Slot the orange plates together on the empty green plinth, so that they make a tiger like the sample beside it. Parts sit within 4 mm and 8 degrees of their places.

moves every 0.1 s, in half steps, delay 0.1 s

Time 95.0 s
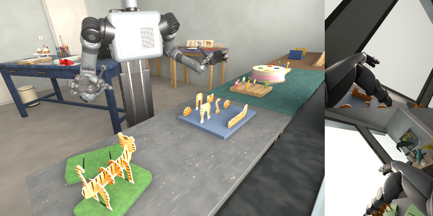C525 R437538394569499428434459437096t517487622i529606624m506607625r482607621e379553520 L562539474450508414422538549096t517513622i529394624m506393625r482393621e512537593

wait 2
Rr501490501
Rr504458495
Rr505437468
Rr504449449
Rr501477454
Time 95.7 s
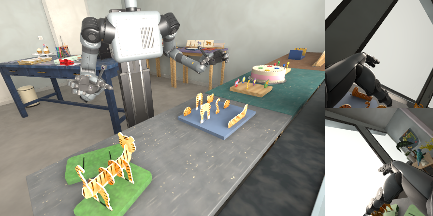C525 R437538394569499428434459437096t517487622i529606624m506607625r486563614e379553520 L562539474450508414422538549096t517513622i529394624m506393625r482393621e512537593

hold
Rr500500492
hold
R506498498500496498500t500506502i499494501m500494500 L502498500
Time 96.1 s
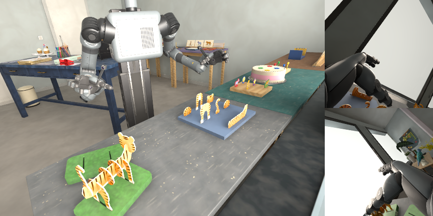C525 R437538394569499428434459437096t517487622i529606624m506607625r487540568e379553520 L562539474450508414422538549096t517513622i529394624m506393625r482393621e512537593

R516496497500490494500t500511502i499489501m500488500 L504494502
R533490494503478490500t500512502i499488501m500488500 L510488505
R549484494503468488500t500511500i499488500m500488500 L515480507
R567478495503458486500t500509500i499488500m500488500 L521472508
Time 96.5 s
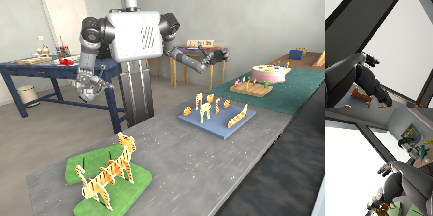C525 R441537394575497434438462431082t517497624i528595625m506596625r487540567e375553515 L563538474450508414422538549096t517513622i529394624m506393625r482393621e513537594

R582474498503450484500t500509500i499489500m500488500 L525468510
R594470505505444488500t500511500i500495500m500489500 L531462512
R601466514505442492500t500509500i500495500m500495500 L535458515
R607462522504440498500t500498500i500499500m500499500 L537454515
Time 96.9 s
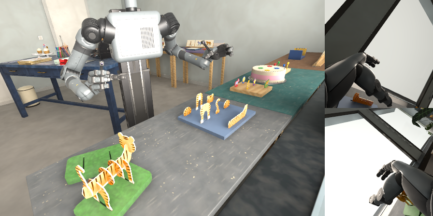C525 R459531395593489464462469413057t517509624i527582625m506582625r487540567e362549493 L569531477450508414422538549096t517513622i529394624m506393625r482393621e517534595

R610460531502440502500t500506499i499492499m500495499r500500498 L539454517
R610462536501442508500t500500499i500498500m500498500r500501500 L539452517
R607464542501446516500t500503500m500499500 L541450517
R601464546498450520500t500501500r500500501 L541450517
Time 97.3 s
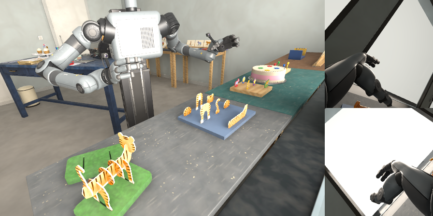C525 R482523402599490506503471404046t517514624i526577624m506577624r487540566e357534460 L577521480450508414422538549096t517513622i529394623m506393625r482393621e523529597

R594468549496456522500 L539454517
R585472547496462524500 L537456517
R577476546496468526500 L533458515e522488500
R567480543494472526500 L531462514
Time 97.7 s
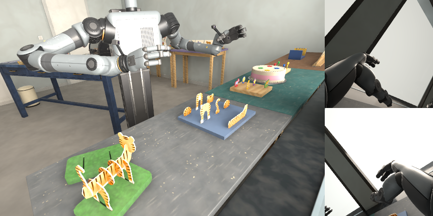C525 R502517413592505538538473411047t517515624i526578625m506578624r487540567e365514434 L585511484450508414422538549096t517513622i529394623m506393625r482393621e529524599

R563484543492476525500 L527466512
R559486543492480527500 L523472510
R555488544492482527500 L517478507
R553488544490484529500 L512486507
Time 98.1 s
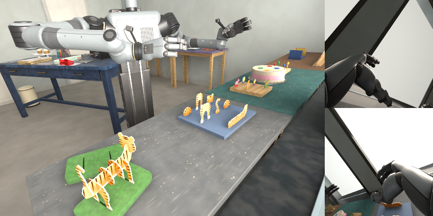C525 R516515422582523553557479421047t517515624i526578625m506578624r487540567e378493421 L592503486450508414422538549096t517513622i529394623m506393625r482393621e533521599

R551492544488488529500 L506494504
R548496548486490531500 L504498502
R548500550483492535500
R546506552481496539500
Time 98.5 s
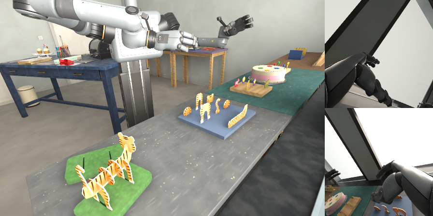C525 R526514432569543558569487428047t517515624i526578625m506578624r487540567e395467418 L593502487450508414421538549096t517513622i529394623m506393625r482393621e534521599

R542514557477500542500
R534522555473506542500
R523528546473510538500
R511528535478512530500
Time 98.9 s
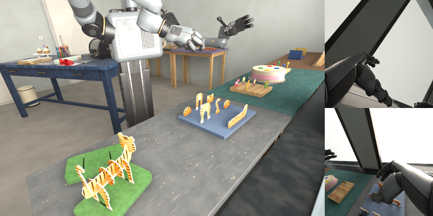C525 R534519443552569550571497430047t517515624i526578625m506578624r487540567e421436435 L594502487450508414421538549096t517513622i529394623m506393625r482393621e534521599

R504522520482510521500
R499514510489506511500
R498506504
R498502502500500502500
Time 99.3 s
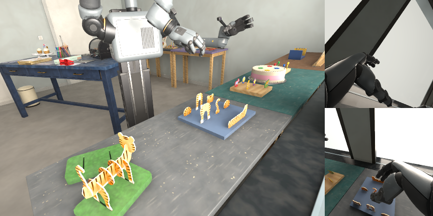C525 R536524448542583536566499425047t517515624i526578625m506578624r487540567e437424456 L594502488450508414421538549096t517513622i529394623m506393625r482393621e534521599

L498498498
hold
hold
hold
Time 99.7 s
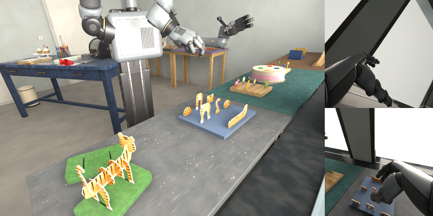C525 R535525448542583536566500425047t517515624i526578625m506578624r487540567e438424459 L593501487450508414422538549096t517513622i529394623m506393625r482393621e534520599

hold
hold
Re490508475
R500500500e481514456
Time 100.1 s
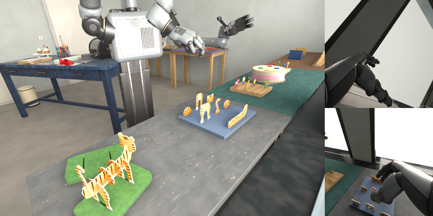C525 R535525448542583536566500425047t517515624i526578625m506578624r487540567e438424459 L593501487450508414421538549096t517513622i529394623m506393625r482393621e534520599

Re474520446
Re469530433
R500502500e464544421
Re462554417
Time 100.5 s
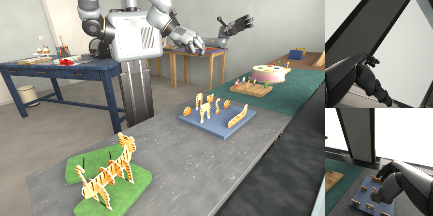C525 R535525448542583536566500425047t517515624i526578625m506578624r487540567e433428447 L593501487450508414421538549096t517513622i529394623m506393625r482393621e534520599

Re464560421
Re467564427
Re469570433
Re473574440
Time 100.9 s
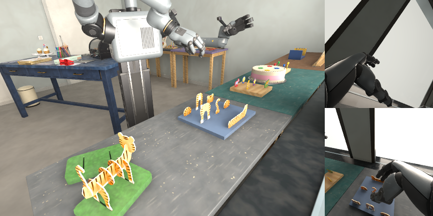C525 R535525448542583536566500425047t517515624i526578625m506578624r487540567e426440431 L593501487450508414421538549096t517513622i529394623m506393625r482393621e534520599

Re476578446
R500502502e480584450
Re485584459
Re489586465
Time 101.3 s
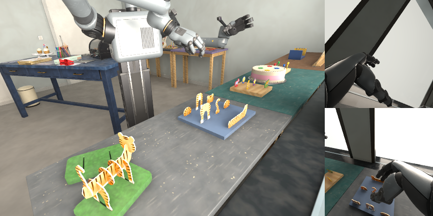C525 R535525448542583536566500425047t517515624i526578625m506578624r487540567e421457419 L593501487450508414421538549096t517513622i529394623m506393625r482393621e534520599

Re490566475
R500500500
hold
hold
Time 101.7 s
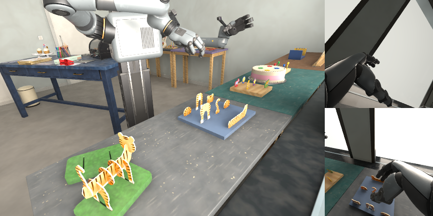C525 R535525448542583536566499425047t517515624i526578625m506578624r487540567e419470414 L593501487450508414421538549096t517513622i529394623m506393625r482393621e534520599

hold
hold
R498506500e498506500 L498506500e500508498
R498516500e498518500 L500516500e500518498
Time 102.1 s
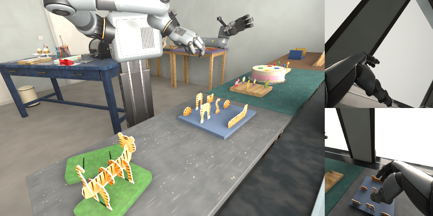C525 R535525448542583536566499425047t517515624i526578625m506578624r487540567e419470414 L593501487450508414421538549096t517513622i529394623m506393625r482393621e534520599

R500528500e500530500 L500528500e502530500
R500538500e500540500 L500538500e502540500
R500548500e500546500 L500546500e500546500
R500556500e502550498 L500556500e498550498
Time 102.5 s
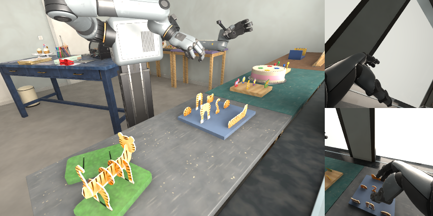C525 R535531448542583536566499425047t517515624i526578625m506578624r487540567e418476414 L593507487450508414421538549096t517513622i529394623m506393625r482393621e534526599

R500550500e502546498 L500552500e498546498
R500542500e500542500 L500542500e500540500
R500540500e500540500 L498540500e502540500
R500542500e500542500 L498542500e500544500
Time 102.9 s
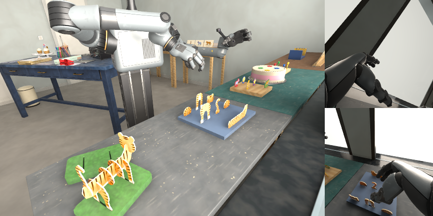C525 R535541448542583536566499425047t517515624i526578625m506578624r487540567e419486414 L593518487450508414421538549096t517513622i529394623m506393625r482393621e534536599

R500542500e500542500 L500542500e500544500
R500542500e500544500 L500542500e500542500
R500542500e500542500 L500542500e500542500
R500540500e500542500 L500540500e500542500
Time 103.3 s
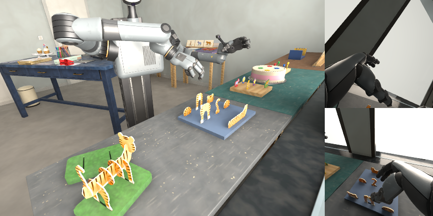C525 R535551448542583536566499425047t517515624i526578625m506578624r487540567e419495414 L593527487450508414421538549096t517513622i529394623m506393625r482393621e534546599

R498540500e500540500 L500538500e502540500
R498540500e500540500 L500540500e500540500
R500538500e500538500 L498540500e500538500
R500538500e500540500 L498538500e500540500
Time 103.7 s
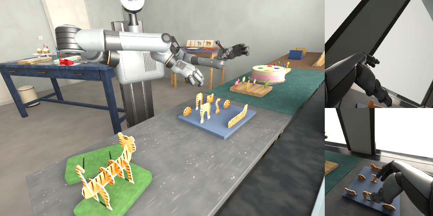C525 R535559448542583536566499425047t517515624i526578625m506578624r487540567e419504414 L593536487450508414421538549096t517513622i529394623m506393625r482393621e534554598

R500538500e500540500 L500536500e502540500
R500532500e498538502 L500532500e502538500
R500522500e498528502 L500522500e502528502
L500510500
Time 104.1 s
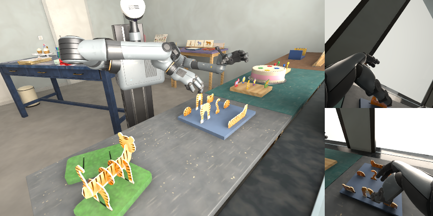C525 R535567448542583536566500425047t517515624i526578625m506578624r487540567e419512414 L593544487450508414421538549096t517513622i529394623m506393625r482393621e534563599

L500502500
hold
hold
hold
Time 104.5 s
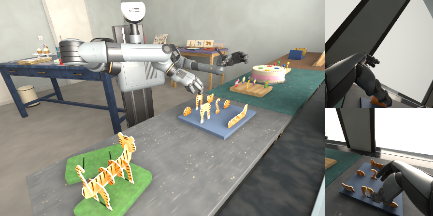C525 R535568448542583536566499425047t517515624i526578625m506578624r487540567e418513414 L593545487450508414421538549096t517513622i529394623m506393625r482393621e534564599

R502508502t500502500i500497500m500498500
R504512506t500505500i500495500m500495500
R509520511502500500500i500495500
R515530515t500504500i499494500m500495500
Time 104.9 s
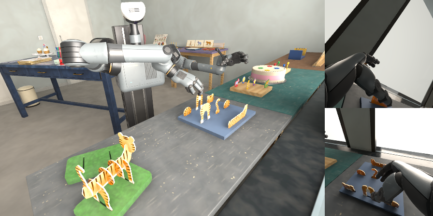C525 R536570449542583536566500425040t517518624i526575625m506575624r487540567e419514414 L593545487450508414421538549096t517513622i529394623m506393625r482393621e534564599

R519538517502500500500t500504500i499494500m500495500
R521538520t500504500i499494500m500495500
R519534517t500504500i499494500m500495500
R513528515t500504500i499494500m500495500
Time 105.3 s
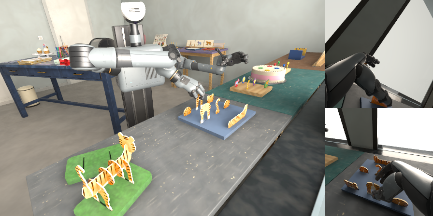C525 R540577453542583538566501425029t517523624i525568625m506569624r487540567e426518413 L593545487450508414421538549096t517513622i529394623m506393625r482393621e534564599

R509520511t500504500i499494500m500495500
R506512506t500504500i499494500m500495500
Rt500504500i499494500m500495500
Rt499505500i499493500m500495500
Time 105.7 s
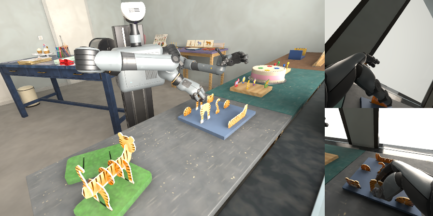C525 R542581455542583538566501425018t517527624i525560625m506563625r487540567e430520413 L593545487450508414421538549096t517513622i529394623m506393625r482393621e534564599

Rt499505500i499493500m500495500
Rt500505500i499494499m500495500
Rt500505500m500495500
Rt500505500m500495500
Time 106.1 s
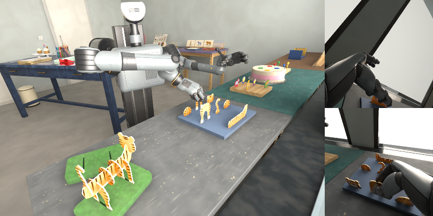C525 R542581455542583537566501425005t517533624i524552625m506557625r487540567e430521413 L593545487450508414421538549096t517513622i529394623m506393625r482393621e534564599

Rt500505500m500495500
R500496500t501509497i500496498m500497498r500500499
R500486500t502519492i499489495m500492495r500500497
R498472498t504529486i499484493m500487492
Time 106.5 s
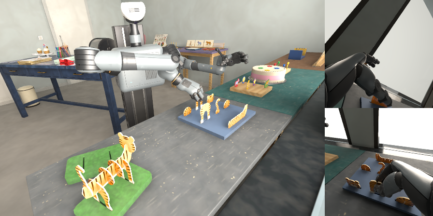C525 R542581455542583537566501425000t517537624i524552624m506553624r487540566e430520414 L593545487450508414421538549096t517513622i529394623m506393625r482393621e534564599

R491456491500506500500i499483492m500487492r500500497
R475444480500516500500t504528487i499482492r500500497
R453442462498530500500r500500497
R430450442496542500500m500488493r500500497
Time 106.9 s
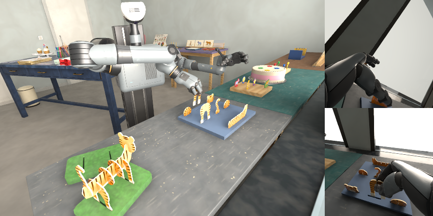C525 R538571451545583534560500420000t516538623i524551624m506552623r487540562e426516414 L594545487450508414421538549096t517513622i529394623m506393625r482393621e534564599

R415464429496550502500t505528487r500500497
R406476421496554502500e427468512
R404488418496556502500r500501497e433472515
R404494418496556502500
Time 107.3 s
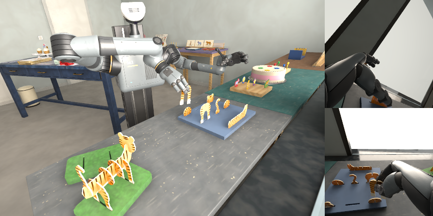C525 R520564435553584513527498404000t516538623i524551625m506552623r487540559e411509416 L593545487450508414422538549096t517513622i529394623m506393625r482393621e534564599

R404500416496558504500
R404502416496558504500r500501499
R406504417496556502500
R404508416496556502500
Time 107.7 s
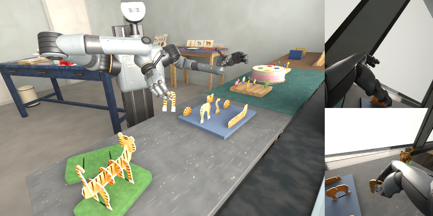C525 R500563417553584488486495401000t516538623i524551625m506552623r487542557e399506419 L593545487450508414422538549096t517513622i529394623m506393625r482393621e534564599

R404510416496558504500
R406512417496558504500e471502510
R406512415494558502500e475500510
R408510417494558502500e477508506
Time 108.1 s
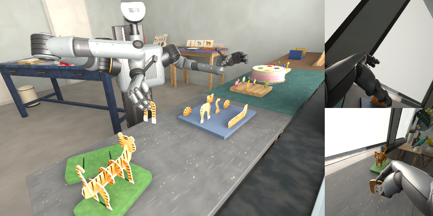C525 R480565399543584466447493415000t516538623i524551625m506552623r487542557e390507421 L593545487450508414421538549096t517513622i529394623m506393625r482393621e534564599

R408512417496556504500e482512503
R412512417496554504500
R419510426496550502500
R431508439496542502500
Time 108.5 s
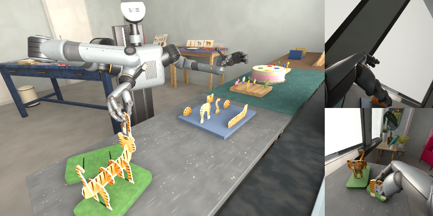C525 R460567381525583450419490443000t516538623i524551625m506552623r487542557e385509422 L593545487450508414421538549096t517513622i529394623m506393625r482393621e534564599

R444504450498530502500
R457502461498518502500t506528487i499482491m500489494r500501500
R470502472498512502500
R481500483
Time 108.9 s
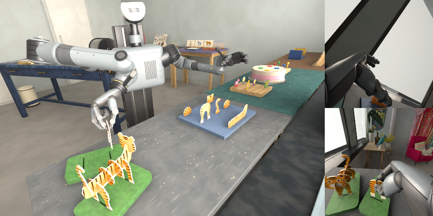C525 R449568371514582445409488460000t517538623i524551624m506552623r486543557e383511423 L593545487450508414421538549096t517513622i529394623m506393625r482393621e534564599

R493500491500504500500
hold
R500500500500500500500
hold
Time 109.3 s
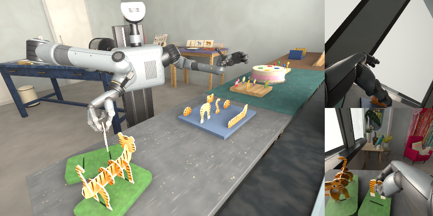C525 R447568369512582444408488463000t517538623i524551624m506552623r486543557e382511423 L593545487450508414421538549096t517513622i529394623m506393625r482393621e534564599

R498506502498500498500
R498522504496504494500
R498536504497506490500
R498536504495506488500
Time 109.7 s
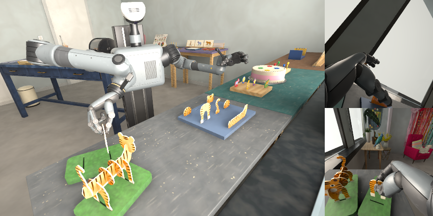C525 R447571369513581443407490464000t517538623i524551624m506552623r486543557e382512423 L593545487450508414421538549096t517513622i529394623m506393625r482393621e534564599

R498526504495506490500
R498516502
R500510500500500498500
hold
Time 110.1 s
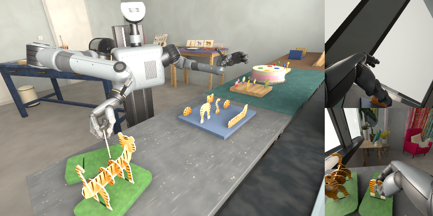C525 R446576370516578440406495467000t517538623i524551624m506552623r486543557e382514422 L593545487450508414421538549096t517513622i529394623m506393625r482393621e534564599

Ri498481491m500490495
hold
hold
R500500500
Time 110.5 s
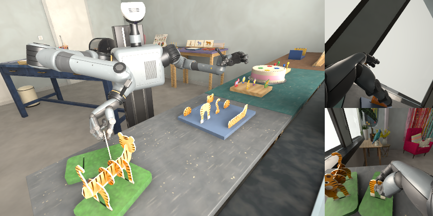C525 R446577370517579440406495467000t517538623i524551625m506552624r486543557e382515422 L593545487450508414421538549096t517513622i529394623m506393625r482393621e534564599

R498502500500502500500
R498504502
R500508502
R500510500
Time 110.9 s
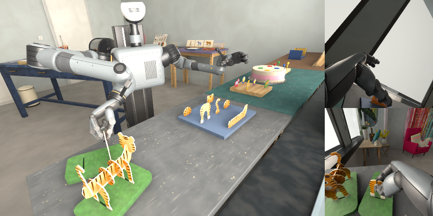C525 R446577370516579440405495468000t517538623i524551625m506552624r486543557e382515422 L593545487450508414421538549096t517513622i529394623m506393625r482393621e534564599

R500510498
R500510500
R500512500
R500512500
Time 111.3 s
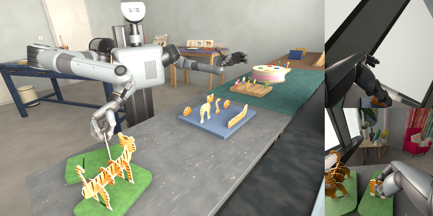C525 R446579370516578440405495468000t517538623i524551625m506552624r486543557e382516422 L593545487450508414421538549096t517513622i529394623m506393625r482393621e534564599

R500512500
R500514500
R500514500i498480490
R500512500
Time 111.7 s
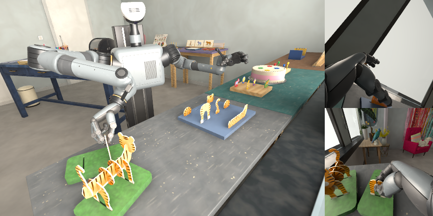C525 R446581370516578440405495468000t517538623i524551625m506552624r486543557e383516421 L593545487450508414421538549096t517513622i529394623m506393625r482393621e534564599

R500508500
R500506500
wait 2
R500502500t503519493i499487494m500494497
R500500500t501505499i500497499m500498500
R500500500t500499500i500501500m500501500
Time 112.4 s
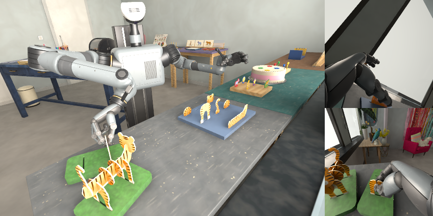C525 R446582370516578440405495468000t517537623i524551625m506552624r486543557e383517421 L593545487450508414421538549096t517513622i529394623m506393625r482393621e534564599

R500498502t500499500i500502500m500501500
R500492506t500499499m500502499
R497482512t500498500i500502500m500502500
R494464522500498500500t500494500i501508499m500508500r500499502
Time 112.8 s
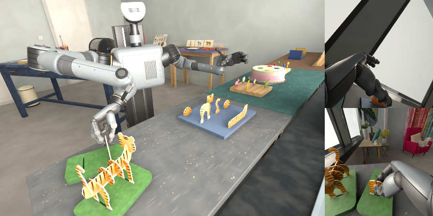C525 R446581371516579440405495468002t517535623i524553625m506554624r486543557e382516421 L593545487450508414421538549096t517513622i529394623m506393625r482393621e534564599

R496448528500492500500t500488500i502518500m500513500r500498506
R508428527502478500500t500484500i502519500m500517500r500497507
R524416524502464502500t500487500i501515500m500514500r500499506e465464537
R548418528502452502500t500494500m500509501r500500504e471466536
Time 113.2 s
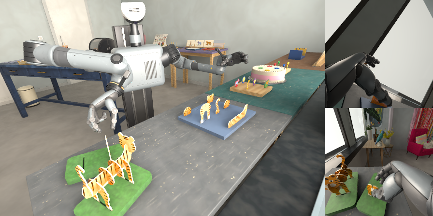C525 R447568376523579443410495457032t517522623i526571625m506569624r487540563e377512426 L593545487450508414421538549096t517513622i529394623m506393625r482393621e534564599

R571432536504444502500r500500503
R587452541504440502500
R595470543502440500500
R601486544502440500500
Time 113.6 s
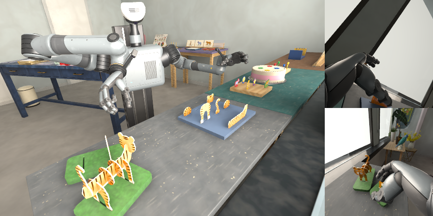C525 R464555384542581458434495425041t517518623i526576624m506575625r487540566e373507431 L593545487450508414421538549096t517513622i529394623m506393625r482393621e534565599

R603496542504440502500
R605504542504438502500e528500480
R605510542504438500500e532500478
R605516540504440500500e538506473
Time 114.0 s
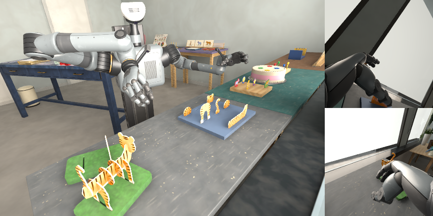C525 R486554395554582482474495404041t517518623i526576624m506575625r487540566e378506428 L593545487450508414421538549096t517513622i529394623m506393625r482393621e534564599

R605522540504440500500e546512469
R605526540504440500500
R605528538504438500500
R605534538504440500500
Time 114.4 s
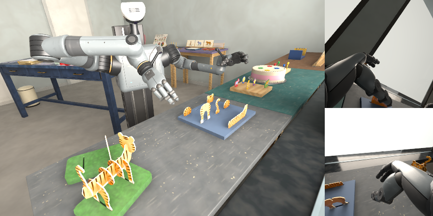C525 R509559404555583508518498402041t517518623i526576624m506575625r487540566e388508421 L593545487450508414421538549096t517513622i529394623m506393625r482393621e534564599

R603536538502442500500
R592536535502448500500
R580534530502456500500
R562532525502470500500
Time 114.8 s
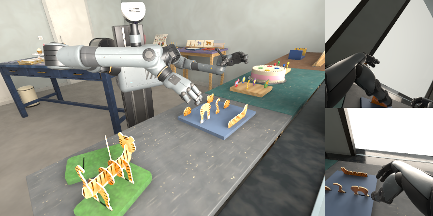C525 R529565413546584530556500417041t517518623i526576624m506575625r487540567e403516414 L593545487450508414421538549096t517513622i529394623m506393625r482393621e534564599

R547530520502480500500e547524492
R531526514502490500500
R517520509502496498500
R506512504
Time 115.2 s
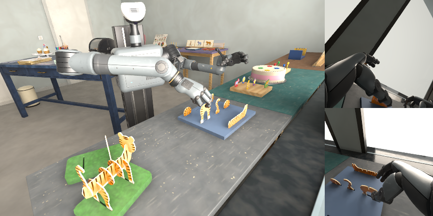C525 R538571417541584537566501425041t517518623i526576624m506575625r487540567e413521412 L593545487450508414421538549096t517513622i529394623m506393625r482393621e534565599

hold
hold
hold
R502504504498500500500t500503500i500498500m500497499
R503512508t500505500i500496500m500494499
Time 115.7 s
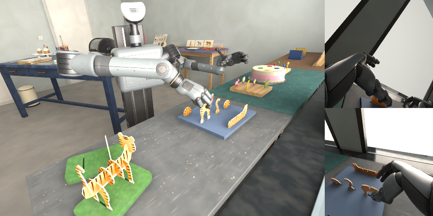C525 R538572417541583537566501425041t517518623i526576624m506575625r487540567e414522412 L593545487450508414421538549096t517513622i529394623m506393625r482393621e534565599

R507522515496500498500m500495500
R511530519494500496500t500504500i500496500m500496500
R515532519494500496500t500503500i500496500m500496500
R515528515t500503500i500496500m500495500
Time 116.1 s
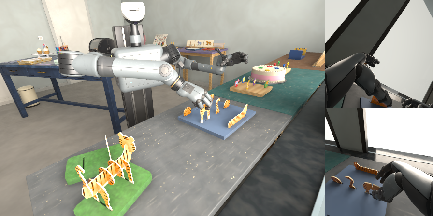C525 R540576420543583535566498425031t517523623i526572624m506570624r487540567e416522412 L593545487450508414421538549096t517513622i529394623m506393625r482393621e534565599

R511522509t500503500i500496500m500496500
R506514504t500503500i500496500m500496500
R502506502t500504500i500496500m500495500
Ri500496500
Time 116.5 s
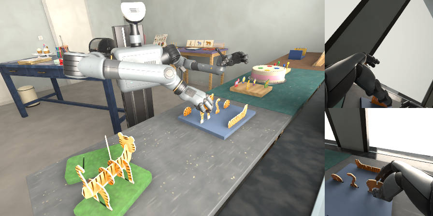C525 R542581422543583534566496425023t517526623i525567624m506565624r487540567e419524412 L593545487450508414421538549096t517513622i529394623m506393625r482393621e534565599

Rt500504500i500496500m500495500
Rt500504500i500496500m500495500
Rt500504500i500496500m500495500
Rt500504500i500496500m500495500
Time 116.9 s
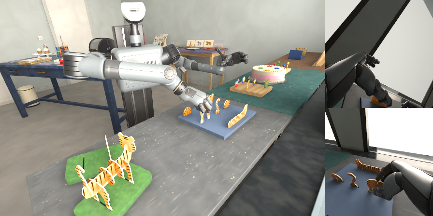C525 R542581422543583534566496425013t517531623i525562624m506559624r487540567e419524412 L593545487450508414421538549096t517513622i529394623m506393625r482393621e534565599

Rt500504500i500496500m500495500
Rt500504500i500496500m500495500
Rt500504500i500495500m500497500
R500498500t500501500i500495500m500500499
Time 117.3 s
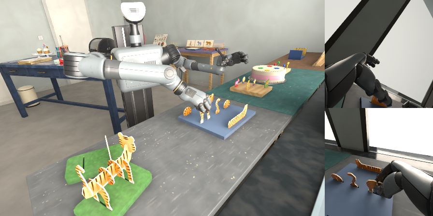C525 R542581422543583534566496425003t517535623i524557625m506553625r487540567e419524412 L593545487450508414421538549096t517513622i529394623m506393625r482393621e534565599

R500490500i500498500m500498499
R500476500t501511496i500496498m500493497r500500499
R498456500500504500500t503523491i499491495m500488494r500500497
R494436500500510500500t504531485i499487493m500484491
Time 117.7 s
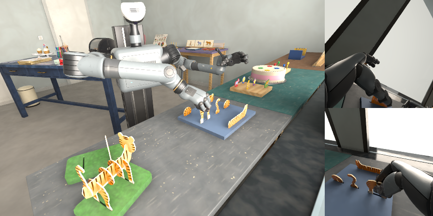C525 R542579422543583534566496425000t517536623i524553624m506553625r487540566e419523412 L593545487450508414421538549096t517513622i529394623m506393625r482393621e534565599

R484414495500520500500t504529486i499486493r500500497
R473400488500530500500r500500497
R456394479498538500500r500500497
R436398471498544502500r500500497e454430527
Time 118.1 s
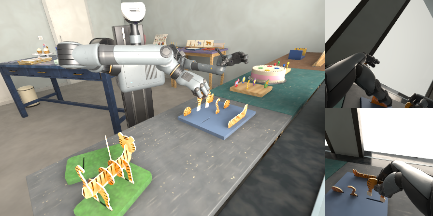C525 R539562421548583528555496417000t517539623i524554624m506551624r487540562e415514414 L593545487450508414421538549096t517513622i529394623m506393625r482393621e534565599

R419410462498546502500
R407426455498546502500r500501497
R398446448498546502500
R392462446498546502500
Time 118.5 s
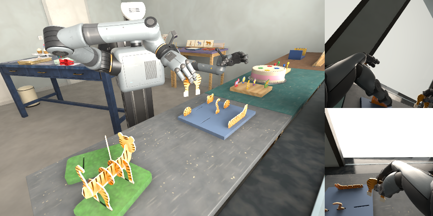C525 R523543413554584509525495403000t517539623i524554624m506551624r487541559e403502420 L593545487450508414421538549096t517513622i529394623m506393625r482393621e534564599

R388476443498548502500r500501499
R386488443498548502500e431492533
R386500443500548502500e435496533
R386508441500546502500
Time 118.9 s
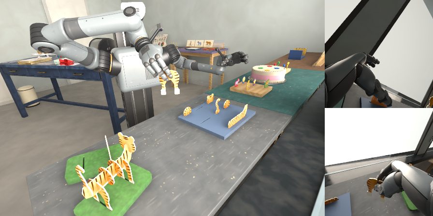C525 R500537400553584489491493401000t517539623i524554624m506551624r487542557e387499426 L593545487450508414422538549096t517513622i529394623m506393625r482393621e534564599

R386516441498546502500
R388524441498546502500
R390532443500548502500
R390538443500548502500
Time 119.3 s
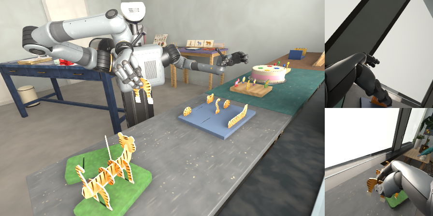C525 R476539388547583471458492409000t517539622i524554624m506551624r487542557e375501432 L593545487450508414422538549096t517513622i529394623m506393625r482393621e534564599

R392546444498548502500
R396552446498548502500e479514510
R400560446500548502500e488512505
R406562449500546504500
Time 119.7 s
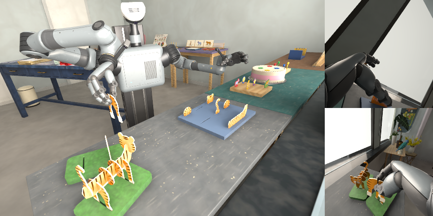C525 R452548375534583456430491429000t517539622i524554624m506551624r487542557e368505436 L593545487450508414422538549096t517513622i529394623m506393625r482393621e534564599

R415564455498540504500 L500500500
R427560462498534502500
R442552469498526500500
R458544479500518500500
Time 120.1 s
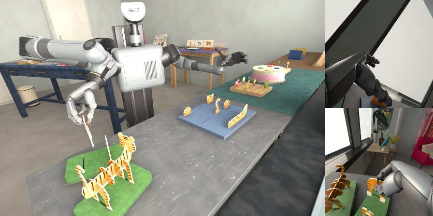C525 R434561365519583447412490453000t517539622i524554624m506551624r487542557e367509436 L593545487450508414421538549096t517513622i529394623m506393625r482393621e534564599

R471534486500512502500
R481522490
R490510495500502500500
R496504500500502500500
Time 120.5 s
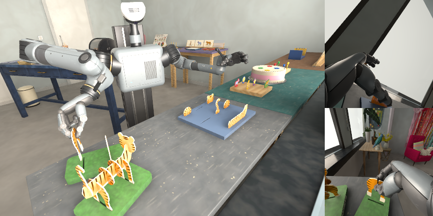C525 R427568361513583446408489462000t517539622i524554624m506551624r487542557e367511435 L593545487450508414421538549096t517513622i529394623m506393625r482393621e534564599

R500500500
hold
Rt503527487i499485493r500501499
hold
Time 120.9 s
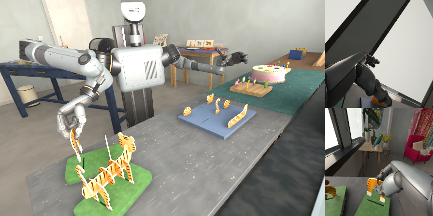C525 R426569361513583445408489463000t517539622i524554624m506551624r487542557e367511434 L593545487450508414421538549096t517513622i529394623m506393625r482393621e534564599

R502506502500496502500
R504522500501490508500
R502532500503490510500
R502532500502494506500
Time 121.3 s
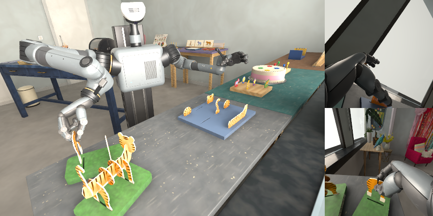C525 R426572361512584447410486459000t517539623i524553624m506551624r486543556e367511434 L593545487450508414421538549096t517513622i529394623m506393625r482393621e534564599

R502522500
R500514500
hold
hold
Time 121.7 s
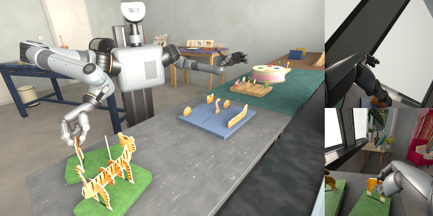C525 R427576361511584447411485457000t517539623i524553624m506551624r486543556e368513433 L593545487450508414421538549096t517513622i529394623m506393625r482393621e534564599

R500500500
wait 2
R500502500
R498504500
R498506500
R500508500
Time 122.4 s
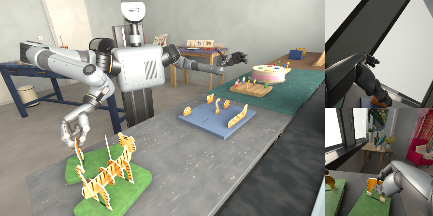C525 R426577361511584447411485457000t517539623i524553624m506551624r486543556e368513433 L593545487450508414421538549096t517513622i529394623m506393625r482393621e534564599

R500508500
R500510500
R500510500
R500512500
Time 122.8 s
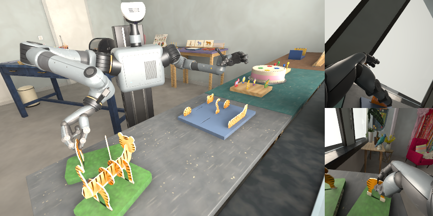C525 R426579361511584447411485457000t517539623i524553624m506551624r486543556e368513432 L593545487450508414421538549096t517513622i529394623m506393625r482393621e534564599

R500512500
R500512500
R500512500
R500514500
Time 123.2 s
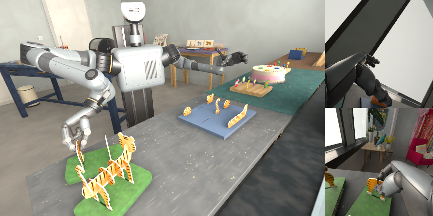C525 R427580361511584447411485457000t517539623i524553624m506551624r486543556e369514432 L593545487450508414421538549096t517513622i529394623m506393625r482393621e534564599

R500512500
hold
hold
R498502500t501516494i499492497m500492496
R498500500t500501500i500499500m500499500
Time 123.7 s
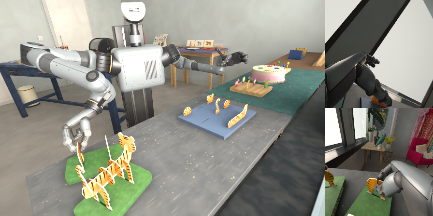C525 R427581361511584447411485457000t517539623i524554624m506551624r486543556e369514431 L593545487450508414421538549096t517513622i529394623m506393625r482393621e534564599

R500500500t500499500i500501500m500501500
R500498500t500499500i500501500m500501500
R500490506t500499499i500502499m500502499
R497478512t500498499i500502499m500502499
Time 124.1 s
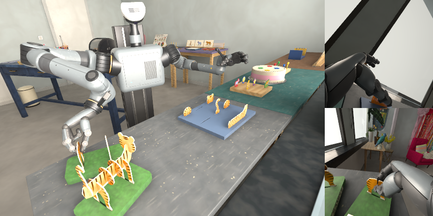C525 R426581362511584447411485457001t517537623i524556624m506553625r486543556e369514431 L593545487450508414421538549096t517513622i529394623m506393625r482393621e534564599

R498460520500498500500t500492500i501509500m500512500r500499503e487482519
R504442524502494500500t500486501i501514501m500516500r500499505
R524426526502486502500t500483501i502517501m500518500r500499505
R548420526504478504500t500489500m500512500r500499505
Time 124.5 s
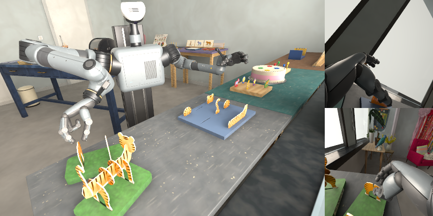C525 R427571366513584448412485454023t517527623i525567624m506566624r487542560e366511435 L593545487450508414421538549096t517513622i529394623m506393625r482393621e534564599

R578430530504468504500t500494500r500499505
R600446534506460504500r500499504
R612464537506458506500r500499503
R616478537506458506500e548478470
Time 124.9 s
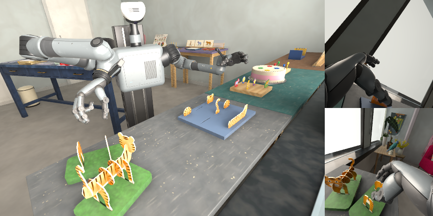C525 R445558373522587455427484434041t517518623i526575624m506575624r487541566e368508435 L593545487450508414421538549096t517513622i529394623m506393625r482393621e534564599

R618490537504458504500e557478468
R618496535504458504500
R619500537506458504500
R620506535506458504500
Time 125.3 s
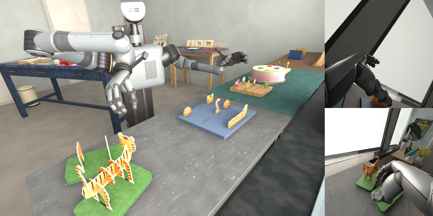C525 R471556381530589466452484414041t517518623i526575624m506575624r487540567e379504428 L593545487450508414421538549096t517513622i529394623m506393625r482393621e534564599

R620510535504458504500
R620512535504458504500
R620516535506458506500e578500476
R620518533506458506500
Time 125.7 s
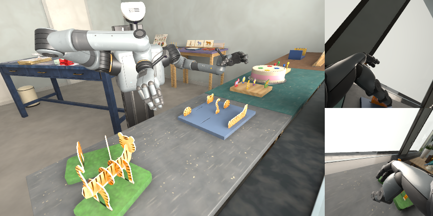C525 R497558390534592480481485403041t517518623i526576624m506575624r487540567e395503421 L593545487450508414421538549096t517513622i529394623m506393625r482393621e534564599

R620520533504458504500
R620522533504458504500
R618526533506458504500
R618526533506458504500
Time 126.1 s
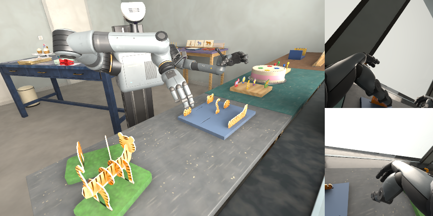C525 R522562398534594493512489401041t517518623i526576624m506575624r487540567e413505417 L593545487450508414421538549096t517513622i529394623m506393625r482393621e534564599

R620528533504458504500
R618530531504458502500
R616532531506460504500
R612534529506462504500
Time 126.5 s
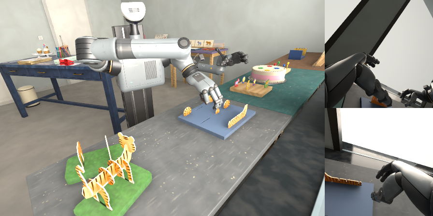C525 R548568405530595507542494410041t517518623i526576624m506575624r487540567e432513416 L593545487450508414421538549096t517513622i529394623m506393625r482393621e534564599

R604532528504466502500
R589532523502472500500
R571530519502480500500
R551528514500488500500
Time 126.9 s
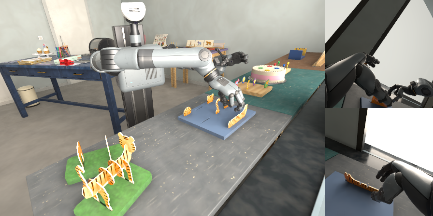C525 R569575412524596516563498422041t517518623i526576624m506575624r487540567e451523421 L593545487450508414421538549096t517513622i529394623m506393625r482393621e534564599

R531524508500494500500
R516520503
R504512500
hold
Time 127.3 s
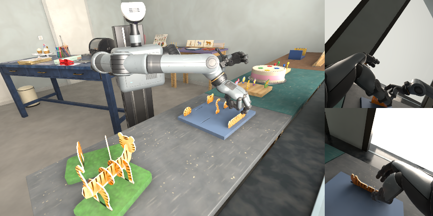C525 R575580414522596518566499425041t517518623i526576624m506575624r487540567e458528425 L593545487450508414421538549096t517513622i529394623m506393625r482393621e534564599

hold
hold
R502506498t500503500i500498500m500498500
R504514498502498500500t500505500i500496500m500495500
R506526502i500496500
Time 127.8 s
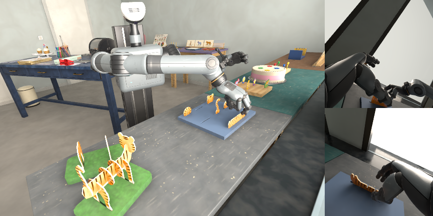C525 R575580414523596518566498425040t517518623i526575624m506575624r487540567e458528425 L593545487450508414421538549096t517513622i529394623m506393625r482393621e534564599

R510536505504498502500t500504500i500496500m500495500
R510538505t500503500i500496500m500495500
R508534507t500503500i500496500
R504524506t500503500i500496500m500495500
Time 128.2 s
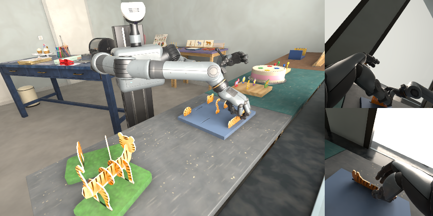C525 R577587414521596520567501426029t517524623i526570624m506569624r487540567e461533427 L593545487450508414421538549096t517513622i529394623m506393625r482393621e534564599

R502514502t500504500i500496500m500495500
R500506500t500504500i500496500m500495500
Rt500504500i500496500m500495500
R500500500t500504500i500496500m500495500
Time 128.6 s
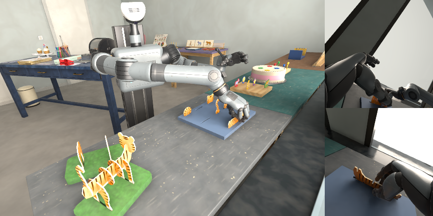C525 R577591415521596520567501426020t517528623i525565624m506563624r487540567e462535427 L593545487450508414421538549096t517513622i529394623m506393625r482393621e534564599

Rt500504500i500496500m500495500
Rt500504500i500495500m500495500
Rt500504500i500495500m500495500
Rt500504500i500495500m500495500
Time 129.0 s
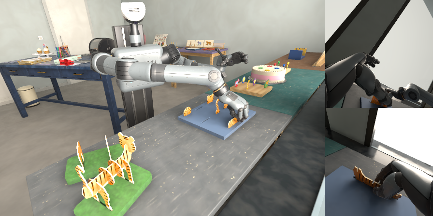C525 R577591415521596520567501426009t517532623i525560625m506556625r487540567e462535427 L593545487450508414421538549096t517513622i529394623m506393625r482393621e534564599

Rt500504500i500495500m500496500
Rt500504500i500495500m500499500
R500490500t500504498i500498499m500497498
R496480500t501516494i500494497m500491495r500500498
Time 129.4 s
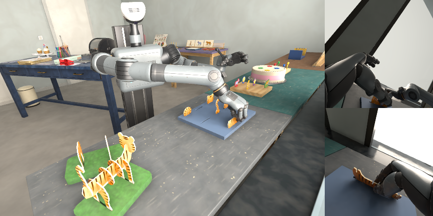C525 R577591415521596520567501426001t517536624i524554625m506553625r487540567e462535427 L593545487450508414421538549096t517513622i529394623m506393625r482393621e534564599

R484464495500502500500t503526488i499489494m500486492r500500497
R469454490t504528487i499487494m500484491
R443452480498504498500t504527487i499486493r500500497
R420458470498506498500r500500497
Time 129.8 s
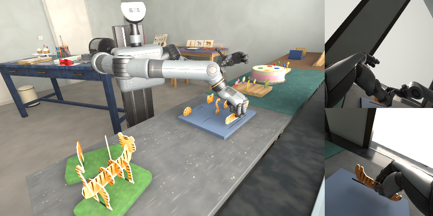C525 R574584414522596520566500425000t517539622i524553624m506551624r487540564e458530425 L593545487450508414421538549096t517513622i529394623m506393625r482393621e534564599

R401464462498506500500r500500497
R391466462500508500500r500500497
R387468459500508500500
R385470459498508500500r500501497
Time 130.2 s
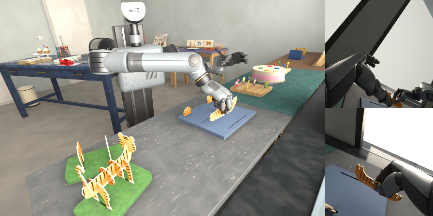C525 R555576407524596517562498422000t517539622i524553624m506551624r487540560e438523415 L593545487450508414421538549096t517513622i529394623m506393625r482393621e534564599

R385472459498508500500
R383476459498508500500
R383478457498508500500r500501499
R383478457498508500500
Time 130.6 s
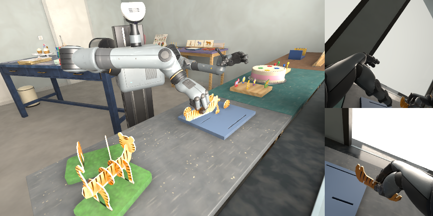C525 R530570398526596513557496418000t517539622i524553624m506551624r487541558e414518413 L593545487450508414422538549096t517513622i529394623m506393625r482393621e534564599

R383480457498508500500e390484526
R383482459500508500500
R383482459498508500500
R383484457498508498500
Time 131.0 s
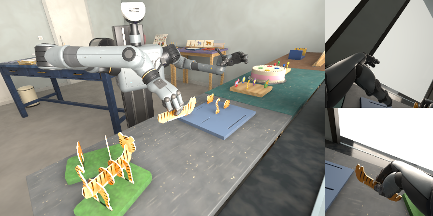C525 R506566389528595510552493415000t517539622i524553624m506551624r487542557e391516418 L593545487450508414422538549096t517513622i529394623m506393625r482393621e534564599

R383486457498508498500
R383488459498508500500
R383490459498508500500
R385492459500508500500
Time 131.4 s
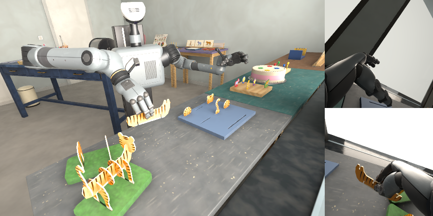C525 R481563380530595506546491412000t517539622i524553624m506551624r487542557e371516429 L593545487450508414422538549096t517513622i529394623m506393625r482393621e534564599

R387492459498508498500
R389494459498508498500
R398500464498508500500
R412502467498506500500
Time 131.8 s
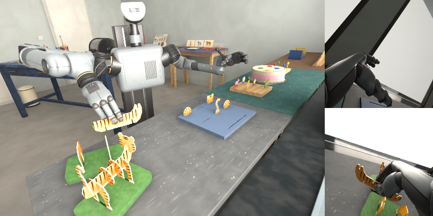C525 R456561372532595503541489409000t517539622i524553624m506551624r487542557e358515443 L593545487450508414422538549096t517513622i529394623m506393625r482393621e534564599

R430504475498504500500
R441504479500504500500
R459504485
R475504490
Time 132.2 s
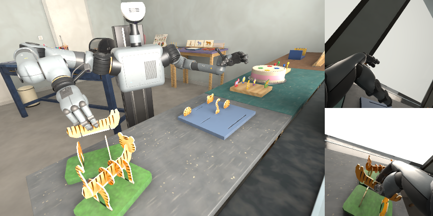C525 R440562366532595501538488408000t517539622i524553624m506551624r487542557e354514451 L593545487450508414422538549096t517513622i529394623m506393625r482393621e534564599

R486502495
hold
R500500500t504526488i499486494m500484491r500501499
hold
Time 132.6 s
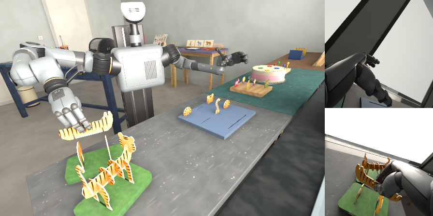C525 R436562364532595501537488408000t517539622i524553624m506551624r487542557e353514452 L593545487450508414421538549096t517513622i529394623m506393625r482393621e534564599

hold
hold
hold
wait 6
Re498502500
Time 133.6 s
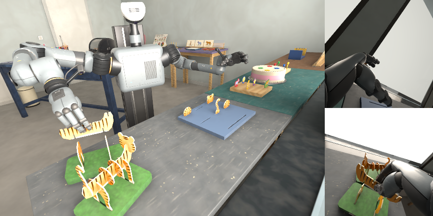C525 R436562364532595501537488408000t517539622i524554624m506551624r486543556e353514452 L593545487450508414421538549096t517513622i529394623m506393625r482393621e534564599

Re498504500
Re498504500
Re498502500
Re498502500
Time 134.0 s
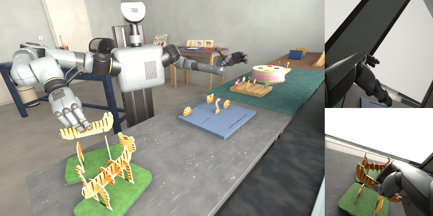C525 R436562364532595501537488408000t517539622i524554624m506551624r486543556e353515452 L593545487450508414421538549096t517513622i529394623m506393625r482393621e534565599

Re498502500
Re498502500
Re498504500
Re490544493
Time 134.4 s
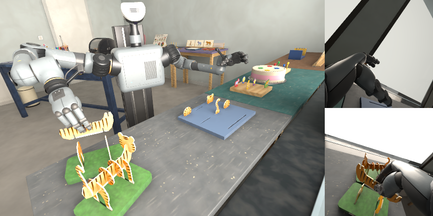C525 R437562364532595501537488408000t517539622i524554624m506551624r486543556e353515452 L593545487450508414421538549096t517513622i529394623m506393625r482393621e534564599

Re487562491
R494502500500502498500e483580493
Re485588493
Re491586491
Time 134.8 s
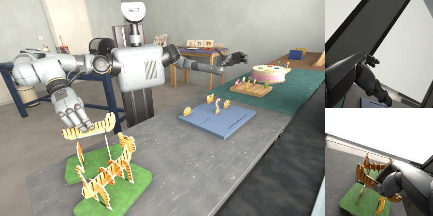C525 R438563365531595501539489409000t517539622i524554624m506551624r486543556e352523450 L593545487450508414421538549096t517513622i529394623m506393625r482393621e534564599

Re499578488
R504498500e507576485 Le500500500
R504506500498496502500e507564490
R504516502496490502500e509548493
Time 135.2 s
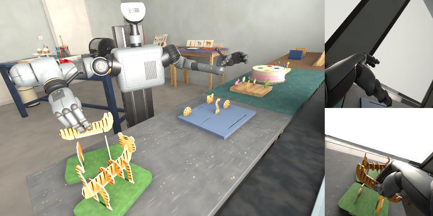C525 R436562365532595501537488408000t517539622i524554624m506551624r486543556e351541448 L593545487450508414421538549096t517513622i529394623m506393625r482393621e534565599

R504520502494486502500e502534502
R504516502494486502500e502526502
R502510502496490502500e502512500
R500508500498494502500
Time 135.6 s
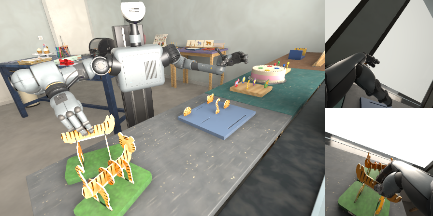C525 R437565365531595499545485412000t517539622i524554624m506551624r486543556e352549447 L593545487450508414422538549096t517513622i529394623m506393625r482393621e534564599

R500504500
hold
hold
hold
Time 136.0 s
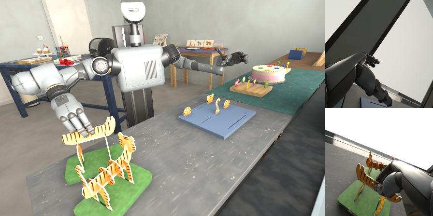C525 R437567365530595499547484413000t517539622i524554624m506551624r486543556e352550447 L593545487450508414421538549096t517513622i529394623m506393625r482393621e534564599

hold
R498502498
R498504498500498500500i499485493m500484489
R500508500
R500510500
R500512500
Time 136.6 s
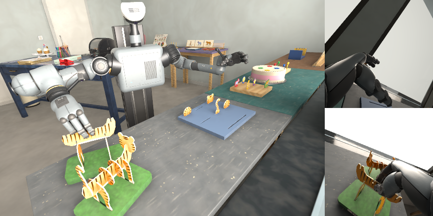C525 R437568365530595499548484414000t517539622i524554624m506550624r486543556e352550447 L593545487450508414421538549096t517513622i529394623m506393625r482393621e534564599

R500512500
R500512500
R500512500
R500514500
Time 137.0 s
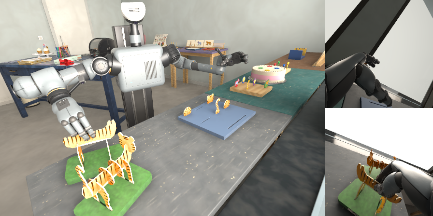C525 R437570365530595499548484414000t518539622i524554624m506550624r486543556e352551448 L593545487450508414421538549096t517513622i529394623m506393625r482393621e534564599

R500514500
R500514500
R500514500t503526488m500485491
R498518500
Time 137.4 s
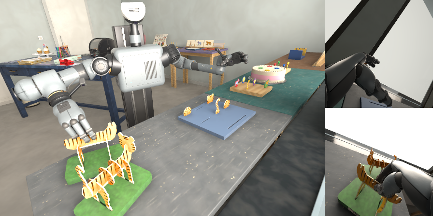C525 R437572365531595499548484414000t518539622i524554624m506550624r486543556e352552448 L593545487450508414421538549096t517513622i529394623m506393625r482393621e534564599

R498522500
R498526500
R498530498
R498502496500500500500t503527487i499486494m500487493
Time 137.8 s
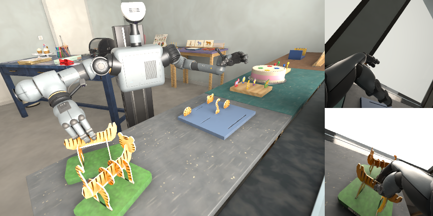C525 R437572365531595498548483414000t518539622i524554624m506550624r486543556e352553449 L593545488450507414421538549096t517513622i529394623m506393625r482393621e534564599

R498502496502500500500
hold
hold
Rm500486491
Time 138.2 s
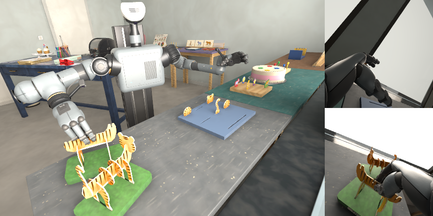C525 R437573364531595499548484414000t518539622i524554624m506551624r486543556e352553448 L593545487450508414422538549096t517513622i529394623m506393625r482393621e534565599

hold
hold
R500500502500500502500
R500504502500498504500
R500508502
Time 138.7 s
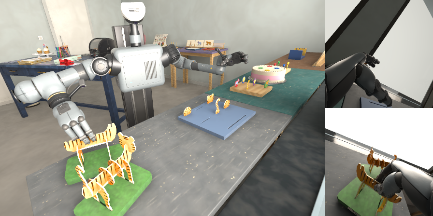C525 R437573364531595499548484414000t517539622i524554624m506551624r486543556e352553448 L593545487450508414422538549096t517513622i529394623m506393625r482393621e534564599

R498510502
R498510500e502514502
Re502510500
hold
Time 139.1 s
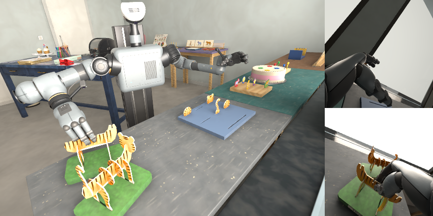C525 R437574365530596499549484414000t518539622i524554624m506551624r486543556e352554448 L593545487450508414421538549096t517513622i529394623m506393625r482393621e534564599

hold
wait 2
R500498500
R498494500
R498492500
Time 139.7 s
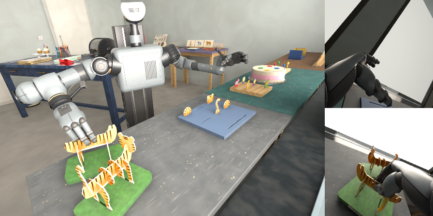C525 R437574365530596499549484414000t517539622i524554624m506551624r486543556e352554448 L593545487450508414421538549096t517513622i529394623m506393625r482393621e534564599

R500498500500500498500
R502504502
R500508502e496490504
R498508500
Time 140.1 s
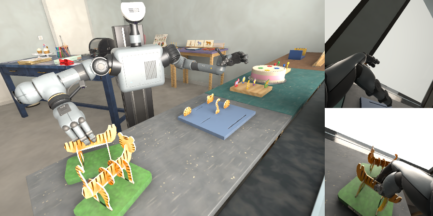C525 R437574365530595499549484414000t518539622i524554624m506551624r486543556e352554449 L593545487450508414421538549096t517513622i529394623m506393625r482393621e534564599

R498506500
hold
R500504500
hold
R498502500
R498496500502502500500
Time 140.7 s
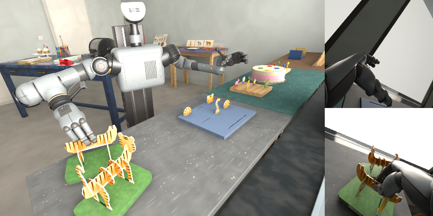C525 R437575365530595499549484414000t518539622i524554624m506551624r486543556e352553449 L593545487450508414421538549096t517513622i529394623m506393625r482393621e534564599

R498492500
hold
R500498502
R502506502
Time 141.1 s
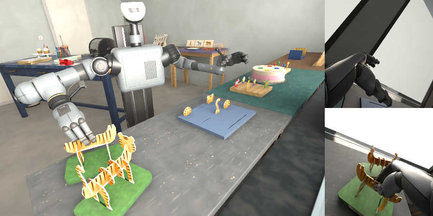C525 R436574365530595500548485414000t517539622i524554624m506551624r486543556e351552449 L593545487450508414421538549096t517513622i529394623m506393625r482393621e534564599

R502510502e502516502
R500510500e504518500
hold
hold
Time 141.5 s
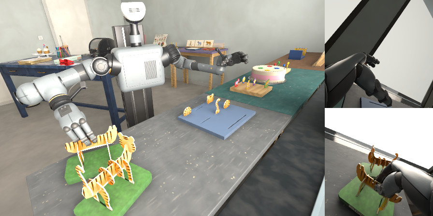C525 R437575365531595500548484414000t518539622i524554624m506551624r486543556e352554449 L593545487450508414421538549096t517513622i529394623m506393625r482393621e534564599

R500504500500500500500
hold
R500498500t502514495i499492497m500492496
R500488500t501500500i500499500m500499500
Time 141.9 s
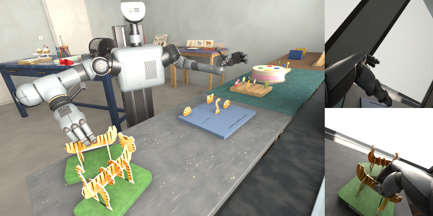C525 R437575365531595500548484414000t518539622i524554624m506551624r486543556e352555449 L593545487450508414421538549096t517513622i529394623m506393625r482393621e534564599

R500484500t500499500i500501500m500501500
Rt500499500i500502500m500502500
R496488500t499499499i500502499m500502499
R494480500t500498499i500503499m500502499
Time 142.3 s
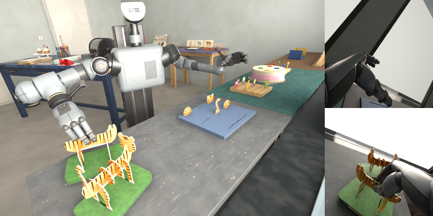C525 R437573365531595500548484414001t518537623i524556625m506553625r486543556e352554449 L593545487450508414421538549096t517513622i529394623m506393625r482393621e534564599

R496468502t499491500i501508500m500512500r500499504
R500452502t499485501i501513501m500517501r500497506
R525446508502498498500t499483502i501516501m500518501r500498507
R567452515504496496500t500489501m500512500r500499506
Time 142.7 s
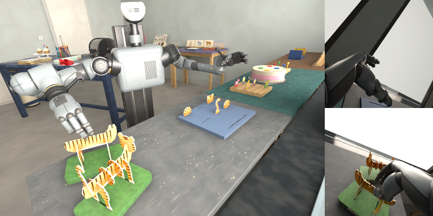C525 R436565365531595500548484414024t517526623i525566625m506566625r487541561e352551448 L593545487450508414421538549096t517513622i529394623m506393625r482393621e534564599

R602466524506494496500t500495500r500500504
R618478529508494497500r500500503
R624488536508494497500
R623492542508494497500e565516439
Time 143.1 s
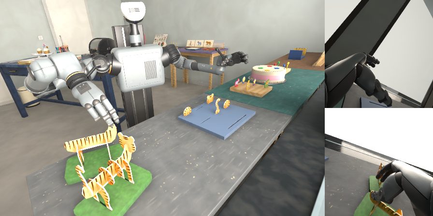C525 R458559371533594506551488415040t517518623i526575625m506575624r487540566e359548437 L593545487450508414421538549096t517513622i529394623m506393625r482393621e534564599

R621494547506494494500e568520445
R619498549506494494500e576516448
R616500553506494496500e580512452
R616502557508494497500
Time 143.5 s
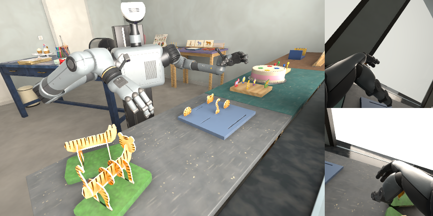C525 R484558381535593513555491417040t517518623i526575625m506575624r487540566e374551424 L593545487450508414421538549096t517513622i529394623m506393625r482393621e534564599

R614504561508494495500
R612506563508494495500
R609506567506492494500
R607508568506494494500
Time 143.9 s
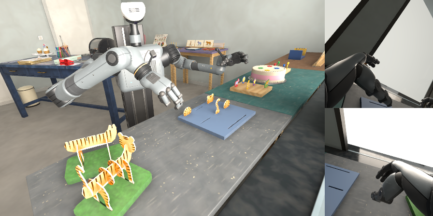C525 R509559394537591521559495419040t517518623i526575625m506575624r487540566e393552416 L593545487450508414421538549096t517513622i529394623m506393625r482393621e534564599

R605510572508494495500e591508487
R602510578508494495500e593514495
R600512580506494494500
R598514582506494494500
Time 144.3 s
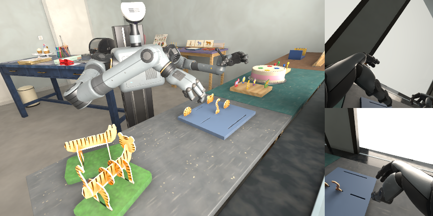C525 R531561410538588528562497422040t517518623i526575625m506575624r487540566e412554413 L593545487450508414421538549096t517513622i529394623m506393625r482393621e534564599

R588514579506494496500
R577514572506496496500
R562514561504496496500
R548516552e547512516
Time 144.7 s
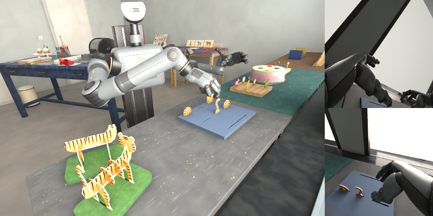C525 R550564427539586533565500424040t517518623i526575625m506575624r487540566e429554415 L593545487450508414421538549096t517513622i529394623m506393625r482393621e534564599

R533516537502498498500e533512513
R520516524
R509512511
hold
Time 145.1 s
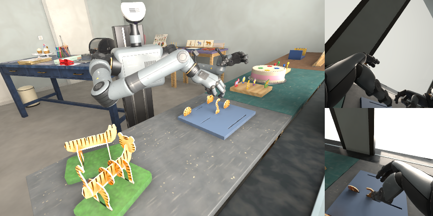C525 R556568434539585535566500425040t517518623i526575625m506575624r487540566e437556417 L593545487450508414421538549096t517513622i529394623m506393625r482393621e534564599

hold
hold
hold
R502506500t500503500i500497500m500497500
R506516502t500505500i499494500m500495500
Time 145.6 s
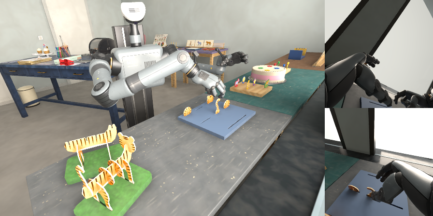C525 R556568434540585535566500425040t517518623i526575625m506575624r487540566e437556417 L593545487450508414421538549096t517513622i529394623m506393625r482393621e534564599

R510528507502500498500m500495500
R513536511502500496500t500504500i499494500m500495500
R515538513t500503500i499494500m500495500
R513534513t500503500i499494500m500495500
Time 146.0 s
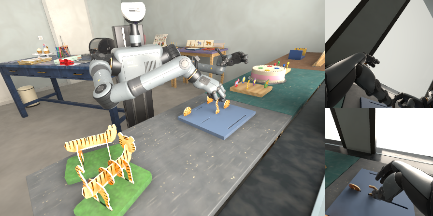C525 R559574436541584536566500425028t517524623i525568625m506569625r487540566e438559418 L593545487450508414421538549096t517513622i529394623m506393625r482393621e534564599

R509524509t500504500i499494500m500495500
R506516504t500504500i499494500m500495500
R502508502t500504500i499494500m500495500
Rt500504500i499494499m500495500
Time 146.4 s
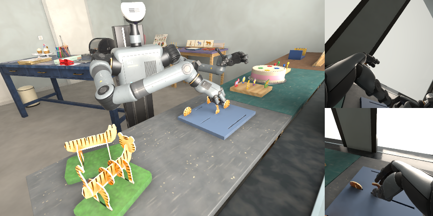C525 R561579437541584536566500425017t517528623i525560625m506563625r487540566e439561419 L593545487450508414421538549096t517513622i529394623m506393625r482393621e534564599

Rt500504500i499493499m500495500
Rt500504500i499494500m500495500
Rt500504500m500495500
Rt500504500m500495500
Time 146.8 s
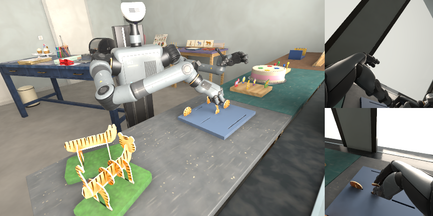C525 R561579437541584536566500425006t517532623i524553625m506556625r487540566e439561419 L593545487450508414421538549096t517513622i529394623m506393625r482393621e534564599

Rt500505500m500495500
Rt500505500m500497500
R500490500t501510497i499493497m500496497r500500499
R498478498t502520492i499487495m500491494r500500497
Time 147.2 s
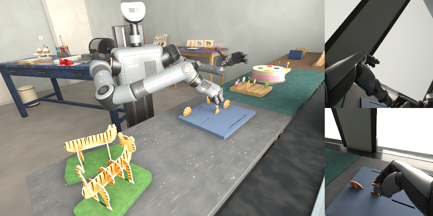C525 R561579437541584536566500425000t517536624i524552625m506553625r487540566e439561419 L593545487450508414421538549096t517513622i529394623m506393625r482393621e534564599

R487462493500504500500t504530485i499482492m500486491
R471452486498510500500r500500497e483484489
R448448472498518500500t504529486i498481491m500486492r500500497e465484483
R427448460498526500500r500500497e449484480
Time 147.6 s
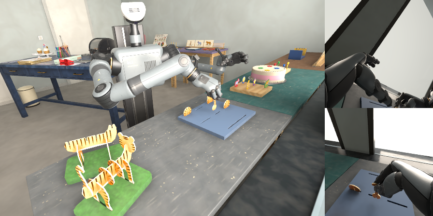C525 R556571435543584533562499422000t517538623i524551625m506551624r487540563e438558418 L593545487450508414421538549096t517513622i529394623m506393625r482393621e534564599

R411450453498534502500r500500497e441480479
R402452450498540502500
R398454448498544502500r500501497
R396458446498544502500
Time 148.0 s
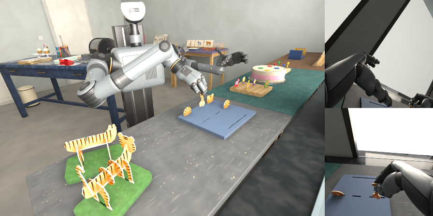C525 R537560425550584520540498408000t516538623i524551625m506551624r487540560e425554414 L593545487450508414421538549096t517513622i529394623m506393625r482393621e534564599

R396460446498544502500e438478493
R394462444498544502500r500501499
R394464444498544504500
R394468444498544504500
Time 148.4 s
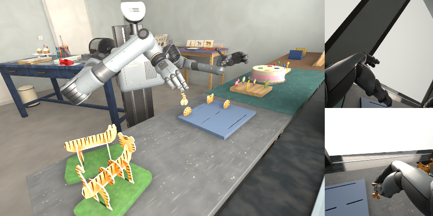C525 R515552412553585502509496400000t516538623i524551625m506551624r487542557e411549412 L593545487450508414421538549096t517513622i529394623m506393625r482393621e534564599

R394470444496544502500e429460507
R394472444496544502500e423444512
R392472444498544502500e420434520
R394476444498544502500e424430528
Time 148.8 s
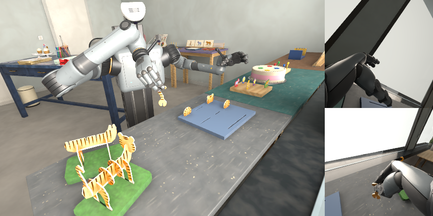C525 R492546400550585483477494403000t516538623i524551625m506551624r487542557e395540413 L593545487450508414421538549096t517513622i529394623m506393625r482393621e534564599

R392480442498544504500e429444533
R392480442498544502500e433448539
R394486442498544502500e441456540
R394490442498544502500
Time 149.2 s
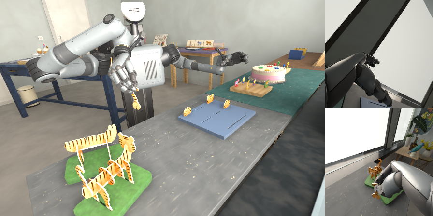C525 R469541387541585467447492415000t516538623i524551625m506551624r487542557e379528421 L593545487450508414421538549096t517513622i529394623m506393625r482393621e534564599

R392494442498544502500
R394498442496544502500
R396504442496544502500
R398510444498542502500t505529486i498480491m500487493r500501499
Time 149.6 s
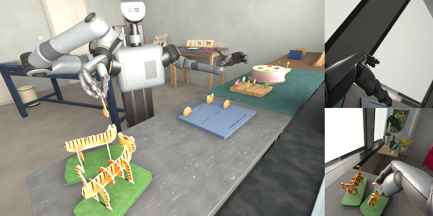C525 R446541374527584454423490437000t516538623i524551625m506551624r487542557e369523429 L593545487450508414421538549096t517513622i529394623m506393625r482393621e534564599

R410516449498536502500
R421520456498532502500
R436522465498524502500
R450520474498516502500
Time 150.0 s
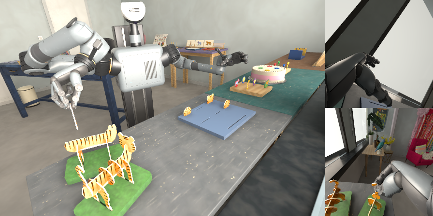C525 R427544364514584447410489459000t516538623i524551625m506551624r486543556e364522434 L593545487450508414421538549096t517513622i529394623m506393625r482393621e534564599

R465516481498510502500
R479512488500506500500
R488508493
R496502498
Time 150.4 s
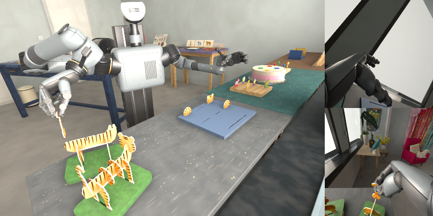C525 R420547360510584446407489465000t516538623i524551625m506551624r486543556e362522436 L593545487450508414421538549096t517513622i529394623m506393625r482393621e534564599

hold
hold
hold
R502508504496502498500
R502516506490506493500
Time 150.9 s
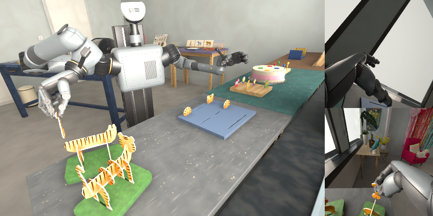C525 R420547360510583446407489465000t516538623i524551625m506551624r486543556e361522436 L593545487450508414421538549096t517513622i529394623m506393625r482393621e534564599

R501518508489508491500
R501514508488506493500
R502508504
R500506502498502498500
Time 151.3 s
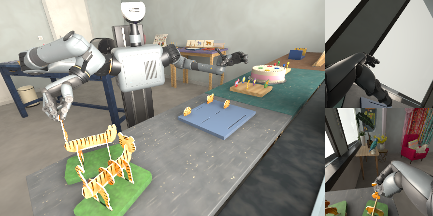C525 R420551361512578439405491470000t516538623i524551625m506551624r486543556e360522437 L593545487450508414421538549096t517513622i529394623m506393625r482393621e534564599

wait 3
R500500500
R502502500
R502506500
R500508500500500502500
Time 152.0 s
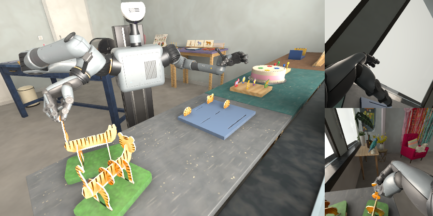C525 R420551362512578439405492471000t516538623i524551625m506551624r486543556e360523437 L593545487450508414421538549096t517513622i529394623m506393625r482393621e534564599

R500510500
R498512500502500500500
R498512498502500498500
R498510498
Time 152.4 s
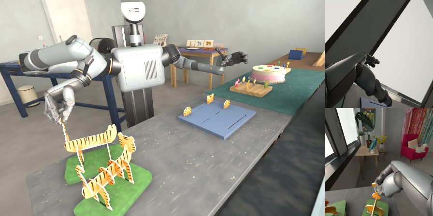C525 R420554362511579439405491471000t516538623i524551625m506551624r486543556e360523437 L593545487450508414421538549096t517513622i529394623m506393625r482393621e534564599

R500512498
R500512500502500498500
R500514500
R500514498t506529486i498480490m500488493
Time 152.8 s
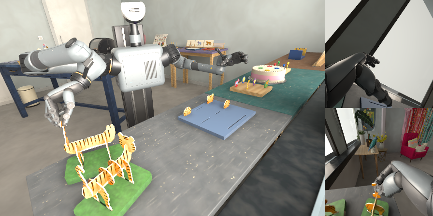C525 R420556361512579440405492471000t516538623i524550625m506551624r486543556e360524437 L593545487450508414421538549096t517513622i529394623m506393625r482393621e534564599

R500516498
R500518498
R500520496502498500500
R502524494
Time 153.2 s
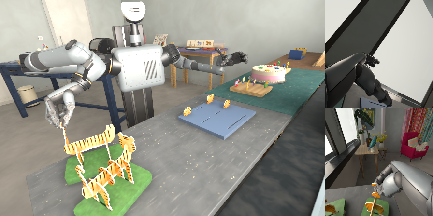C525 R420557361513578439405493471000t517538623i524550625m506551624r486543556e360524437 L593545488450508414421538549096t517513622i529394623m506393625r482393621e534564599

R503528492504496502500
R500502498504498500500
R500500500504500500500t503529486i499482492m500486492
hold
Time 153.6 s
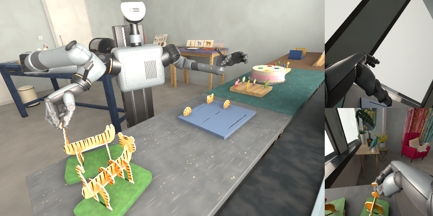C525 R420557362513579440405493469000t518538623i524551625m506551624r486543556e360524438 L593545488450507414421538549096t517513622i529394623m506393625r482393621e534564599

hold
R502502500500500500500
hold
R500502498504498500500
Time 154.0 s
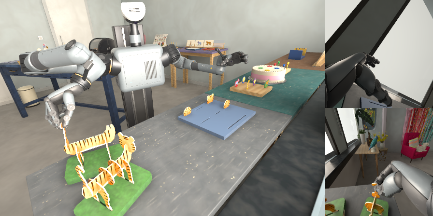C525 R420557361513579440405492470000t517538623i524551625m506551624r486543556e360524437 L593545487450508414421538549096t517513622i529394623m506393625r482393621e534564599

R500498494510494499500
R501494490512492497500
R499494490512494497500
R498500494
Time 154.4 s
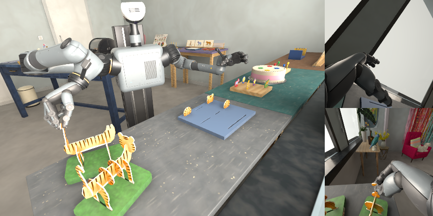C525 R420557360515582445406495466000t516538623i524551625m506551624r486543556e360523438 L593545487450508414421538549096t517513622i529394623m506393625r482393621e534564599

R500506498502498498500
R500510500t506529486
R500514500
R500516500
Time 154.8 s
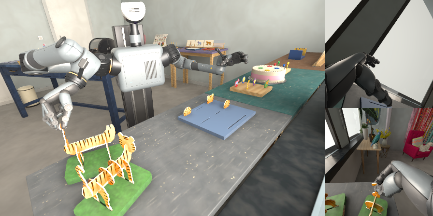C525 R420557360517583448407497465000t517538623i524551625m506551624r486543556e359523438 L593545487450508414421538549096t517513622i529394623m506393625r482393621e534564599

R502518500
R504518502
R504522502
R504526500
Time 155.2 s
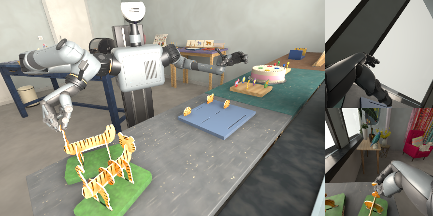C525 R420558360517583447406497465000t518538623i524551625m506551624r486543556e359523438 L593545487450508414422538549096t517513622i529394623m506393625r482393621e534564599

R500502496500500500500
R502500496502500500500t503529486
hold
hold
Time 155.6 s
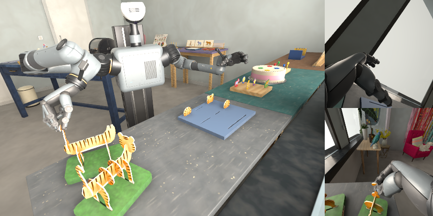C525 R420558360517583447406497465000t518538623i524551625m506551624r486543556e359523438 L593545487450508414421538549096t517513622i529394623m506393625r482393621e534564599

hold
hold
hold
R502498500500496500500
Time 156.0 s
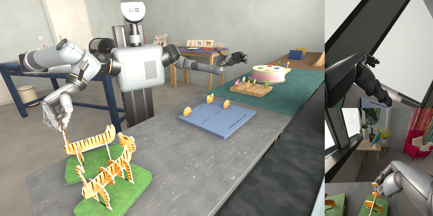C525 R420558360517583447406497465000t517538623i524551625m506551624r486543556e359523438 L593545487450508414421538549096t517513622i529394623m506393625r482393621e534564599

R498496500500494498500 L500500498
R498498500
R498504500 L500500500
R500508500
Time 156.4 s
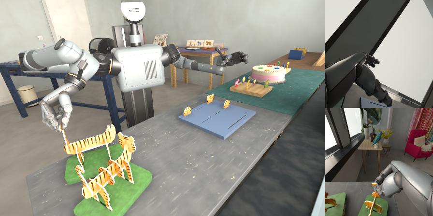C525 R420558359519583448407498462000t517538623i524551625m506551624r486543556e359522440 L593545487450508414421538549096t517513622i529394623m506393625r482393621e534564599

R500512500
R502514500
R502516500500498500500
R502514500
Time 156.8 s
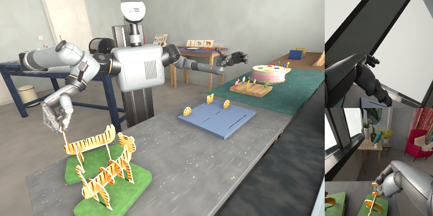C525 R420560360519583447407498462000t517538623i524551625m506551624r486543556e358523440 L593545487450508414421538549096t517513622i529394623m506393625r482393621e534564599

R502514500
R504510500500500502500t505529486
L500500500
hold
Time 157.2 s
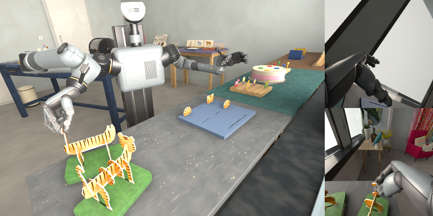C525 R420561360519582447408496462000t517538623i524551625m506551624r486543556e358523440 L593545487450508414422538549096t517513622i529394623m506393625r482393621e534564599

R502508500
hold
R502506500502500498500
hold
R500508500500500498500
R502512500
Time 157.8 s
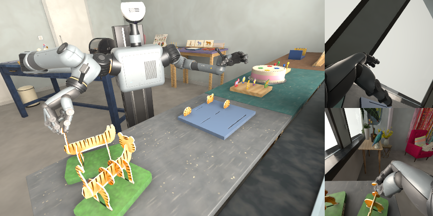C525 R420561360519582447408497462000t517538623i524551625m506551624r486543556e358523440 L593545487450508414422538549096t517513622i529394623m506393625r482393621e534564599

R502512500
hold
R502508500
hold
Rt505525489i499484493m500488493
R502504498t502511496i499493497m500495497
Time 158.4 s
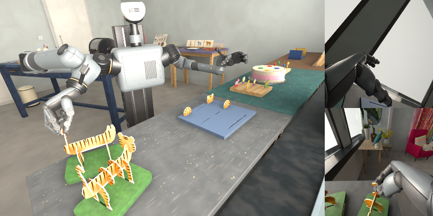C525 R420562360520582446408497462000t517538623i524551625m506551624r486543556e358523440 L593545487450508414421538549096t517513622i529394623m506393625r482393621e534564599

R502500498t500499500i500501500m500501500
Ri500501500
R502498500t500498500i500501500m500501500
R500492506t500498500i500501500m500502500
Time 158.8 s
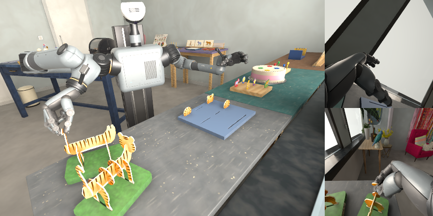C525 R420562360520582447408498462000t518536623i524553626m506553624r486543556e358523440 L593545487450508414421538549096t517513622i529394623m506393625r482393621e534564599

R497482512t500496500i500504500m500505500r500500501
R498466524500498500500t500491500i501513500m500512500r500499505
R505456537500494500500t499486500i502518498m500516500 L500500500
R532460551500486500500t499484500i502519499m500517500r500499505
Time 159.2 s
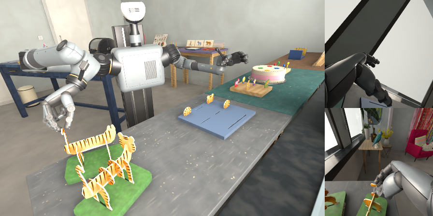C525 R420558362520582447408498461010t518532623i524558626m506559624r486543558e357521442 L593545487450508414421538549096t517513622i529394623m506393625r482393621e534564599

R565472563502476500500t500490500i501511499r500499505
R587488571502466500500t500496500r500499504
R596498576502460500500r500499504
R600504578500458500500r500499502
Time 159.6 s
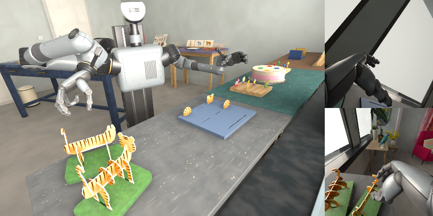C525 R432552375528583451416498447041t517518623i526576624m506575624r487541564e357519443 L593545487450508414421538549096t517513622i529394623m506393625r482393621e534564599

R602508578502456500500
R603512574502454500500
R605516574502454500500
R605518574502456500500
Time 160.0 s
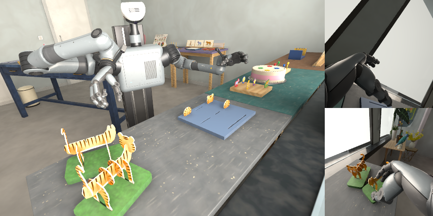C525 R454553392542583463437497423041t517518623i526576624m506576624r487540566e362523435 L593545487450508414421538549096t517513622i529394623m506393625r482393621e534564599

R603518574502456500500
R603518574500456498500
R603520574500456498500
R603520572502456500500 L500500502
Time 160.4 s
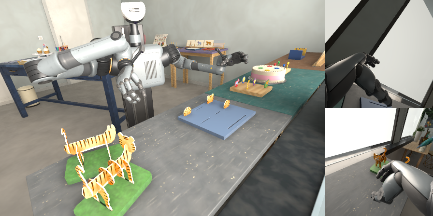C525 R477557409551584479465498406041t517518623i526576624m506576624r487540566e376530422 L593545487450508414421538549096t517513622i529394623m506393625r482393621e534564599

R603520572502456500500
R603522572502456500500
R603522572500456500500
R605524572500456500500
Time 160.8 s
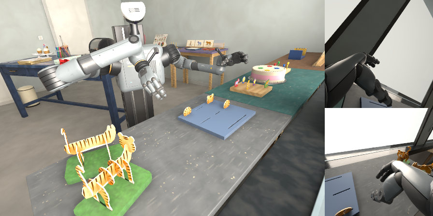C525 R499562425554584497497499400041t517518623i526576624m506576624r487540566e395536414 L593545487450508414421538549096t517513622i529394623m506393625r482393621e534564599

R605524572502456498500
R603524570502456498500
R603526570502456500500
R603526570502458500500
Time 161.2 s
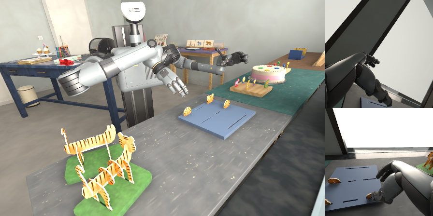C525 R521567441552584515529499404041t517518623i526576624m506576624r487540566e415540411 L593545487450508414421538549096t517513622i529394623m506393625r482393621e534564599

R603528568502458498500
R595528563502462498500
R584526555500468498500
R569522545500478498500
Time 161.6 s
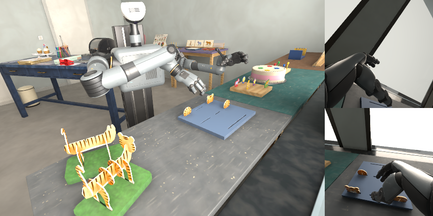C525 R543573457544584531557500418041t517518623i526576624m506576624r487540566e433544413 L593545487450508414421538549096t517513622i529394623m506393625r482393621e534564599

R554522534502486498500e548518522
R536520523502492498500e529518514
R519518512e515514509
R508512505500500500500
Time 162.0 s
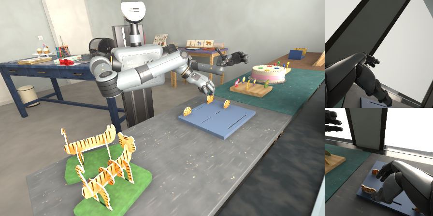C525 R555577466540584537567500426041t517518623i526576624m506576624r487540566e444546418 L593545487450508414421538549096t517513622i529394623m506393625r482393621e534564599

R502504500500500500500
L500500500
hold
hold
hold
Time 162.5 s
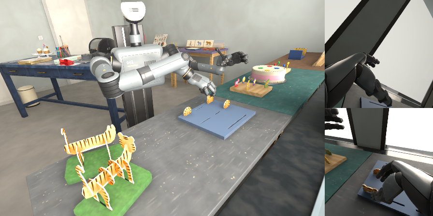C525 R556579466540584537567500426041t517518623i526576624m506576624r487540566e445547418 L593545487450508414421538549096t517513622i529394623m506393625r482393621e534564599

hold
R498500498
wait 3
R502504504t500504500i500497500m500496500
R506512506i500496500m500495500
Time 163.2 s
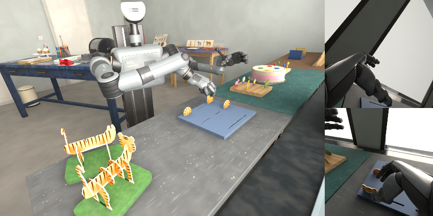C525 R556579466540584537567500426041t517518623i526576624m506576624r487540566e445547418 L593545487450508414421538549096t517513622i529394623m506393625r482393621e534564599

R511524513t500504500
R517532517t500503500i500496500m500495500
R517532517t500503500i500496500m500495500
R515530515t500503500m500495500
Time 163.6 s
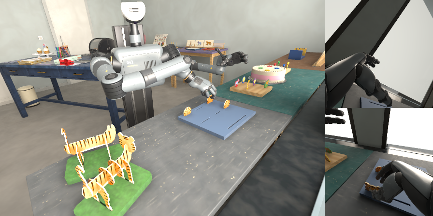C525 R558584469540584537567501426031t517523623i526571624m506569624r487540566e447549420 L593545487450508414421538549096t517513622i529394623m506393625r482393621e534564599

R511522511t500503500i500497500m500495500
R507514509t500503500i500497500m500495500
Rt500503500i500497500m500495500
Rt500504500i500497500m500495500
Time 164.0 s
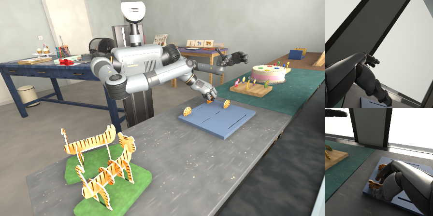C525 R561588471540584537567500426022t517526623i525567624m506563624r487540566e450551422 L593545487450508414421538549096t517513622i529394623m506393625r482393621e534564599

Ri500497500m500495500
Rt500504500i500497500m500495500
R500500500t500504500i500497500m500495500
Rt500504500i500496500m500495500
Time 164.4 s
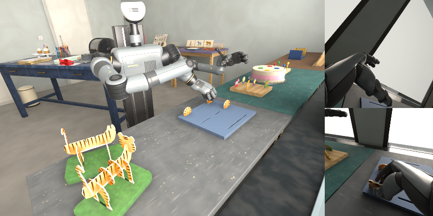C525 R561588471540584537567500426013t517530623i525563624m506557625r487540566e450551422 L593545487450508414421538549096t517513622i529394623m506393625r482393621e534564599

Rt500504500m500495500
Rt500504500i500496500
Rt500504500i500496500
Rt499500500i500496500m500500499
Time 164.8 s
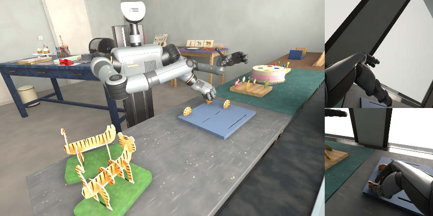C525 R561588471540584537567500426005t517534623i525559624m506552625r487540566e450551422 L593545487450508414421538549096t517513622i529394623m506393625r482393621e534564599

R498490500t500499500i500496500
R496478498500502500500i500496500
R489462489498506500500i500496500
R476454478498512500500t500507498i500498499m500498499
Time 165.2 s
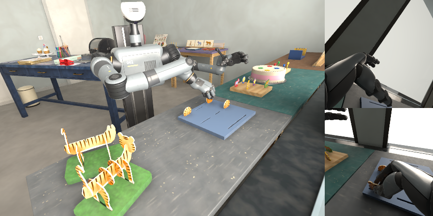C525 R560585470540584536566500425003t517534624i524554624m506553624r487540566e450550421 L593545487450508414421538549096t517513622i529394623m506393625r482393621e534564599

R453452460500520500500t502519494i499493497m500492496r500500498e465482479
R434456443500530500500t500501500i500499500m500499500r500500501e448484472
R421460432498538500500t500500502m500501502r500500501e444480474
R415462425498544502500t500500502e446476478
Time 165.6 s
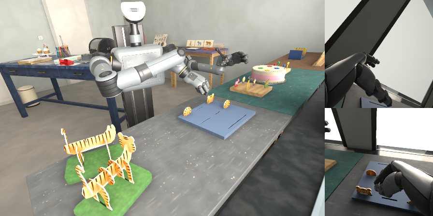C525 R549576460546584528552499415000t517539622i524552624m506550623r487540566e443546417 L593545487450508414421538549096t517513622i529394623m506393625r482393621e534564599

R413464425498546502500t500503501e443476480
R412466423498548502500t501507497i500496499m500496498r500500499e441478481
R410468421498548502500t502519492i499489496m500491495r500500497e441480485
R410470421498548504500t503521490i499488495m500490494
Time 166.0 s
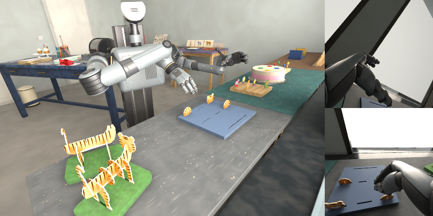C525 R531568444553584510521498402000t517541623i524552625m506550624r487540566e430541413 L593545487450508414421538549096t517513622i529394623m506393625r482393621e534564599

R410472421498550504500t502513495i499492497m500495497r500500497e445466490
R412474421496550502500t501504499i500497499m500499500r500500497e438432495
R412474419496548502500t500501500i500499500m500501501r500500497e436414503
R410474419498548502500t500501499r500500497e433416511
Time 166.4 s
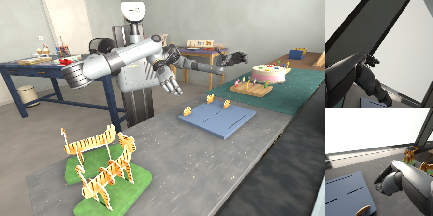C525 R512562426552585489486496401000t517542623i524552625m506549624r487540562e417533411 L593545487450508414421538549096t517513622i529394623m506393625r482393621e534564599

R410476419498548502500r500501498e436426517
R412476419498548502500i500498499e442430524
R414476419498548504500r500501500e442434526
R412478419498550502500r500500501e450452526
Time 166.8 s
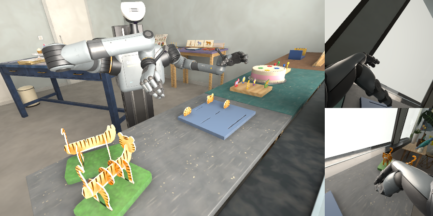C525 R493557409544585471453495412000t516541623i524552625m506550624r487541560e403516414 L593545487450508414421538549096t517513622i529394623m506393625r482393621e534564599

R412480421498548502500e454464525
R412482419498548502500e458474523
R414484419498546502500e464474523
R418486423498544502500e472482520
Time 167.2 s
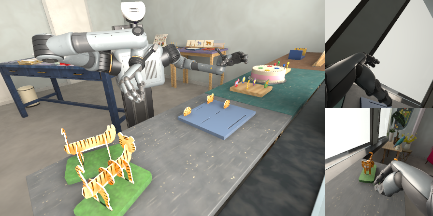C525 R474553391531585457425493434000t516541623i524552625m506550624r487541561e392508420 L593545487450508414421538549096t517513622i529394623m506393625r482393621e534564599

R425488430498540502500e477492512
R434492439498534502500
R446494450498524502500i500498499
R457498461498516502500
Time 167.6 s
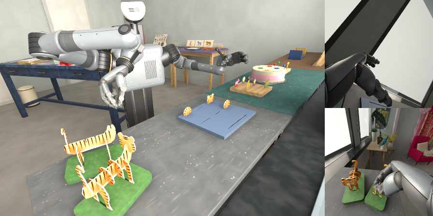C525 R458551377517584449410492457000t516541623i524552625m506550624r487541561e387506423 L593545487450508414421538549096t517513622i529394623m506393625r482393621e534564599

R472498472498510500500
R483498483500506500500
R491498491
R496500498
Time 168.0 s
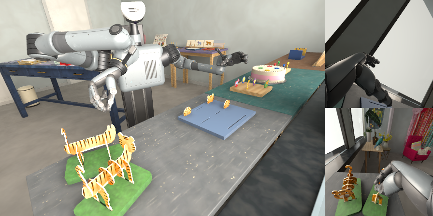C525 R452550371513584448408492463000t516541623i524552624m506550624r487541561e384507424 L593545487450508414421538549096t517513622i529394623m506393625r482393621e534564599

Rt501503500i500497500
hold
Ri500497499
hold
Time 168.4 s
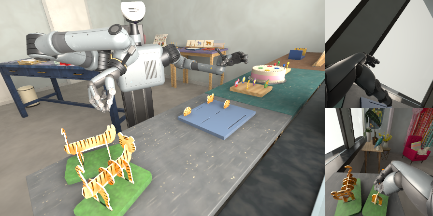C525 R452550371513584448408492463000t517541623i524552625m506550624r487541561e384507424 L593545487450508414421538549096t517513622i529394623m506393625r482393621e534564599

hold
R502500502t500503499i500498499
hold
hold
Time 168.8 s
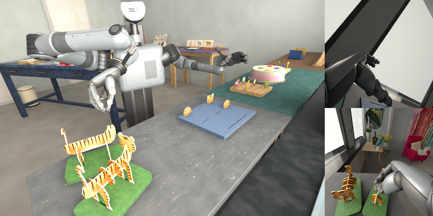C525 R452550371513584448408492463000t517541623i524552625m506550624r487541561e384507424 L593545487450508414421538549096t517513622i529394623m506393625r482393621e534564599

Rm500499499
hold
hold
hold
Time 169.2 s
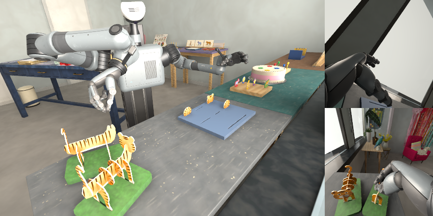C525 R452550371513584448408492463000t517541623i524552625m506550624r487541561e384507424 L593545487450508414421538549096t517513622i529394623m506393625r482393621e534564599

hold
R508502507500498500500t500500499i500500499m500502500r500500501
R517502517500494500500t500491500i501510501m500512501r500500503
R530504530500490500500t500480501i502520501m500518501r500499505
R543506541500484500500t500479501i502522501m500519501r500499505
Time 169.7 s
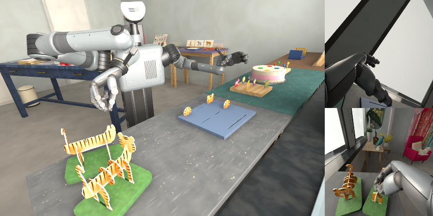C525 R454551373514584448408492461000t517539623i524554625m506553624r487541562e385507423 L593545487450508414421538549096t517513622i529394623m506393625r482393621e534564599

R558510555500472500500t500485500i501514499m500516500
R569512565502462500500m500509500
R579514574502454498500
R584516581502450498500
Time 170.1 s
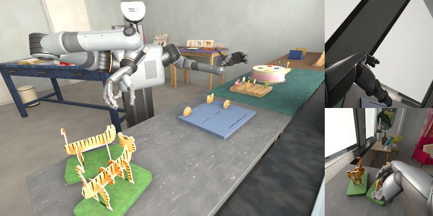C525 R466553384524585452418492444039t517519624i526575625m506574625r487540567e388506422 L593545487450508414421538549096t517513622i529394623m506393625r482393621e534564599

R586518583502450498500e535494491
R586518581502450500500e539496489
R588520581502448500500e543498489
R588520579502448498500
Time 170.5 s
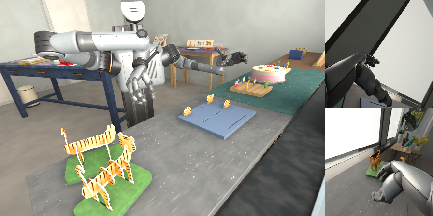C525 R485556402540585465443493418041t517518623i526575624m506575625r487540567e396505419 L593545487450508414421538549096t517513622i529394623m506393625r482393621e534564599

R588520579502448498500
R586522579502450498500
R588522579502450498500
R588522579502450498500
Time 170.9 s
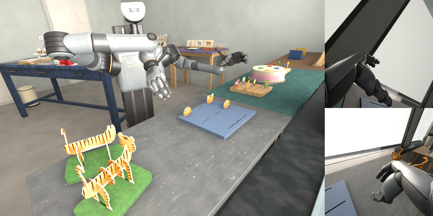C525 R504561420550585483477494403041t517518623i526575624m506575625r487540567e407507417 L593545487450508414421538549096t517513622i529394623m506393625r482393621e534564599

R588522579502448498500
R588524577502448498500
R590524577502448498500
R590526577502450498500
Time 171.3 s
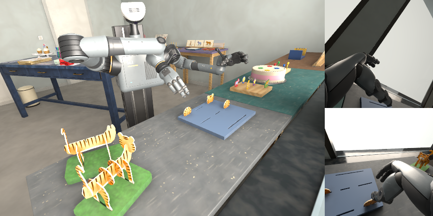C525 R523566438553585504515495401041t517518623i526575624m506575625r487540567e420510415 L593545487450508414421538549096t517513622i529394623m506393625r482393621e534564599

R588526577502450498500e566522505
R587526573502452498500
R579526564502458498500
R568526555502466498500
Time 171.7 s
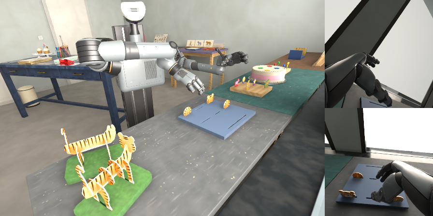C525 R542571455548585523549496413041t517518623i526575624m506575625r487540567e435515416 L593545487450508414421538549096t517513622i529394623m506393625r482393621e534564599

R555524544500476498500
R542522533500484498500
R529520520500492500500
R515516509500496500500
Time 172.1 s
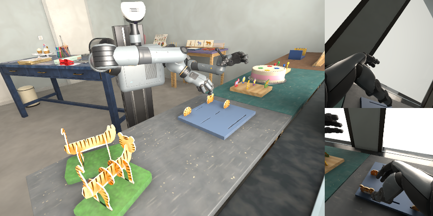C525 R554577466542584533566496425041t517518623i526575624m506575625r487540567e445520419 L593545487450508414421538549096t517513622i529394623m506393625r482393621e534564599

R506510502
hold
hold
hold
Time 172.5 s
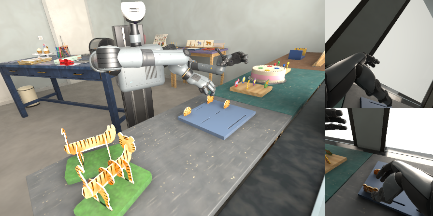C525 R556579468542584534567496426041t517518623i526575624m506575625r487540567e448521420 L593545487450508414421538549096t517513622i529394623m506393625r482393621e534564599

hold
hold
R500500498
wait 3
R502504502502500500500t500506500i500496500m500495500
R506512504
R513522509504502502500i500496500m500495500
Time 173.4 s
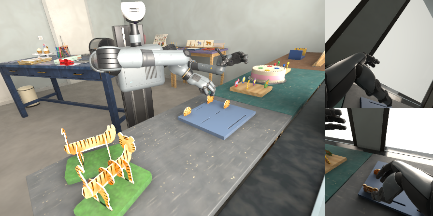C525 R556580468542584534567497426036t517521623i526573624m506573625r487540567e448522420 L593545487450508414421538549096t517513622i529394623m506393625r482393621e534564599

R517530511504502502500t500504500i500496500m500495500
R517534513t500504500i500496500m500495500
R515530513502500500500i500496500m500494500
R511522511t500504500i500496500m500494500
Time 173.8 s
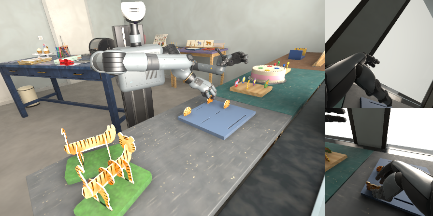C525 R559586470541584536566499425025t517526623i525568624m506566625r487540567e452525421 L593545487450508414421538549096t517513622i529394623m506393625r482393621e534564599

R508514507500500500500t500504500i500496500m500494500
Rt500504500i500496500m500494500
R500502502t500504500i500496500m500494500
Rt500504500i500496500m500494500
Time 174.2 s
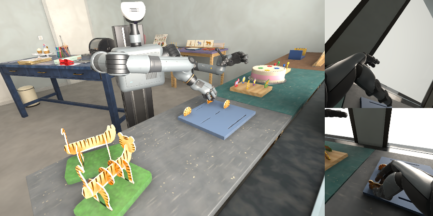C525 R561589471541584536566500425014t517530623i525564624m506559625r487540567e454527422 L593545487450508414421538549096t517513622i529394623m506393625r482393621e534564599

Rt500504500i500496500m500494499
Rt500504500i500495500m500495499
Rt500504500i500495500m500497500
Rt500504500i500495500m500500499
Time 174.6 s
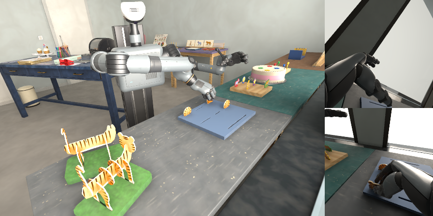C525 R561589471541584536566500425004t517535624i525558625m506553625r487540567e454527422 L593545487450508414421538549096t517513622i529394623m506393625r482393621e534564599

Rt500499500i500495500m500500499
Rt500501500m500499500
Rt501512496i500496498m500492497r500500499
Rt503525490i499491495m500488494r500500497
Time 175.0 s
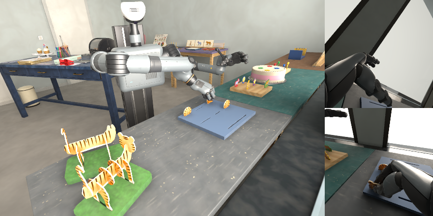C525 R561589471541584536566500425001t517536624i524553625m506554625r487540567e454527422 L593545487450508414421538549096t517513622i529394623m506393625r482393621e534564599

R500494500t504532485i499487493m500484491
R498486500t504529486r500500497
R498480500r500500497
R500478500r500500497
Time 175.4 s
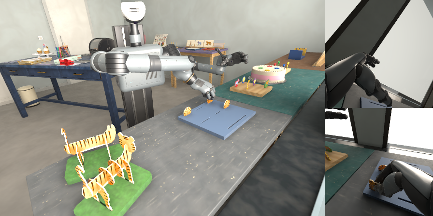C525 R561587471541584536566500425000t516539623i524553624m506553625r487540563e454527422 L593545487450508414421538549096t517513622i529394623m506393625r482393621e534564599

R500476502r500500497
R500478500
R500486500i499486494m500484491r500501497
hold
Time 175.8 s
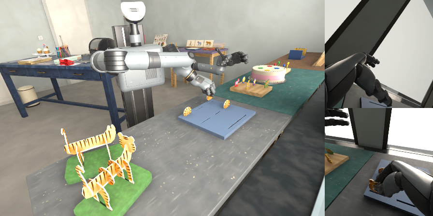C525 R561582471541584536566500425000t516540623i524553624m506552625r487540560e454524422 L593545487450508414421538549096t517513622i529394623m506393625r482393621e534564599

hold
Rt505527487i499485493m500484490r500501498
R500498500
R498488498
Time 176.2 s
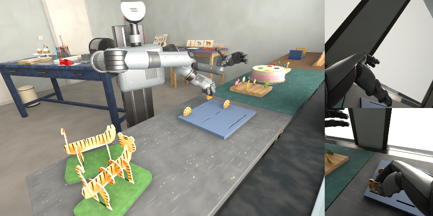C525 R561582471541584536566500425000t517540623i524554624m506552624r487542557e453524422 L593545487450508414421538549096t517513622i529394623m506393625r482393621e534564599

R494476496500502500500
R483462487500508500500
R468454473500514500500
R446454452498524502500
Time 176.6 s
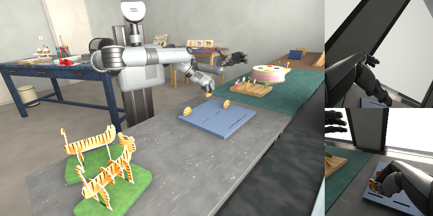C525 R558576469542584534563500423000t517540623i524554624m506552624r487542556e452521422 L593545487450508414421538549096t517513622i529394623m506393625r482393621e534564599

R427458434498534502500
R414462423498544500500
R406466419498548502500
R404468416498550502500
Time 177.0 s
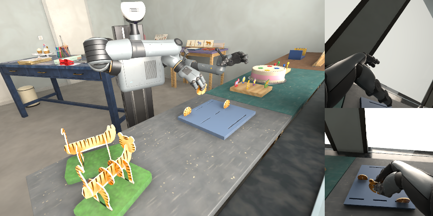C525 R543567455550584521541499409000t517540623i524554624m506552624r487542556e439514418 L593545487450508414421538549096t517513622i529394623m506393625r482393621e534564599

R404472416498552502500
R404476414498552502500
R404476414498550504500
R404478414498552504500
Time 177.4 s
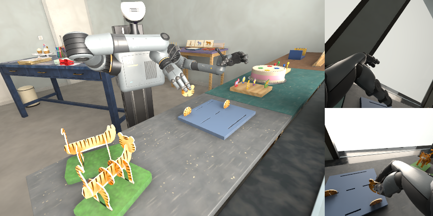C525 R522562436553585501505498400000t517540623i524554624m506552624r487542556e423508416 L593545487450508414421538549096t517513622i529394623m506393625r482393621e534564599

R404478414496552502500
R406480415496552502500
R406482415498552502500
R404482412498552504500
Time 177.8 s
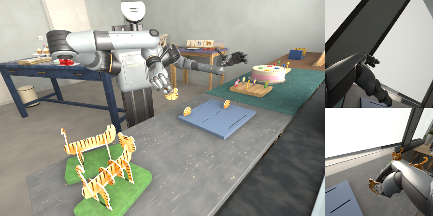C525 R502557417549585480468496405000t517540623i524554624m506552624r487542556e408506417 L593545487450508414421538549096t517513622i529394623m506393625r482393621e534564599

R404484412498552504500e445490516
R406484413498552502500
R406486415498552502500
R406488413498552502500
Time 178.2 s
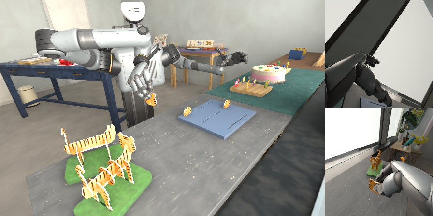C525 R481553398537585462435495424000t517540623i524554624m506552624r487542556e396504420 L593545487450508414421538549096t517513622i529394623m506393625r482393621e534564599

R408490413498550502500
R416490419498544502500
R427492430498538502500
R440496443498528502500
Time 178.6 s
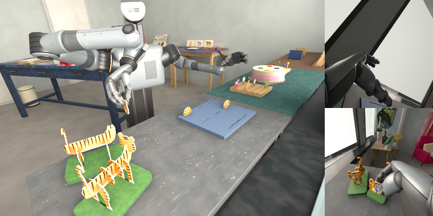C525 R462551381522585451414493450000t517540623i524554624m506552624r487542556e388506422 L593545487450508414421538549096t517513622i529394623m506393625r482393621e534564599

R453498456498520502500
R466498469498512502500
R477498480498506502500
R489498489500504500500t503526488m500484490r500501500
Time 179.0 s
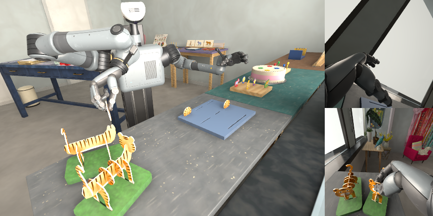C525 R453550372514584448408492462000t517540623i524554624m506552624r487542556e384507424 L593545487450508414421538549096t517513622i529394623m506393625r482393621e534564599

R498500498500502500500
hold
R500500500
R500500500
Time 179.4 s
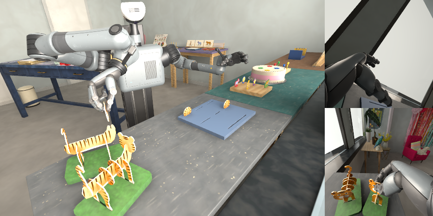C525 R452550371513584448407492463000t517540623i524554624m506552624r486543556e384507424 L593545487450508414421538549096t517513622i529394623m506393625r482393621e534564599

R500510502498494500500
R500518502496488500500
R498518502
R500516502
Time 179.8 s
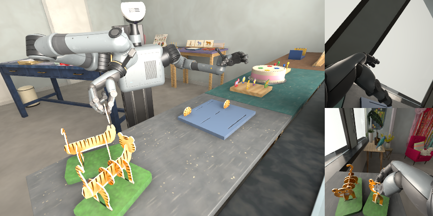C525 R452553371516583447409491459000t517540623i524554624m506552624r486543556e382508424 L593545487450508414421538549096t517513622i529394623m506393625r482393621e534564599

R500510500
R502506500
R500502500
hold
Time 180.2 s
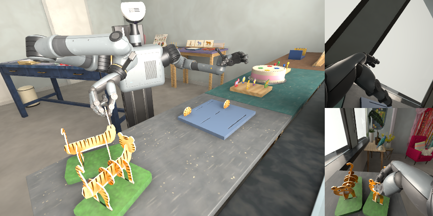C525 R452555371516583447409491459000t517540623i524554624m506552624r486543556e382508424 L593545487450508414421538549096t517513622i529394623m506393625r482393621e534564599

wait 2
R500500500
R500502500502498500500
R498506500
R500508500
R500510500
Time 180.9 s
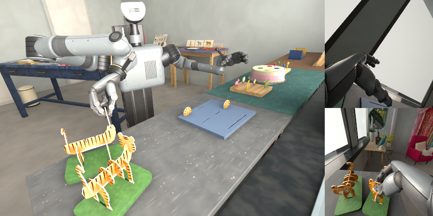C525 R452555371516584448410491458000t517540623i524554624m506552624r486543556e382509424 L593545487450508414421538549096t517513622i529394623m506393625r482393621e534564599

R500510500
R500510500502500502500
R500512500
R500514500
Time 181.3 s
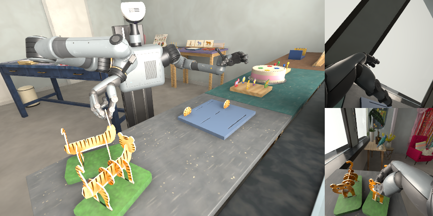C525 R452557371516584448410491458000t517540623i524554624m506552624r486543556e382509424 L593545487450508414421538549096t517513622i529394623m506393625r482393621e534564599

R500512500
R500512500
R502514500
R502516500500500502500
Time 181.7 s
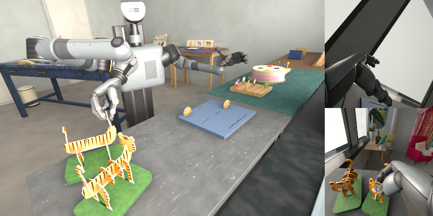C525 R452559372516584449410491458000t517540623i524554624m506551624r486543556e383510423 L593545487450508414421538549096t517513622i529394623m506393625r482393621e534564599

R500518500500500504500
R500520500500500504500
R502518500500500504500
R500518500500502504500
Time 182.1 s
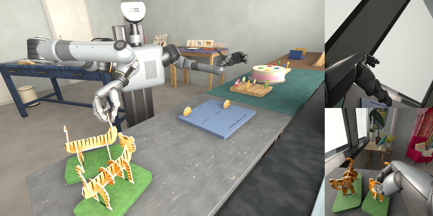C525 R453561372515584448410489458000t517539623i524554624m506551624r486543556e384511422 L593545487450508414421538549096t517513622i529394623m506393625r482393621e534564599

R500516500498502504500
R500516500
hold
R498502496500500500500
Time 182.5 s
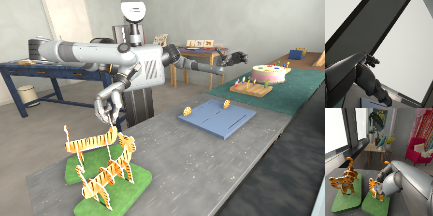C525 R453563372513583446410487458000t517539623i524554624m506551624r486543556e385511421 L593545488450508414421538549096t517513622i529394623m506393625r482393621e534564599

R494502496502500500500
hold
hold
hold
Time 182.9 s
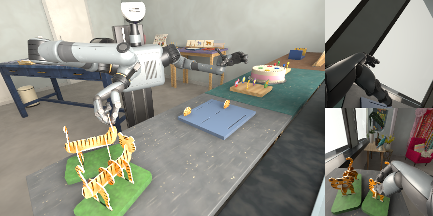C525 R453562372513583446410487458000t517539623i524554624m506551624r486543556e385511422 L593545487450508414421538549096t517513622i529394623m506393625r482393621e534564599

hold
hold
R500506500497500510500
R502506502490498519500e529492490
R502508500493498517500
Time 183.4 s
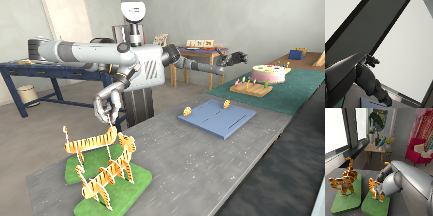C525 R453563372511583446410485458000t517539623i524554624m506551624r486543556e386511421 L593545487450508414421538549096t517513622i529394623m506393625r482393621e534564599

R500508498498500506500e512490499
R496512498e504492502
R494512498502500498500t501526488m500484490
R496510498
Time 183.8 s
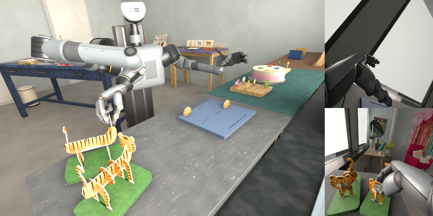C525 R453564372506582443412478458000t517539623i524554624m506551624r486543556e389509421 L593545487450508414421538549096t517513622i529394623m506393625r482393621e534564599

hold
hold
R496504498t501522490i499487494m500486492
R496500498t500510497i500494498m500494497
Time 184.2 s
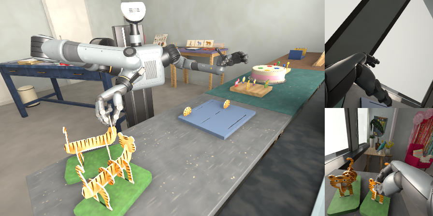C525 R453564372507582443412479458000t517539623i524554624m506551624r486543556e389509421 L593545487450508414421538549096t517513622i529394623m506393625r482393621e534564599

Rt500499500i500501500m500501500
R498500500t500499500i500501500
R500492506t500499500i500502500m500502500
R499480512t500498500i500502500m500502500
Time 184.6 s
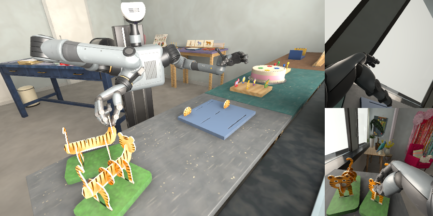C525 R453564372507583444412479458001t517537623i524556624m506553624r486543556e388509421 L593545487450508414421538549096t517513622i529394623m506393625r482393621e534564599

R502460522500498500500t500496500i500504500m500505500
R510446533500492498500t500490500i501510500m500512500r500499505
R533440543502480498500t500485500i501515500m500517500r500497506
R558442549504468498500t499485500i501514500m500516500r500498507
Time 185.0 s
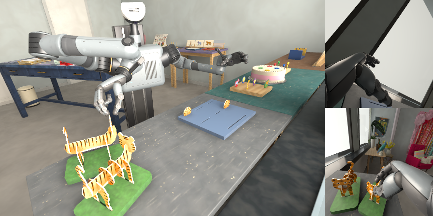C525 R454555378510583444414479454015t517531623i525563624m506562624r487542559e387506423 L593545487450508414422538549096t517513622i529394623m506393625r482393621e534564599

R582460554504458496500i501509500r500499505
R598482562506452494500t500495500m500505500r500500504
R605500564506450494500
R608510562506448496500
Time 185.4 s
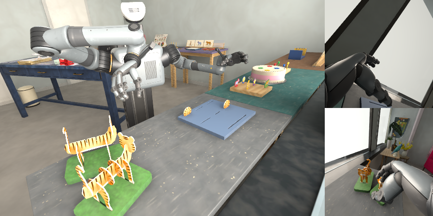C525 R473548390528584454432483429040t517518623i526575625m506575624r487540566e389502424 L593545487450508414421538549096t517513622i529394623m506393625r482393621e534564599

R608520560506448496500e543498485
R606526560506448494500e543502485
R606528560506448494500e545510483
R606532558506448494500e547516484
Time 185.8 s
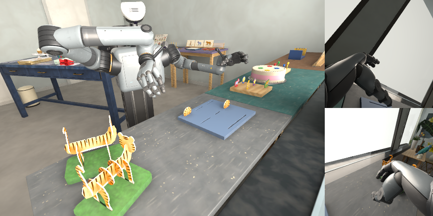C525 R497552404544585471463488408041t517518623i526575625m506575624r487540566e399502420 L593545487450508414421538549096t517513622i529394623m506393625r482393621e534564599

R608534556507448492500
R606536556506448494500
R606538556506448494500
R608542556506448494500
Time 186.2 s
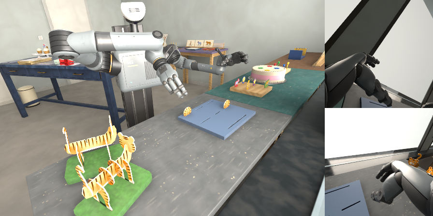C525 R520559417554584494499493400041t517518623i526575625m506575624r487540566e410506417 L593545487450508414421538549096t517513622i529394623m506393625r482393621e534564599

R608544554507448492500
R606546554506448494500
R604546552504448494500
R602546552504450494500
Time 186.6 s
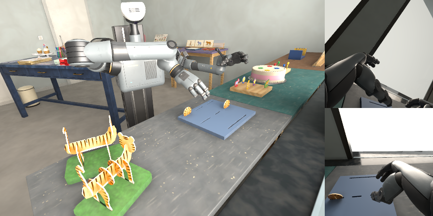C525 R543568430554582519536497407041t517518623i526575625m506575624r487540566e423514414 L593545487450508414421538549096t517513622i529394623m506393625r482393621e534564599

R595544547506458494500e570542507
R581542540504464494500
R566538533502474496500
R550532526502482496500
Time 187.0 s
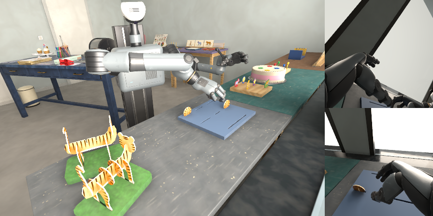C525 R561577441548580537562498422041t517518623i526575625m506575624r487540566e438523415 L593545487450508414421538549096t517513622i529394623m506393625r482393621e534564599

R533526517
R517520509
R506510504500500500500
hold
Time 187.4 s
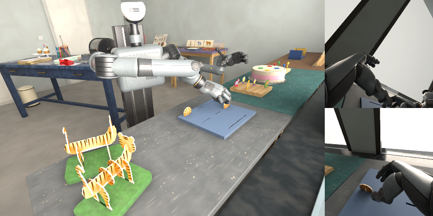C525 R568581445547579540567498426041t517518623i526575625m506575624r487540566e445528417 L593545487450508414421538549096t517513622i529394623m506393625r482393621e534564599

R500502500
hold
Rt500503500i500498500m500498500
R504504502t500505500i500495500m500495500
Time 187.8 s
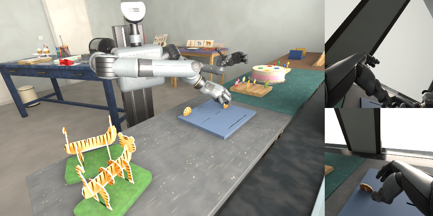C525 R568582445547579540567498426041t517518623i526575625m506575624r487540566e446528418 L593545487450508414421538549096t517513622i529394623m506393625r482393621e534564599

R508510505502500500500
R513522509504500500500t500504500i500496500m500495500
R519530512506502500500t500503500i500496500m500495500
R521532516t500503500i500496500m500495500
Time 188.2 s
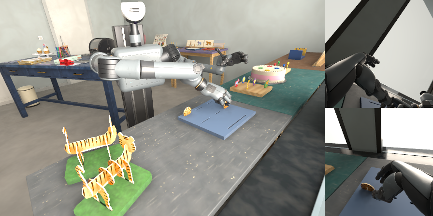C525 R570585446546578542567500426030t517523623i526570624m506570624r487540566e447530418 L593545487450508414421538549096t517513622i529394623m506393625r482393621e534564599

R519528515t500503500i500496500m500495500
R513520513t500503500i500496500m500495500
R508512507t500503500i500496500m500495500
Rt500504500i500495500m500495500
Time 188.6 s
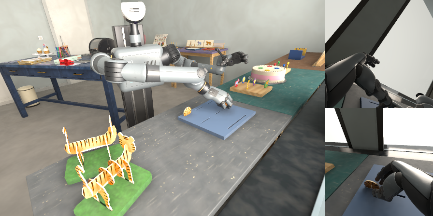C525 R574590449547578542566501425021t517526623i525565625m506563624r487540566e452534421 L593545487450508414421538549096t517513622i529394623m506393625r482393621e534564599

R500502502i500495500m500495500
Rt500504500i500495500m500495500
Rt500504500i500495500m500495500
Rt500504500i500495500m500495500
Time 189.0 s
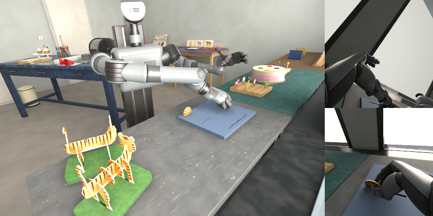C525 R574591449547578542566501425011t517531623i525559625m506557625r487540566e453534421 L593545487450508414421538549096t517513622i529394623m506393625r482393621e534564599

Rt500504500i500495500m500495500
Rt500504500i500495500
Rt499504500m500500499
Rt499504500m500501499
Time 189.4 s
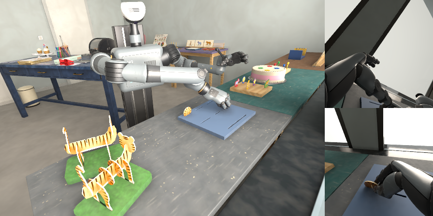C525 R574591449547578542566501425002t517535624i524553625m506553625r487540566e453534421 L593545487450508414421538549096t517513622i529394623m506393625r482393621e534564599

Rt500506498i500496498m500495498
Rt502517493i499490495m500489495r500500498
Rt504527487i499485493m500484492r500500497
Rt505529486i499485493m500484491
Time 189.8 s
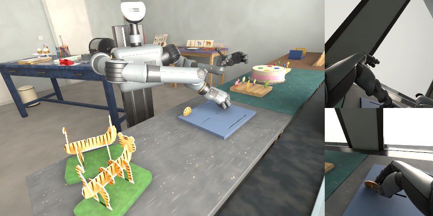C525 R574591449547578542566501425000t516537623i524551624m506552624r487540565e453534421 L593545487450508414421538549096t517513622i529394623m506393625r482393621e534564599

R500500502i499485493r500500497
Ri499484493r500500497
hold
Rr500500497
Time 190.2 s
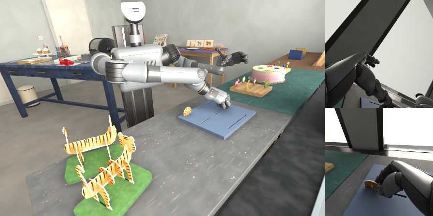C525 R574591449547578542566501425000t517538623i524552624m506552624r487540561e453534421 L593545487450508414421538549096t517513622i529394623m506393625r482393621e534564599

hold
R498494502
R498482502r500501498
R492468497500502500500
R481454492500506500500
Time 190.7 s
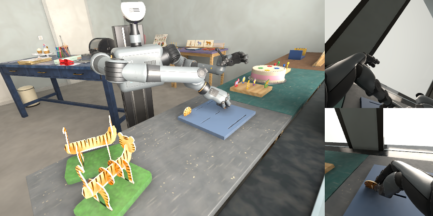C525 R574589449547578542566501425000t517538623i524551624m506552624r487541559e452533421 L593545487450508414421538549096t517513622i529394623m506393625r482393621e534564599

R461444479498514500500m500486492r500501499
R438442465498524500500
R419442456498532500500
R407442451498538502500
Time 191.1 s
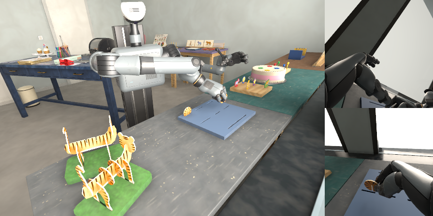C525 R566579445551578536558500419000t517538623i524552625m506551624r487542557e445526418 L593545487450508414421538549096t517513622i529394623m506393625r482393621e534564599

R404444448498542502500
R402446448498542502500
R400448446496542502500
R398452444496544502500
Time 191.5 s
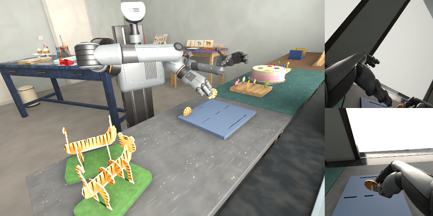C525 R546567434559578519532499405000t517538623i524552625m506551624r487542557e429516414 L593545487450508414421538549096t517513622i529394623m506393625r482393621e534564599

R398454444498544502500
R398458444498544502500
R398460444496544502500
R398460444496544502500e433470517
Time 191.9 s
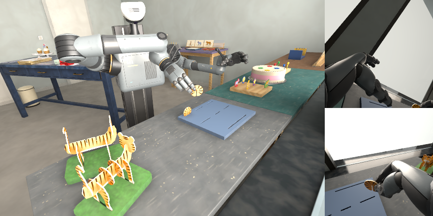C525 R525557422562579498501497400000t517538623i524552625m506551624r487542557e414509415 L593545487450508414422538549096t517513622i529394623m506393625r482393621e534564599

R396464444498544502500e436472521
R396466442498544502500
R396470442498544502500
R396474442498544502500
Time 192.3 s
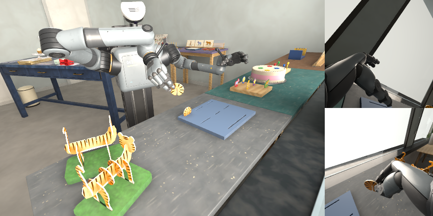C525 R503549409557579477470494405000t517538623i524552625m506551624r487542557e399503419 L593545487450508414421538549096t517513622i529394623m506393625r482393621e534564599

R396476440496546502500
R396478440496546502500i499483492r500501500
R394484440498544502500
R394490440498544502500
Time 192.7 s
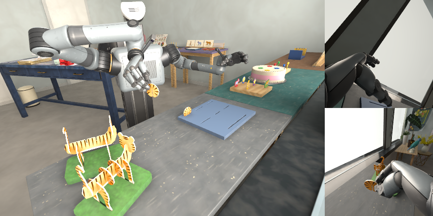C525 R480544396547578458441492419000t517538623i524552625m506551624r486542557e386503424 L593545487450508414421538549096t517513622i529394623m506393625r482393621e534564599

R394496440498544502500
R398502440498544502500
R404508444496540502500e468506522
R417514452496534502500
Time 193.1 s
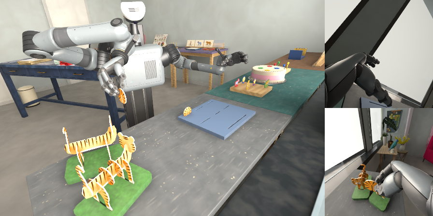C525 R457543383531578445419491442000t517538623i524552625m506551624r486543557e376505430 L593545487450508414422538549096t517513622i529394623m506393625r482393621e534564599

R431518461498526502500
R444522468500518502500
R460518475498512500500
R473514484500508500500
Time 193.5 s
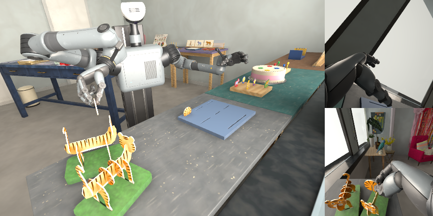C525 R442546374519577439409489459000t517538623i524552625m506551624r486543557e371507433 L593545487450508414421538549096t517513622i529394623m506393625r482393621e534564599

R485508493
hold
Rt505528487i499483491m500487493
hold
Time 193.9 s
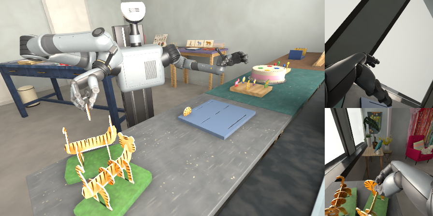C525 R438548372516577438408489462000t517538623i524552625m506551624r486543557e369508434 L593545487450508414421538549096t517513622i529394623m506393625r482393621e534564599

hold
R502526498500502500500
R504552496502504498500
R504558496
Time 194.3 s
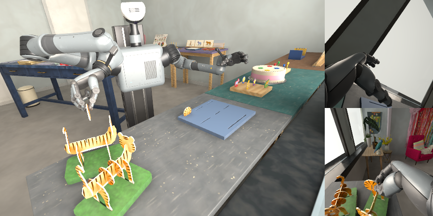C525 R438550372516577438408489463000t517538623i524552624m506551624r486543557e370508433 L593545487450508414421538549096t517513622i529394623m506393625r482393621e534564599

R500548498
R500538502
R500528502
R500520500
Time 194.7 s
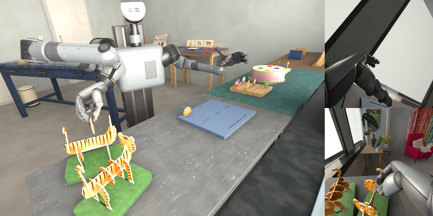C525 R438561371516577439407490464000t517538623i524552624m506551624r486543557e371511431 L593545487450508414421538549096t517513622i529394623m506393625r482393621e534564599

R500512500
R500506500
hold
hold
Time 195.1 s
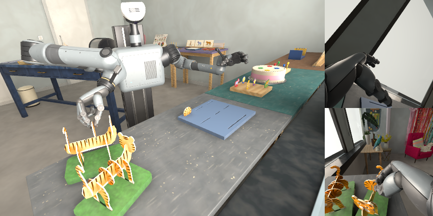C525 R438564371516577439407490464000t517538623i524552624m506551624r486543557e372512430 L593545487450508414421538549096t517513622i529394623m506393625r482393621e534564599

hold
R500500500502500500500
R498500500504500502500
R498502500504498502500
R500508502
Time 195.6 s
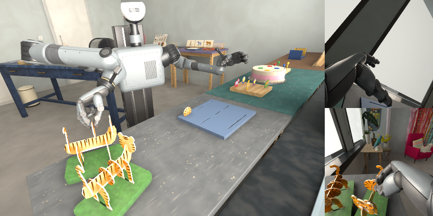C525 R438564371515578440407490463000t517538623i524552624m506551624r486543557e372512430 L593545487450508414421538549096t517513622i529394623m506393625r482393621e534564599

R500512502502500500500
R500512500504500500500
R500512498504500500500
R500512498
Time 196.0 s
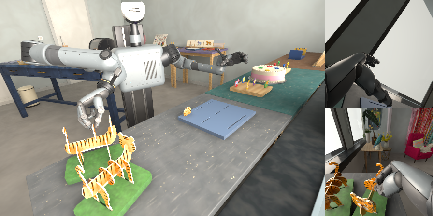C525 R438566371516580442408491463000t517538623i524552624m506551624r486543557e372512430 L593545487450508414421538549096t517513622i529394623m506393625r482393621e534564599

R500512500502500500500
R500514500
R500514500
R500514500
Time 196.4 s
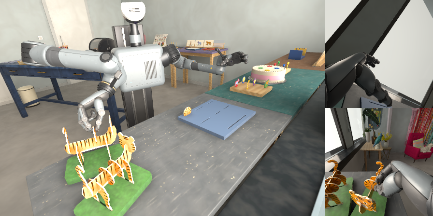C525 R438569371515580442408491463000t517538623i524552624m506551625r486543557e372513429 L593545487450508414421538549096t517513622i529394623m506393625r482393621e534564599

R500512500
R500512498
R500512498
R500514498
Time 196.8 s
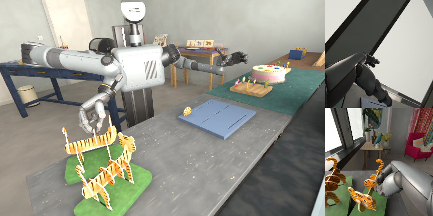C525 R438571371516580442408491463000t517538623i524552624m506551625r486543557e372514429 L593545487450508414421538549096t517513622i529394623m506393625r482393621e534564599

R500514500e506496496
R500514500
R500512500
R500512498504502502500
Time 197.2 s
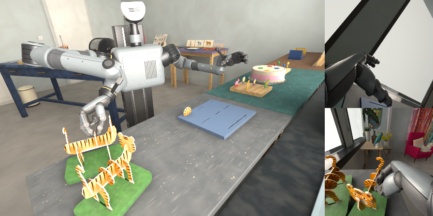C525 R438574371516580442408491463000t517538623i524552624m506551625r486543557e373513428 L593545487450508414421538549096t517513622i529394623m506393625r482393621e534564599

R500512498
R500514500
R500512500502500500500
hold
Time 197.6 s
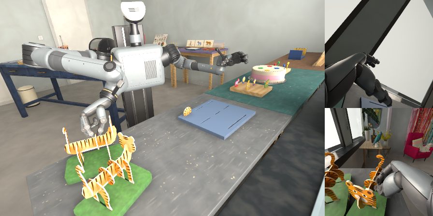C525 R438576371514581443407491463000t517538623i524552624m506551625r486543557e374514427 L593545487450508414421538549096t517513622i529394623m506393625r482393621e534564599

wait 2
R500502498t503516494i499490496m500492496
R500498498t500502500i500499500m500499500
Rt500499500i500501500m500501500
R500498500t500499500i500501500m500502500
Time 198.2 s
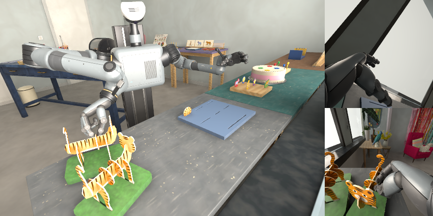C525 R438576371514582444407491463000t517537623i524553625m506552625r486543557e374514427 L593545487450508414421538549096t517513622i529394623m506393625r482393621e534564599

R498490504t500499499i500502499m500502499
R497480512t500498499i500502499m500502499
R494464520500498500500t500492500i501511501m500510500r500499503
R496446524500492500500t500486500i501515500m500515500r500498506
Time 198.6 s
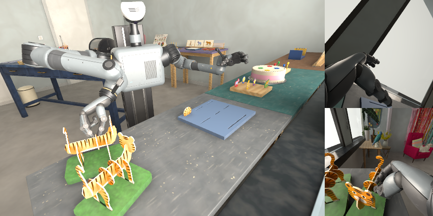C525 R438574372514582444407491463003t517535623i524555624m506554624r486543557e373514428 L593545487450508414421538549096t517513622i529394623m506393625r482393621e534564599

R502424522500480500500t500483501i502516500m500517500r500498507
R512410523502466498500t500489501i501512500m500513500r500499506
R532406531502454498500r500499504
R551416544502444498500t500499500
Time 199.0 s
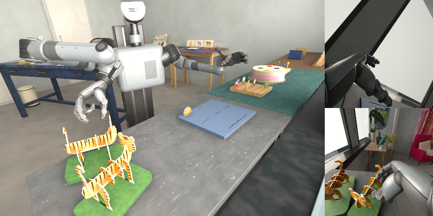C525 R439559377522582447414492450037t517519623i526572624m506572624r487541564e366510436 L593545487450508414421538549096t517513622i529394623m506393625r482393621e534564599

R572444556504440498500
R587472563504440498500
R595500563502440498500
R597518564502440496500
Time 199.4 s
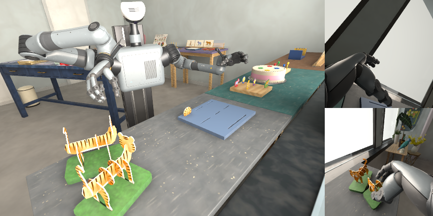C525 R454546389542583463442493419040t517518623i526575625m506575625r487540566e361507443 L593545487450508414422538549096t517513622i529394623m506393625r482393621e534564599

R595532563504440496500e515498485
R594540561504440498500e520498477
R594546559502438498500
R594554557504440496500
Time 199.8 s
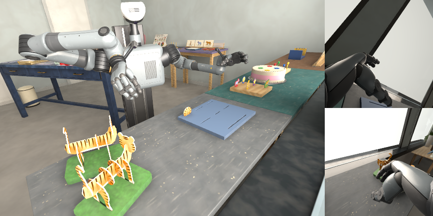C525 R475552403554583486482495402040t517518623i526575625m506575625r487540566e365507439 L593545487450508414421538549096t517513622i529394623m506393625r482393621e534564599

R592560555504440496500
R590564555504440496500
R586564553504442498500e558524446
R584566551504444498500e566526447
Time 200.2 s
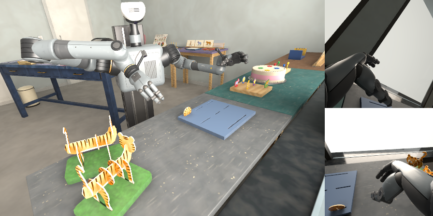C525 R494563417556582513526497403040t517518623i526575625m506575625r487540566e373511429 L593545487450508414421538549096t517513622i529394623m506393625r482393621e534564599

R577562546502450498500
R565558539502458498500
R550548532502470498500
R538542525502480498500
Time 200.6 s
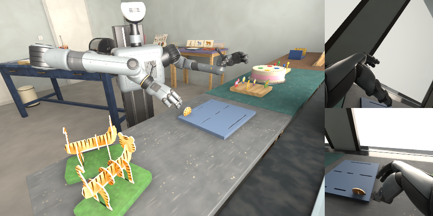C525 R510575427548581533559498419040t517518623i526575625m506575625r487540566e387516419 L593545487450508414421538549096t517513622i529394623m506393625r482393621e534564599

R525532518502490498500
R513522509
R506512504
hold
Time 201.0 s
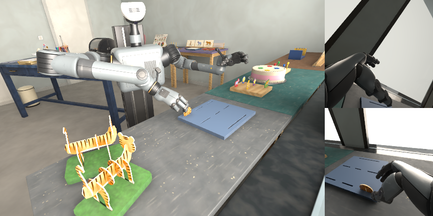C525 R516582431545580539567499425040t517518623i526575625m506575625r487540566e394521415 L593545487450508414421538549096t517513622i529394623m506393625r482393621e534564599

hold
hold
R502504504t500505500i500495500m500495500
R506510506500500502500
R511518511t500505500i500495500m500495500
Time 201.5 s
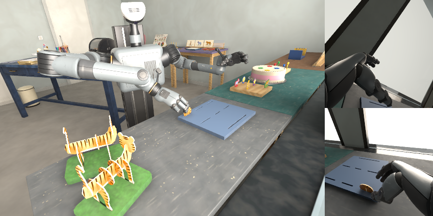C525 R516583432545580539566499425039t517519623i526574625m506574625r487540566e394521415 L593545487450508414421538549096t517513622i529394623m506393625r482393621e534564599

R515526513502500502500t500504500i500495500m500495500
R517528515502500502500t500504500i500495500m500495500
R515526513i499495500m500495500
R511518511t500504500i499495500m500495500
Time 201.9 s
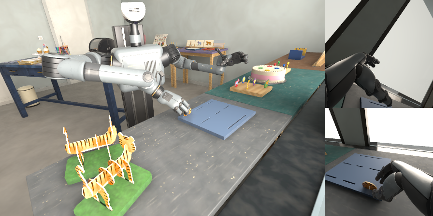C525 R519588434544581539566500425026t517525623i525567625m506567625r487540566e399524413 L593545487450508414421538549096t517513622i529394623m506393625r482393621e534564599

R506512506t500504500i499495500m500495500
R502504502t500504500i499494500m500495500
Rt500504500i499494500m500495500
Rt500504500i499494500m500495500
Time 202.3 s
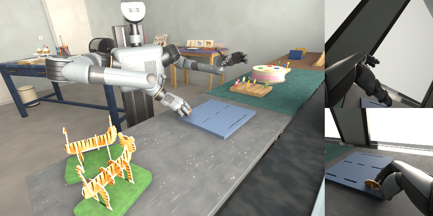C525 R521590436544581539566501425015t517529624i525561625m506561625r487540566e402526412 L593545487450508414421538549096t517513622i529394623m506393625r482393621e534564599

Rt500504500i499494500m500495500
R500500500t500504500i499494500m500495500
Rt500505500m500494500
Rt500505500m500496500
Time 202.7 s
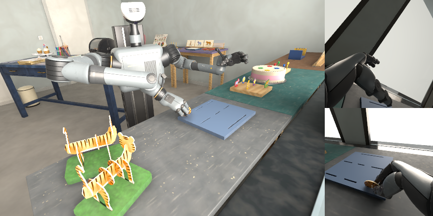C525 R521590436544581539566500425004t517534624i524554625m506555625r487540566e402526412 L593545487450508414421538549096t517513622i529394623m506393625r482393621e534564599

Rt500501500i500497499m500499499
Rt501512496i499492497m500494496r500500499
Rt502523490i499486494m500488493r500500497
R500498500t504531485i499482492m500485491
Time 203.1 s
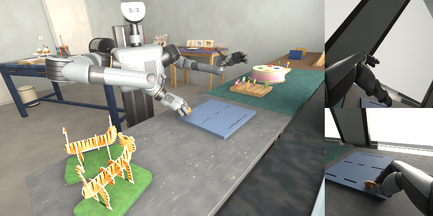C525 R521590436544581539566500425000t517537624i524552625m506553624r487540566e402526412 L593545487450508414421538549096t517513622i529394623m506393625r482393621e534564599

R500490500t504529486r500500497
R498476500500502500500t504529486i498481492m500485492r500500497e500478504
R492458497500506500500
R483446491498512500500r500500497
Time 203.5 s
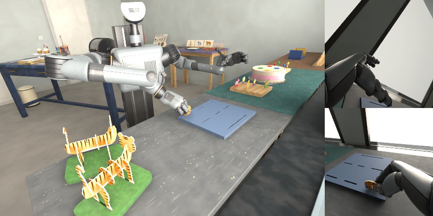C525 R521587436544581539566500424000t517538623i524551625m506551624r487540562e402524413 L593545487450508414421538549096t517513622i529394623m506393625r482393621e534564599

R464436475498526500500
R445430464498538500500r500501497
R429430452498548500500
R420434446496554502500
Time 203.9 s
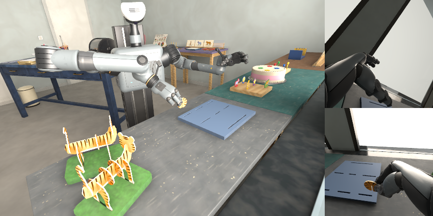C525 R512573429552581527548499412000t517538623i524551625m506551624r487541558e393517417 L593545487450508414421538549096t517513622i529394623m506393625r482393621e534564599

R414438441496556502500r500501499
R410444439496556502500e440466546
R409448437496556502500
R409452437496558502500
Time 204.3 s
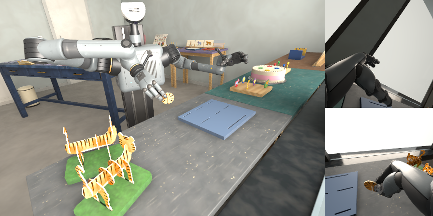C525 R494561416557582502509496400000t517538623i524551625m506551624r487542557e379510426 L593545487450508414422538549096t517513622i529394623m506393625r482393621e534564599

R411456437496558502500
R409460435496558502500
R407464433496558502500t505530486r500501499
R405468431496558502500
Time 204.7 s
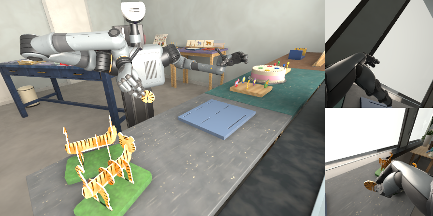C525 R474552402553582476468494406000t517538623i524551625m506551624r487542557e370507434 L593545487450508414421538549096t517513622i529394623m506393625r482393621e534564599

R405472431496560502500
R407478431496558502500e495496510
R409484429496558502500e496494506
R411490431496556502500
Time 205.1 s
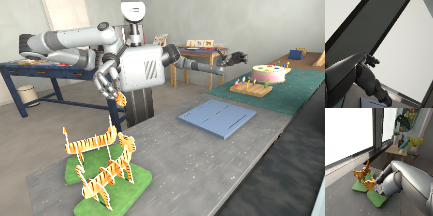C525 R454546387538581455432491427000t517538623i524551625m506551624r486543556e366507438 L593545487450508414421538549096t517513622i529394623m506393625r482393621e534564599

R419498438498550502500
R428506446498544502500
R441510455498532502500
R455512464498520502500
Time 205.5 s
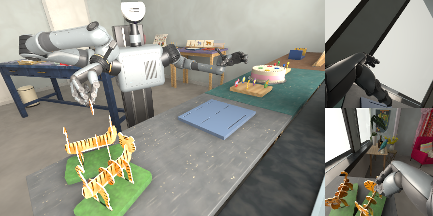C525 R437546374520580444411490455000t517538623i524551625m506551624r486543556e366507437 L593545487450508414421538549096t517513622i529394623m506393625r482393621e534564599

R470512478498512500500
R479510486498508500500
R490506493
hold
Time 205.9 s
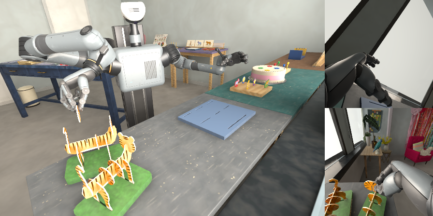C525 R430548369515580441408489462000t517538623i524551625m506551624r486543556e365509438 L593545487450508414421538549096t517513622i529394623m506393625r482393621e534564599

hold
hold
R502526498500504494500
R502552496499508488500
R500558496499506490500
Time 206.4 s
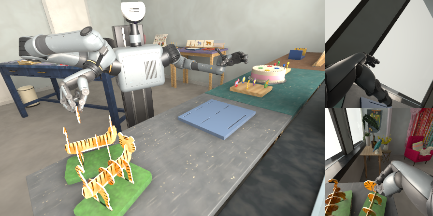C525 R431550369515579441407491463000t517538623i524551625m506551624r486543556e365509437 L593545487450508414421538549096t517513622i529394623m506393625r482393621e534564599

R500548498
R500538500
R500528500
R500520502
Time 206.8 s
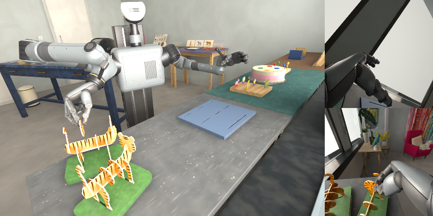C525 R431560368517578440406495466000t517538623i524551625m506551624r486543556e366512435 L593545487450508414421538549096t517513622i529394623m506393625r482393621e534564599

R500512500
hold
hold
hold
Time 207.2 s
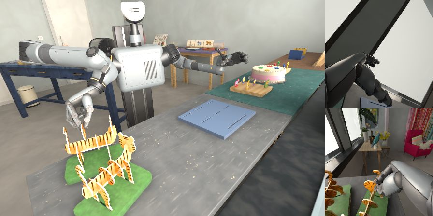C525 R431563368517578440406495466000t517538623i524551625m506551624r486543556e366512435 L593545487450508414421538549096t517513622i529394623m506393625r482393621e534564599

R500500502t506530485m500487492
R500502502502500500500
R500506500
R500510500
R500512500
R500510500502500500500
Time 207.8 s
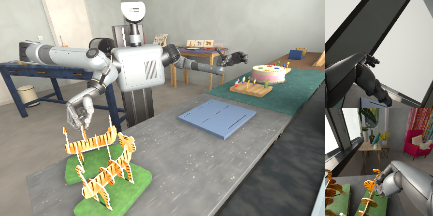C525 R431565369517579441406495466000t517538623i524551625m506551624r486543556e366513435 L593545487450508414421538549096t517513622i529394623m506393625r482393621e534564599

R500510500504500500500
R500512500
R500514500
R500514500
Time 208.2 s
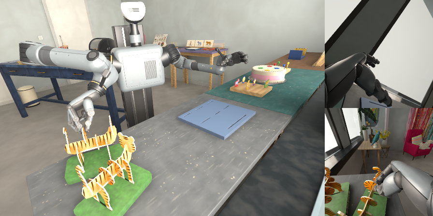C525 R431567369517580442406495466000t517538623i524551625m506551624r486543556e366513434 L593545487450508414421538549096t517513622i529394623m506393625r482393621e534564599

R500512498
R500512498
R500514500
R500514500
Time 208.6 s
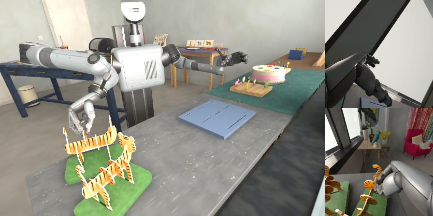C525 R431570368517580442406495466000t517538623i524551625m506551624r486543556e367514434 L593545487450508414421538549096t517513622i529394623m506393625r482393621e534564599

R500514500
R500512500
R500512500
R500512500502500502500
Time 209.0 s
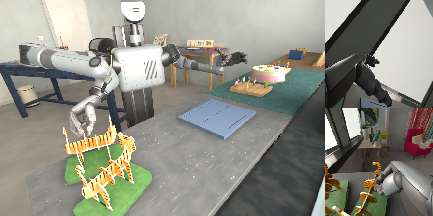C525 R431572369517580442406496466000t517538623i524551625m506551624r486543556e367515433 L593545487450508414421538549096t517513622i529394623m506393625r482393621e534564599

R500512498
R500514498
R500514500502500500500
R500512500504500500500
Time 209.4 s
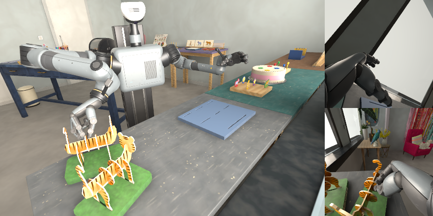C525 R431575368517580443406495466000t517538623i524551625m506551624r486543556e368515432 L593545487450508414421538549096t517513622i529394623m506393625r482393621e534564599

R500510500
R500506500e504494498
hold
hold
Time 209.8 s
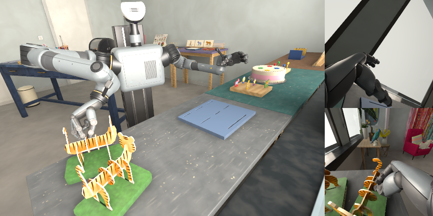C525 R431576368517581444406495466000t518538623i524551625m506551624r486543556e368515432 L593545487450508414421538549096t517513622i529394623m506393625r482393621e534564599

hold
R500502500t502517493i499490496m500493496
R500500500t500502500i500499500m500499500
R500498498t500499500i500501500m500501500
R500498500t500499500i500501501m500501500
R500494504t500499499i500502500m500502499
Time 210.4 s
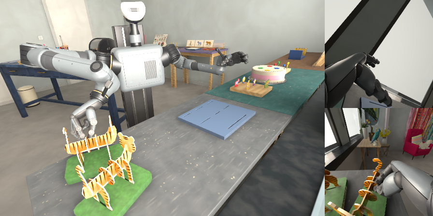C525 R431576368516581444406495466000t517535624i524552625m506552625r486543556e368515432 L593545487450508414421538549096t517513622i529394623m506393625r482393621e534564599

R499486508t500499499i500505501m500503499
R495472516t500493500i501506499m500509500r500499503
R492462523i501513500r500499505
R492460521t500497501i501509500r500499505
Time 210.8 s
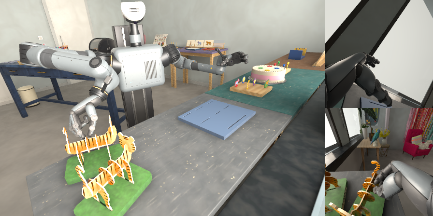C525 R430572371516581444406495466010t517531623i524557625m506558624r487542558e367514433 L593545487450508414421538549096t517513622i529394623m506393625r482393621e534564599

R497462516t500502500i500503499r500499505
R497472510i500498499r500499505
R500482504r500499505
R500490502
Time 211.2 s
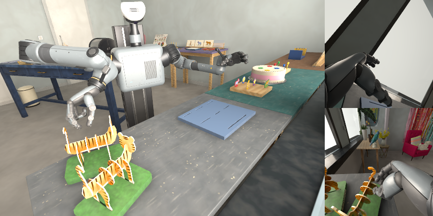C525 R430565374517581444406495465014t517531623i525562624m506562625r487541564e364512437 L593545487450508414421538549096t517513622i529394623m506393625r482393621e534564599

hold
Rt499500500
hold
Rt500496500i500503500m500504500
R498494502t500491500i501509500m500509500
R498484504t500486500i501514500m500514500
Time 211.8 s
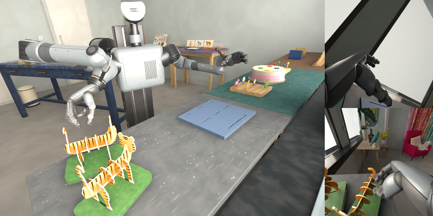C525 R430564374516581444406495465015t517531623i525563624m506563625r487540567e364512437 L593545487450508414421538549096t517513622i529394623m506393625r482393621e534564599

R497466508t500483500i502517500m500516500
R497452512t500482500i502517500m500517500
R497434516t500482500i502517500m500518500
R495424518t500483500i501514500m500518500
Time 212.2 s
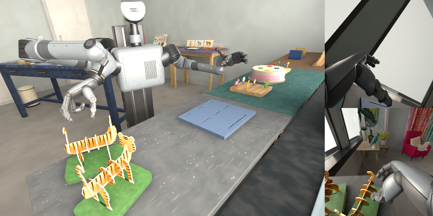C525 R429557376517581444406495465052t517513623i527582625m506581625r487540567e363510439 L593545487450508414421538549096t517513622i529394623m506393625r482393621e534564599

R495422518t500485500i501514501m500518500
R495430516t500485499i501511500m500514500
R497442514
R497454514i501505499
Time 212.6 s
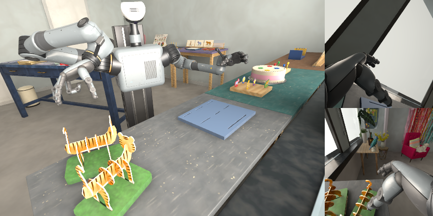C525 R428542380517581444406495465094t517492623i529601625m506604625r487540567e361508443 L593545487450508414421538549096t517513622i529394623m506393625r482393621e534564599

R497470512
R497484510
R498494506
hold
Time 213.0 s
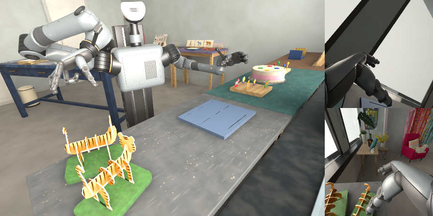C525 R427534382516581444406495465096t517487622i529604624m506607625r487540567e360507444 L593545487450508414421538549096t517513622i529394623m506393625r482393621e534564599

hold
hold
hold
hold
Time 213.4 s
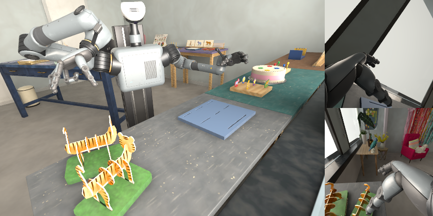C525 R427534383516581444406495465096t517487622i529604624m506607625r487540567e360507444 L593545487450508414421538549096t517513622i529394623m506393625r482393621e534564599

hold
hold
hold
hold
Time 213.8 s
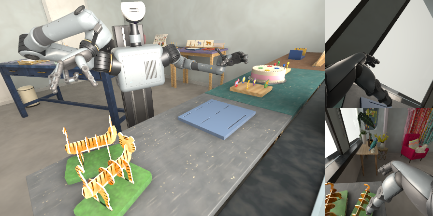C525 R427534383516581444406495465096t517487622i529604624m506607625r487540567e360507444 L593545487450508414421538549096t517513622i529394623m506393625r482393621e534564599

done
